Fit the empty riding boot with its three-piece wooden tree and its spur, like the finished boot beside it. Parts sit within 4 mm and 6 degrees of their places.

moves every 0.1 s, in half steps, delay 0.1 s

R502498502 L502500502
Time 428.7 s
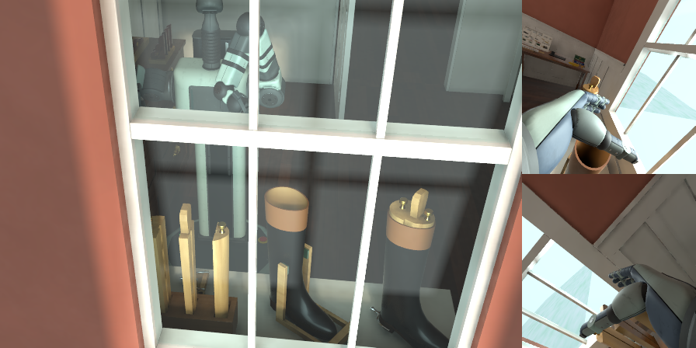C533 R420727659577493437439516423081t513490603i518589604m503590605r489590602e343711747 L509732655496526404400500504081t513510603i518411604m503411605r489410602e495673738

R502496502 L502496502
R502488502e500490498 L502488502e500490498
R504476502e500478498 L504476502e500478496
R504466502e500466498 L504468502e498468496
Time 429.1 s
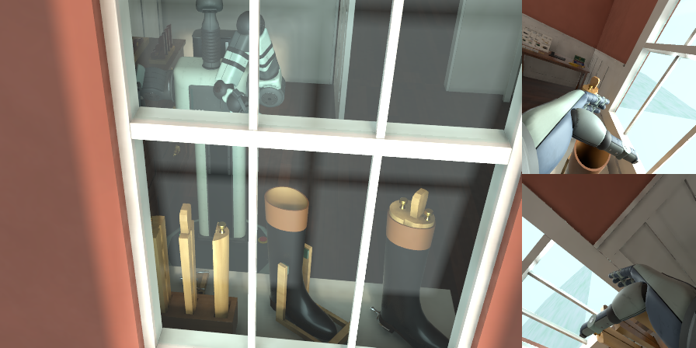C533 R420725659577493437439516423081t513490603i518589604m503590605r489590602e343709747 L508729655496526404400500504081t513510603i518411604m503411605r489410602e496671738

R504458502e502460500 L504460502e500462498
R502448502e502452502 L502450502e504458504
R502450504e502454502 L502452502e504458502
R504454504e502456500 L502454504e502458500
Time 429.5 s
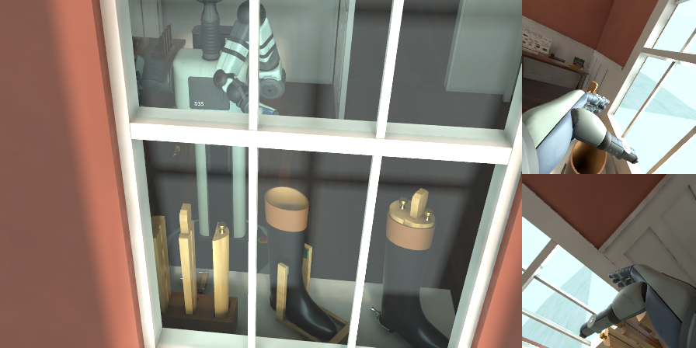C533 R420714659577493437439516423081t513490603i518589604m503590605r489590602e344699747 L509719655496526404400500504081t513510603i518411604m503411605r489410602e496661739

R504456502e500458498 L502458502e500460498
R502458500e500460498 L502458502e500460498
R502462502e500462498 L502462502e498462496
R502460502e500462498 L504460502e498462498
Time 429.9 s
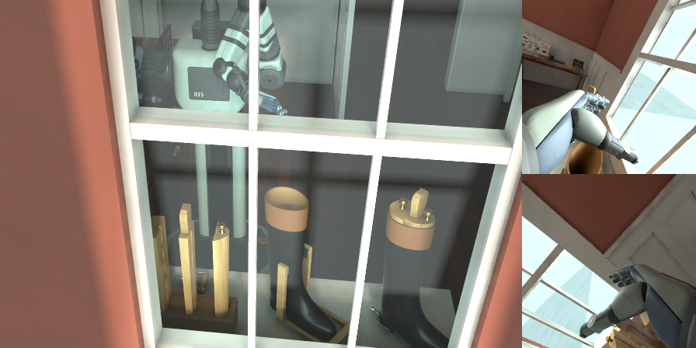C533 R420705659577493437439516423081t513490603i518589604m503590605r489590602e344689747 L508710655496526404400500504081t513510603i518411604m503411605r489410602e496652739

R502460502e500462498 L504462502e498462496
R504458502e500460498 L502460502e500462496
R504458502e500460498 L502458502e500460498
R502456502e500458498 L504456502e500460498
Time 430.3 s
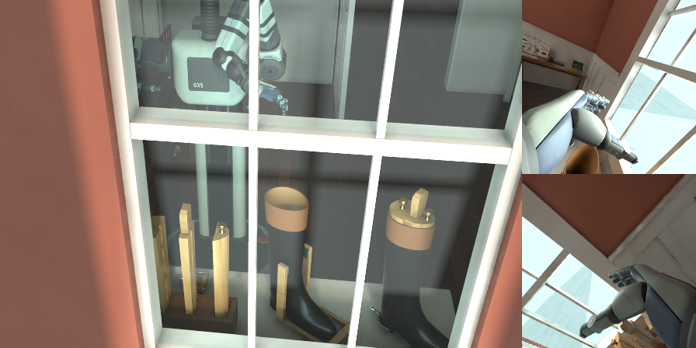C533 R420696659577493437439516423081t513490603i518589604m503590605r489590602e344681747 L508701655496526404400500504081t513510603i518411604m503411605r489410602e496643739

R502458504e500460500 L504460502e498460496
R504460504e500460498 L502462502e498462496
R504460502e500462498 L502460504e500462498
R502458502e500460498 L502458502e500462498
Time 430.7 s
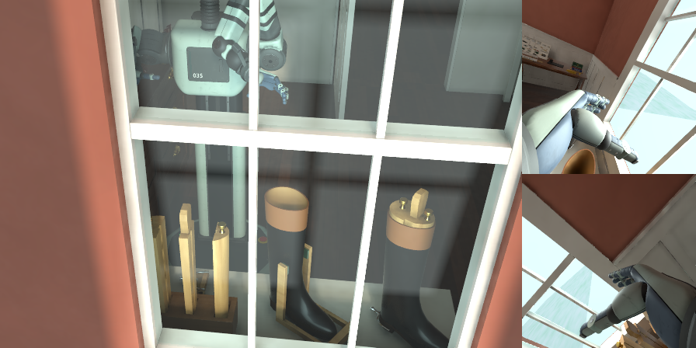C533 R420687659577493437439516423081t513490603i518589604m503590605r489590602e344672747 L508692655496526404400500504081t513510603i518411604m503411605r489410602e496634739

R502458502e500460498 L504460502e498460498
R504460502e500462498 L504462502e498462496
R504462502e500464496 L502464502e498464494
R502468502e498468496 L502470502e495466490
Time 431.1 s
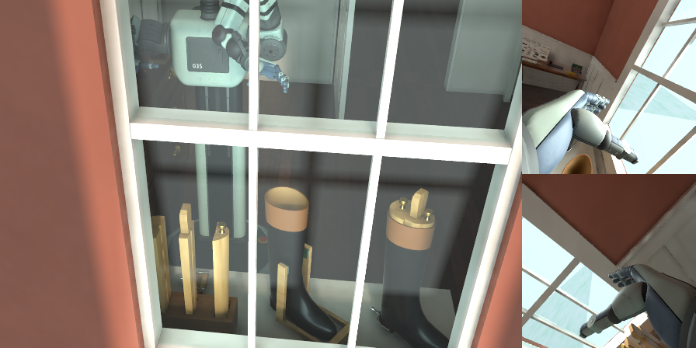C533 R420679659577493437439516423081t513490603i518589604m503590605r489590602e344663747 L509683655496526404400500504081t513510603i518411604m503411605r489410602e496626739

R502480502e496478496 L502480502e493474490
R502492502
hold
hold
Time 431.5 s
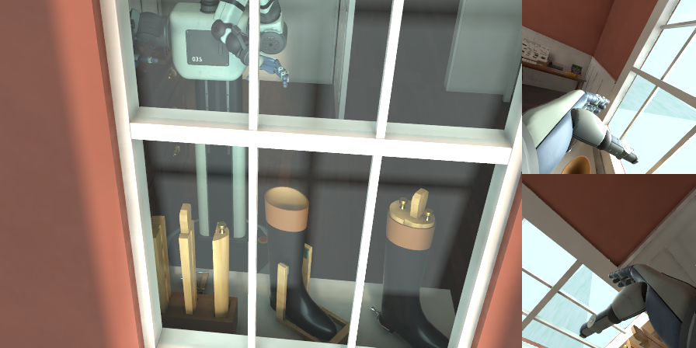C533 R420677659577493437439516423081t513490603i518589604m503590605r489590602e343660747 L508681655496527404400501504081t513510603i518411604m503411605r489410602e495622737

L504496504
hold
R504496504
B504506503
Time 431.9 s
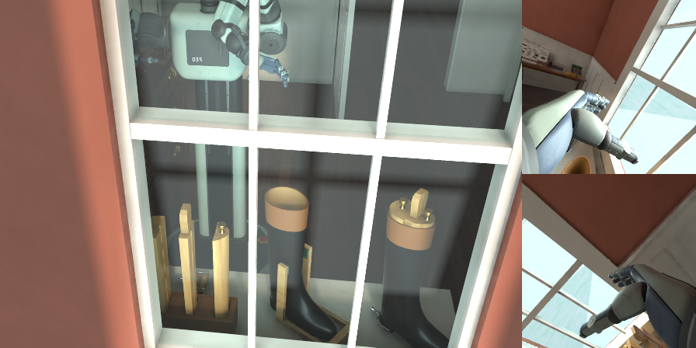C533 R420676659577493437439516423081t513490603i518589604m503590605r489590602e343660747 L508681655496526404400500504081t513510603i518411604m503411605r489410602e495622738

B511517508
B519529514
B526539519
B530545521
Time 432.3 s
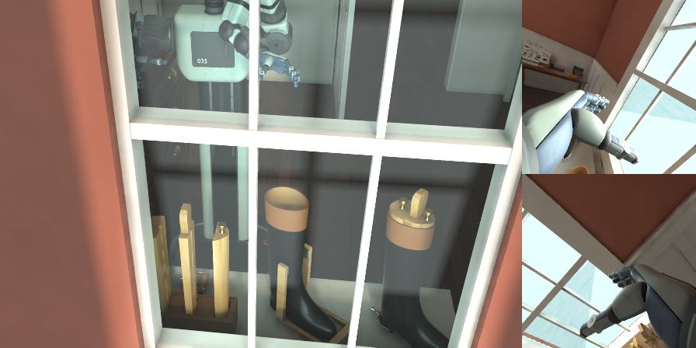C533 R435676650580493440442516420081t513490603i518589604m503590605r489590602e357659733 L523680649500526403400501500081t513510603i518411604m503411605r489410602e509622730

B532548523
B531547522
B527542520
B521533516
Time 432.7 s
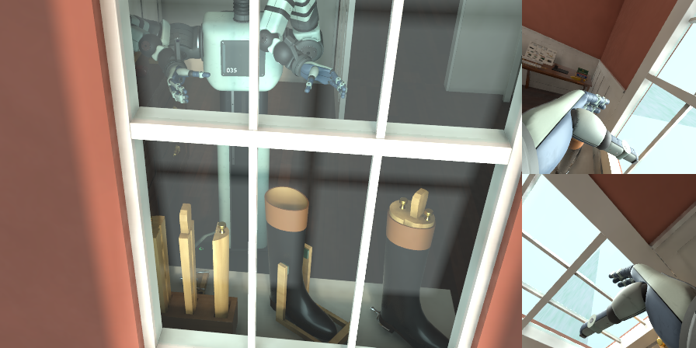C533 R466677632584493446447516417081t513490603i518589604m503590605r489590602e379660712 L554681637506527404400500493081t513510603i518411604m503411605r489410602e531622719

B514522511
B507510505
hold
hold
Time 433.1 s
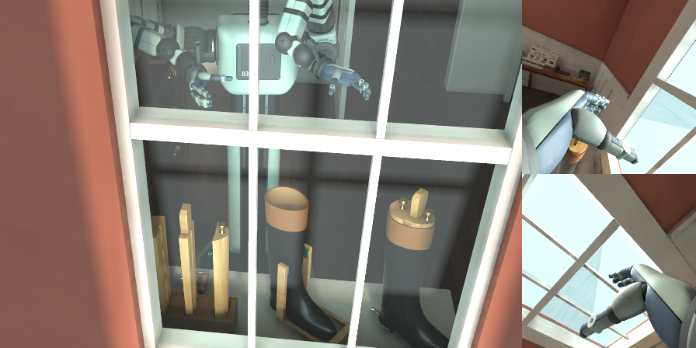C533 R475676629585493447449516416081t513490603i518589604m503590605r489590602e386660706 L563681636508526404400500491081t513510603i518411604m503411605r489410602e538622717

hold
hold
hold
hold
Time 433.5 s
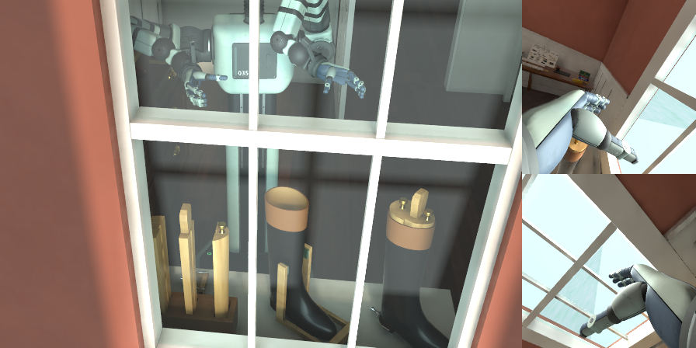C533 R473676629585493447449516416081t513490603i518589604m503590605r489590602e386660706 L561681636509526404400501491081t513510603i518411604m503411605r489410602e538622716

hold
hold
hold
hold
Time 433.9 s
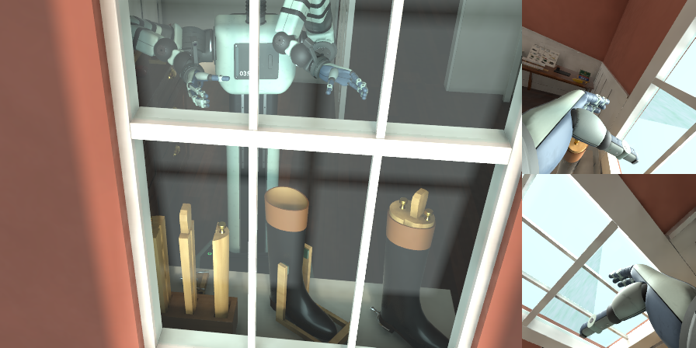C533 R473676629585493447449516416081t513490603i518589604m503590605r489590602e386660706 L561681636508526404400500491081t513510603i518411604m503411605r489410602e538622716

hold
Ri501500500r500487501
Ri502500500m501500500r500463494
Rm502500500r502447471
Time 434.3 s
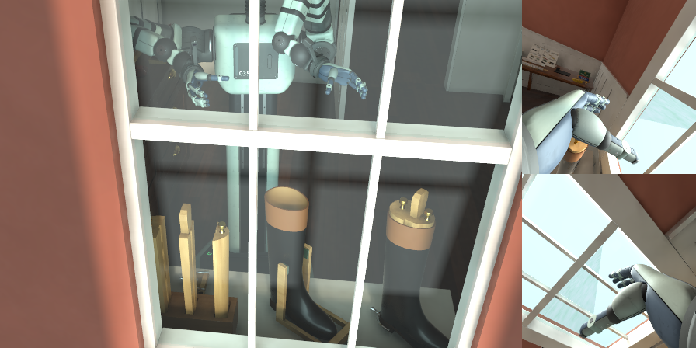C533 R473676629585493447449516416081t513490603i519589604m504590605r489574603e386660706 L561681636508526404400500491081t513510603i518411604m503411605r489410602e538622716

Rr502459456
Rr502483463
Rr501497482
Rr500499494
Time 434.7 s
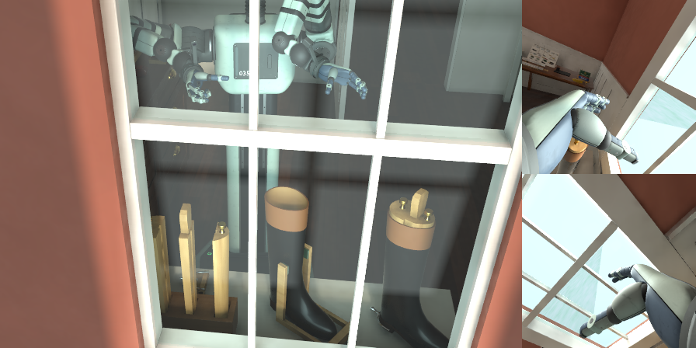C533 R473676629585493447449516416081t513489603i520589604m505590605r491534559e386660706 L561681636508526404400500491081t513510603i518411604m503411605r489410602e538622716

Rt500501500i500496501m500499500r500499496
R504502501500498502500t500504501i500493501m500496500r500500497 L512502502502498502500
R502506498497496506500t500507501i500490501m500492500 L524504505504498503500
R503512496494492509500t500508501i500495500m500490500 L540506506505496505500
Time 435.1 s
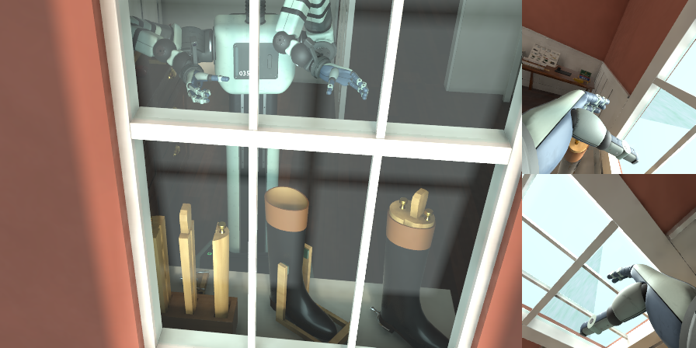C533 R473677629586494449450515415078t513493604i520581606m505586605r492534556e385661706 L563681636509528404400500490081t513510603i518411604m503411605r489410602e540622716

R503516494491486513500t500507501i500496500m500490500 L556508507507494507500
R502520490488482518500t500505500i500496500m500495500 L568514509511492508500
R502524490488480522500t500504500m500497500 L571518512513492509500
R502526490488478522500t500502500i500501500m500499500 L571524514512492510500
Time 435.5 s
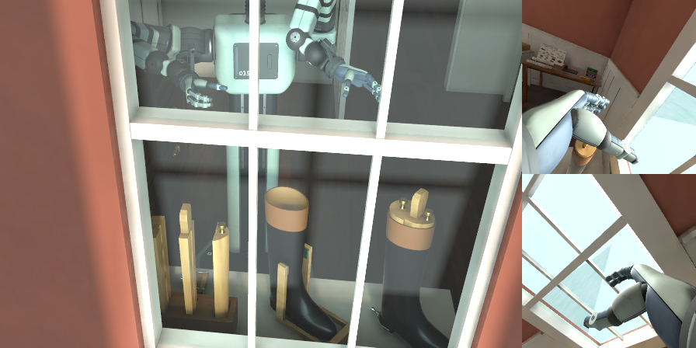C533 R474682626592502460460502408063t513501605i520576605m505577605r492534556e382669706 L577685637512536407401494485081t513510603i518411604m503411605r489410602e552621717

R504526491486478522500t500505500i500498500m500496500r500500499 L568530515513492509500
R502526490483478523500t499500500i501500500m500499500r500501500 L566534519513492509500
R502524490485478524500t500502500i500499500m500499500r500500501 L561538520513492509500
R502522490486478522500t500499500m500501500r500500501 L559542521515494509500
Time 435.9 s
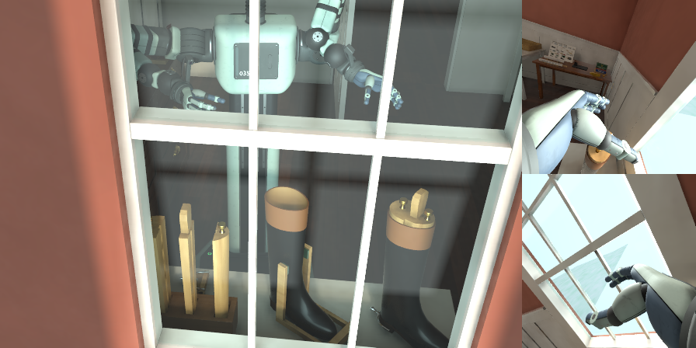C533 R474688624596515475477486404060t512503605i520576606m505575605r492534555e382671705 L591693641515545412403489478081t513510603i518411604m503411605r489410602e564622716

R502522490486478522500 L556544525514494511500
R504522491487478524500 L552546526514494511500
R504520491487478524500 L548550527515496509500e558520497
R504518491486478522500 L543554529515496509500
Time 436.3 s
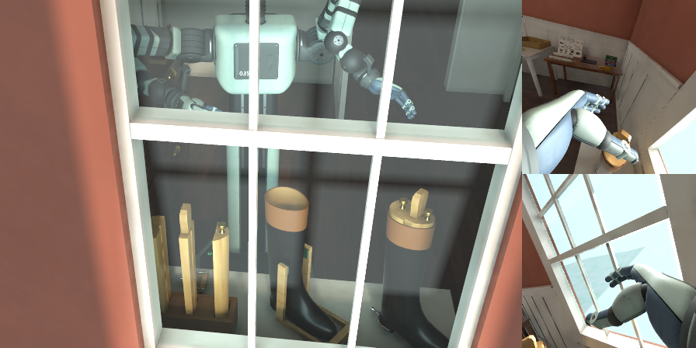C533 R474694622595530489498474404060t513503605i520576606m505575605r492534556e384671702 L602704646514556418405484473081t513510603i518411604m503411605r489410602e577625717

R504520491486478522500 L541556530514496511500
R503520493485478524500 L535554531514496511500
R503518493485478524500 L529550530513498509500
R502518492487478524500 L522538525509498506500
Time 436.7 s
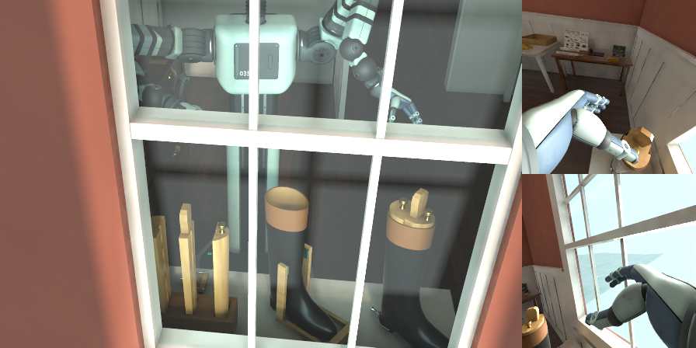C533 R475699620589546501519464409060t513503605i520576606m505575605r492534556e388668697 L609716652511565425407480469081t513510603i518411604m503411605r489410602e587629717

R502518492488478522500 L515526517507498505500
R503518493486478522500 L508512510
R503520493485478524500
R503520493485478524500
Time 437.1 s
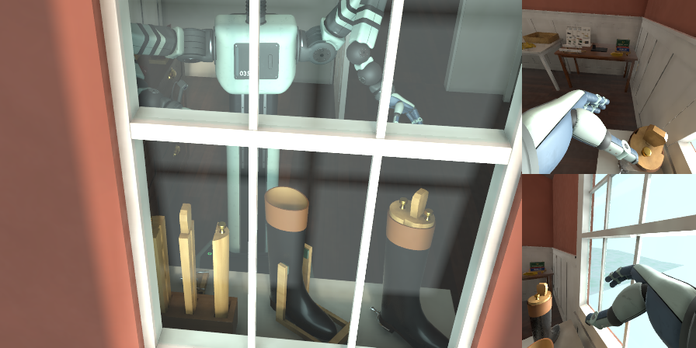C533 R475704618578561510541461418060t513503605i520576606m505575605r492534556e393666692 L612720654510568427408479468081t513510603i518411604m503411605r489410602e590631717

R503520494486478522500
R503520494488478522500
R503520493487478524500
R505522493485478524500
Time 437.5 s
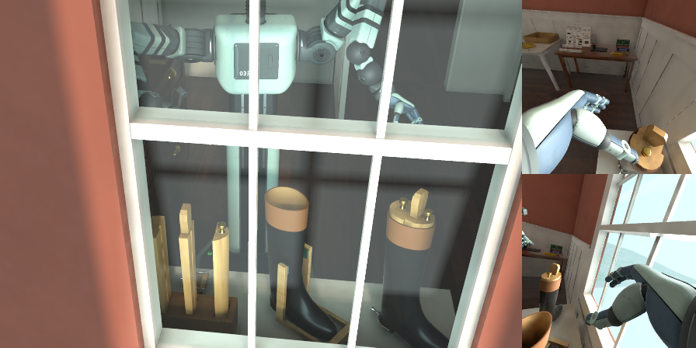C533 R475710616562577515563462432061t513503605i520576606m505575605r492534556e400663686 L611720654510568427408479468081t513510603i518411604m503411605r489410602e590631717

R505524493486478522500
R505524495486478522500
R505526495485478524500
R503528494485478524500
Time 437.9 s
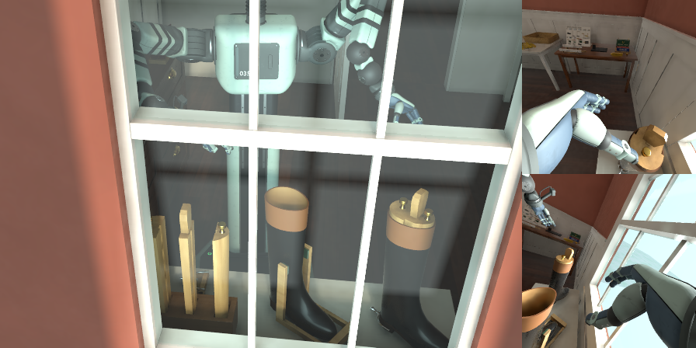C533 R476716614547587516578467447061t513503605i520576606m505575605r492534556e408661681 L611720654510568427408479468081t513510603i518411604m503411605r489410602e590631717

R503530494486478522500
R505534493486478522500
R505538493487478524500
R505542493487478524500
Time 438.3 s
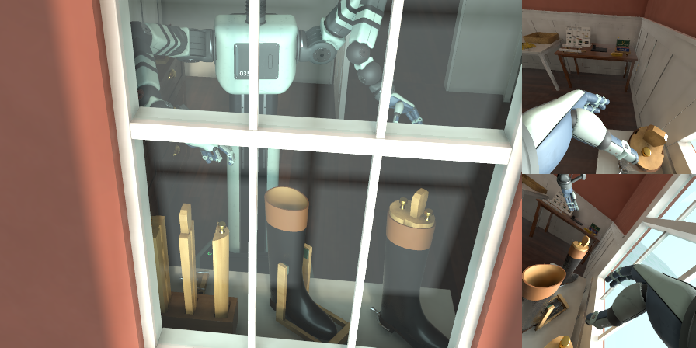C533 R476724612529595513591477464061t513503605i520576606m505575605r492534556e417661676 L611720654510568427408479468081t513510603i518411604m503411605r489410602e590631717

R503548494486478522500
R503558494486478522500
R503568493486478522500
R503582493486480522500
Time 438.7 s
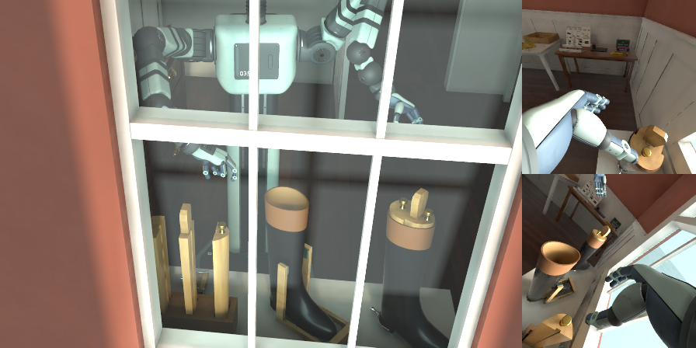C533 R477737609511599506598491482060t513503605i520576606m505575605r492534556e427664671 L612720654510568427408479468081t513510603i518411604m503411605r489410602e590631717

R503590494488484518500
R502584498492490511500
R500574500495494507500
R498554502 L497498504
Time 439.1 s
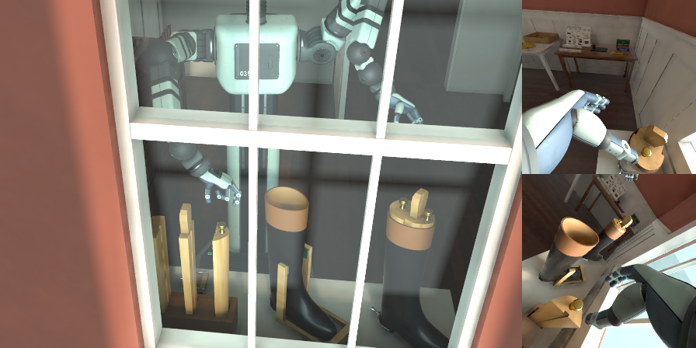C533 R477756608500600500600500492061t513503605i520576606m505575605r492534556e434673666 L612720654510568427408479468081t513510603i518411604m503411605r489410602e590631718

R497536504
R499516504
R499504504
hold
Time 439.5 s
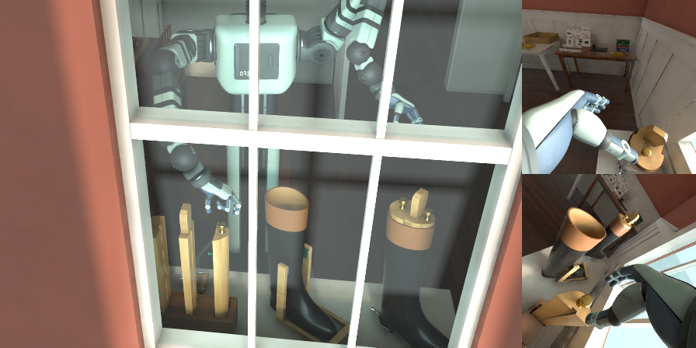C533 R477761608500600500600500492061t513503605i520576606m505575605r492534556e435677665 L612720654510568427408479468081t513510603i518411604m503411605r489410602e590631718

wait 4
R497496504 L497496504
hold
hold
R499498504 L499498504
hold
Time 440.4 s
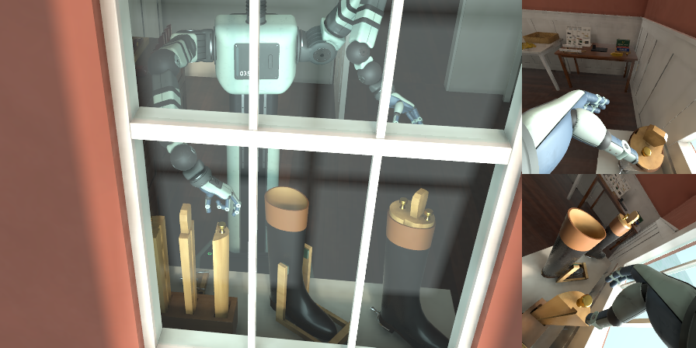C533 R477761608500600500600500492061t513503605i520576606m505575605r492534556e434676665 L611720655510568427408479468081t513510603i518411604m503411605r489410602e589631718

hold
R500504502
R499514504
R501526504500502500500
R502536502
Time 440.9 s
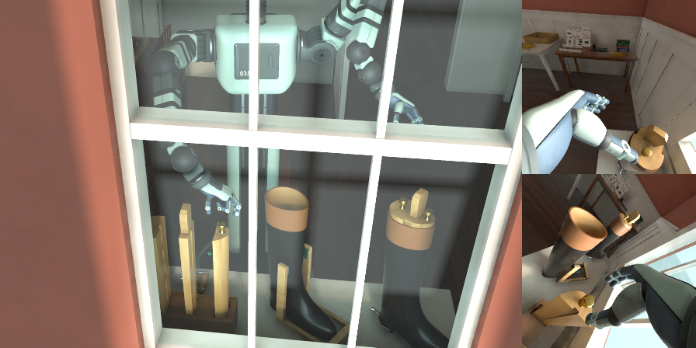C533 R477764608500600500600500491061t513503605i520576606m505575605r492534556e435678665 L611720655510568427408479468081t513510603i518411604m503411605r489410602e589631718

R504546503
R503552505
R501550504
R499544504500502500500
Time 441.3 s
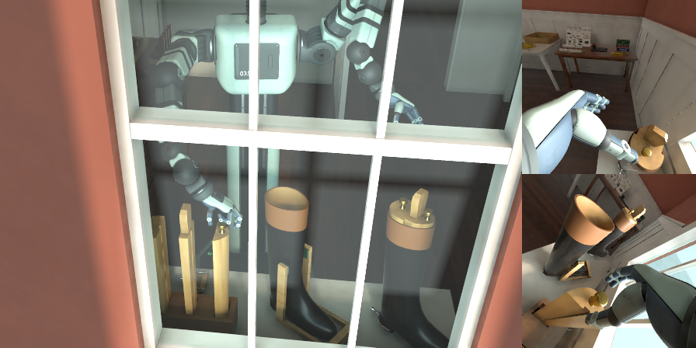C533 R478775608500600500600500491061t513503605i520576606m505575605r492534556e437688664 L611720655510568427408479468081t513510603i518411604m503411605r489410602e589631718

R497534504
R498520502
R500510502
hold
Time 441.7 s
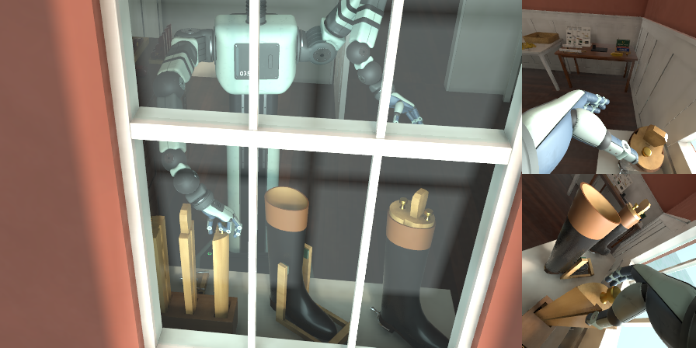C533 R477781608500600500599500490061t513503605i520576606m505575605r492534556e437693664 L611720655510568427408479468081t513510603i518411604m503411605r489410602e589631718

hold
Rm500499500
Rt500503500i500496500m500495500
Rt500504500
Ri500496500m500495500
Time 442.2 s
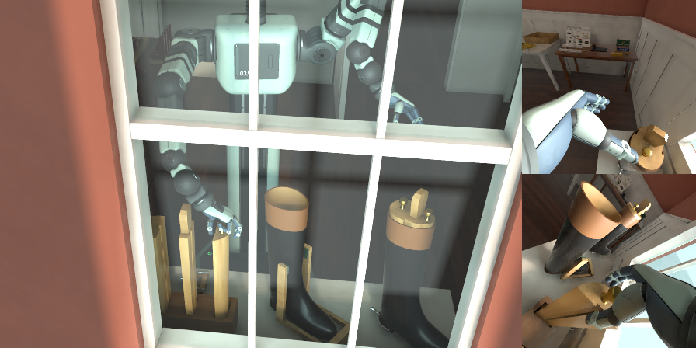C533 R478781608500600500599500490057t513504605i520574606m505573605r492534556e437693664 L611720655510568427408479468081t513510603i518411604m503411605r489410602e589631718

Rt500504500i500496500m500495500
Rt500504500i500496500m500495500
Rt500504500i500496500m500495500
Rt500504500i500496500m500495500
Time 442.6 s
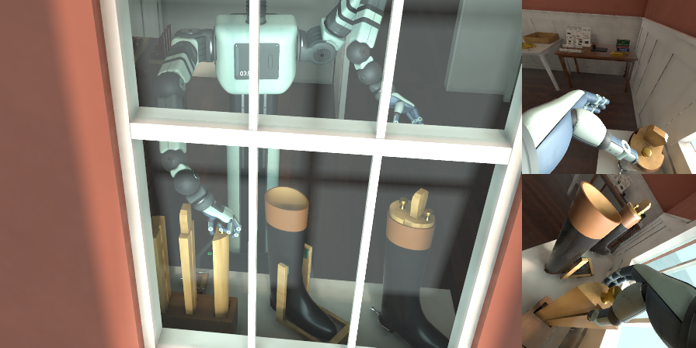C533 R478781608500600500599500490047t513509605i520569606m505567605r492534556e437693664 L611720655510568427408479468081t513510603i518411604m503411605r489410602e589631718

Rt500504500i500495500m500495500
Rt500504500i500495500m500495500
Rt500504500i500495500m500495500
Rt500504500i500494500m500495500
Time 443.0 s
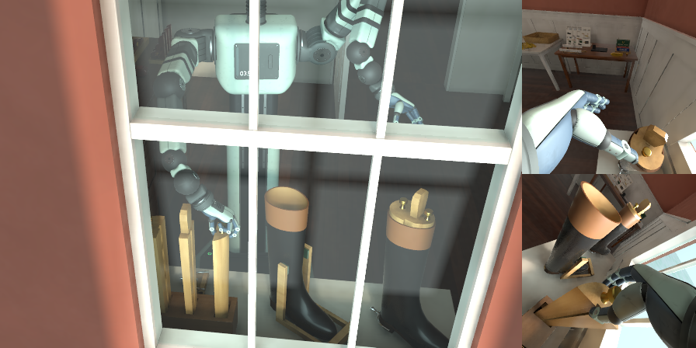C533 R478781608500600500599500490037t513513605i520563606m505561605r492534556e437693664 L611720655510568427408479468081t513510603i518411604m503411605r489410602e589631718

Rt500505500i500494500m500495500
Rt500500499i500494500m500500499
Rt500504499i500498499m500497499
Rt501519496i499492498m500491497r500500498
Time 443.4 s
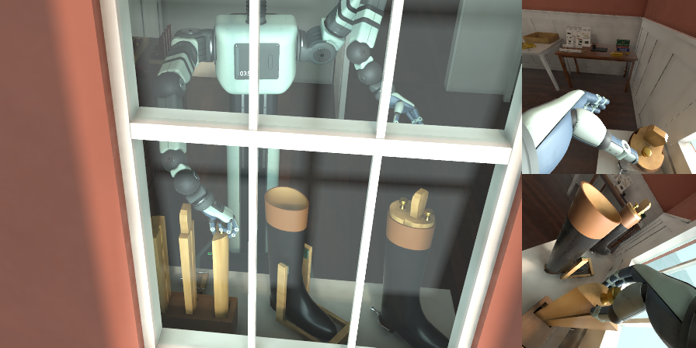C533 R478781608500600500599500490033t512513604i520558606m505559605r492534556e437693664 L611720655510568427408479468081t513510603i518411604m503411605r489410602e589631718

Rt503532490i499487495m500485494
Rt504537486i498483494m499482492r500500497
Ri498482494
Rt504534487r500500498
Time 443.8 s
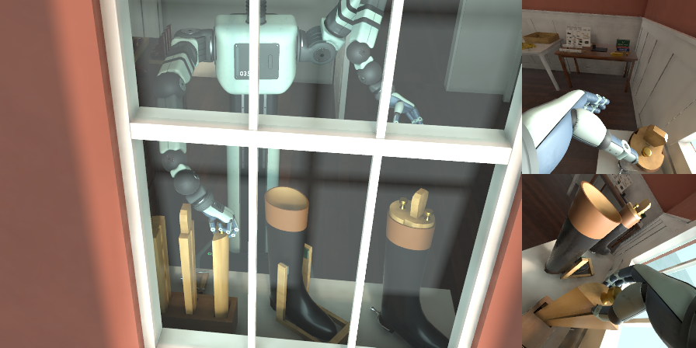C533 R478781608500600500599500490029t513517604i520558605m504558605r492534553e437693664 L611720655510568427408479468081t513510603i518411604m503411605r489410602e589631718

Rt502526492i498486496m500486495r500500498
Ri498487496m501486495r500500498
Rr500500498
Rr500500498
hold
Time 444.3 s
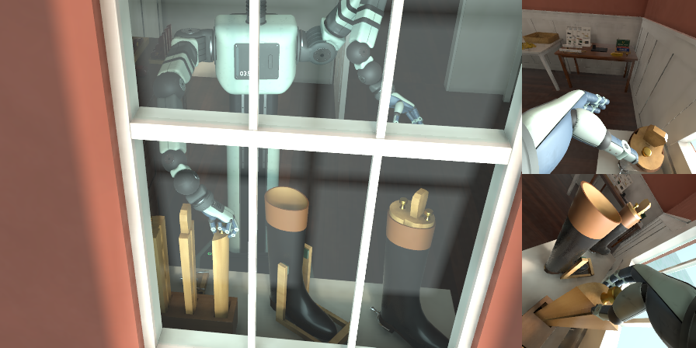C533 R478781608500600500599500490029t513516604i520558605m505558605r492534550e437693664 L611720655510568427408479468081t513510603i518411604m503411605r489410602e589631718

Rr500501498
R499490504
R499480504
R500466502t503529491i498485496m499484494r500501499
R498452502t503533489i498483495m499483493r500501499
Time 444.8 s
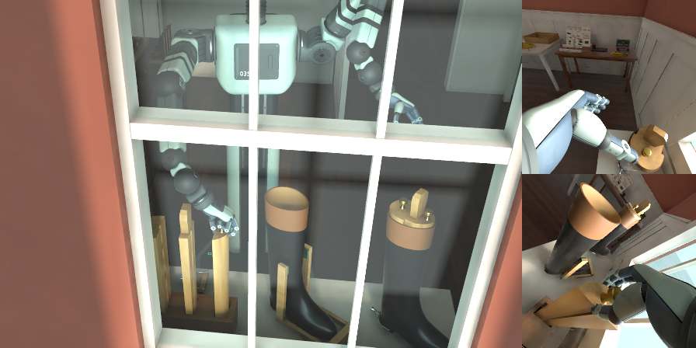C533 R478778608500600500599500490029t513516604i520558605m505558605r492535548e437689664 L611720654510568427408479468081t513510603i518411604m503411605r489410602e589631718

R497434504t504536486i498481494m499481492
R499422504r500501499
R500412502
R500402502t503536486e483440513
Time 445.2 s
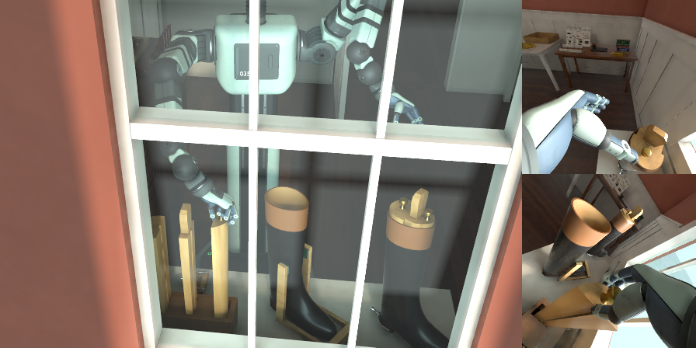C533 R477765608500600500599500490029t513516604i520557605m504557605r492536547e435676665 L611720655510568427408479468081t513510603i518411604m503411605r489410602e589631718

R500396502e483442515
R501392504e495442515
R505392505
R509394508500502500500
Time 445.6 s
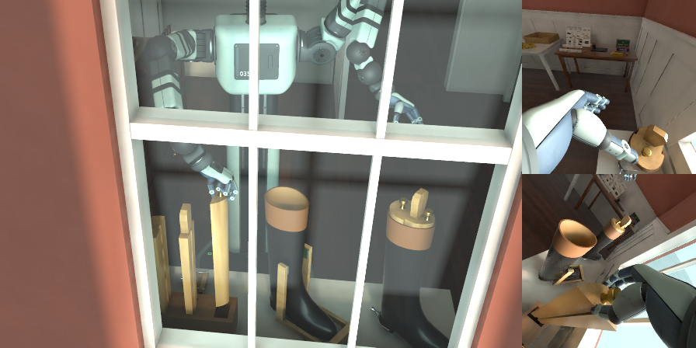C533 R478742608500600500600500490029t513516605i520557605m504557605r492537547e433662670 L611720655510568427408479468081t513510603i518411604m503411605r489410602e589631718

R513394509500504500500
R515394509500506500500
R520396512500508500500
R524396515500508500500
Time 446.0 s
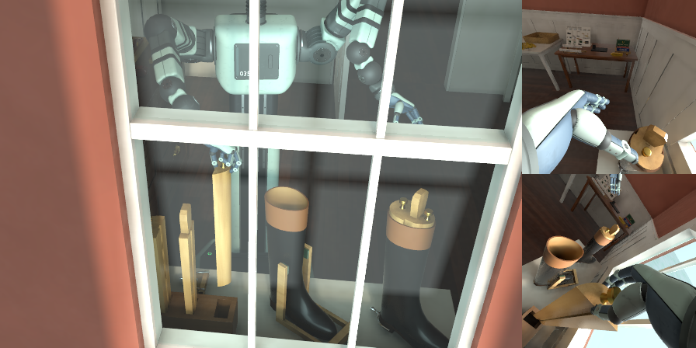C533 R482717610500600500599500485029t513516605i520557605m504557605r492537547e433650677 L611720654510568427408479468081t513510603i518411604m503411605r489410602e589631718

R524396515500508500500
R524394515500508500500
R524396515500508500500
R524398515500508500500
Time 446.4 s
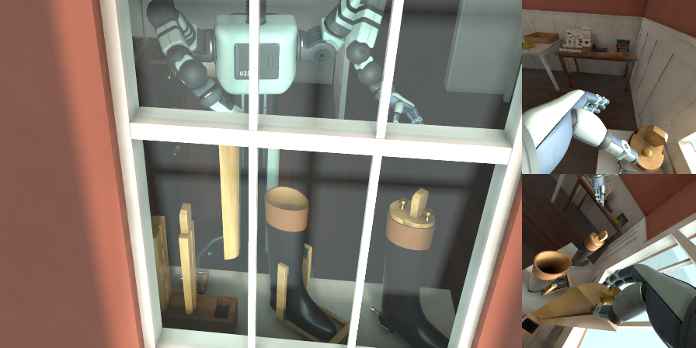C533 R487697612500600500598500480029t513516605i520557605m504557605r492537547e435641683 L611720655510568427408479468081t513510603i518411604m503411605r489410602e589631718

R529400518500510500500
R537402521500512500500
R548410525500516500500
R561422532500520500500
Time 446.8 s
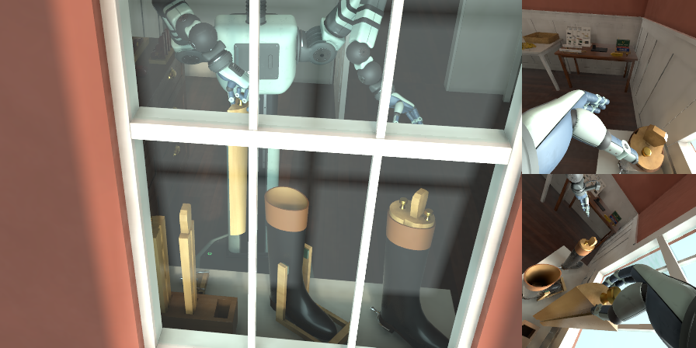C533 R494676616500600500596500472029t513516605i520557605m504557605r492537547e440635688 L611720654510568427408479468081t513510603i518411604m503411605r489410602e589631718

R570438538500522500500
R576454541500524500500
R578472541500526500500
R576484539498526500500
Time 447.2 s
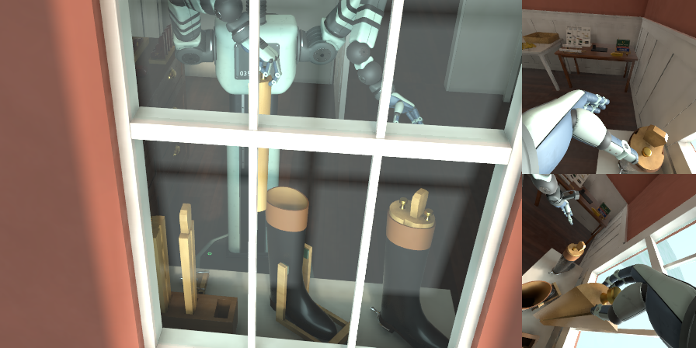C533 R511664623500600501589500455029t513516605i520557605m504557605r492537547e450629696 L612720655510568427408479468081t513510603i518411604m503411605r489410602e589631718

R567492535498522500500
R557498533500518500500
R548500527500516500500
R536498523500514500500
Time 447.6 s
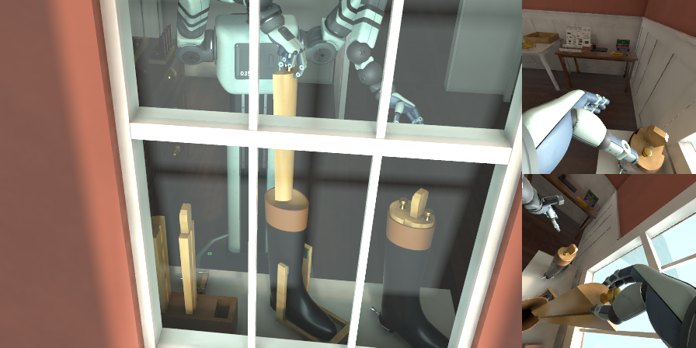C533 R526664631500600500581501441029t513516605i520557605m504557605r492537547e459627701 L612720655510568427408479468081t513510603i518411604m503411605r489410602e589631718

R525496517498510500500
R516496513498506500500
R506498509500504500500
hold
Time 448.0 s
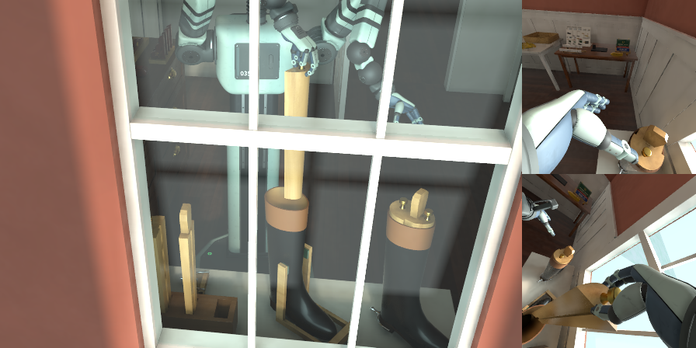C533 R532664633500600500577500436029t513516605i520557605m504557605r492537547e463626703 L612720655510568427408479468081t513510603i518411604m503411605r489410602e589631718

hold
hold
hold
hold
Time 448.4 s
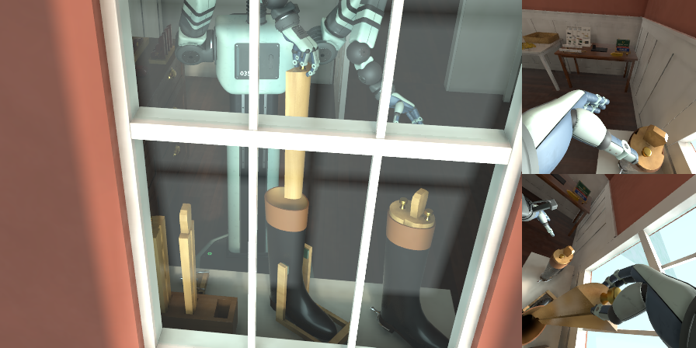C533 R532664633500600500576500435029t513516605i520557605m504557605r492537547e463626703 L612720654510568427408479468081t513510603i518411604m503411605r489410602e589631718

hold
hold
hold
R495496505
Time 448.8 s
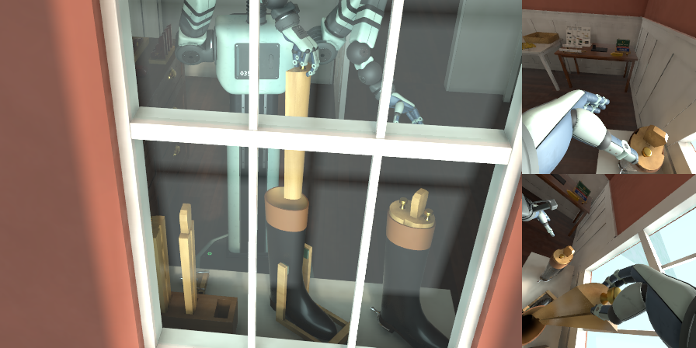C533 R532664633500600500576500435029t513516605i520557605m504557605r492537547e463626703 L612720655510568427408479468081t513510603i518411604m503411605r489410602e589631718

hold
hold
R497504504500498500500
R499516506
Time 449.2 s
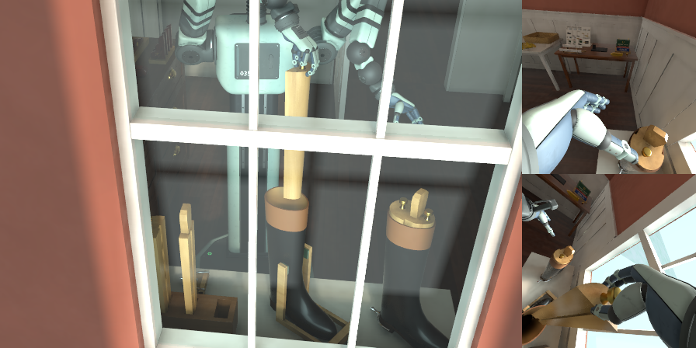C533 R531664634500600500577500436029t513516605i520557605m504557605r492537547e462626703 L612720655510568427408479468081t513510603i518411604m503411605r489410602e589631718

R499532506500496500500
R499546504500496500500
R500564502t502536486e494510480
R500578502
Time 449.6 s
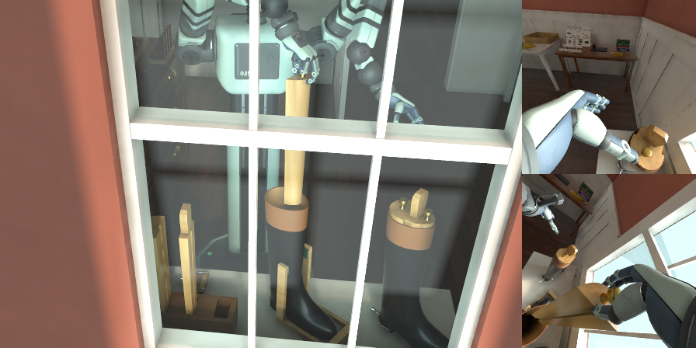C533 R532674634500600500578500438029t513516605i520557605m504557605r492537547e461627701 L612720655510568427408479468081t513510603i518411604m503411605r489410602e589631718

R500586502
R498592502
R500594502
R500594502
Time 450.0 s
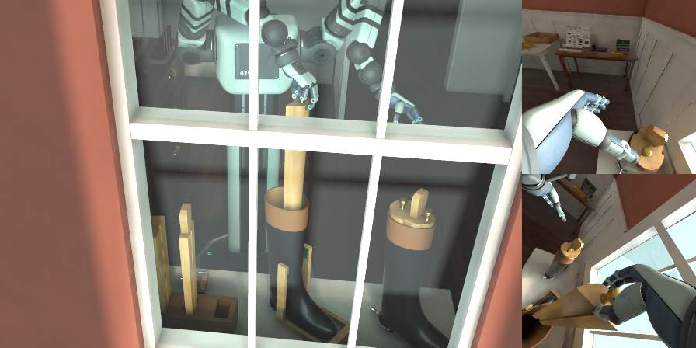C533 R532694633499600500578501437029t512516604i520557605m504557605r492537547e461631696 L612720654510568427408479468081t513510603i518411604m503411605r489410602e589631718

R500594502
R500594502
R500594502
R500594502
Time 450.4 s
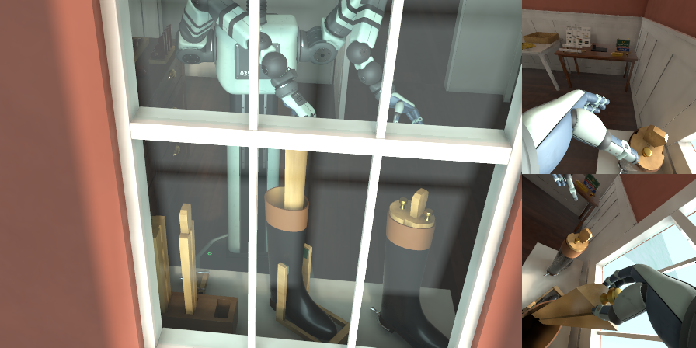C533 R533716633500600500578501437029t512516604i520557605m504557606r492537547e465637689 L612720655510568427408479468081t513510603i518411604m503411605r489410602e589631718

R498594502
R500592502
R500588502
R499580504e508558461
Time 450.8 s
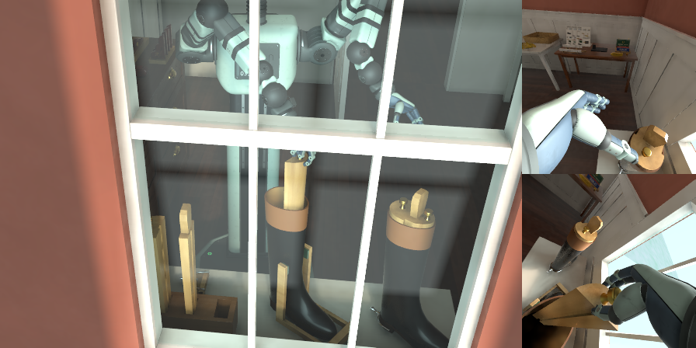C533 R534738632499600500578501438029t512516604i520557605m504557605r492537547e470648681 L612720654510568427408479468081t513510603i518411604m503411605r489410602e589631718

R497566504e495556460
R498550502
R498534502
R497520504
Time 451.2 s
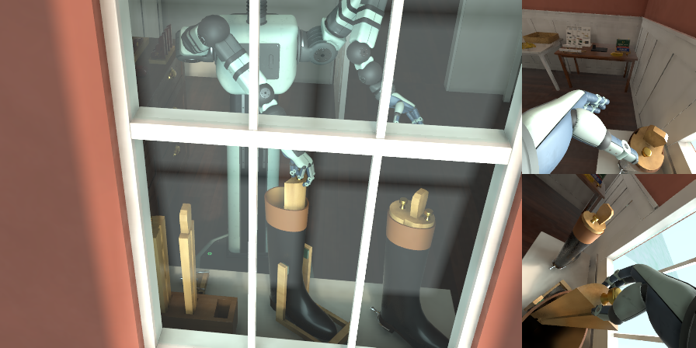C533 R534753632499600500578501438029t511516604i520557605m504557606r492537547e470657675 L612720654510568427408479468081t513510603i518411604m503411605r489410602e589631718

R497508504
Rt505536486i497481493
hold
hold
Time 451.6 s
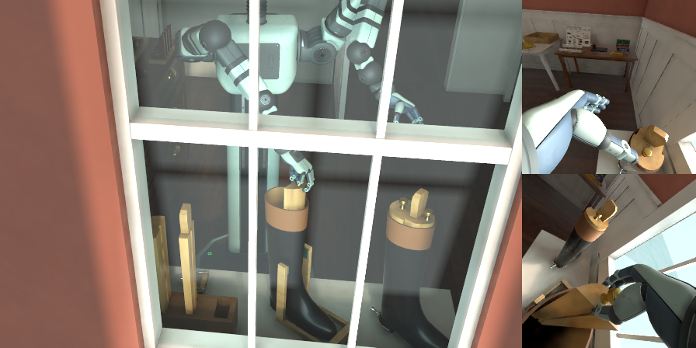C533 R534755632499600500578501437029t512516604i519557605m504557606r492537547e470658675 L612720655510568427408479468081t513510603i518411604m503411605r489410602e589631718

hold
hold
hold
R500494502
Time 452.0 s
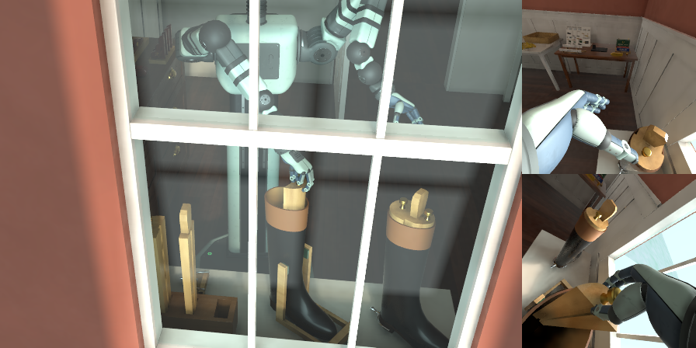C533 R534755632499600500578500437029t513516605i519557605m504557605r492537547e470658675 L612720654510568427408479468081t513510603i518411604m503411605r489410602e589631718

hold
hold
hold
R498504502
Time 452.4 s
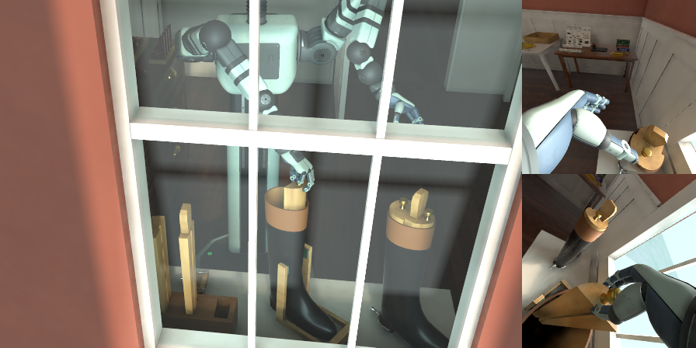C533 R534755632499600500578500437029t513516605i519557605m504557605r492537547e470658675 L612720655510568427408479468081t513510603i518411604m503411605r489410602e589631718

R500514500e496524487
R502526500t502537486i499481493e494538480
R500534498
R502538500
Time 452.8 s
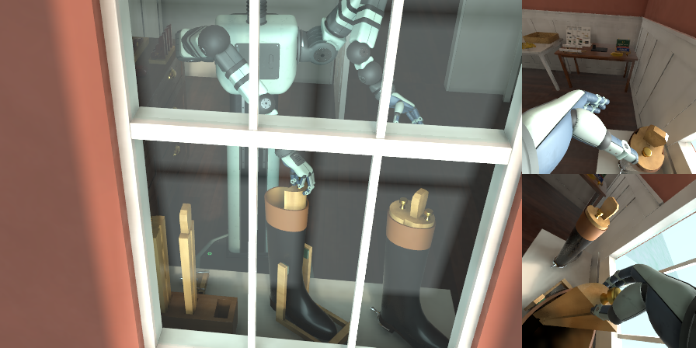C533 R534760632500600500578501437029t512516605i520557605m504557605r492537547e469664672 L612720655510568427408479468081t513510603i518411604m503411605r489410602e589631718

R500536502
R499526504
R497516504e496526489
R498512502e490526488
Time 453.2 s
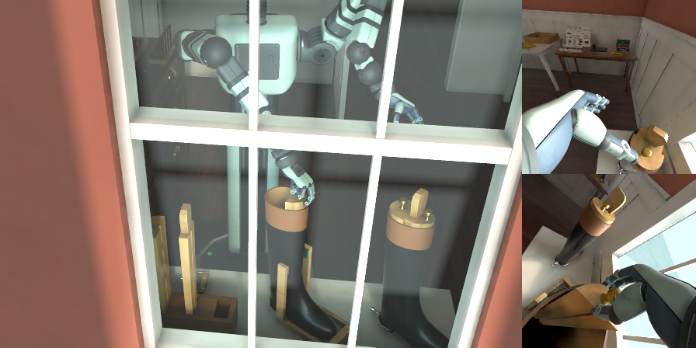C533 R535768631499600500578501438029t511516605i520556605m504557606r492537547e470670670 L612720655510568427408479468081t513510603i518411604m503411605r489410602e589631718

R496510501e494522491
hold
hold
hold
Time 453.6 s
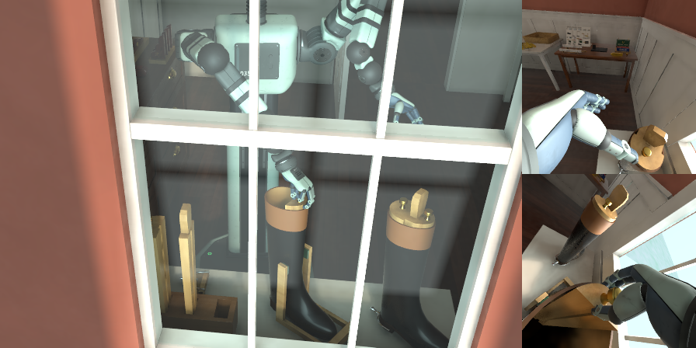C533 R535770631500600500578500437029t512516605i520556605m504557606r492537547e469673669 L612720655510568427408479468081t513510603i518411604m503411605r489410602e589631718

hold
Rt505537486
hold
R498498502
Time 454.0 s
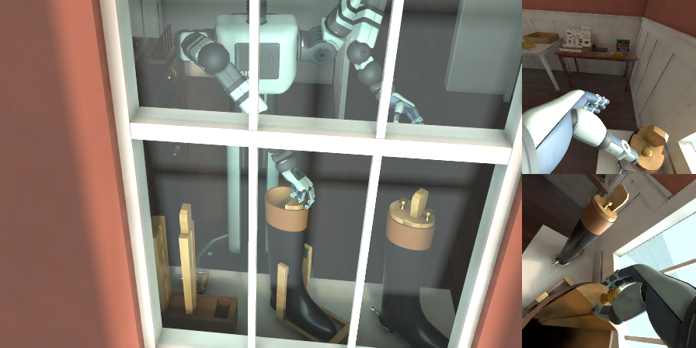C533 R535770631499600500578501437029t512516605i520557605m504557605r492537547e469673669 L612720655510568427408479468081t513510603i518411604m503411605r489410602e589631718

hold
hold
R498496502
R498498502t502529491i497486495m500487494
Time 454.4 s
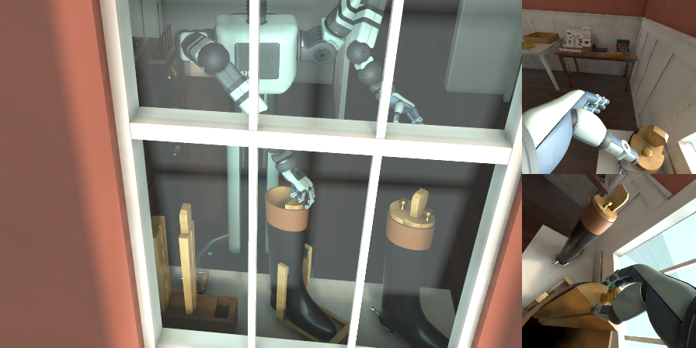C533 R535770631499600500578501437029t513516605i520557605m504557605r492537547e469673669 L612720655510568427408479468081t513510603i518411604m503411605r489410602e589631718

Rt500510499i499495499m500495499
Rt499500500i501500500m500501500
Rt500499500i501501500
R496498501m500501500
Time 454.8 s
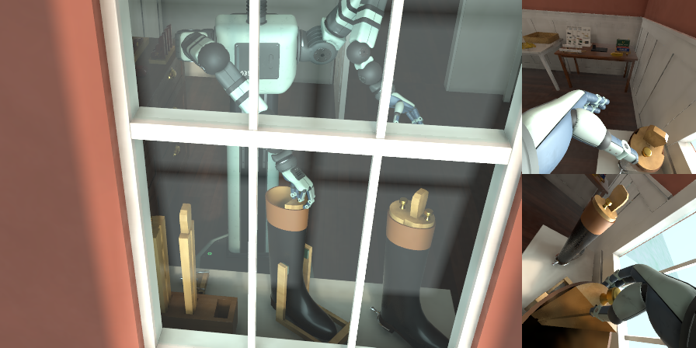C533 R535770631499600500578501437033t513513605i521558606m504558606r492537547e469673669 L612720655510568427408479468081t513510603i518411604m503411605r489410602e589631718

Ri500501500m500501500
Rt499498499i500503500m500503500
Rt499496499i500507500m500507500r500499502
Rt499495499i499508499m500508499r500498505
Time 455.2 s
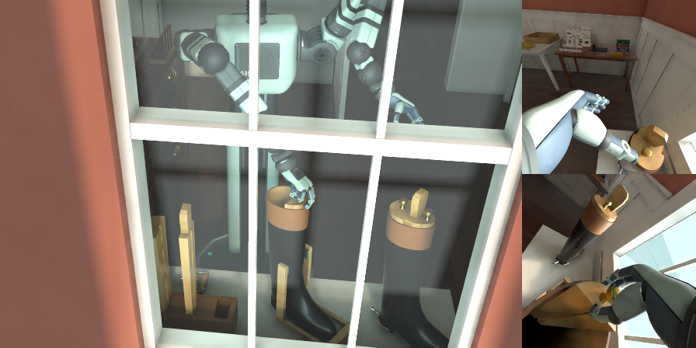C533 R535770631499600500578501437038t514511604i521562606m504561606r492536547e469672669 L612720655510568427408479468081t513510603i518411604m503411605r489410602e589631718

Rt499497500i499505500m501506500r500498505
Rt499500500m501502500r500498505
Rt499502500r500499504
Rt500503500
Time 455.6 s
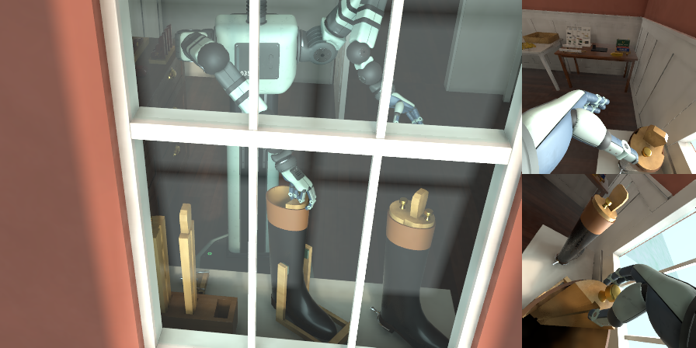C533 R535770631499600500578501437045t513509604i520567605m505567605r492534553e469672669 L612720655510568427408479468081t513510603i518411604m503411605r489410602e589631718

Rr500500502
hold
Rt500502501
hold
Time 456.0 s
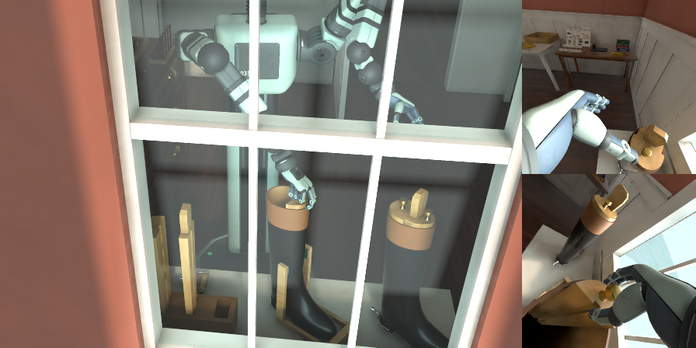C533 R535770631499600500578501437044t513510604i520567606m505566605r492534555e469672669 L612720655510568427408479468081t513510603i518411604m503411605r489410602e589631718

R500496502t500503501
R500486502t500503500
R498472502t500501500i500502500m500503500
R498450502t500496500i500506500m500506500
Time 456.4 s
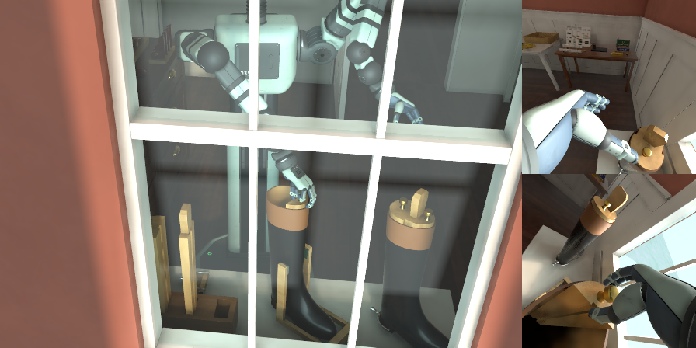C533 R535767631499600500578500437043t513511605i520567606m505567605r492534555e469670670 L612720655510568427408479468081t513510603i518411604m503411605r489410602e589631718

R496432501500498500500t499491500i500509500m500509500
R480420500500496500500t500488500i500511500m500511500
R460418496500494500500t500488500i500511500m500511500
R430444491500490500500t500488499i500509500m500511500
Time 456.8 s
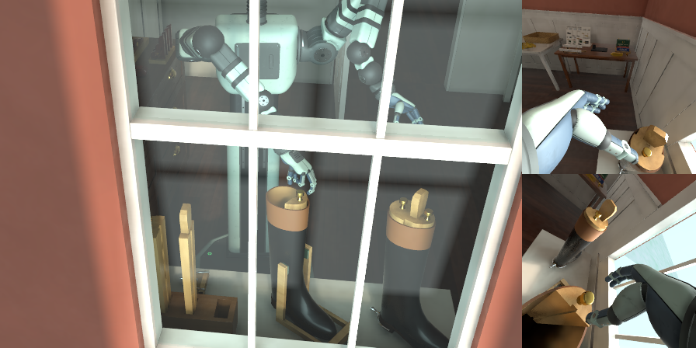C533 R531750631499600500580500440067t513500605i520579606m505579606r492534555e463658673 L612720655510568427408479468081t513510603i518411604m503411605r489410602e589631718

R405476488500486500500t500490498i500509499m500511500
R393492486500484498500i500506498
R393498484502484498500e415500496
R393500484502484500500e418504501
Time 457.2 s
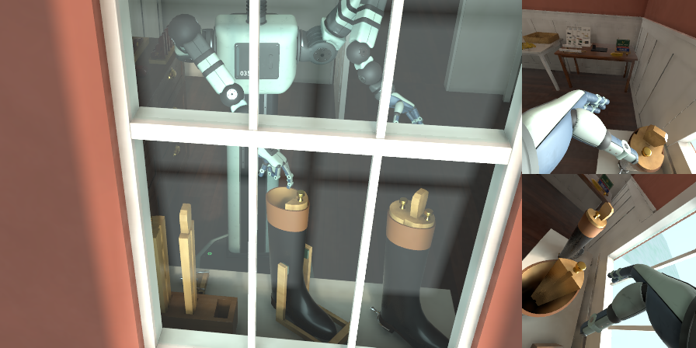C533 R509747627500600500586500449081t513490603i520587605m506590606r492534555e444654673 L611720654510568427408479468081t513510603i518411604m503411605r489410602e589631718

R395500486500484500500e426504506
R392498488500484500500e429506509
R393498486500484500500e435508510
R393500484500484500500e441512511
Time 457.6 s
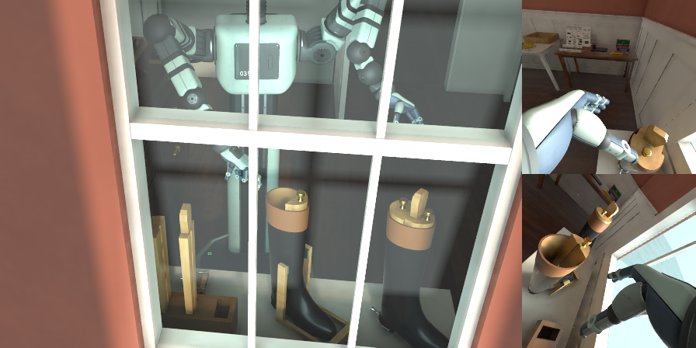C533 R485747623500600500592500460081t513490603i520586605m506590606r492534555e428654675 L612720655510568427408479468081t513510603i518411604m503411605r489410602e590631718

R395500484500484500500
R393498484500484500500
R395498486500484500500
R395500486500484502500
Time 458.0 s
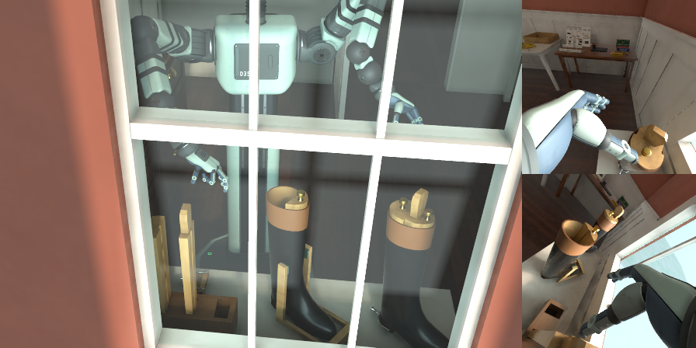C533 R462747619501600500596499472081t513490603i520586605m506590606r492534555e417657678 L611720655510568427408479468081t513510603i518411604m503411605r489410602e589631718

R395500486500484502500
R395500486500486500500
R395502484500486500500
R399512485500484500500
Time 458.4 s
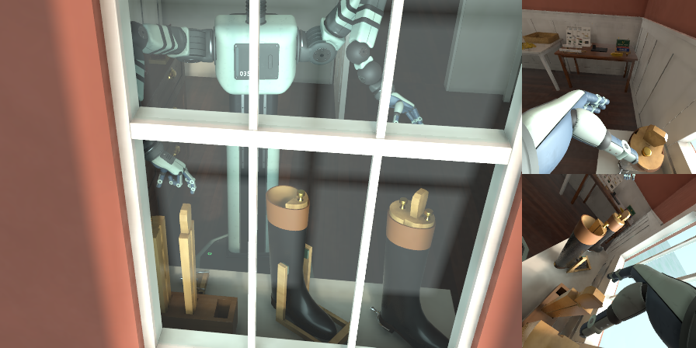C533 R438748616500600500599500484081t513490603i520586605m506590606r492534555e409663679 L611720655510568427408479468081t513510603i518411604m503411605r489410602e589631718

R407526488500486500500
R434544492500490500500
R462556497500494500500
R484546501
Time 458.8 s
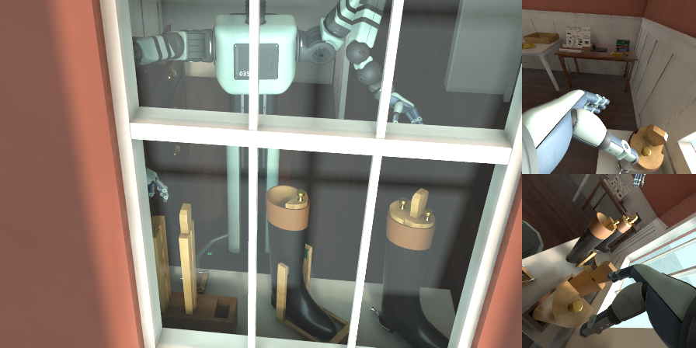C533 R423757613501600500600499492081t513490603i520586605m506590606r492534555e406677676 L611720655510568427408479468081t513510603i518411604m503411605r489410602e589631718

R496530501500500502500
R502514502
hold
hold
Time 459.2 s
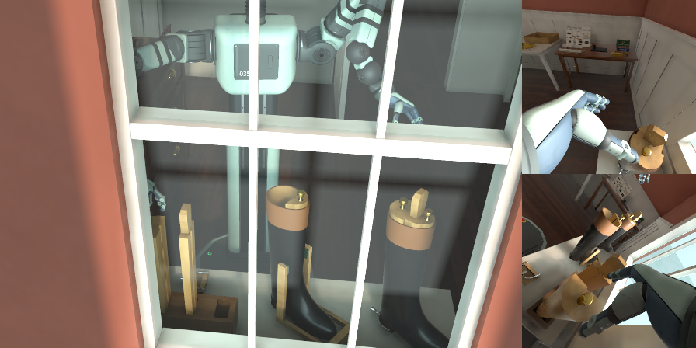C533 R422761613500600500600500492081t513490603i520586605m506590606r492534555e406681675 L611720655510568427408479468081t513510603i518411604m503411605r489410602e589631718

hold
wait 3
R504498503
R506498503
R504498503
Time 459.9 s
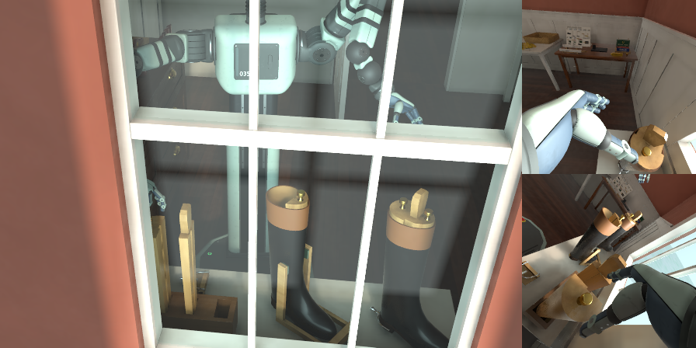C533 R422761613500600500600500492081t513490603i520586605m506590606r492534555e407681675 L611720655510568427408479468081t513510603i518411604m503411605r489410602e589631718

hold
hold
R501506504
R501514504
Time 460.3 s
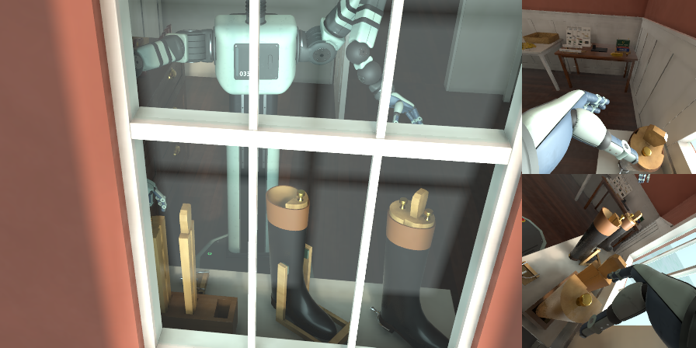C533 R423762613500600500600500492081t513490603i520586605m506590606r492534555e407681675 L611720655510568427408479468081t513510603i518411604m503411605r489410602e589631718

R501526506500502500500
R503538507
R503546507500502500500
R501552506
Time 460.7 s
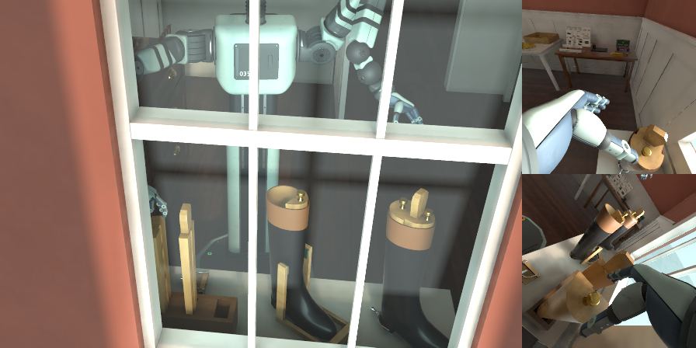C533 R423770614500600500600500491081t513490603i520586605m506590606r492534555e407687674 L611720655510568427408479468081t513510603i518411604m503411605r489410602e589631718

R501548504
R501542504
R502530502
R501518504
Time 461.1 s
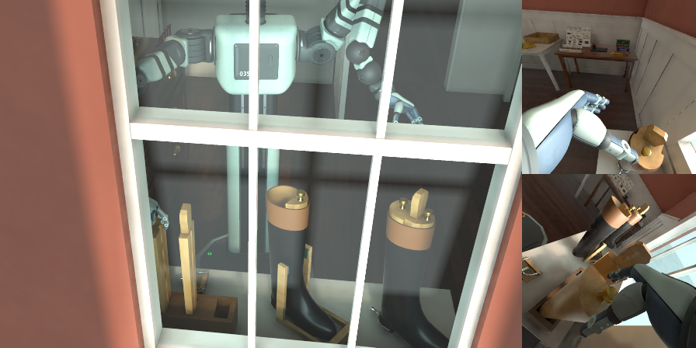C533 R423780614500600500600500490081t513490603i520586605m506590606r492534555e408696674 L611720655510568427408479468081t513510603i518411604m503411605r489410602e589631718

R501506504
hold
hold
Rt500501501i500501500m500498500
Rt500504501i500497500m500495500
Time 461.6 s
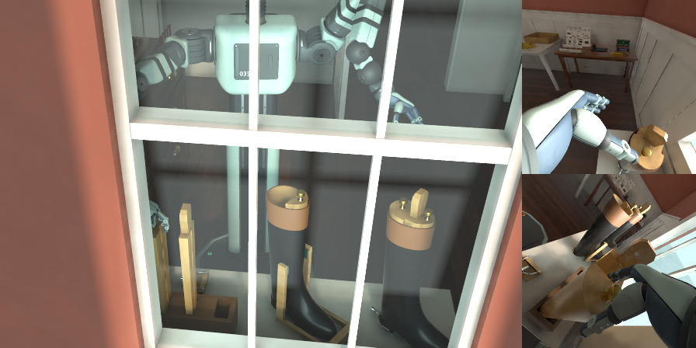C533 R423781614500600500600500490081t513490603i520585606m506590606r492534555e409696674 L611720655510568427408479468081t513510603i518411604m503411605r489410602e589631718

Rt500505501
Rt500505501i500497500m500496500
Ri500497500m500496500
Ri500496500m500496500
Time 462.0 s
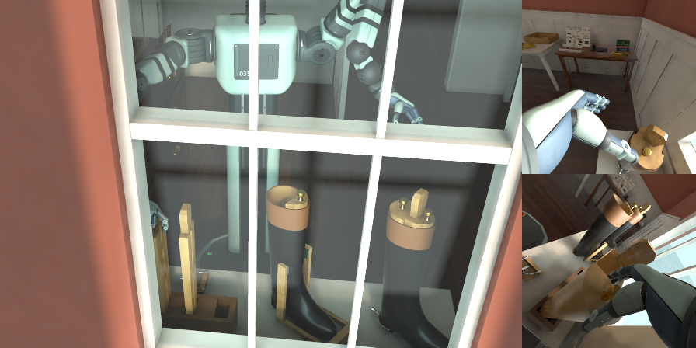C533 R423781614500600500600500490076t513495604i520581606m505584606r492534555e409696674 L611720655510568427408479468081t513510603i518411604m503411605r489410602e589631718

Rm500496500
Ri500497499m500496499
Rt500501500i500497500m500496500
Rt500503499i500501500m500495500
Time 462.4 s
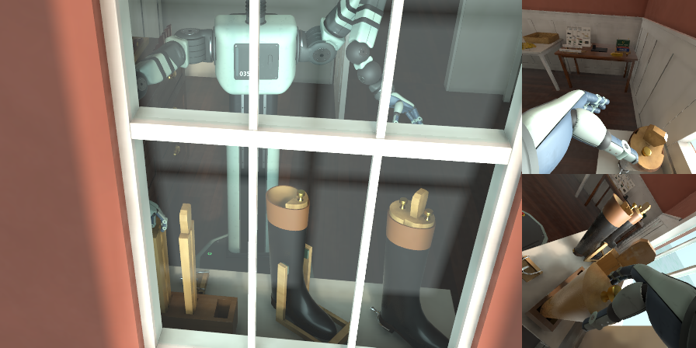C533 R423781614500600500600500490070t513496605i520578605m505578605r492534555e409696674 L611720655510568427408479468081t513510603i518411604m503411605r489410602e589631718

Rt500504500m500495500
Rt500502500m500499500
Rt500512502i500492501m500493500r500500499
Rt501527500i499484500m500486498r500500498
Rt502539496i499479499m499480496r500500497
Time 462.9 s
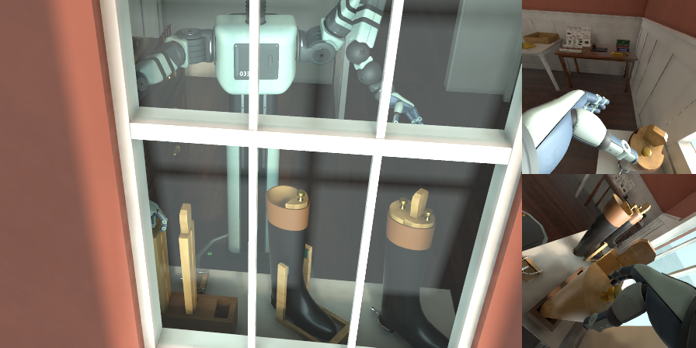C533 R423781614500600500600500491066t513499605i520577606m506577605r492534555e409696674 L611720655510568427408479468081t513510603i518411604m503411605r489410602e589631718

Ri499481499
Rt502538495i499480499m499481497r500500498
Rt502538494i500478498m499485497r500500498
Rr500500498
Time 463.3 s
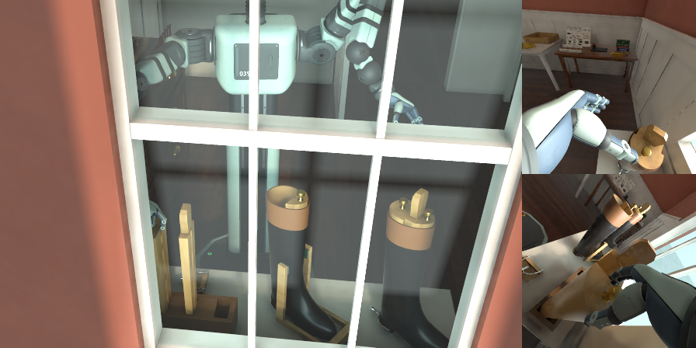C533 R423781614500600500600500490061t513502605i519577605m507572605r492534551e409696674 L611720655510568427408479468081t513510603i518411604m503411605r489410602e589631718

hold
Rr500500498
hold
R502490502
R502480502r500501498
R502462502
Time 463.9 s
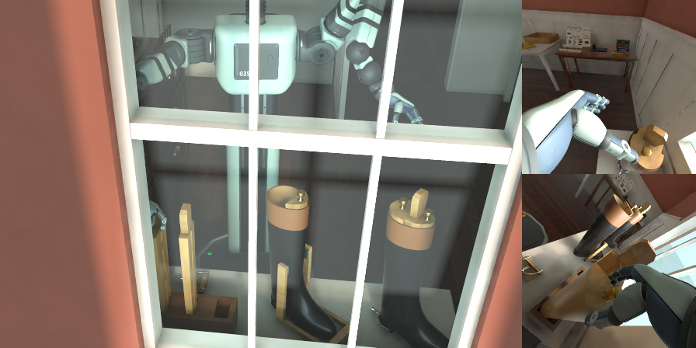C533 R423780614500600501600500490061t512502605i519577605m507572605r492534549e408695674 L611720654510568427408479468081t513510603i518411604m503411605r489410602e589631718

R502442502
R502420502
R503410505t503537495r500501499
R504402503
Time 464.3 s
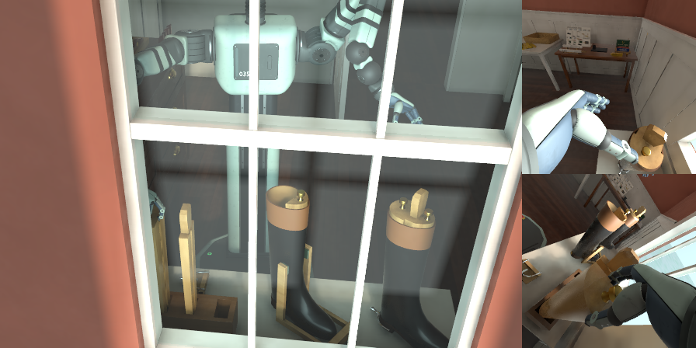C533 R423766614500600500600500490061t512502605i519577605m507572605r492535547e407682675 L611720655510568427408479468081t513510603i518411604m503411605r489410602e589631718

R504396503
R503390505
R504388509
R505388517500502500500
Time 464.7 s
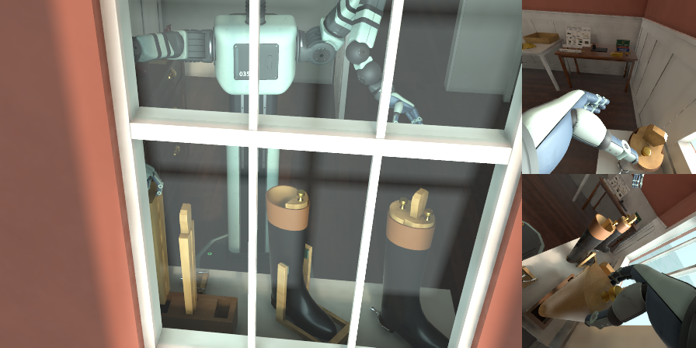C533 R423744614500600500600500490061t513502605i519577605m507572605r492536547e406667680 L611720654510568427408479468081t513510603i518411604m503411605r489410602e589631718

R508388524
R512392535e492434543
R514394541498502498500
R516394546
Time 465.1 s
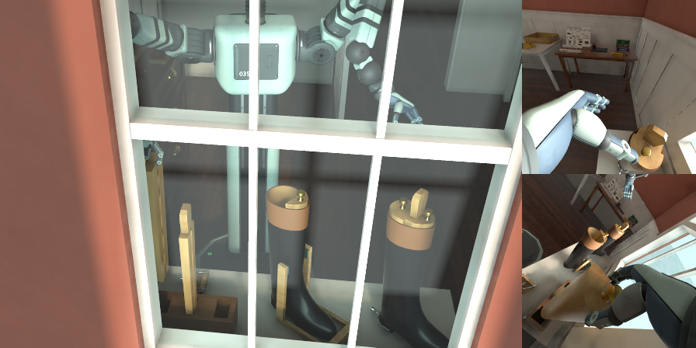C533 R425722621500600500599500489061t513502605i519577605m507572605r492536547e404651690 L611720654510568427408479468081t513510603i518411604m503411605r489410602e589631718

R515398548500502500500
R515400548
R516398546500502500500t503537495i500478499m497485498r500501500
R522398545
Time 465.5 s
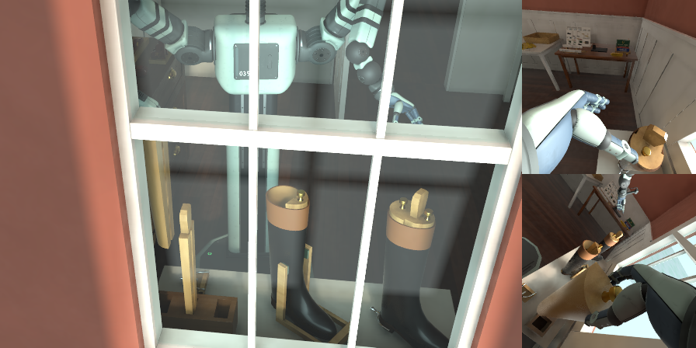C533 R428701631500600500599500488061t513502605i519577605m506572605r492536547e404639703 L611720655510568427408479468081t513510603i518411604m503411605r489410602e589631718

R529400542500504500500
R544406537500508500500
R559410532500510498500
R573422522500512498500
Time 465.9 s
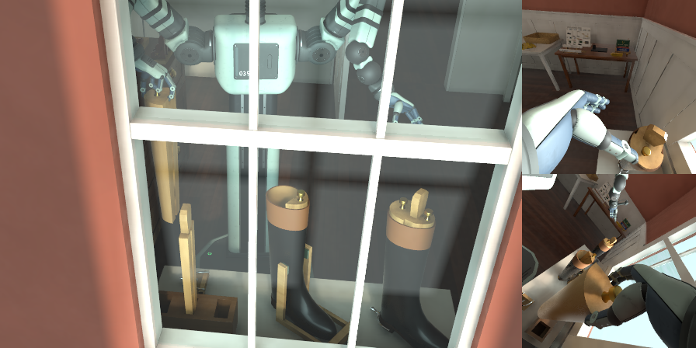C533 R437681639500600500598500482061t513502605i519577605m505572606r492536547e406632714 L611720655510568427408479468081t513510603i518411604m503411605r489410602e589631718

R583432514500516500500
R588438509500516500500
R592442507500516500500
R594446508498518498500
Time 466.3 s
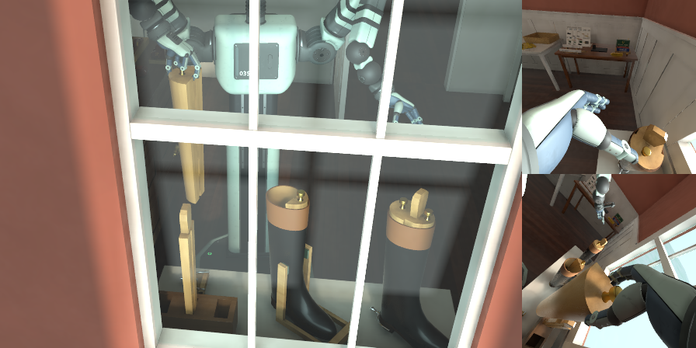C533 R459667640499600501595501469061t513502605i519577605m505572606r492536547e413627716 L611720654510568427408479468081t513510603i518411604m503411605r489410602e589631718

R596452508498518498500
R598462511500518500500
R600472511500518500500
R604482512498520498500
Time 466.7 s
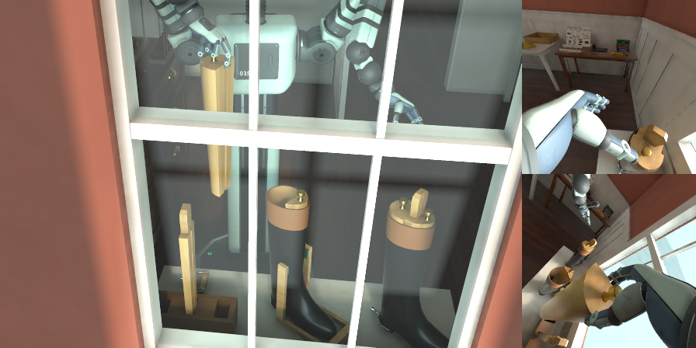C533 R478661642499600501590501457061t513502605i519577605m505572606r492536547e423623716 L611720654510568427408479468081t513510603i518411604m503411605r489410602e589631718

R602490511498520498500
R601498513500518500500
R595500514500518500500
R587500513498518498500e551496487
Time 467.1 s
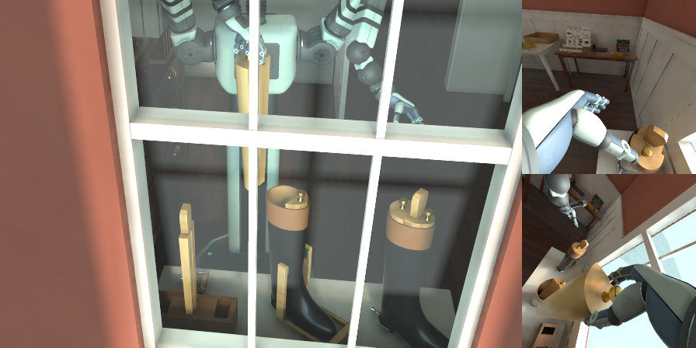C533 R501662644499600501583501444061t513502605i519577605m505572606r492536547e436620715 L612720654510568427408479468081t513510603i518411604m503411605r489410602e589631718

R575496512498516498500
R559496509498512498500
R545496509500508500500
R531494508500506500500
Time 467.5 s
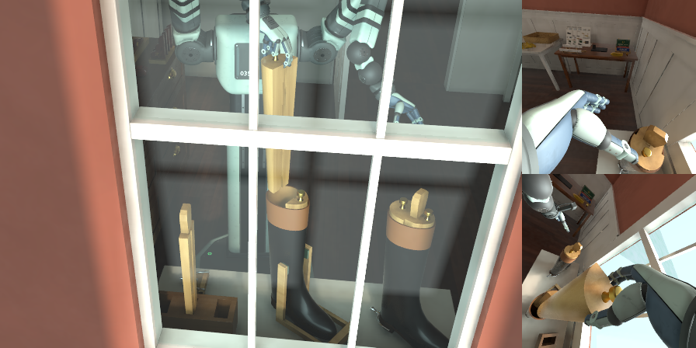C533 R516663645500600501577501437061t513502605i519577605m505572606r492536547e445620713 L612720654510568427408479468081t513510603i518411604m503411605r489410602e589631718

R519494508
R507494505498502498500
hold
hold
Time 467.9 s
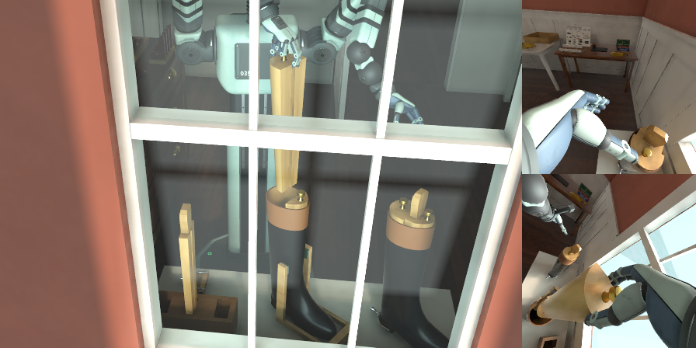C533 R519663646500600501576500435061t513502605i519577605m505572606r492536547e447620713 L612720654510568427408479468081t513510603i518411604m503411605r489410602e589631718

hold
hold
hold
hold
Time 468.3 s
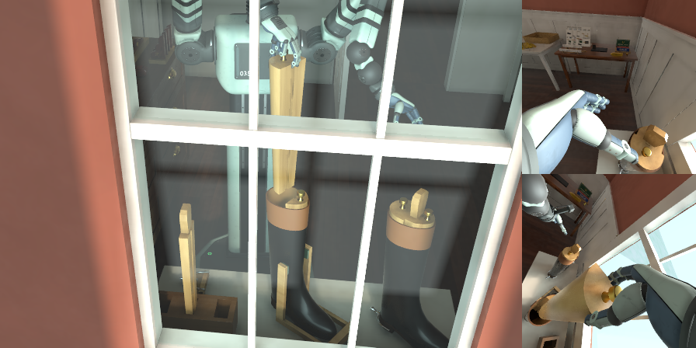C533 R519663646500600501576500435061t513502605i519577605m505572606r492536547e447620713 L612720654510568427408479468081t513510603i518411604m503411605r489410602e589631718

hold
R493494505
R491494504
hold
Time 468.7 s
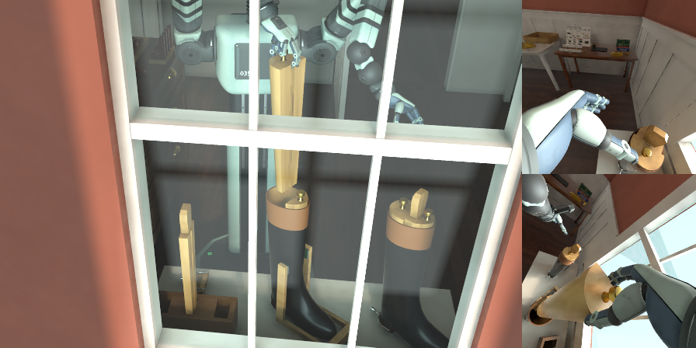C533 R518663646500600501576500435061t513502605i519577605m505572606r492536547e447620713 L612720654510568427408479468081t513510603i518411604m503411605r489410602e589631718

Rt501537494i501478498m498485496
hold
hold
R499500504
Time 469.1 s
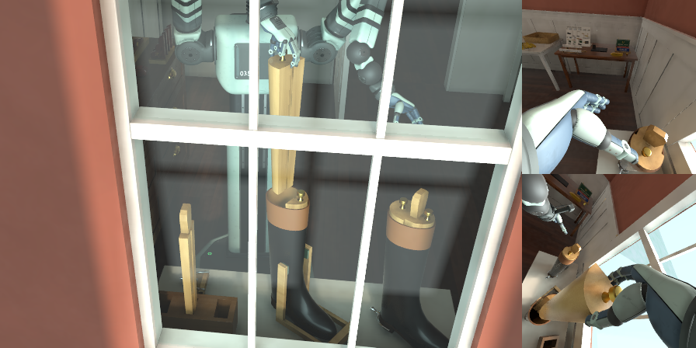C533 R518663646500600501576500435061t512502605i519577605m505572605r492536547e447620713 L612720654510568427408479468081t513510603i518411604m503411605r489410602e589631718

R503510505
R507524505500498500500
R507538505
R506558503t504537495
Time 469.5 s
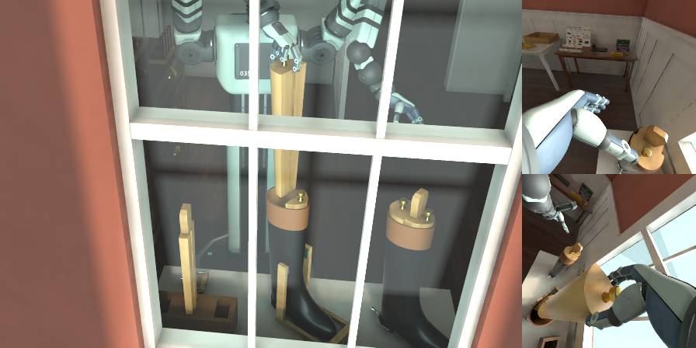C533 R520669646500600501577501436061t511502605i520577605m505572605r492536547e448620712 L612720655510568427408479468081t513510603i518411604m503411605r489410602e589631718

R502572502
R499584504
R497590504
R497592504
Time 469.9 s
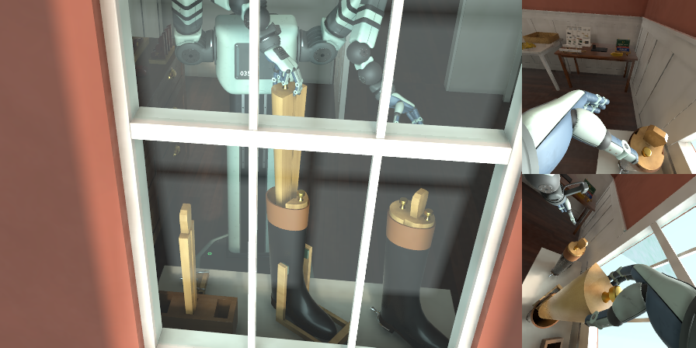C533 R521689646500600501577501436061t512501605i519577605m505572605r492536547e448622707 L612720654510568427408479468081t513510603i518411604m503411605r489410602e589631718

R498592502
R500592502
R500592502
R497592504
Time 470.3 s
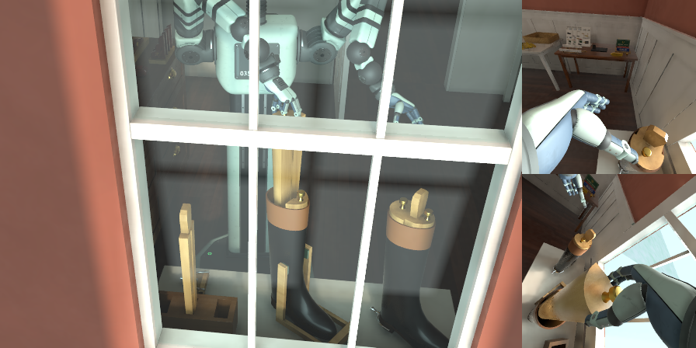C533 R521711645500600501577501436061t512501605i519577605m505572605r492536547e452627699 L612720654510568427408479468081t513510603i518411604m503411605r489410602e589631718

R497590504
R497592504
R497592504
R498586502
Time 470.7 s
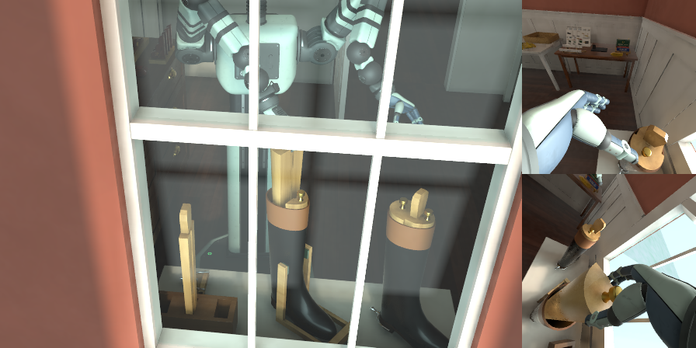C533 R521733645500600501577501436061t513501605i519577605m505572605r492536547e458636688 L612720654510568427408479468081t513510603i518411604m503411605r489410602e589631718

R497580504
R497568504
R497552506
R497534506
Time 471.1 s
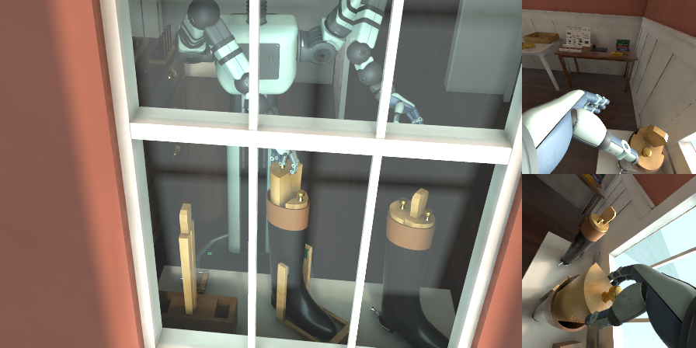C533 R521750645500600501577501436061t513501605i520577605m505572605r492536547e463646680 L612720654510568427408479468081t513510603i518411604m503411605r489410602e589631718

R495522503
R495508503
hold
hold
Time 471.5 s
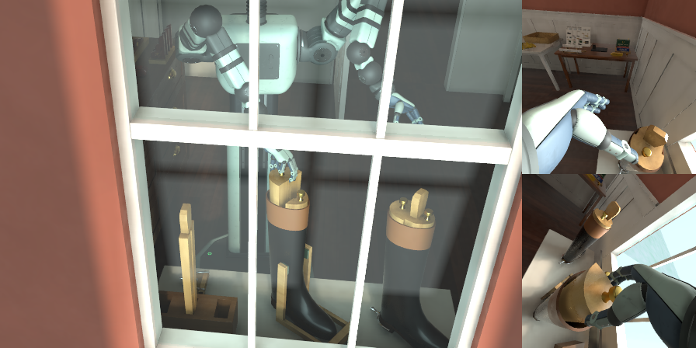C533 R521754645500600501577501436061t513501605i519577605m505572605r492536547e464649679 L612720654510568427408479468081t513510603i518411604m503411605r489410602e589631718

hold
hold
hold
hold
R500492502
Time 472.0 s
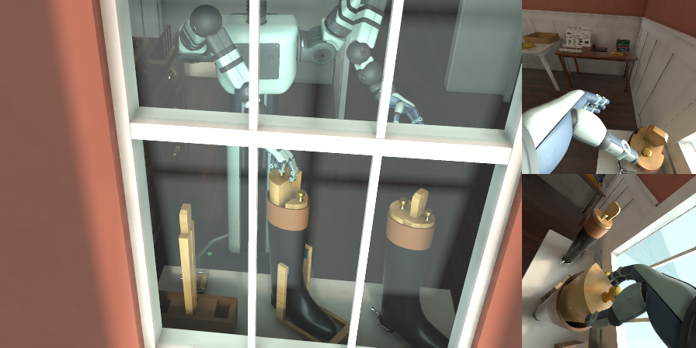C533 R521754645500600501577501436061t513501605i519577605m505572605r492536547e464649679 L612720654510568427408479468081t513510603i518411604m503411605r489410602e589631718

R500492500
hold
hold
R497502506
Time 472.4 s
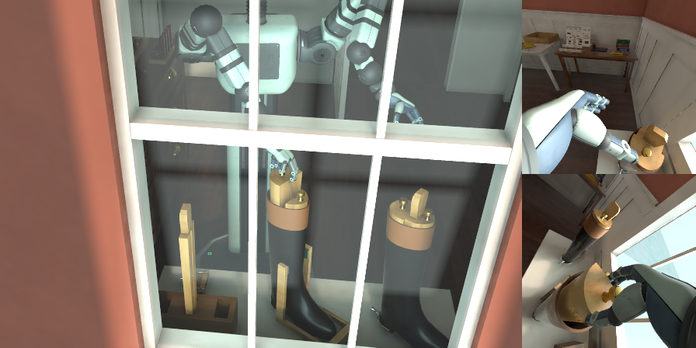C533 R521754645500600501577501436061t513501605i520577605m505572605r492536547e464649679 L612720654510568427408479468081t513510603i518411604m503411605r489410602e589631718

R497512507
R497524507
R497532507
R497538507498498500500e502538478
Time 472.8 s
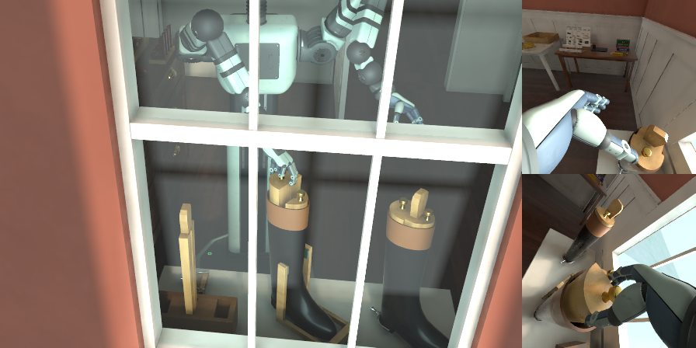C533 R521760646500600501577501436061t513501605i520577605m505572605r492536547e465653676 L612720655510568427408479468081t513510603i518411604m503411605r489410602e589631718

R497536507e502538480
R497524506e503530486
R497514504e505520493
R497510504e505516495
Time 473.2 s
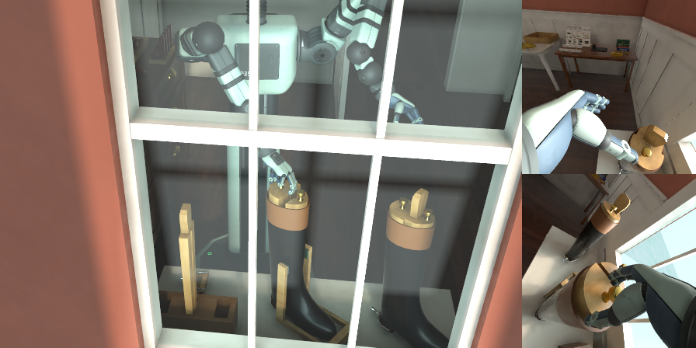C533 R521768646500600500577500436061t513501605i520577605m505572605r492536547e466659673 L612720654510568427408479468081t513510603i518411604m503411605r489410602e589631718

R497506504e505514495
R497500504e503508496
Re502504498
hold
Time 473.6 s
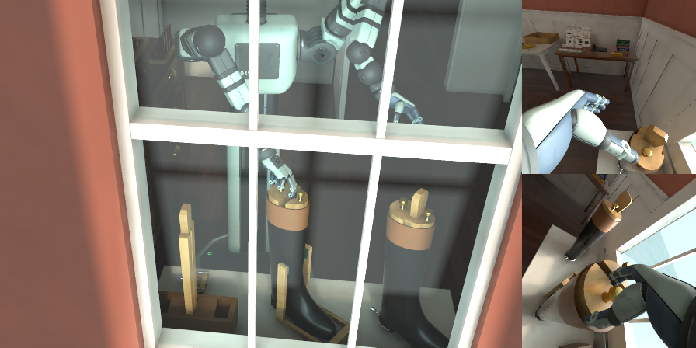C533 R521770646500600500577500436061t513501605i519577605m505572605r492536547e466661672 L612720655510568427408479468081t513510603i518411604m503411605r489410602e589631718

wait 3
R498498502t502528498i500483500m499489498
Rt500509501i500494501m500496500
Rt500499500i500501500m500501500
hold
R497498504t501500500i500501500
Ri500501500m500501500
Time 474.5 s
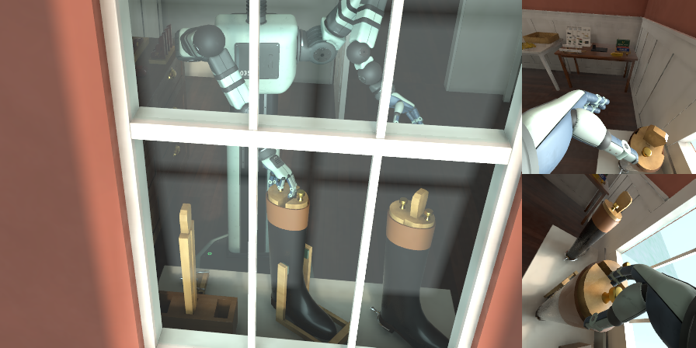C533 R520769647500600500577500436065t512498605i519579605m505573605r492536547e466661672 L612720655510568427408479468081t513510603i518411604m503411605r489410602e589631717

Rt500498500i500503500m500503500
Rt500497500i500504500m499505500
Rt500497500i500503500m499505500
Rt500498500m500503500
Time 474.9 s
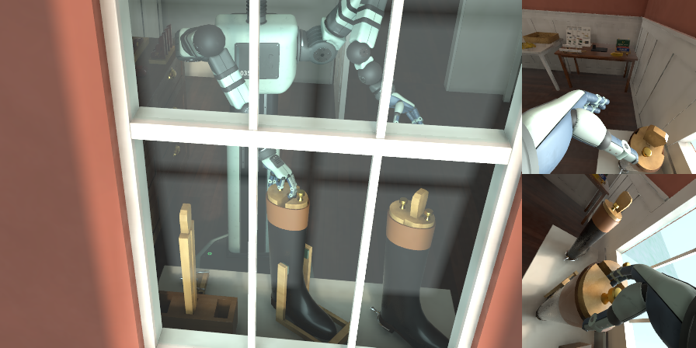C533 R520769647500600500577500436073t513495605i519583605m505578605r492536547e466661672 L612720655510568427408479468081t513510603i518411604m503411605r489410602e589631717

R498498502t500500501m500501500
Rm500499500
Rm500501500r500499502
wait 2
R498486502
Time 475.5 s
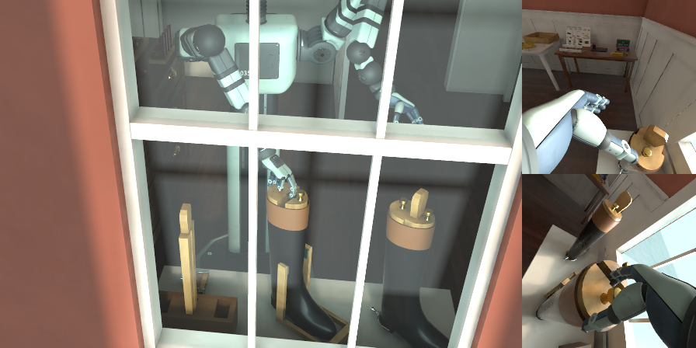C533 R520769647500600500577500436074t513495605i519583605m505579605r492536548e466661672 L612720655510568427408479468081t513510603i518411604m503411605r489410602e589631717

R498472502t500499500i500502500m500504500r500499502
R497454504t500498500m500505500r500499504
R496436501r500499505
R483420495501504496500r500499504
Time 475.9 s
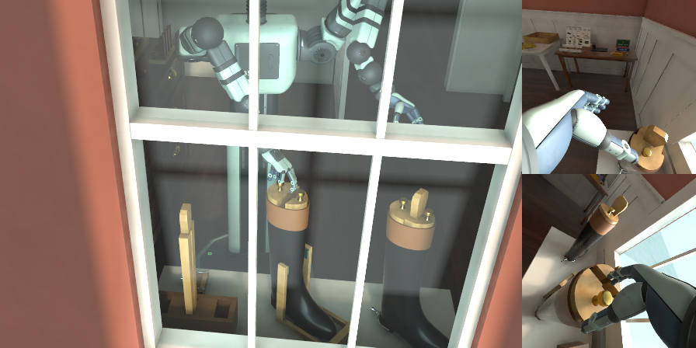C533 R520760646500600500577500436079t513493604i520585605m505584605r492534552e464653676 L612720655510568427408479468081t513510603i518411604m503411605r489410602e589631718

R464420487504510491500t500501500r500499503
R439446476507518485500r500500502
R421476467508524479500
R415494463508526477500
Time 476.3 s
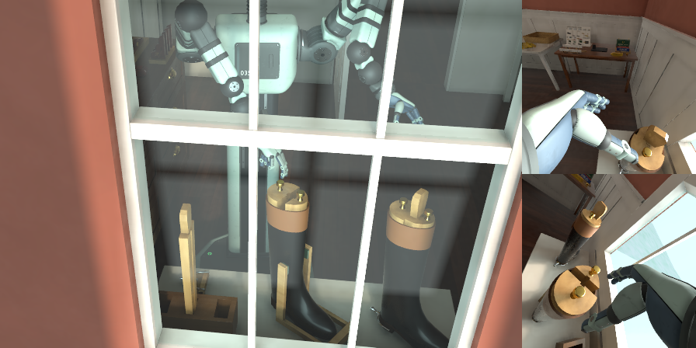C533 R509748641511599503568495427078t513494605i520585605m505584605r492534555e448646678 L612720655510568427408479468081t513510603i518411604m503411605r489410602e589631717

R417500466510526480500
R421502468510526480500
R422500469508526479500
R422500469508526479500
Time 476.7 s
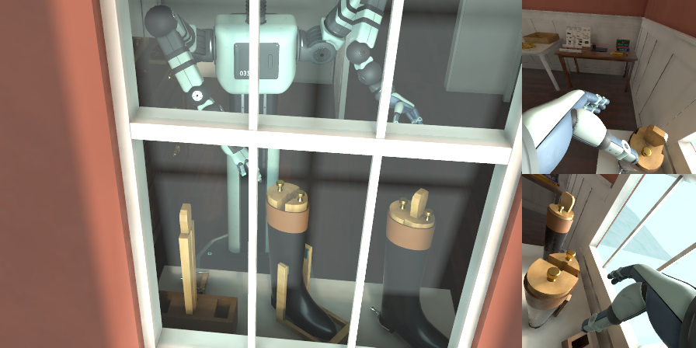C533 R490748632531595507548490413078t513494604i520585605m505584605r492534555e428650677 L612720655510568427408479468081t513510603i518411604m503411605r489410602e590631718

R421500468508526477500
R421500467508526477500
R421500467510526480500
R421502468510526480500
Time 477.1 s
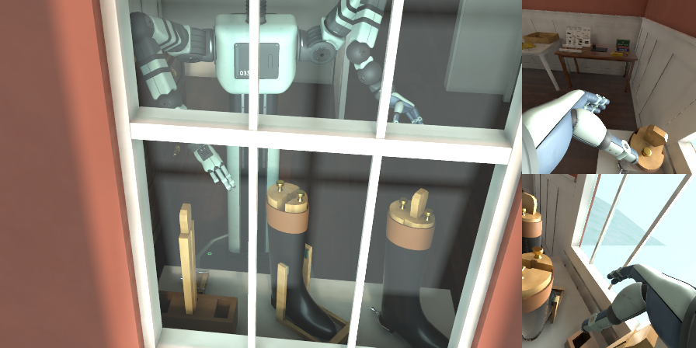C533 R475748626545589506531490405078t513494604i520585605m505584605r492534555e412656680 L611720655510568427408479468081t513510603i518411604m503411605r489410602e590631718

R422500469508526479500
R422500469508526479500
R422500469508526479500
R421500467508526479500
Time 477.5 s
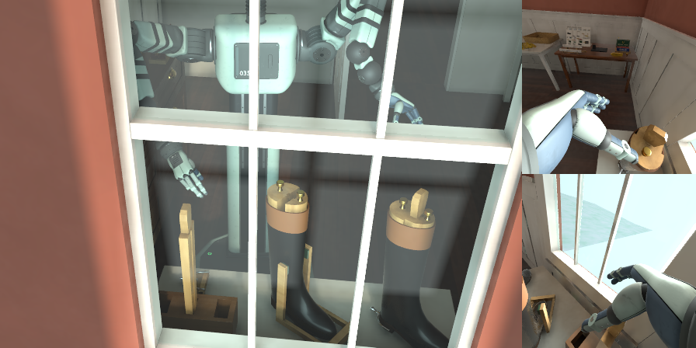C533 R458748618560580501510494401078t513494604i520585605m505584605r492534555e401663685 L611720655510568427408479468081t513510603i518411604m503411605r489410602e590631718

R422504469508524479500
R435516475507520483500
R453528481504516489500
R474530489503510493500
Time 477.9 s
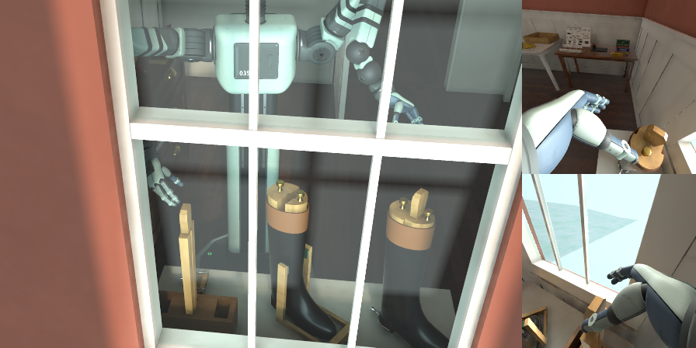C533 R444751612570572495494499400078t513494604i520585605m505584605r492534555e395671687 L611720655510568427408479468081t513510603i518411604m503411605r489410602e589631718

R490526498
R500512502
hold
R502498502
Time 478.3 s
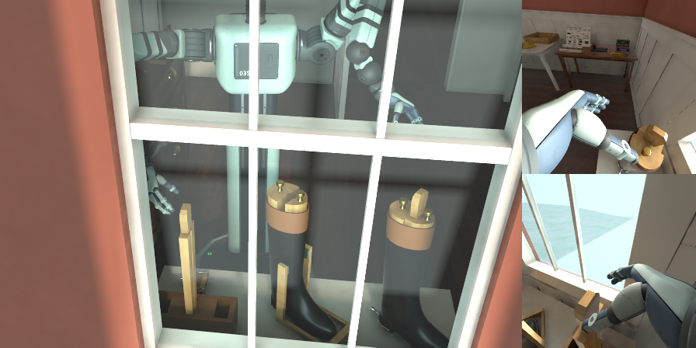C533 R442755611571570495492500400078t513494604i519585605m505584605r492534555e395674686 L611720655510568427408479468081t513510603i518411604m503411605r489410602e589631718

hold
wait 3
R502498502
R504498503
hold
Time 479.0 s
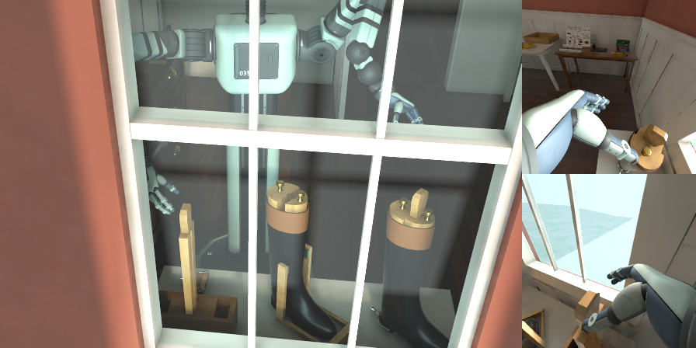C533 R443755611571571495492500400078t513494604i520585605m505584605r492534555e395674686 L611720655510568427408479468081t513510603i518411604m503411605r489410602e589631718

hold
hold
R504506501
R510512502500502500500
R518522501
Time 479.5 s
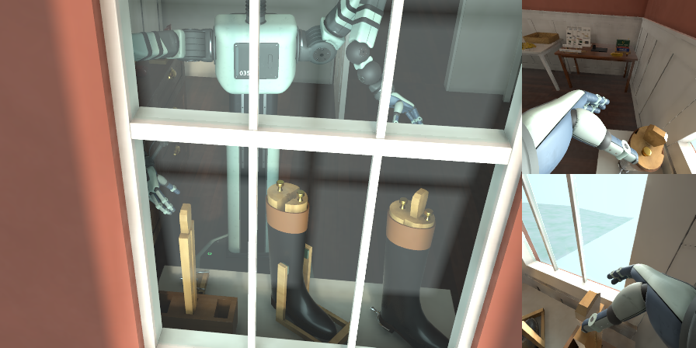C533 R443756611571571494492500400078t513494604i519585605m505584605r492534555e396674685 L611720655510568427408479468081t513510603i518411604m503411605r489410602e589631718

R524530503498504500500
R524532501
R522532500
R518524499
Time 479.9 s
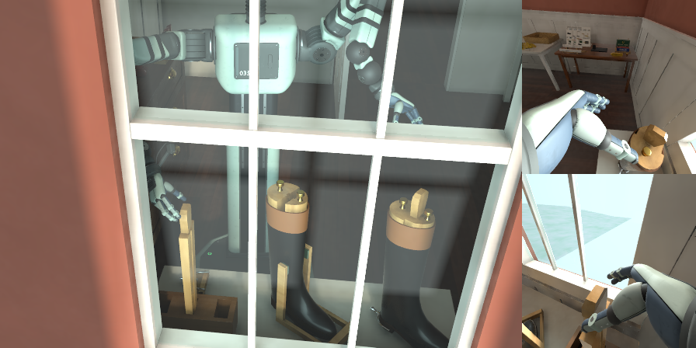C533 R448763610570571492490499401078t513494604i520585605m505584605r492534555e399679681 L611720655510568427408479468081t513510603i518411604m503411605r489410602e589631718

R512516502
R506506503
hold
hold
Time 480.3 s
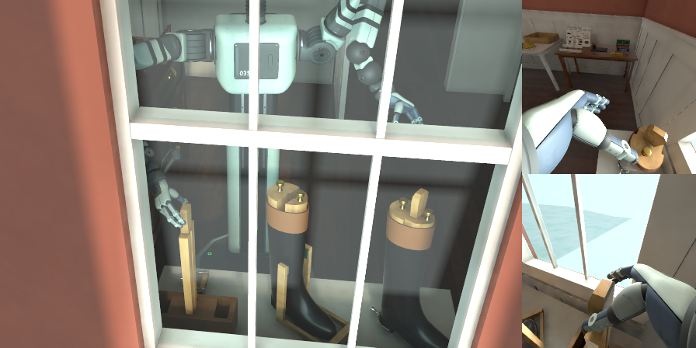C533 R450766610571570492490499401078t513494604i519585605m505584605r492534555e400681680 L611720655510568427408479468081t513510603i518411604m503411605r489410602e589631718

Rt500502500i500498500m500499500
Rt500505500i500494500m500495500
hold
Rt500505500i500495500m500495500
Rt500505500i500495500m501495500
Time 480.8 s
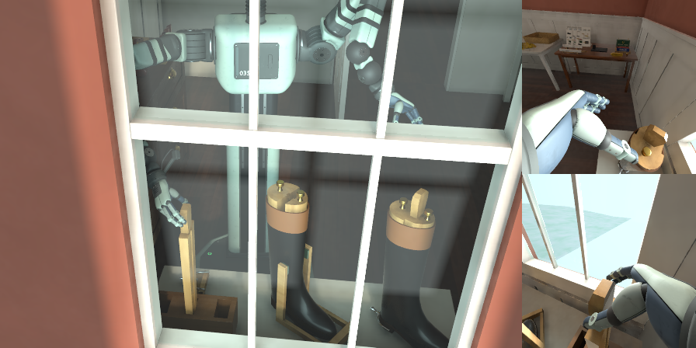C533 R450766610571570492490499401068t513499605i519579605m505580605r492534555e400681680 L611720655510568427408479468081t513510603i518411604m503411605r489410602e589631718

Rt500505500i500495500m501495500
Rt500505500i501495500m500495500
Rt500505500i501495500m500495500
Rt500504500i500495500m500495500
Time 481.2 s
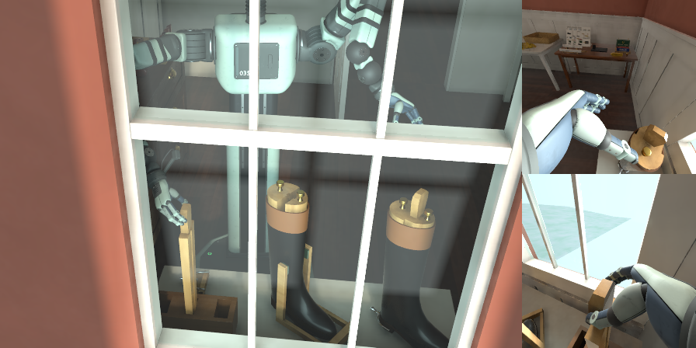C533 R450766610571570492490499401057t513505605i520573605m505574605r492534555e400681680 L611720655510568427408479468081t513510603i518411604m503411605r489410602e589631718

Rt500504500i500495500m500495500
Rt500499500i500499500m500500499
Rt500514499i499494500m500494499r500500499
Rt501529496i499488499m500488498r500500497
Rt503539490i498482497m499482496
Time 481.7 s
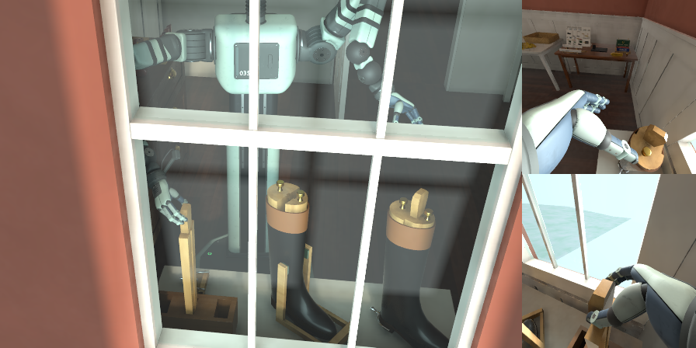C533 R450766610571570492490499401051t513507605i520570605m505571605r492534555e400681680 L611720655510568427408479468081t513510603i518411604m503411605r489410602e589631718

hold
Rt503538490i499480497m499480495r500500498
Rm500480495r500500498
Rt502537489i499479496r500500498
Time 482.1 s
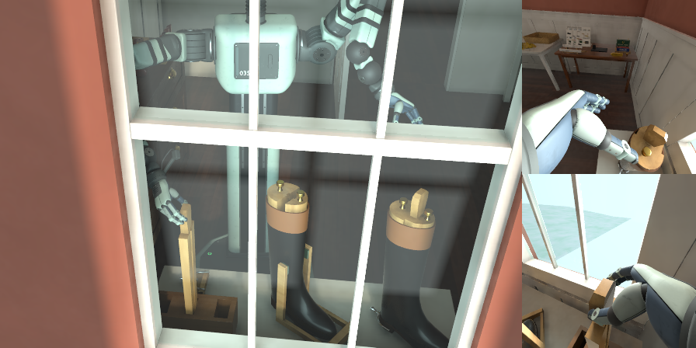C533 R450766610571570492490499401049t513508605i520569605m505570605r492534551e400681680 L611720655510568427408479468081t513510603i518411604m503411605r489410602e589631718

hold
Rt502538489m500481495r500500498
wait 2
R500490502i498481497r500501498
R500480502
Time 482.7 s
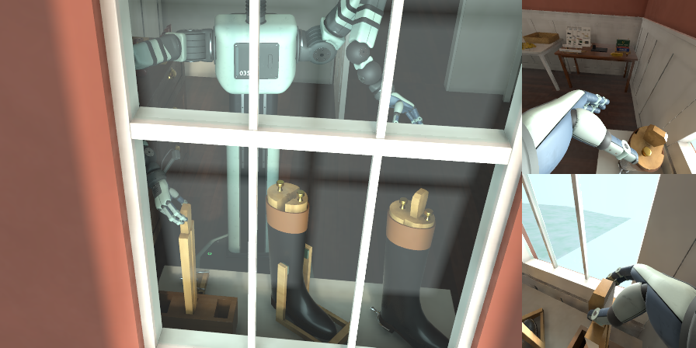C533 R450766611570571493490500401049t512508605i520569605m506570605r492534549e400681680 L611720655510568427408479468081t513510603i518411604m503411605r489410602e589631718

R502464500
R502450502e491470515
R500434502t504538489r500501499e488462520
R500420502e489452524
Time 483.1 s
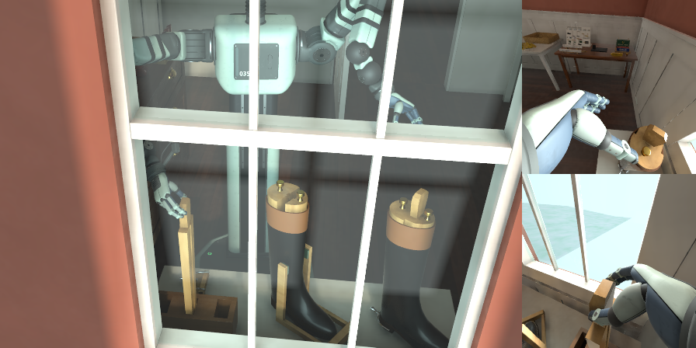C533 R450757610570571492490500401049t512508605i520569605m506570605r492535547e398674684 L611720654510568427408479468081t513510603i518411604m503411605r489410602e589631718

R502408502e492442529
R501400504e494442533
R503396505e495442536
R507392505500502500500e499444535
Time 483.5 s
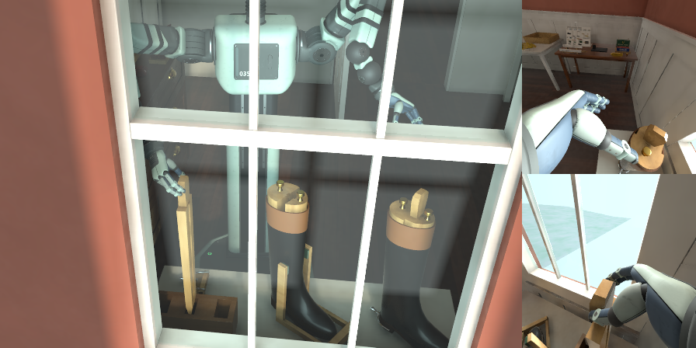C533 R450736611571570492490500401049t511508605i520569605m506570605r492536547e396661691 L611720654510568427408479468081t513510603i518411604m503411605r489410602e589631718

R511392506
R515394507500502500500
R520394510500504500500t506538489
R524394511500506500500
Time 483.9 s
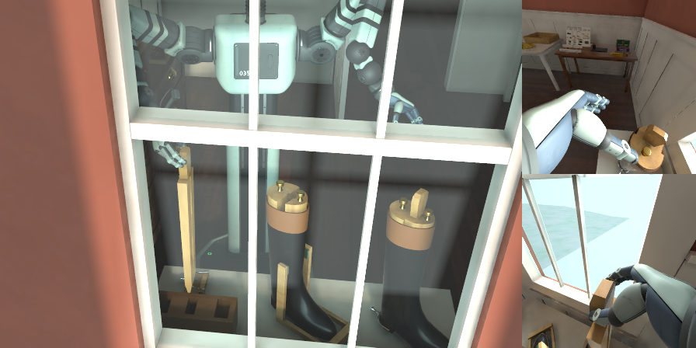C533 R453713612570570491487500401049t511508605i520569605m506570605r492536547e397649700 L611720654510568427408479468081t513510603i518411604m503411605r489410602e589631718

R530396512498506500500
R534398515498506500500
R535400517500508500500
R535400517500510500500
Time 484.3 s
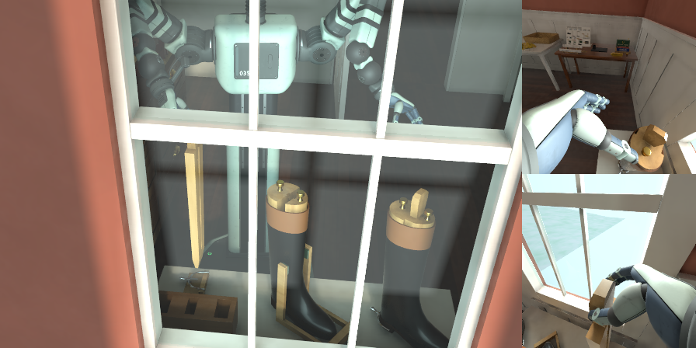C533 R461691614570570487482500402049t512508605i520569605m506570605r492536547e402638708 L611720655510568427408479468081t513510603i518411604m503411605r489410602e589631718

R537400517500508500500
R540402516500508500500
R543404518500510500500
R545404519498510500500e539472518
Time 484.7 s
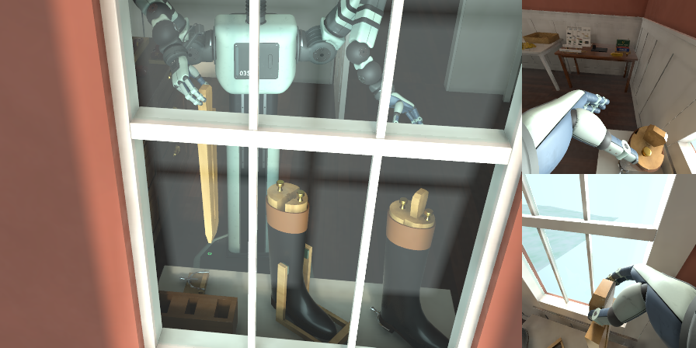C533 R471668618568570481474500404049t512508605i520569605m506570605r492536547e411628715 L611720654510568427408479468081t513510603i518411604m503411605r489410602e589631718

R551410522498512500500e529484506
R556414525500514500500e531488496
R560424526500514500500e539486489
R568432527500514500500e550484485
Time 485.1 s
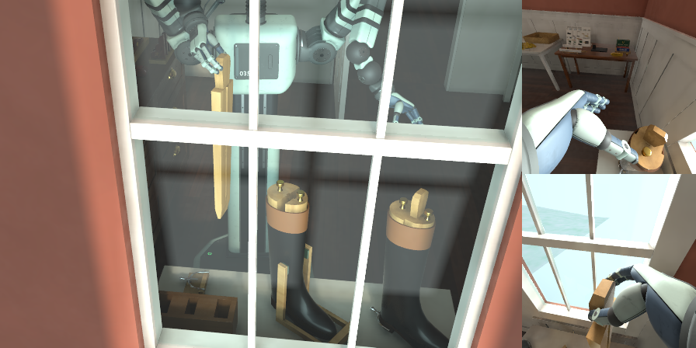C533 R482652622567570475465500406049t512508605i520569605m506570605r492536547e418625715 L611720655510568427408479468081t513510603i518411604m503411605r489410602e589631718

R578442531498518500500e562484483
R585454535498520500500e573486481
R591464538498520500500e583488479
R591474538500520500500e596488488
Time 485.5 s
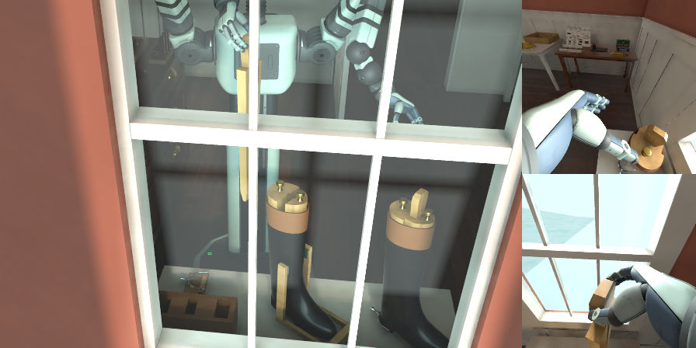C533 R501642628562570465452499413049t512508605i520569605m506570605r492536547e434622712 L611720655510568427408479468081t513510603i518411604m503411605r489410602e589631718

R587488537500520500500
R583500536498518500500
R569508532498516500500
R556510527500514500500
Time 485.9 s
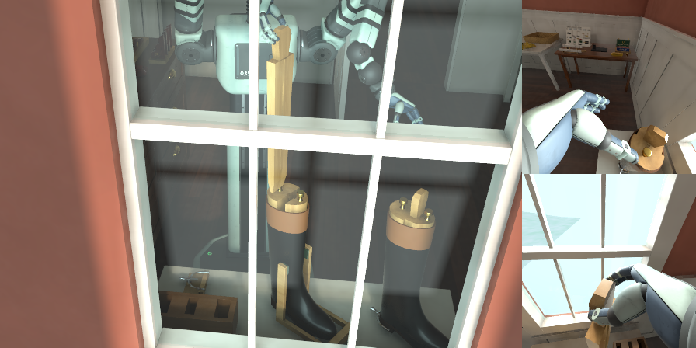C533 R519642635557570457440499420049t512508605i520569605m506570605r492536547e455620714 L612720655510568427408479468081t513510603i518411604m503411605r489410602e589631718

R541512520500510500500
R530514516498508498500t506538489m499481495
R516512511
R507508507500502500500
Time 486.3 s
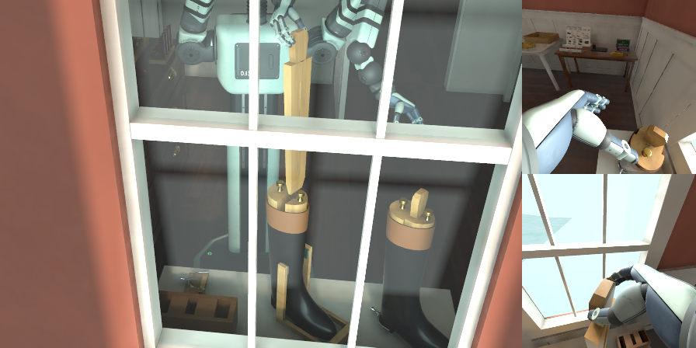C533 R527645638554569453435500424049t514508605i520569605m505570605r492536547e465622716 L612720654510568427408479468081t513510603i518411604m503411605r489410602e589631717

hold
hold
hold
Rt503538489i499480496
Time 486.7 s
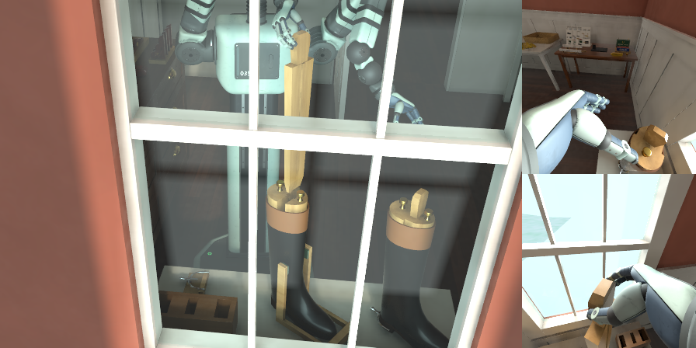C533 R528646638554570453434500425049t514508605i520569605m505570605r492536547e466622716 L612720655510568427408479468081t513510603i518411604m503411605r489410602e589631718

hold
hold
hold
hold
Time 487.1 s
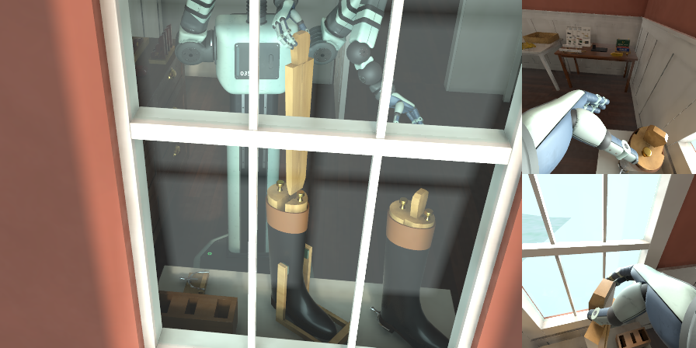C533 R528646638554570453434500424049t513508605i520569605m505570605r492536547e466622716 L612720655510568427408479468081t513510603i518411604m503411605r489410602e589631718

R493496507
hold
hold
hold
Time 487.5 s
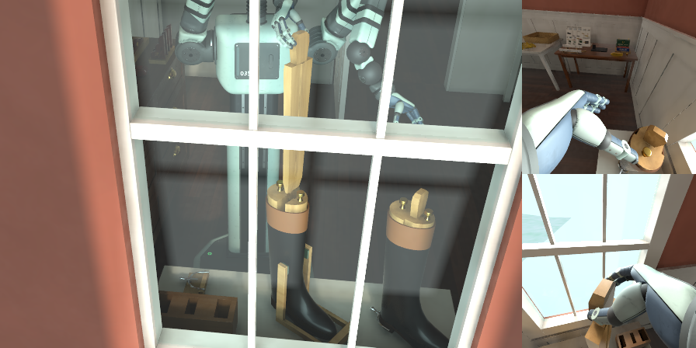C533 R527646638554570453434500424049t513508605i520569605m505570605r492536547e465622716 L612720655510568427408479468081t513510603i518411604m503411605r489410602e589631718

hold
hold
Rt503538489
hold
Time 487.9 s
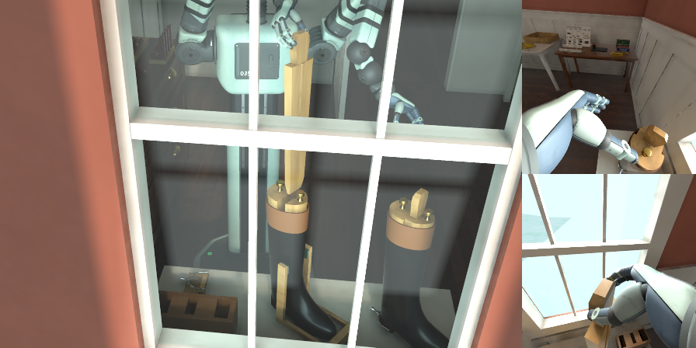C533 R527646638554570453434500424049t513508605i520569605m505570605r492536547e465622716 L612720655510568427408479468081t513510603i518411604m503411605r489410602e589631718

hold
R495498505
hold
R495498505
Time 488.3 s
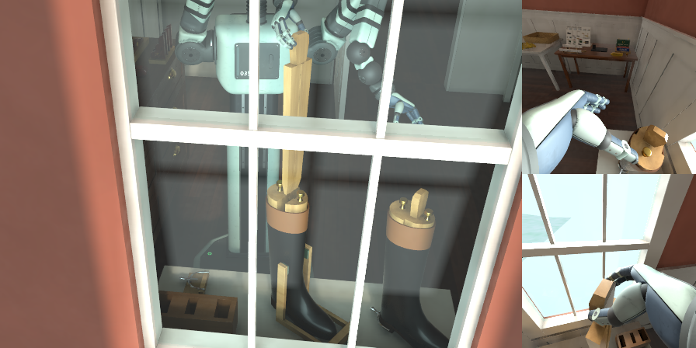C533 R527646638554570453434500424049t512508605i520569605m505570605r492536547e465622716 L612720655510568427408479468081t513510603i518411604m503411605r489410602e589631718

R493498505
R493500505
R493502507
R491502506
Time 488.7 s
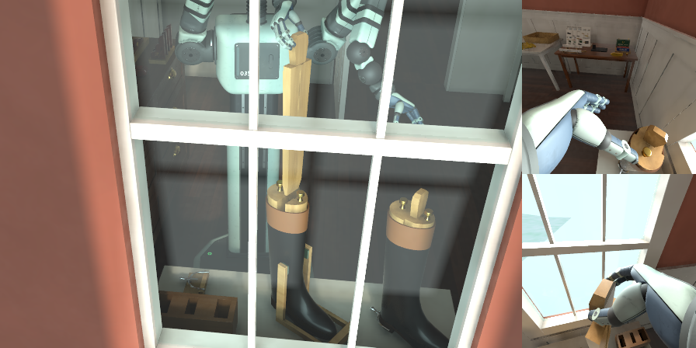C533 R527647639554570453434500424049t512508605i520569605m505570605r492536547e464621716 L612720655510568427408479468081t513510603i518411604m503411605r489410602e589631718

R491502506
R491502506
R491504506
R491504506
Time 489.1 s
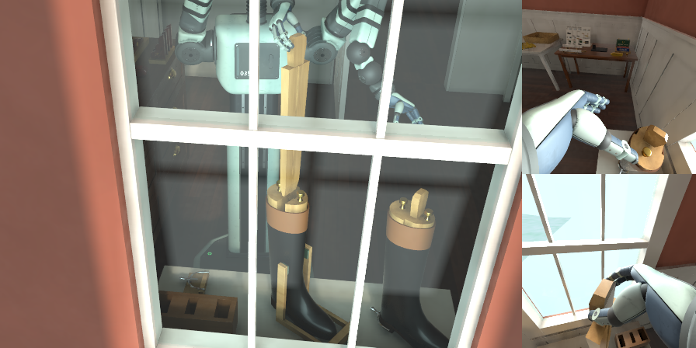C533 R525649639554570453434500424049t512508605i520569605m505570605r492536547e462621716 L612720655510568427408479468081t513510603i518411604m503411605r489410602e589631718

R491504506
R493504507
R493504507
R495506505
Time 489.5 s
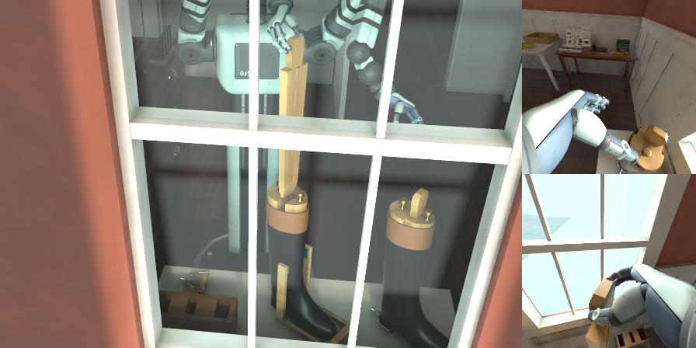C533 R524650640554570453434500424049t512508605i520569605m505570605r492536547e461621715 L612720655510568427408479468081t513510603i518411604m503411605r489410602e589631718

R495506505
R495506505
R495506505
R497506504
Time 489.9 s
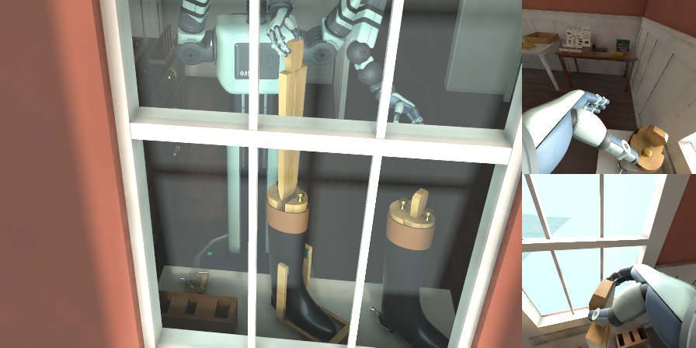C533 R524653640554570453434500424049t512508605i520569605m505570605r492536547e460621715 L612720655510568427408479468081t513510603i518411604m503411605r489410602e589631718

R497504504
R497496504
R497496504
hold
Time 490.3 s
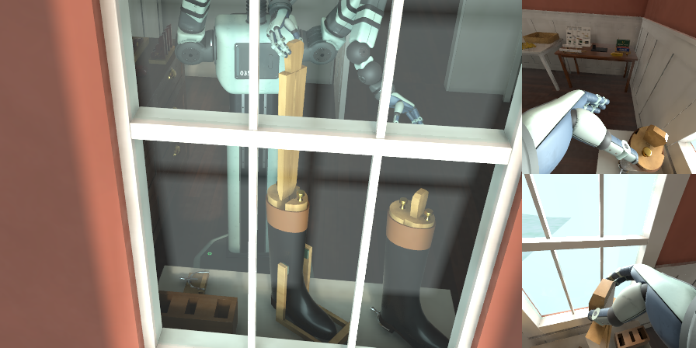C533 R524653640554570453434500424049t513508605i520569605m505570605r492536547e460621715 L612720655510568427408479468081t513510603i518411604m503411605r489410602e589631718

hold
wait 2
R497494504
R497492504
R500490502
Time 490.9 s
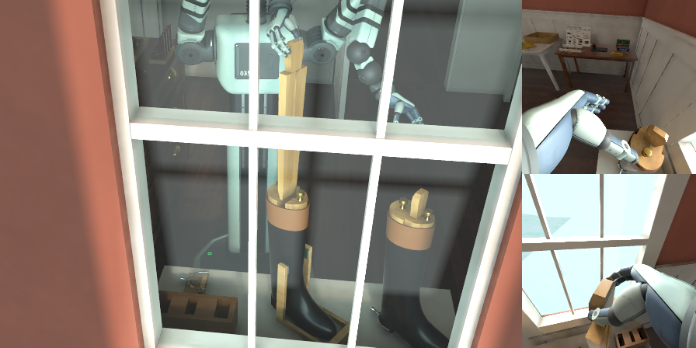C533 R524652640554570453435500424049t512508605i520569605m505570605r492536547e460621715 L612720655510568427408479468081t513510603i518411604m503411605r489410602e589631718

R500490502
R501492504
R501492504
R502494502
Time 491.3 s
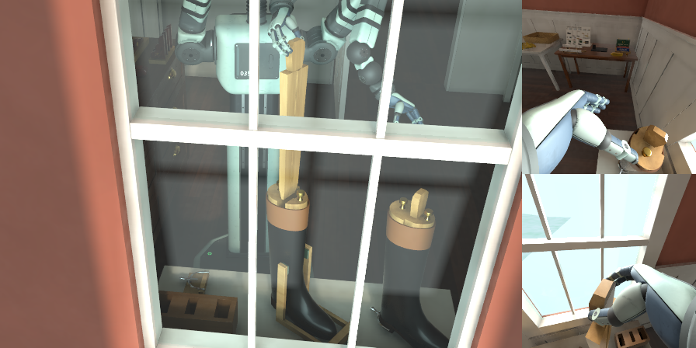C533 R525651640554570453434500424049t512508605i520569605m505570605r492536547e462621715 L612720655510568427408479468081t513510603i518411604m503411605r489410602e589631718

R502496502
hold
R497496504
hold
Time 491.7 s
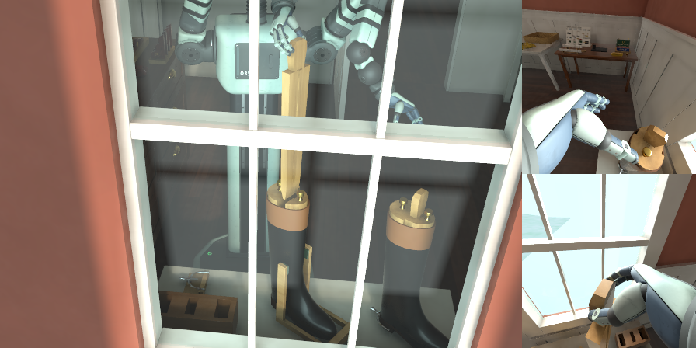C533 R526651639554570453434500424049t512508605i520569605m505570605r492536547e462621715 L612720655510568427408479468081t513510603i518411604m503411605r489410602e589631718

hold
hold
R497498504
R497504504
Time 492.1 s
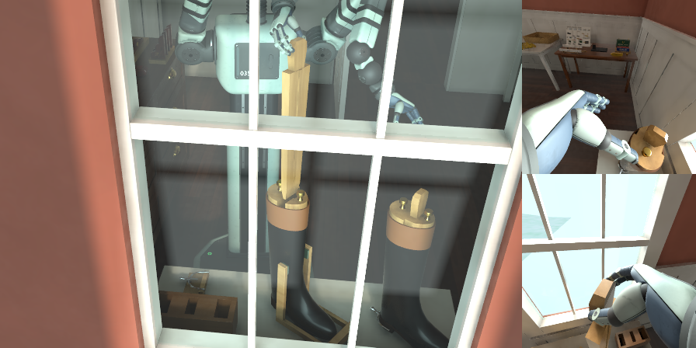C533 R526651639554570453434500424049t512508605i520569605m505570605r492536547e463621715 L612720655510568427408479468081t513510603i518411604m503411605r489410602e589631718

R495508505
R495506505
R495504505
R495506505
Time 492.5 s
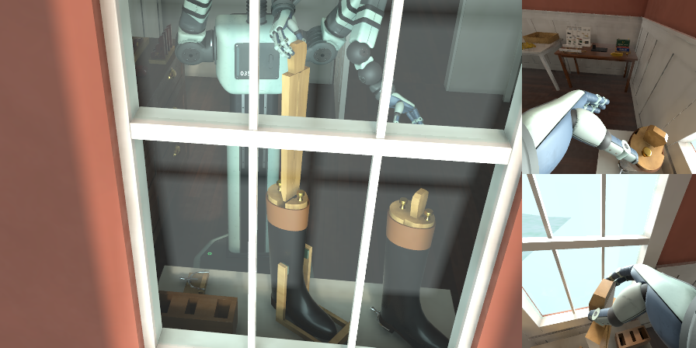C533 R526654639554570453434500424049t512508605i520569605m505570605r492536547e462621715 L612720655510568427408479468081t513510603i518411604m503411605r489410602e589631718

R495506503t506538489
R495506503
R495504503
hold
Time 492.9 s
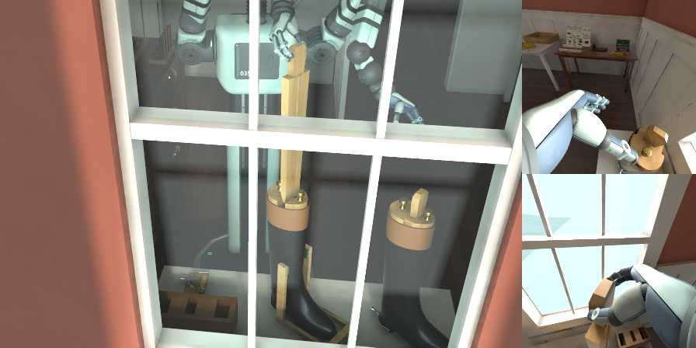C533 R526656639554570453434500424049t514508605i520569605m505570605r492536547e462621714 L612720655510568427408479468081t513510603i518411604m503411605r489410602e589631718

hold
hold
R495506505
R495518503
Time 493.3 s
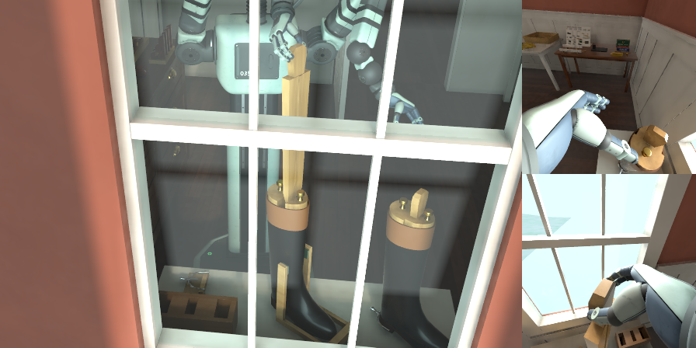C533 R526656639554570453434500425049t514508605i520569605m505570605r492536547e461622714 L612720655510568427408479468081t513510603i518411604m503411605r489410602e589631718

R494528501
R492536500t503538489
R494540501
R496540501
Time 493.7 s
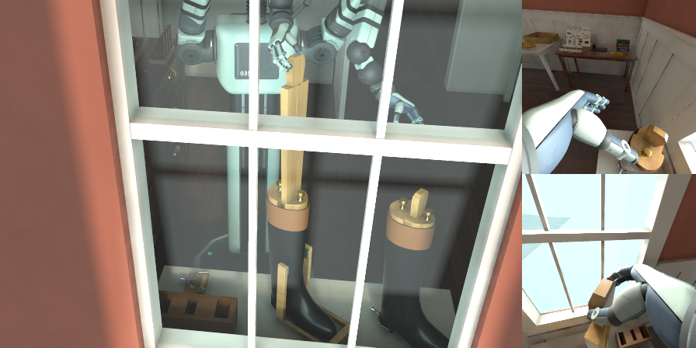C533 R525665639554570453434500425049t513508605i520569605m505570605r492536547e461622711 L612720654510568427408479468081t513510603i518411604m503411605r489410602e589631718

R497530504
R498518508
R502508513
R504500513
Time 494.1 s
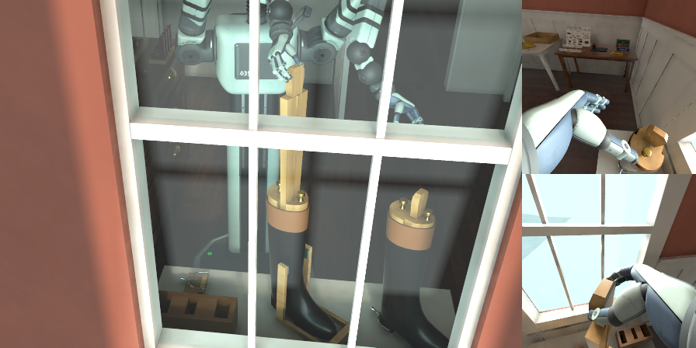C533 R526670639554570453434500425049t512508605i520569605m505570605r492536547e461623709 L612720654510568427408479468081t513510603i518411604m503411605r489410602e589631718

R506498513
R506496513
R504496513
R504496513
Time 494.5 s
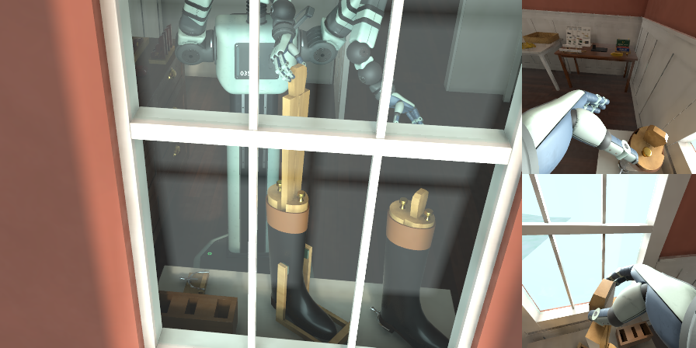C533 R528670641554570453434499425049t512508605i520569605m505570605r492536547e463623710 L612720655510568427408479468081t513510603i518411604m503411605r489410602e589631718

R506496513
R504496513
R497496506
R490496498
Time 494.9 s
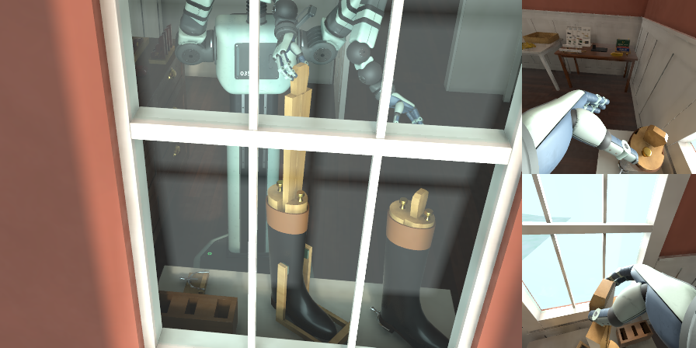C533 R529670643554570453434499425049t512508605i520569605m505570605r492536547e464623711 L612720655510568427408479468081t513510603i518411604m503411605r489410602e589631718

R487498493
R487498493
R487498493
R487498493
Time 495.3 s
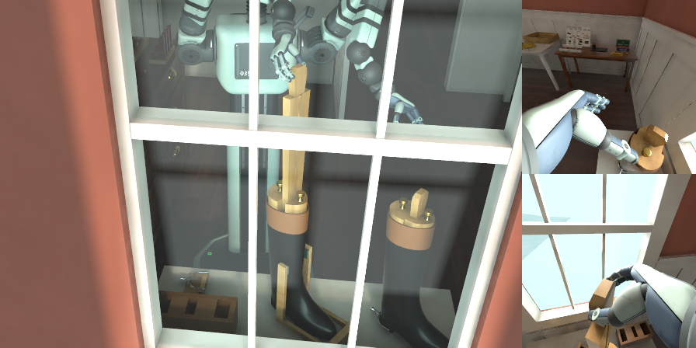C533 R527671641554570453434500425049t512508605i520569605m505570605r492536547e462623710 L612720654510568427408479468081t513510603i518411604m503411605r489410602e589631718

R487498493
R487498493
R487498493
R489498494
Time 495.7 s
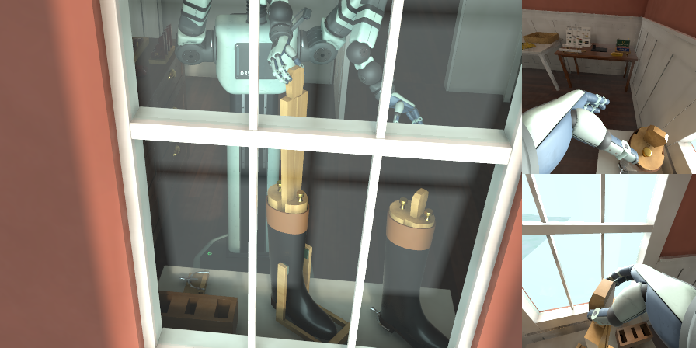C533 R525671638554570453434500425049t514508605i520569605m505570605r492536547e461623708 L612720655510568427408479468081t513510603i518411604m503411605r489410602e589631718

R490498498
hold
hold
hold
R499504506
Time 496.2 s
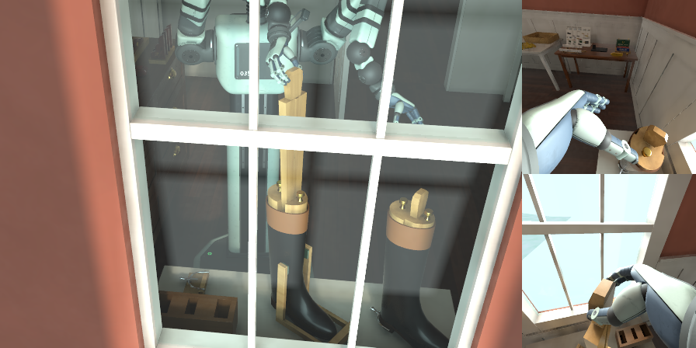C533 R524671638554570453434500425049t514508605i520569605m505570605r492536547e460623708 L612720655510568427408479468081t513510603i518411604m503411605r489410602e589631718

R500516508
R504532511
R508546514
R510562514
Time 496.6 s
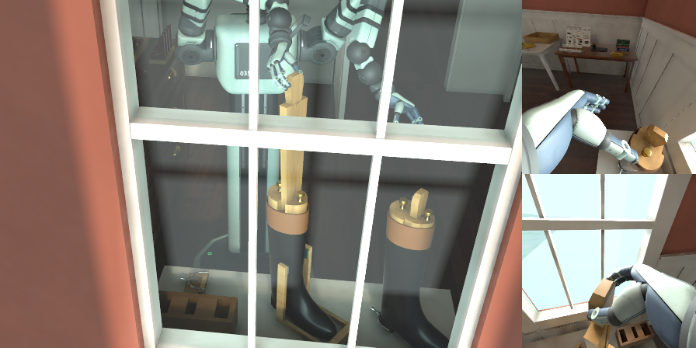C533 R526679639554570453434500425049t514508605i520569605m505570605r492536547e463625706 L612720655510568427408479468081t513510603i518411604m503411605r489410602e589631718

R510574510t502538489
R507582505
R506584501
R502584500e534540460
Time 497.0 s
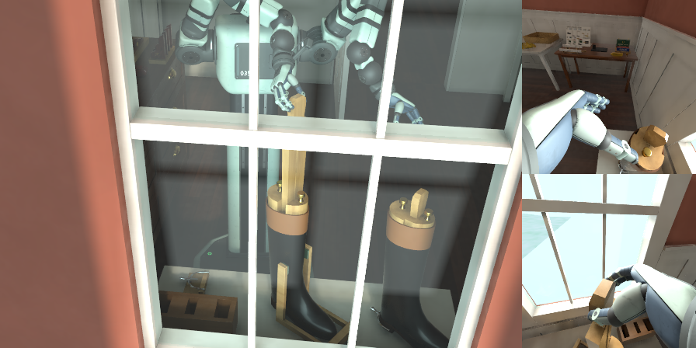C533 R528697640554570453434499425049t512508605i520569605m505570605r492536547e470630701 L612720655510568427408479468081t513510603i518411604m503411605r489410602e589631718

R496586499e524554439
R492584498e516566428
R492584498e517570434
R494582501e522568451
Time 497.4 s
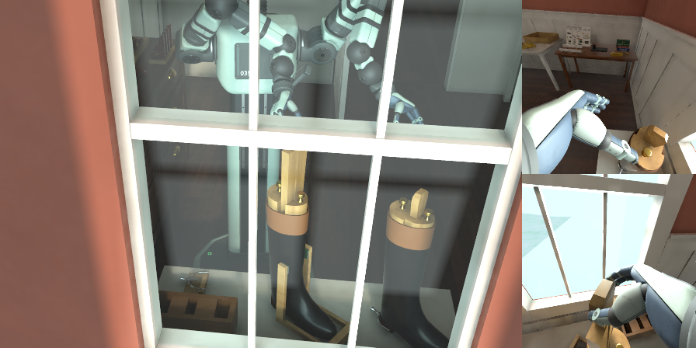C533 R528717638554570453434500425049t512508605i520569605m505570605r492536547e475644687 L612720654510568427408479468081t513510603i518411604m503411605r489410602e589631717

R497578504e524566462
R498568508500500500500e519562467
R498554508e517550477
R497536506e513536486
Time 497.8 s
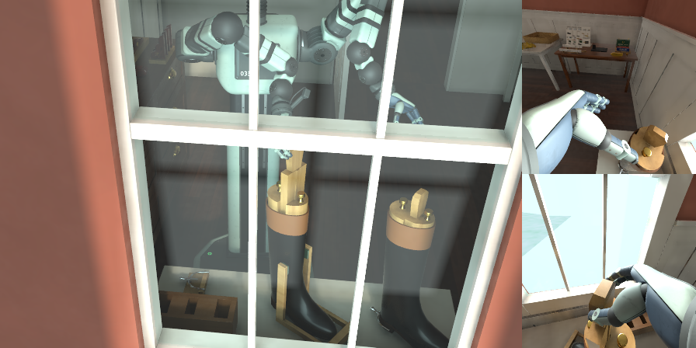C533 R528733639554570453434500425049t512508605i520569605m505570605r492536547e479657680 L612720655510568427408479468081t513510603i518411604m503411605r489410602e589631718

R497522504e506526489
R497510504
hold
hold
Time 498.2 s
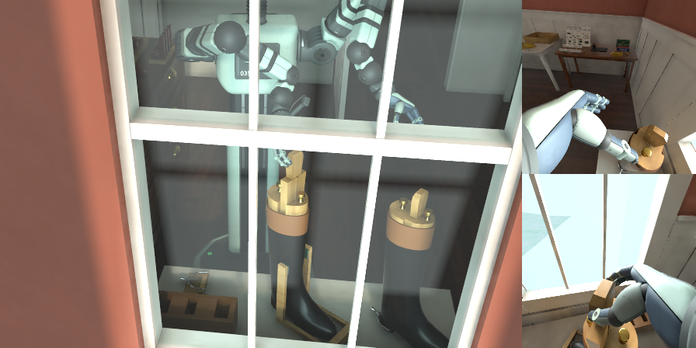C533 R528736639554570453434500425049t512508605i520569605m505570605r492536547e480660679 L612720655510568427408479468081t513510603i518411604m503411605r489410602e589631718

hold
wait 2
R497500504
R497504504
R497508504
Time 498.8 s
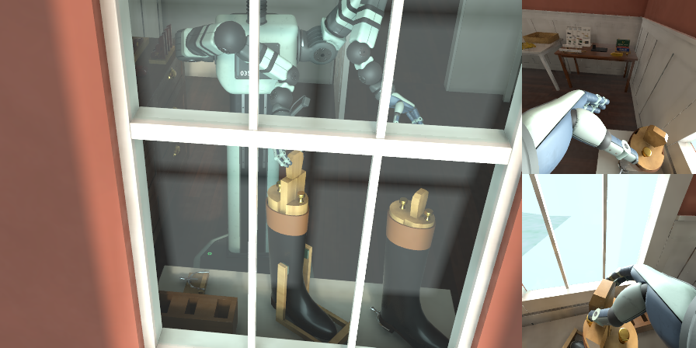C533 R528737639554570453434500425049t512508605i520569605m505570605r492536547e481661679 L612720655510568427408479468081t513510603i518411604m503411605r489410602e589631718

R495508503
R495508503e499514494
R497508504e496518489
R497506504
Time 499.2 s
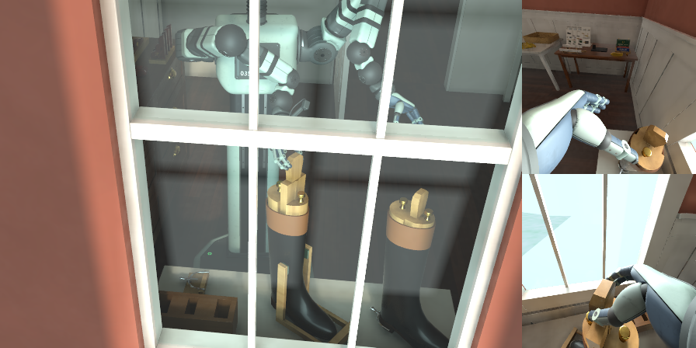C533 R528740639554570453434500425049t512508605i520569605m505570605r492536547e481664677 L612720655510568427408479468081t513510603i518411604m503411605r489410602e589631718

R497506504t505538489i498480496m501482495
R497508504
R497508504
R497506504
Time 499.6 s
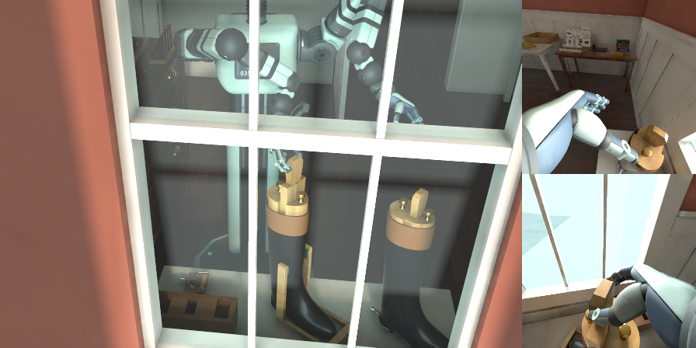C533 R528742639553570453434500425049t512508605i520569605m506570605r492536547e481665677 L612720655510568427408479468081t513510603i518411604m503411605r489410602e589631717

R497506504
R497508504
R497508504
R497508504e497514493
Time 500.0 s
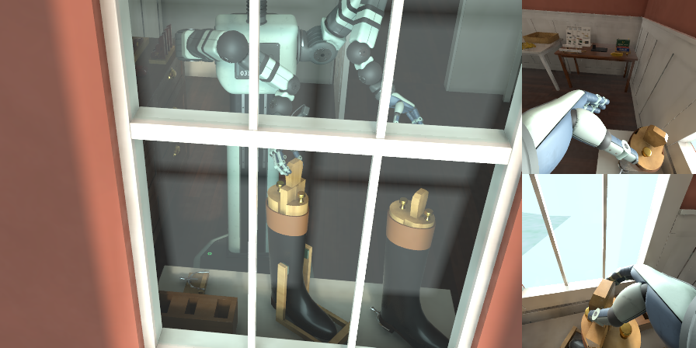C533 R528745639553570453434500425049t512508605i520569605m506570605r492536547e482667677 L612720655510568427408479468081t513510603i518411604m503411605r489410602e589631717

R497506504e496518491
R497506504
R497508504
R497508504
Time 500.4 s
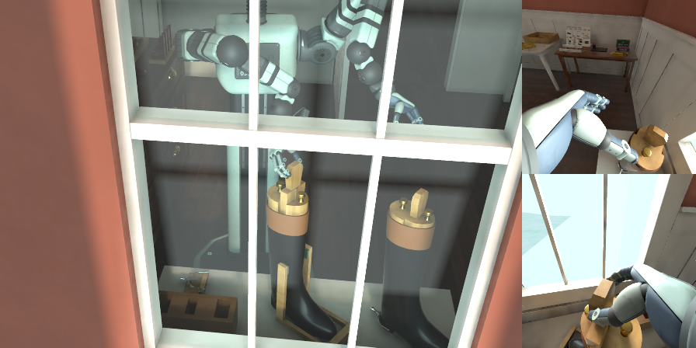C533 R528747639553570453434500425049t512508605i520569605m506570605r492536547e482670676 L612720654510568427408479468081t513510603i518411604m503411605r489410602e589631717

R497506504
R497506504
R497508504t506538489m499482496
R497508504e495516493
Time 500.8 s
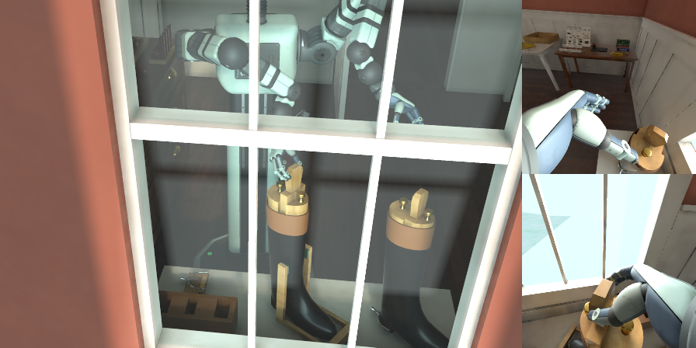C533 R528749639553570453434500425049t512508605i520569605m506570605r492536547e483672676 L612720655510568427408479468081t513510603i518411604m503411605r489410602e589631717

R497508504e494522491
R495508503e497512495
R497508504
R499506504
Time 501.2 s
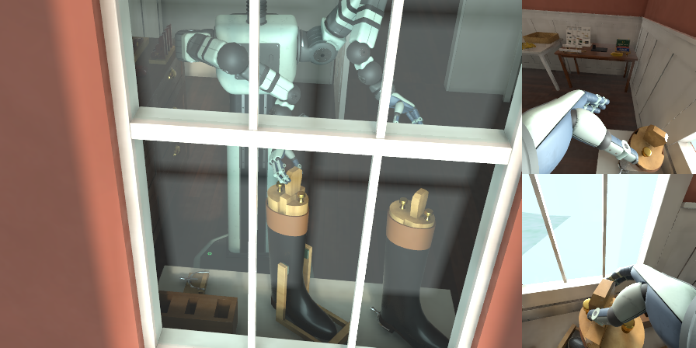C533 R528752639553570453434500425049t513508605i520569605m506570606r492536547e483675675 L612720654510568427408479468081t513510603i518411604m503411605r489410602e589631718

R497506504
R497508504
R497508504
R497508504
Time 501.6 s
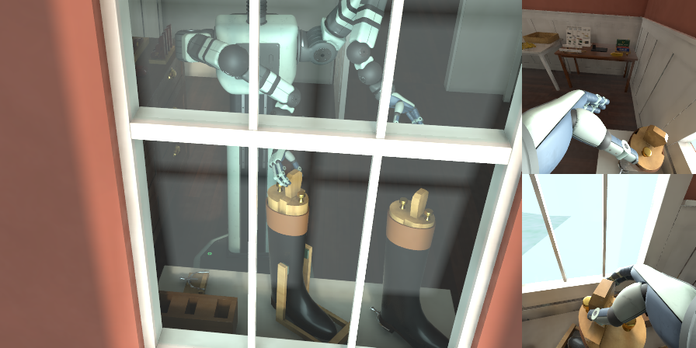C533 R528754639553570453434500425049t513508605i520569605m506570606r492536547e483676675 L612720655510568427408479468081t513510603i518411604m503411605r489410602e589631718

R497506504
R497506504e497514495
R497508504e493518493
R497496504e500498500
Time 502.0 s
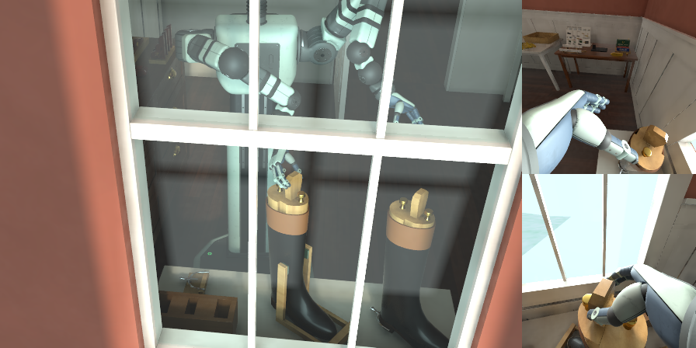C533 R528756639553570452434499425049t515508605i520569605m506570605r492536547e483679674 L612720655510568427408479468081t513510603i518411604m503411605r489410602e589631718

hold
hold
hold
hold
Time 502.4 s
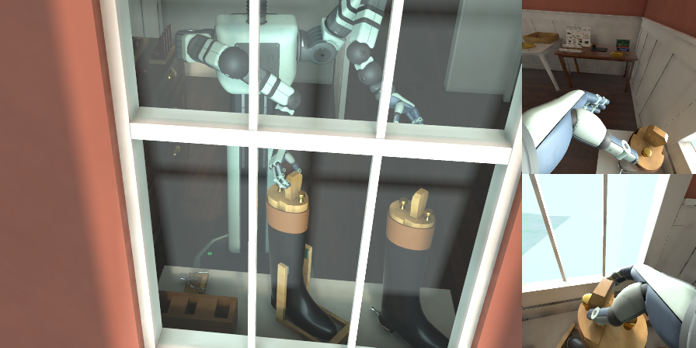C533 R528755639553570453434499425049t514508605i520569605m506570606r492536547e483678675 L612720654510568427408479468081t513510603i518411604m503411605r489410602e589631718

hold
hold
Rt502529494i499485498m499486497
Rt500510499i499495499m500495499
Rt500499500i500501500m500501500
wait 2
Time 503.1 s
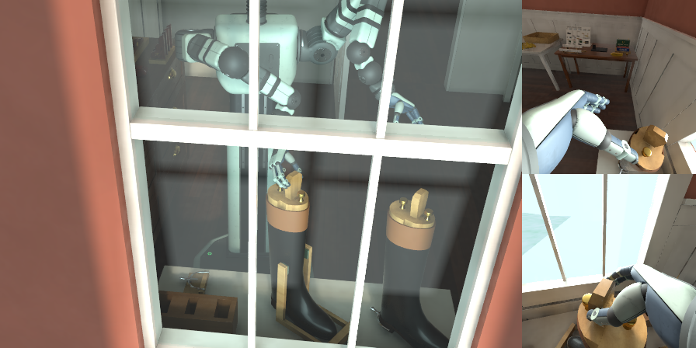C533 R528755639553570453434499425053t514506605i520571605m506572606r492536547e483678675 L612720655510568427408479468081t513510603i518411604m503411605r489410602e589631718

Rt501500500i500501500m500501500
Rt500498500i500503500m500503500
Rt500494499i500507500m500507500r500499503
Rt499492500i500509500m500509500r500499504
Ri500508500m500508500r500499504
Rt499497500i500503500m500503500r500499505
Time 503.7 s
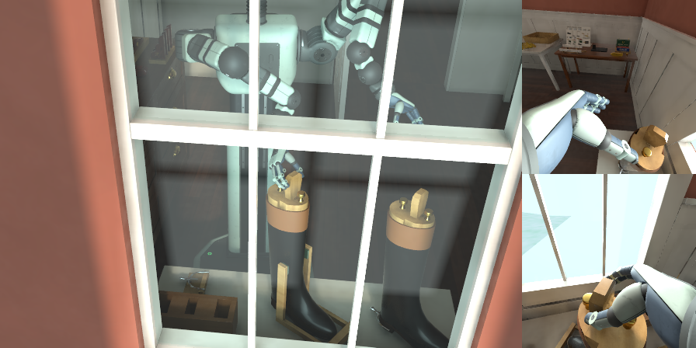C533 R528755639553570453434500425068t514499604i520580605m506580606r492535550e483678675 L612720655510568427408479468081t513510603i518411604m503411605r489410602e589631718

Rt499500500m499499500r500499505
Ri500498500
R498488502500498500500
R498474502500496502500e493472503
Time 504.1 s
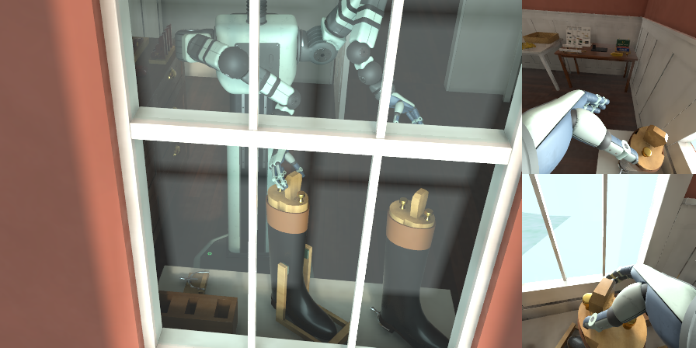C533 R528755639554570453434500425070t513498604i520580605m505581606r492534555e483677674 L612720655510568427408479468081t513510603i518411604m503411605r489410602e589631718

R495458503501492504500t500501500e490450508
R486448508503488507500e483428513
R457458514504484511500e466424510
R428476523505478515500
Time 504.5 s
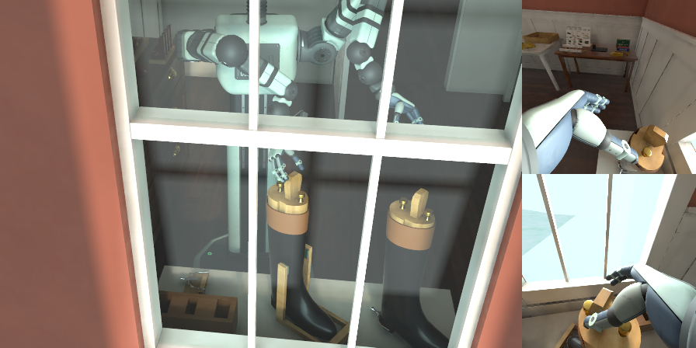C533 R526746640554573458440498420069t513499604i520580605m505580606r492534555e479663677 L612720655510568427408479468081t513510603i518411604m503411605r489410602e589631718

R413490530505476515500
R407498531507476516500
R407502531507474518500
R412502532505476517500
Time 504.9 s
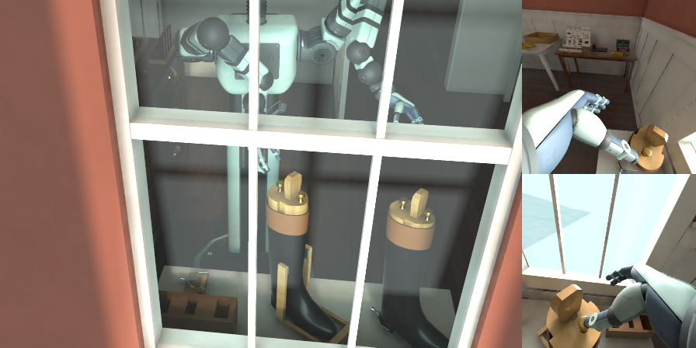C533 R507745646551581471456496410069t513499604i520580605m505580606r492534555e461654674 L611720655510568427408479468081t513510603i518411604m503411605r489410602e589631718

R425500528504480513500
R441500523504484511500
R456500516502488509500e423504496
R469500510501492504500e442508497
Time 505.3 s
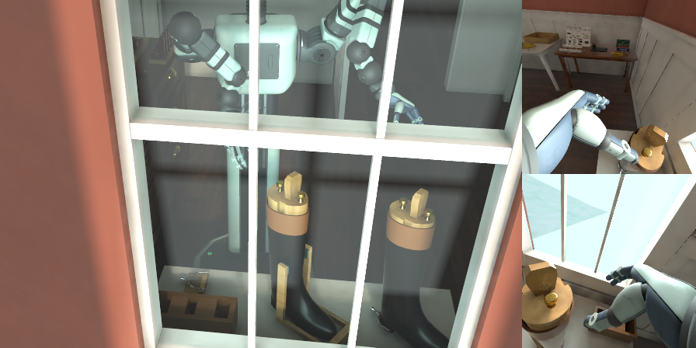C533 R492745652546587481470494405069t513499604i520580605m505580606r492534555e444652674 L612720655510568427408479468081t513510603i518411604m503411605r489410602e589631718

R484500507502496502500
hold
hold
hold
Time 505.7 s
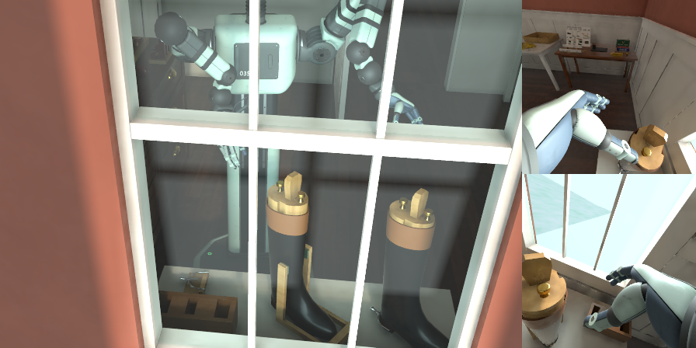C533 R489745652545588483473495404069t513499604i520580605m505580606r492534555e440653674 L611720655510568427408479468081t513510603i518411604m503411605r489410602e589631718

hold
R498500502
Ri499500500m500499499
Rt500497500i498503500m500486497
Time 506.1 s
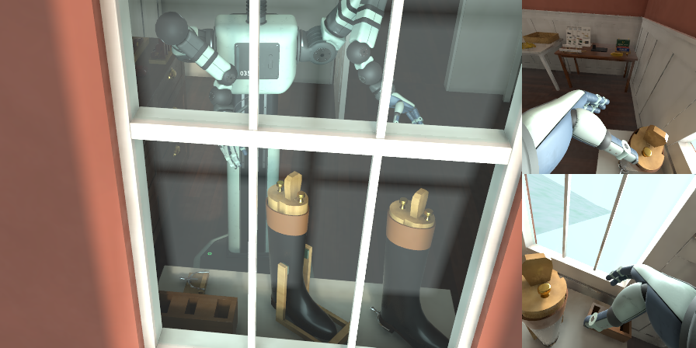C533 R489745652545588483473495404069t513499604i520580605m505580606r492534555e440653674 L612720655510568427408479468081t513510603i518411604m503411605r489410602e589631718

Rt500494500i496506500m499467484
Rt500492499i494508499m500462469
Rt500493499m501473464
Rm501488476
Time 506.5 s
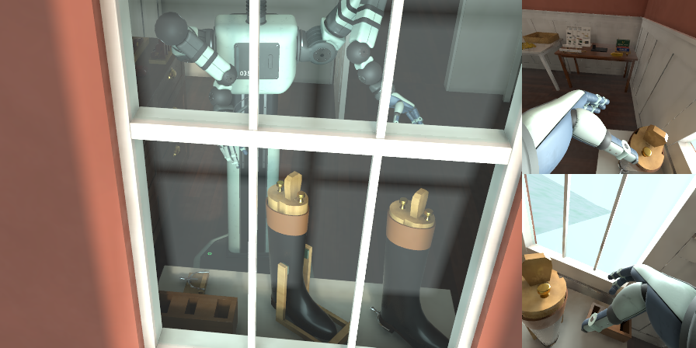C533 R489745652545588483473495404061t513492604i515587605m504543583r492534555e440653674 L612720655510568427408479468081t513510603i518411604m503411605r489410602e589631718

hold
Ri499501500m500499494
hold
R495504503t499508501i499497501
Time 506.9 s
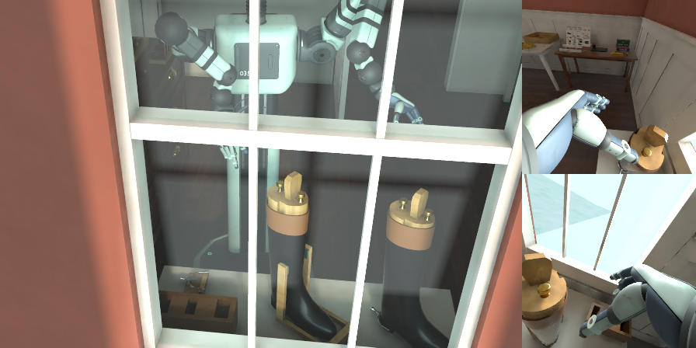C533 R489745652545588483473495404061t513489603i513589604m505537564r492534555e440653674 L612720655510568427408479468081t513510603i518411604m503411605r489410602e589631718

R489512506500498500500t500510498i500493501
R480526506500496502500t500513493i500490498
R468540508501494504500t500512489i500489493
R459552511501492504500t500511489i500490489
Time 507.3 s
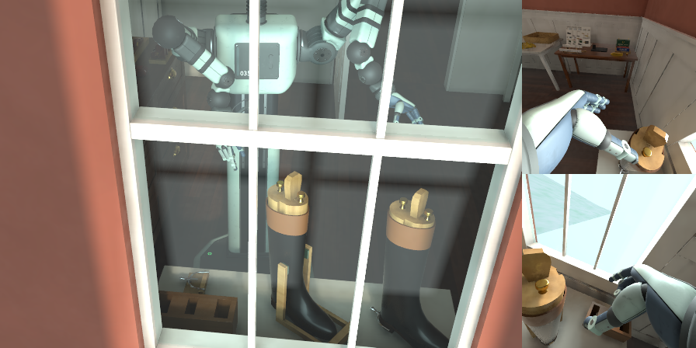C533 R486750653544588484475495403043t513502600i513579604m505537562r492534555e434658671 L612720655510568427408479468081t513510603i518411604m503411605r489410602e589631718

R455562512501492504500t500510493i500491489e400568499
R453564513503490507500t501510496i501491493e400562513
R455562514503490507500t501509498i501491497e404558524
R459560512501490506500t501505499i501491499e413564528
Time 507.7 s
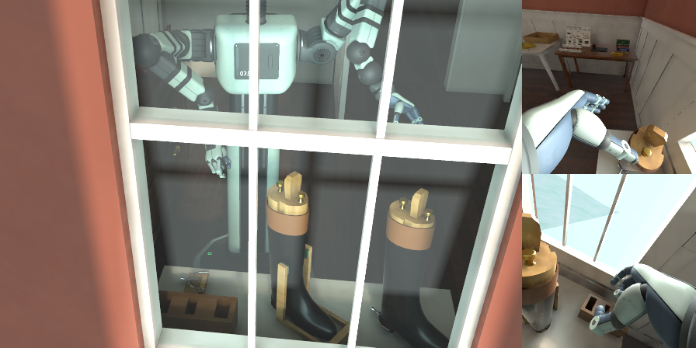C533 R476764655541590489482496402024t513515591i513566592m505537562r492534555e413672673 L611720654510568427408479468081t513510603i518411604m503411605r489410602e589631718

R457562512501490506500i500495500e423572530
R449570511503488507500t500504500i500495500e434574534
R445576510501486506500t500501500i500499499e456568528
R445578512501486506500t500504499i502491497m500500498r500500499e472558517
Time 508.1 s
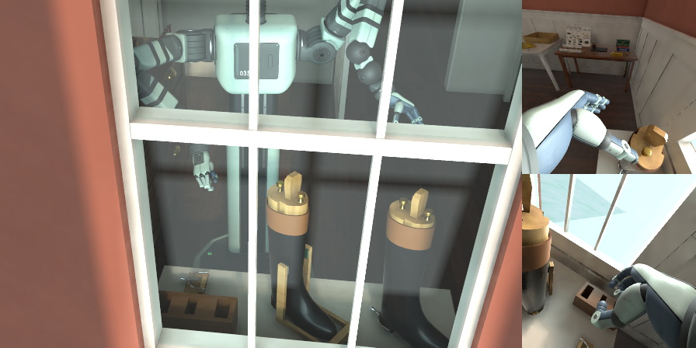C533 R464782658537593494491497400015t514521590i514558591m505537562r492534555e399688680 L611720655510568427408479468081t513510603i518411604m503411605r489410602e589631718

R446578514501488506500t500498500i500498500m500499500r500500501
R446580514500488508500t500502500i500499501m500500501
R444580514502488509500t500504499i500497500m500500501r499500500
R447578512503488507500t500499500i500500501r499500500
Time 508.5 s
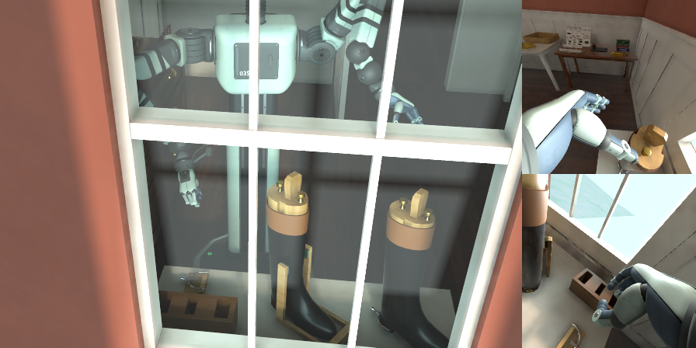C533 R452798660532595498499498400012t514521590i515556591m505536562r492534556e397699682 L611720655510568427408479468081t513510603i518411604m503411605r489410602e589631718

R451572513503488507500t500500501r500499500
R457562512501490506500t500500501r501500500
R468546508501494504500
R478532506502496502500
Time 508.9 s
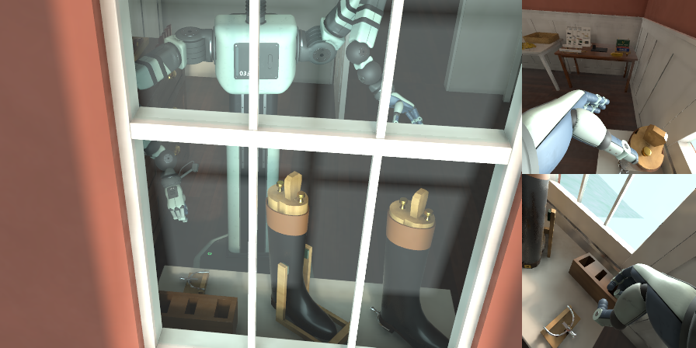C533 R442813663528596502507500400011t514523591i515555592m505537562r492534555e398707683 L611720655510568427408479468081t513510603i518411604m503411605r489410602e589631718

R487518504500498502500
R493506503
R500500502
hold
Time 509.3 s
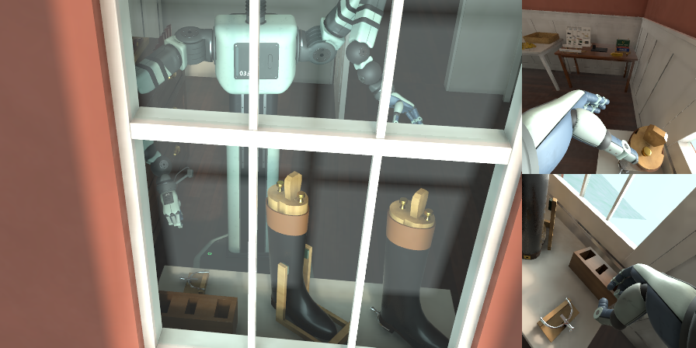C533 R439817663527596502509500400010t514523591i515555592m505537562r492534555e399709683 L611720655510568427408479468081t513510603i518411604m503411605r489410602e589631718

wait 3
R502500500
R504500501
hold
hold
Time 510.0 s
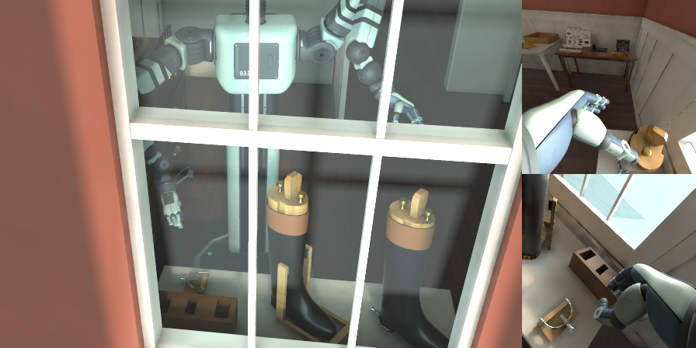C533 R440817663527596502509500400010t514523591i515555592m505537562r492534555e399709683 L611720655510568427408479468081t513510603i518411604m503411605r489410602e589631718

hold
R500502500 L500502502
R500512500e498512502 L500512502e500514498
R500522502e495524503 L500522502e500526500
R500530502e498532502 L502530502e500534500
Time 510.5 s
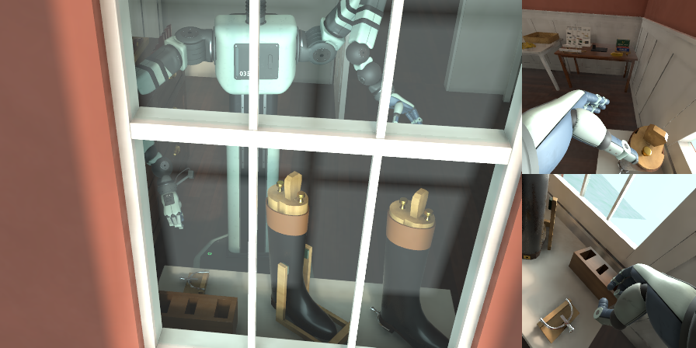C533 R440819663526596503509500400010t514523591i515555592m505537562r492534555e399712684 L611722655510568427408479468081t513510603i518411604m503411605r489410602e590634717

R500538500e502538498 L502538502e499538496
R500548502e505546497 L500548502e500544490
R500548502e504548499 L500550502e500546488
R502542500e502542498 L500544502e501542494
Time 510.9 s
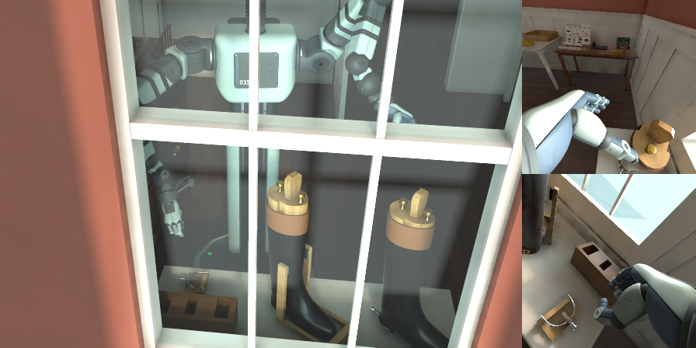C533 R440829663526596503509500400010t514523591i515555592m505537562r492534555e399722683 L611732655510568427408479468081t513510603i518411604m503411605r489410602e590643716

R502538502e500540498 L499538504e500540498
R500536502e500536500 L499534504e500540500
R500538502e500538500 L502536502e498540498
R500536502e500536500 L502536502e498540498
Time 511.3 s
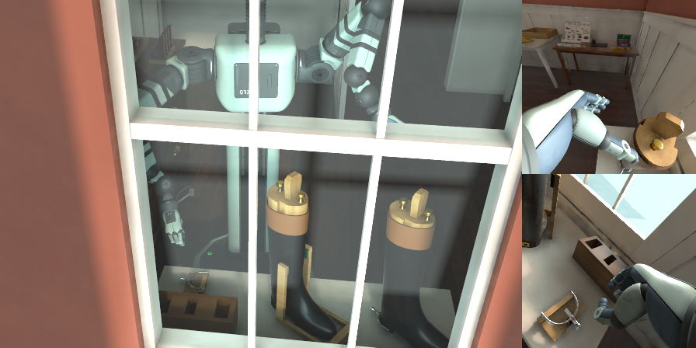C533 R440838663527596502509500400010t514523591i515555592m505537562r492534555e399731683 L611740655510568427408479468081t513510603i518411604m503411605r489410602e590652716

R500538502e500538498 L500540502e499540496
R500538500e500538498 L500538502e500540498
R500538502e500540500 L500538502e500540498
R500536502e500538500 L500536502e500540498
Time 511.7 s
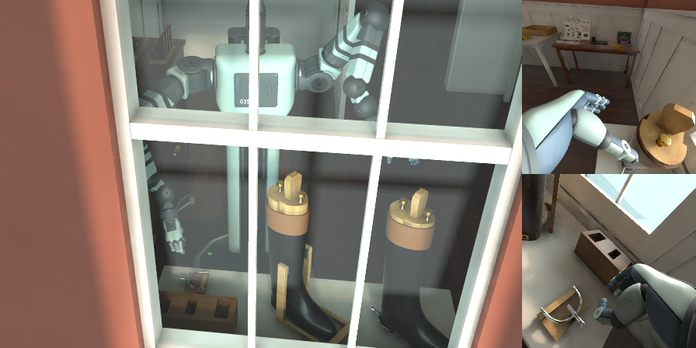C533 R440846663527596503509500400010t514523591i515555592m505537562r492534555e399739683 L611749655510568427408479468081t513510603i518411604m503411605r489410602e590661716

R500538502e500538498 L500538502e498540498
R500540500e500540498 L502540502e498542498
R502540500e500540500 L502540502e500542498
R502536502e500538500 L500536502e500540500
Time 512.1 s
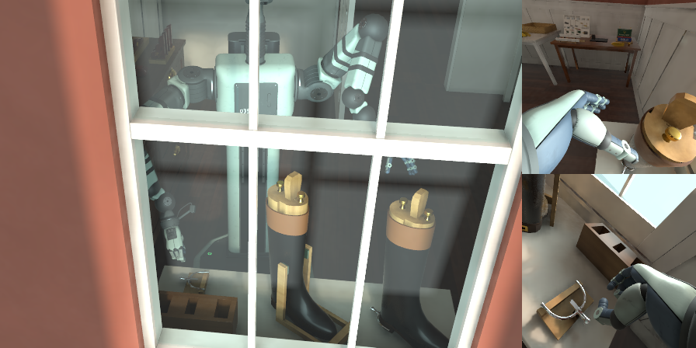C533 R440857663527596502509500400010t514523591i515555592m505537562r492534555e399748683 L611760655510568427408479468081t513510603i518411604m503411605r489410602e590670716

R500538502e500538500 L500538502e498540498
R500538502e500538500 L500538502e498540498
R500538502e500538498 L500538502e500540498
R500538502e500538498 L500538502e500540498
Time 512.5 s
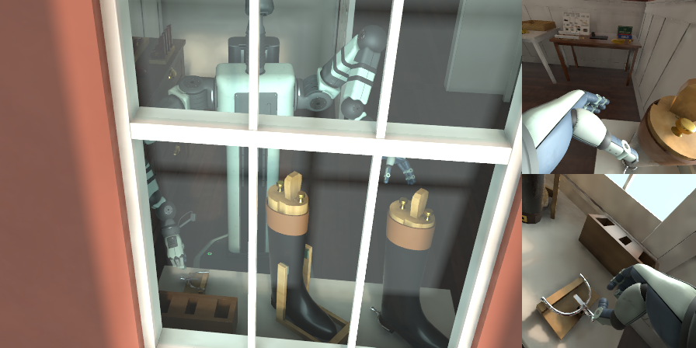C533 R440864663527596503509500400010t514523591i515555592m505537562r492534555e399757683 L611767655510568427408479468081t513510603i518411604m503411605r489410602e590678716

R500536500e500536500 L502536502e500540502
R500528500e496530499 L502528502e498536508
R500516502e496518499 L500516502e499524506
Re498506500
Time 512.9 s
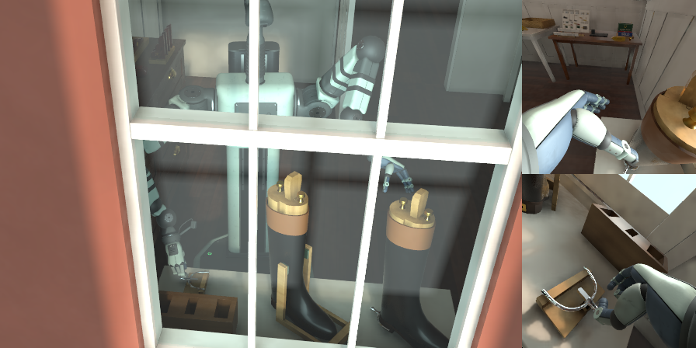C533 R440871663527596503509500400010t514523591i515555592m505537562r492534555e399764683 L611774655510568427408479468081t513510603i518411604m503411605r489410602e589686718

hold
hold
hold
R502504502500504500500
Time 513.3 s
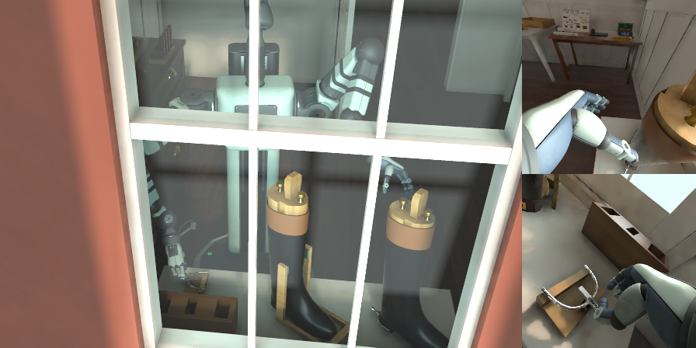C533 R440872663527596502509500400010t514523591i515555592m505537562r492534555e399764683 L611775655510568427408479468081t513510603i518411604m503411605r489410602e589686718

R501508504500508500500
R499514506500514502500
R499518506500520502500
R499524506500520500500
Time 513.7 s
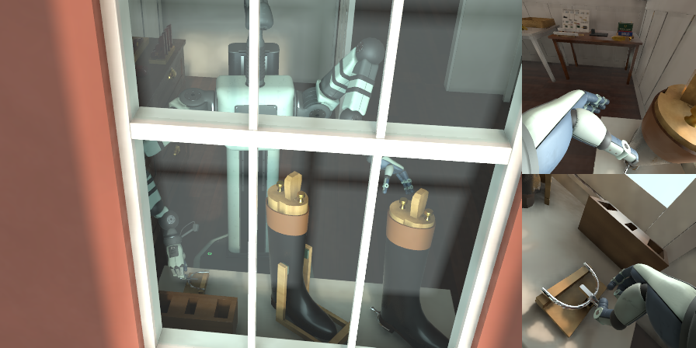C533 R440875664526597500498500400010t514523591i515555592m505537562r492534555e399767684 L611775655510568427408479468081t513510603i518411604m503411605r489410602e589686718

R499526504498518500500
R499524504
R500518502500504502500
R500514502
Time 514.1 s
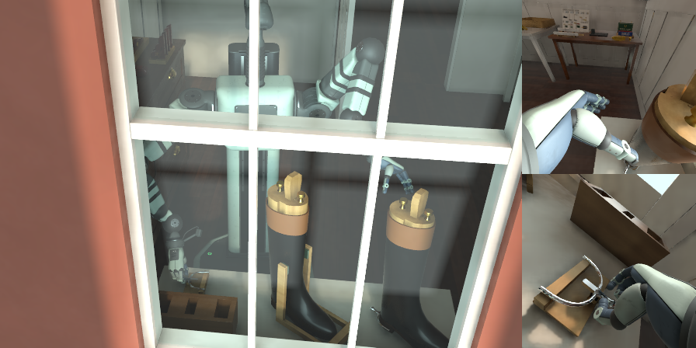C533 R439880664525597497490500401010t514523591i515555592m505537562r492534555e402773685 L611775655510568427408479468081t513510603i518411604m503411605r489410602e589686718

R500512502500500500500
hold
hold
Rt500502500i500498500
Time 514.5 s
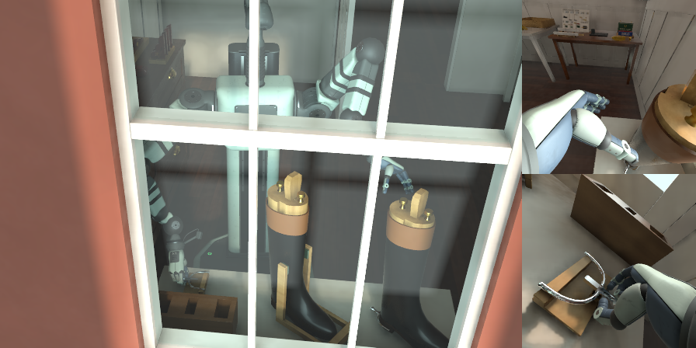C533 R439881664526597497490500401010t514523591i515555592m505537562r492534555e402774685 L611775655510568427408479468081t513510603i518411604m503411605r489410602e589686718

Rt500505500i500495500
Ri500495500
Ri501494500
Ri501494500
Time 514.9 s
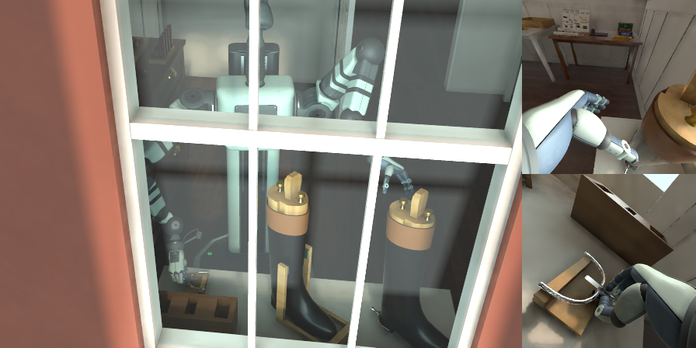C533 R439881664525597497490500401003t514528591i515550592m505536562r492534555e402774685 L611775655510568427408479468081t513510603i518411604m503411605r489410602e589686718

Ri501494500
Rt500497499i500499499
Rt501504497i501494496m500500499r500500499
Rt502512493i502489492m500500497r500500497
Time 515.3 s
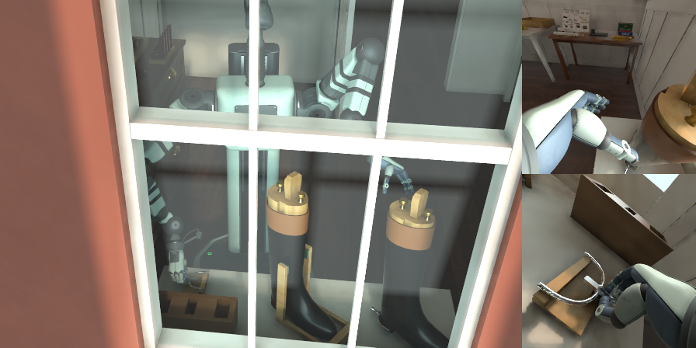C533 R439881664525597497490500401003t514527590i516547592m505537562r492534555e402774685 L611775655510568427408479468081t513510603i518411604m503411605r489410602e589686718

Rt502517491i503486490
Rt502515492m500500497
Rt502516491i502485490m500500497r500500498
Ri503485490r500500498
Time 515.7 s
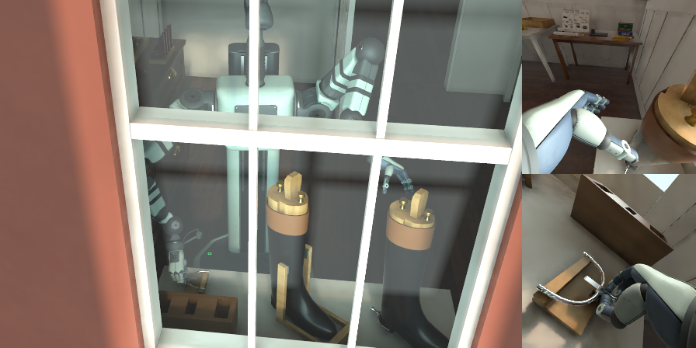C533 R439881664525597497490500401000t514529589i516546591m505537558r492534552e402774685 L611775655510568427408479468081t513510603i518411604m503411605r489410602e589686718

Rm500500497r500500498
Rr499500498
hold
Rm500500498r500500498
hold
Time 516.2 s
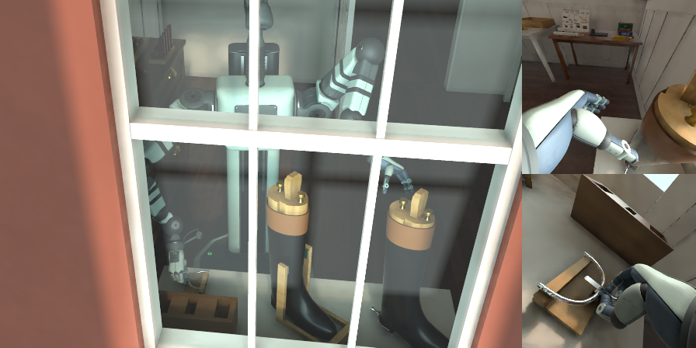C533 R439881664525597497490500401000t514529590i516545591m505537555r491534549e402774685 L611775655510568427408479468081t513510603i518411604m503411605r489410602e589686718

R500490502
R500478502m500501499r500501499
R502462500
R510450502500502500500
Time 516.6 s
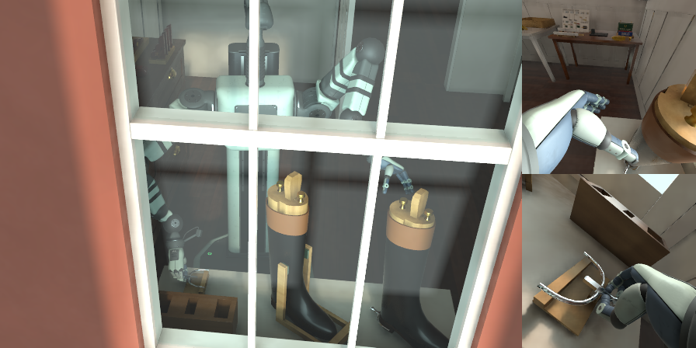C533 R440877664525597497490500401000t514529590i516545591m505537553r492535548e401770684 L611775655510568427408479468081t513510603i518411604m503411605r489410602e589686718

R535458507500512500500
R561474512500522500500m500500499r500501499
R577492513500526500500e531532490
R583500514500528500500e535548497
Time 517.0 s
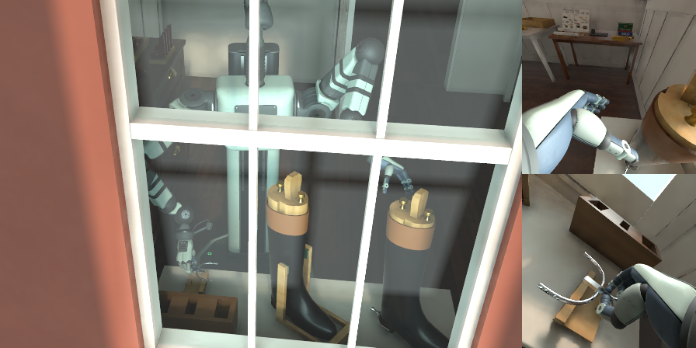C533 R451871666525597494476500403000t514529590i516545591m505538553r492536547e404771682 L611775655510568427408479468081t513510603i518411604m503411605r489410602e589686718

R583504516500528500500
R583504514500528500500
R583504514500528500500
R585504514500530500500
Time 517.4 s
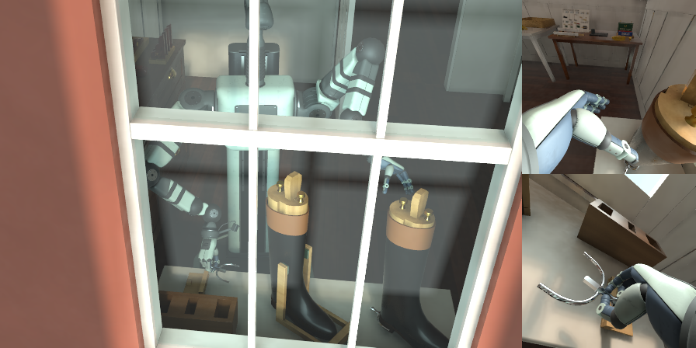C533 R470872669523597489455500411000t514529590i516545591m505538552r492536547e412785685 L611775655510568427408479468081t513510603i518411604m503411605r489410602e589686718

R586506508500528500500
R587512502500526500500
R585520490498522500500
R581528481498516500500
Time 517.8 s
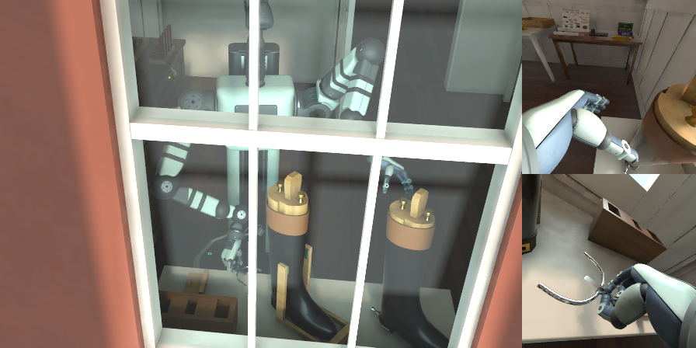C533 R489875669520597485438500421000t514529590i516545591m505538552r492536547e427801693 L611775655510568427408479468081t513510603i518411604m503411605r489410602e589686718

R564528476500510498500
R546526474
R528520479498502500500
R517512487498500500500
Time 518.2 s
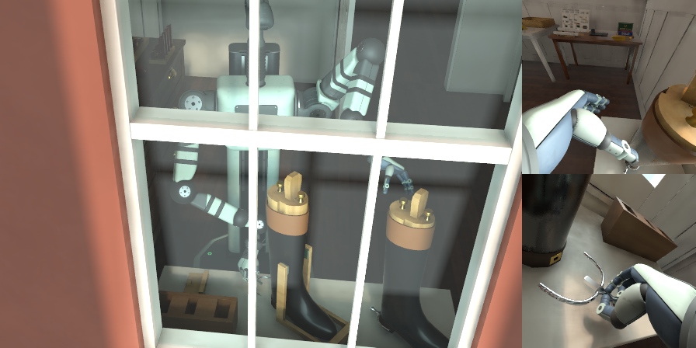C533 R500882663519597484434500425000t514529590i516545591m505538552r492536547e440807697 L612775655510568427408479468081t513510603i518411604m503411605r489410602e589686718

R507504493
hold
hold
hold
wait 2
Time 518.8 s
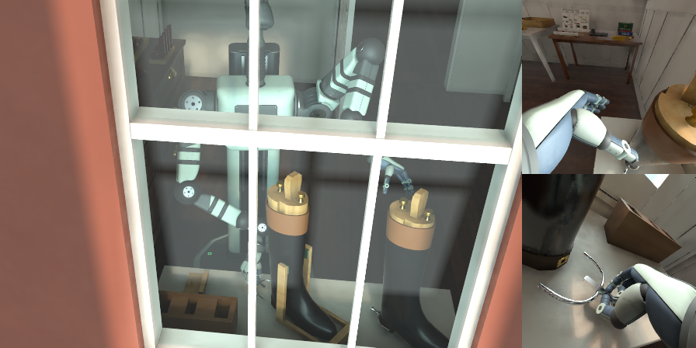C533 R501882662519597484435500424000t514529590i516545591m505538552r492536547e441807697 L612775655510568427408479468081t513510603i518411604m503411605r489410602e589686718

hold
hold
R498498500
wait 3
R505500495500504502500
R514502489497506504500
R524502482497508504500
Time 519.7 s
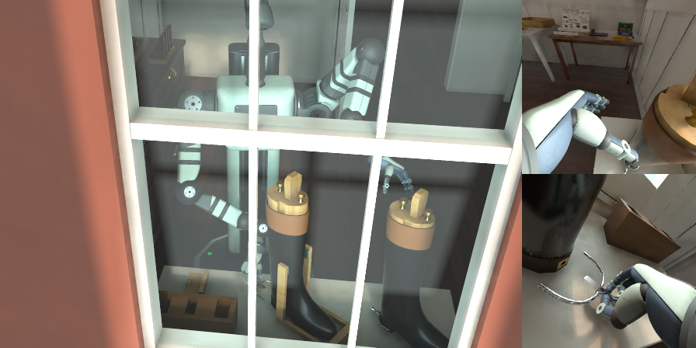C533 R502883661517597483433499426000t514529590i516545591m505538552r492536547e444807697 L611775655510568427408479468081t513510603i518411604m503411605r489410602e589686718

R529502475497510504500
R525502478499506504500
R517500487
R507500493
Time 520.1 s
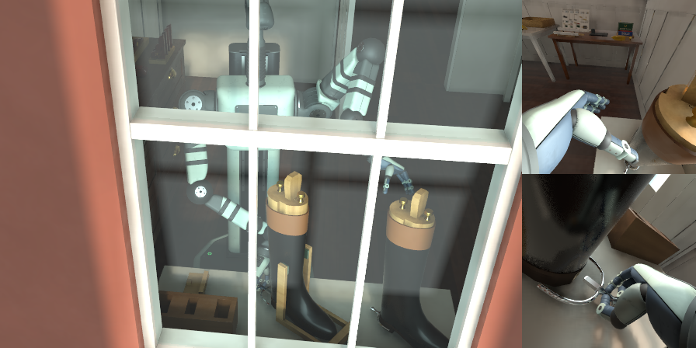C533 R508883656514597481430497429000t514529590i516545591m505538552r492536547e453808698 L612775655510568427408479468081t513510603i518411604m503411605r489410602e589686718

hold
hold
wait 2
R500496500498500500500
R504496499496500501500
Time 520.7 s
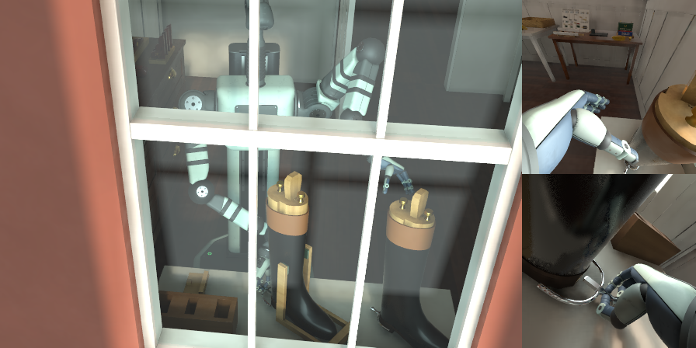C533 R508883656514597481430497429000t514529590i516545591m505538552r492536547e453807698 L612775655510568427408479468081t513510603i518411604m503411605r489410602e589686718

R506496499
R504498499
R503498496
hold
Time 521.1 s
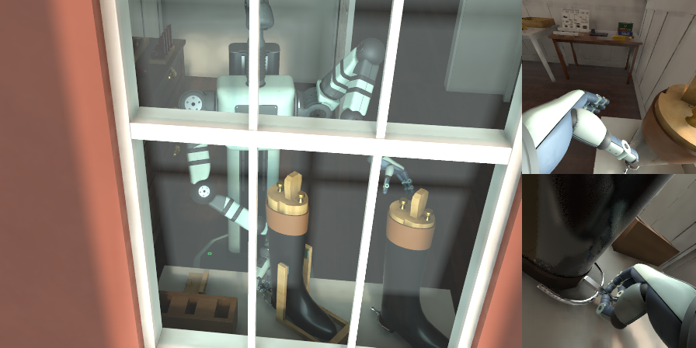C533 R509883655513597480430495429000t514529590i516545591m505538552r492536547e455807698 L612775655510568427408479468081t513510603i518411604m503411605r489410602e589686718

R502498498
R503498496
R505498497
R507498495t504515491
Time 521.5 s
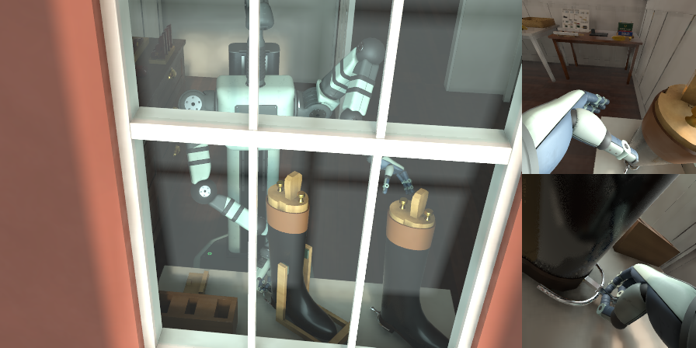C533 R509883654513597480430495429000t514530589i516546591m505538552r492536547e456807698 L611775655510568427408479468081t513510603i518411604m503411605r489410602e589686718

R498498502
R497498504
hold
hold
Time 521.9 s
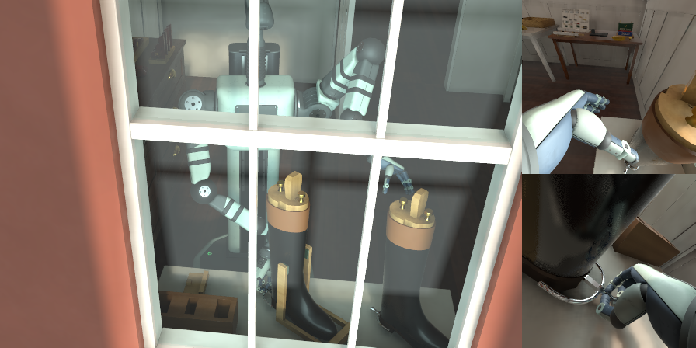C533 R509883654513597480430495429000t515529590i516545591m505538552r492536547e455807698 L612775655510568427408479468081t513510603i518411604m503411605r489410602e589686718

hold
hold
R500496502
R502496502504498503500
R502496500505498505500
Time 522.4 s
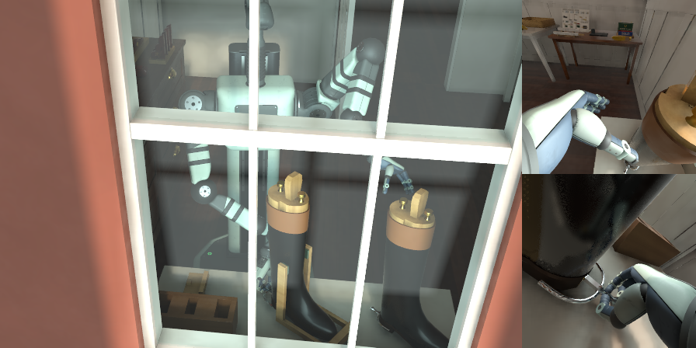C533 R510883655513597481430495429000t515529590i516545591m505538552r492536547e455807698 L612775655510568427408479468081t513510603i518411604m503411605r489410602e589686718

R504496501
R504494503502500500500
hold
hold
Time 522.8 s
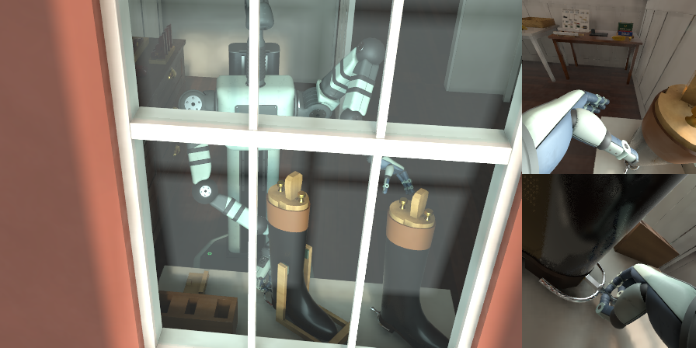C533 R510882655511598483430495428000t515529590i516545591m505538552r492536547e456807698 L611775655510568427408479468081t513510603i518411604m503411605r489410602e589686718

R500500500
R498502500
R498502500
R498502498
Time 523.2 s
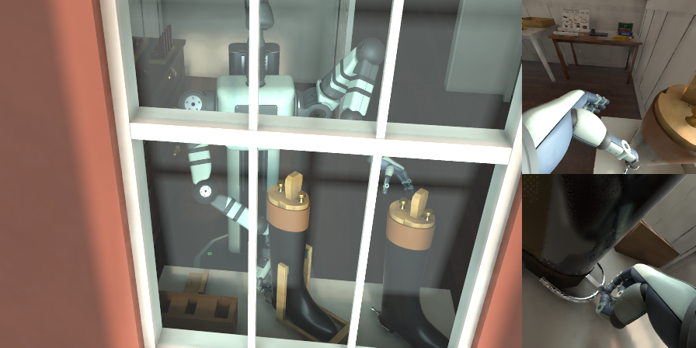C533 R510883655511598483430496428000t515529590i516545591m505538552r492536547e456807698 L612775655510568427408479468081t513510603i518411604m503411605r489410602e589686718

R496502497
R496502497
hold
R498502500
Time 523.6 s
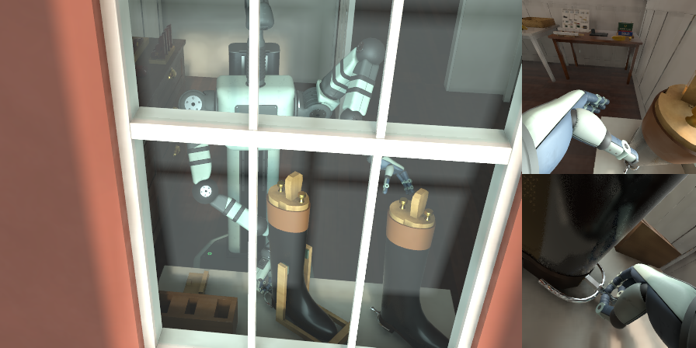C533 R510884654511598483430496428000t515529590i516545591m505538552r492536547e457807698 L612775655510568427408479468081t513510603i518411604m503411605r489410602e589686718

R498502500
R498502500
R500500500
R500498500
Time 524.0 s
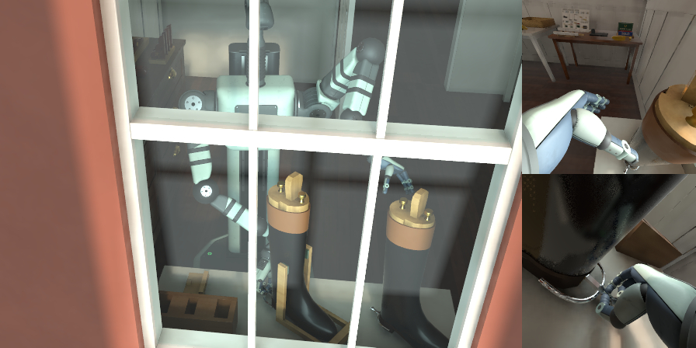C533 R510884654511598483430496428000t515529590i516545591m505538552r492536547e457807698 L612775655510568427408479468081t513510603i518411604m503411605r489410602e589686718

R500496500
R502494502
R502494502
R502496502
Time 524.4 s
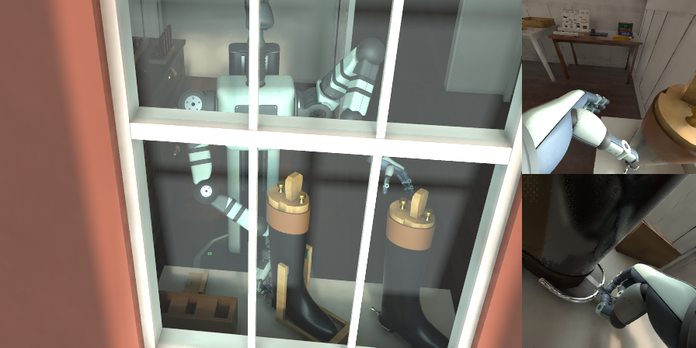C533 R510883654511598483430496428000t516529590i516545591m505538552r492536547e457807698 L612775655510568427408479468081t513510603i518411604m503411605r489410602e589686718

hold
hold
hold
R502498498
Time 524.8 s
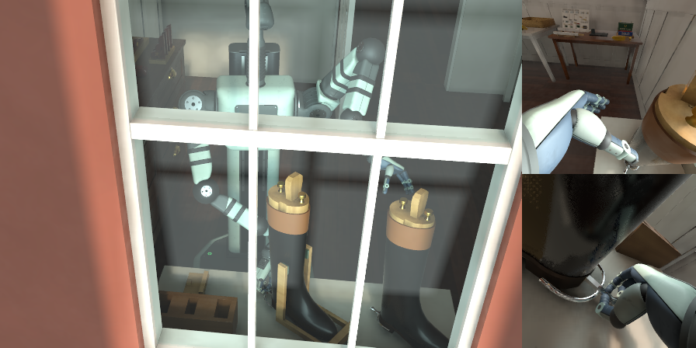C533 R510883654511598483430496428000t516529590i516545591m505538552r492536547e457807698 L612775655510568427408479468081t513510603i518411604m503411605r489410602e589686718

R505498495t501515492
R507498493
R507498493
R507498493
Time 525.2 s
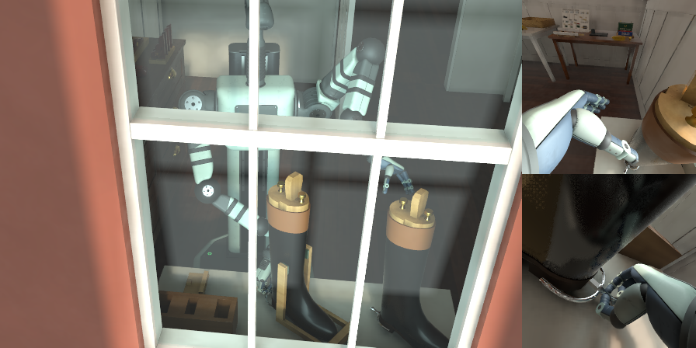C533 R512883653511598483430496428000t515529590i516545591m505538552r492536547e459807698 L611775655510568427408479468081t513510603i518411604m503411605r489410602e589686718

R507498493
R509496494
R509496494
R509498494i504484488
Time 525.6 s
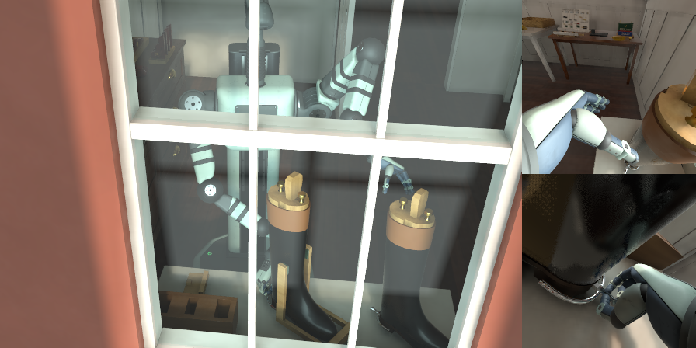C533 R513883651511598483430496428000t515530590i516546592m505538552r492536547e461806698 L611775655510568427408479468081t513510603i518411604m503411605r489410602e589686718

R509498494
R509498494
R509498494
hold
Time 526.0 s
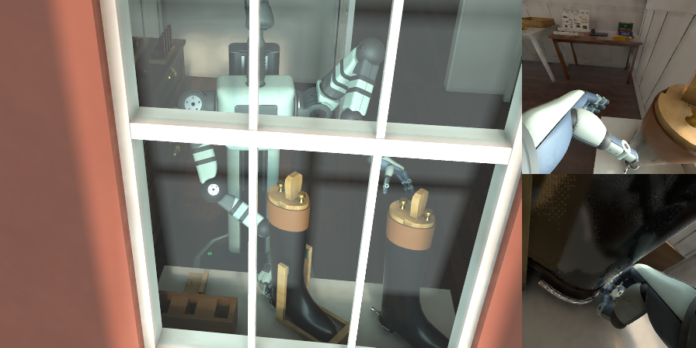C533 R515884650511598483430495428000t514530590i516545592m505538552r492536547e464805698 L611775655510568427408479468081t513510603i518411604m503411605r489410602e589686718

R500498502
hold
R500498502
hold
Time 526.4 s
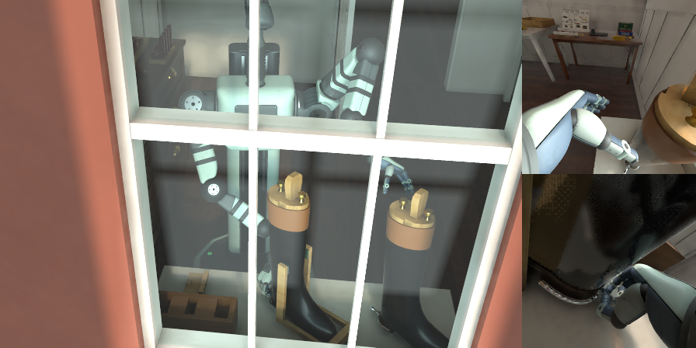C533 R515883650511598483430496428000t514530590i516545592m505538552r492536547e464806698 L612775655510568427408479468081t513510603i518411604m503411605r489410602e589686718

hold
hold
R500496502
Rt502512494i503488492
R500498502t501504498i501495497
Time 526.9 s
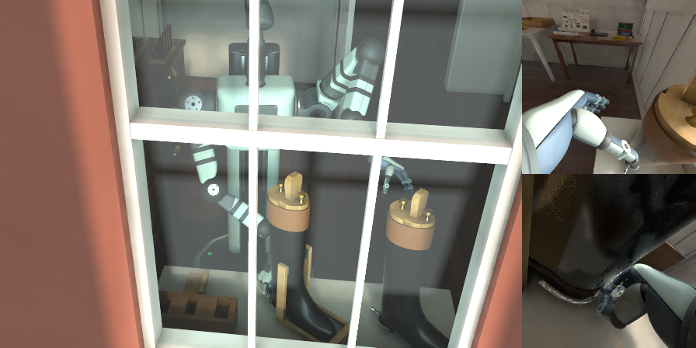C533 R515883650511598483430496428000t514529590i516545592m505538552r492536547e463806698 L612775655510568427408479468081t513510603i518411604m503411605r489410602e589686718

Rt500499500i500500501
Ri500501500
Rt500499500
Rt500499500i500500499
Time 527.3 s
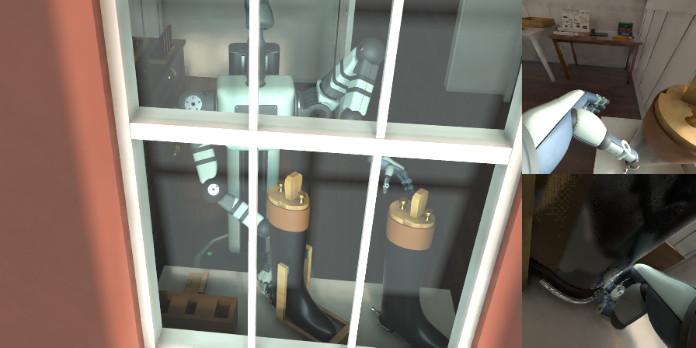C533 R515883650511598483430496428003t514528590i515548592m505538552r492536547e463806698 L612775655510568427408479468081t513510603i518411604m503411605r489410602e589686718

Rt500497500i500502499
Rt500492501i499508499m500499503r500499502
Rt500491502i499512499m500500505r500499504
Rt500495501i499508500m500500505r500500505
Rt500499499m500500505r500499505
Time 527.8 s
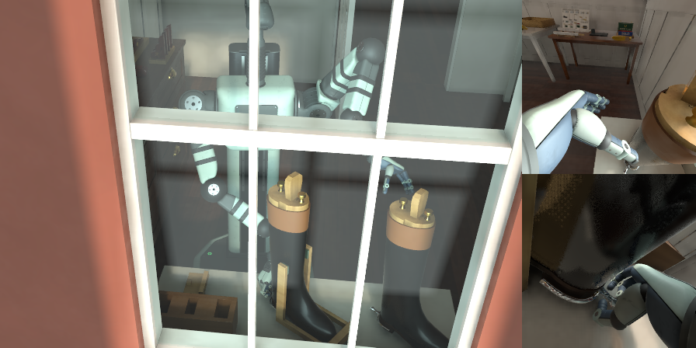C533 R515883650511598483430496428016t514520591i514558591m505537557r492535550e464806698 L612775655510568427408479468081t513510603i518411604m503411605r489410602e589686718

Rt500501499m500500505r500499504
R498498502r500499503
R493490505m500500503r500500502
R490482508
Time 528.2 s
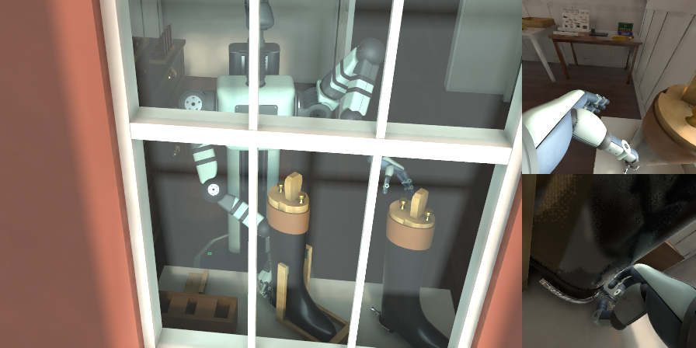C533 R514882650511598483430495428015t514521590i514558592m505537562r492534555e462806698 L612775655510568427408479468081t513510603i518411604m503411605r489410602e589686718

R486478511r500500501
R481472517
R473464525
R463458532
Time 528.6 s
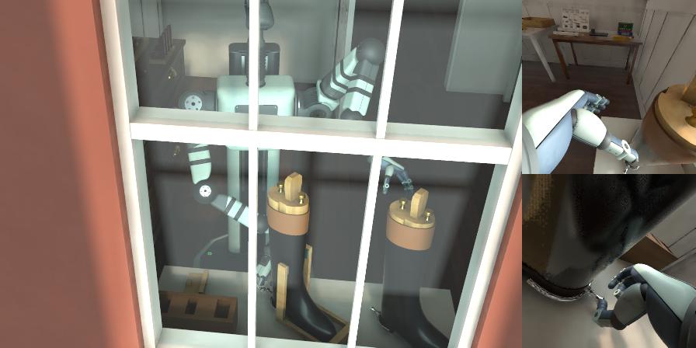C533 R510876654511598483430496428014t514521590i514558592m505537563r492534555e453806696 L612775655510568427408479468081t513510603i518411604m503411605r489410602e589686718

R456454538
R454452540
R458456537
R465462532
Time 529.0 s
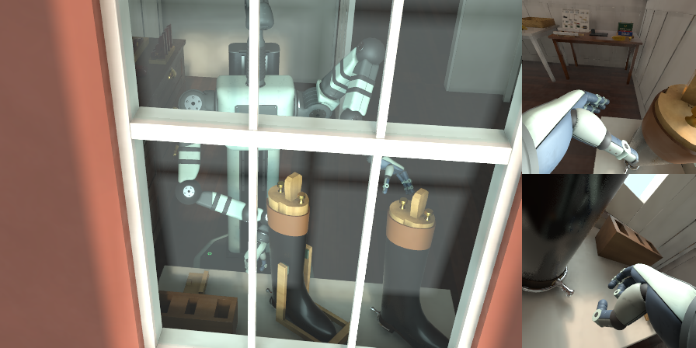C533 R501866662512598483431495428014t514521590i514558592m505537563r492534555e440805694 L611775655510568427408479468081t513510603i518411604m503411605r489410602e589686718

R473472523
R482482517
R492490509
hold
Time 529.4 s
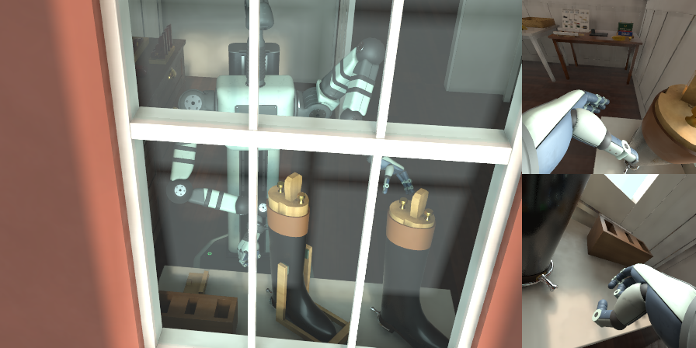C533 R497862666511598483431495428014t514521590i514558592m505537563r492534555e435804693 L611775655510568427408479468081t513510603i518411604m503411605r489410602e589686718

hold
hold
R498500502
hold
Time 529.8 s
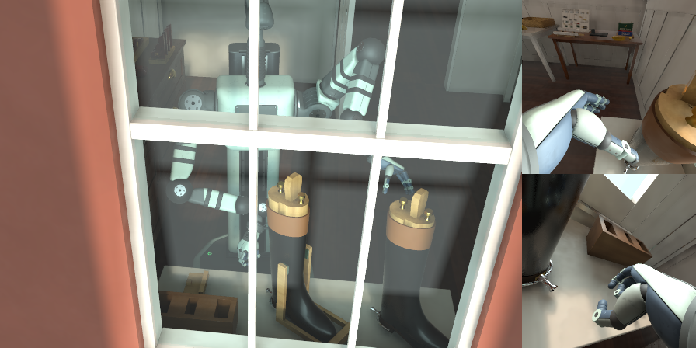C533 R497862666511598483430495428014t514521590i514558592m505537563r492534555e435804693 L612775655510568427408479468081t513510603i518411604m503411605r489410602e589686718

hold
hold
hold
hold
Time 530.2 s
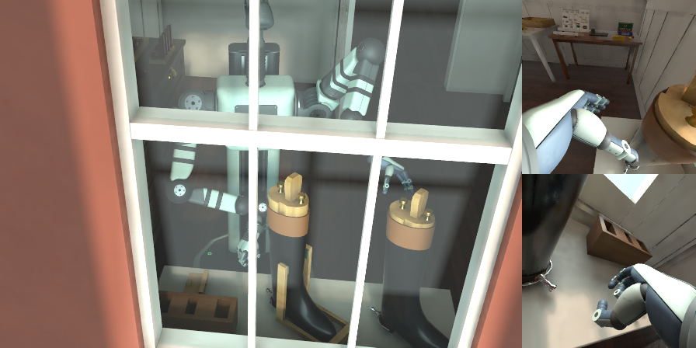C533 R497862666511598483430495428014t514521590i514558592m505537563r492534555e435804693 L611775655510568427408479468081t513510603i518411604m503411605r489410602e589686718

done
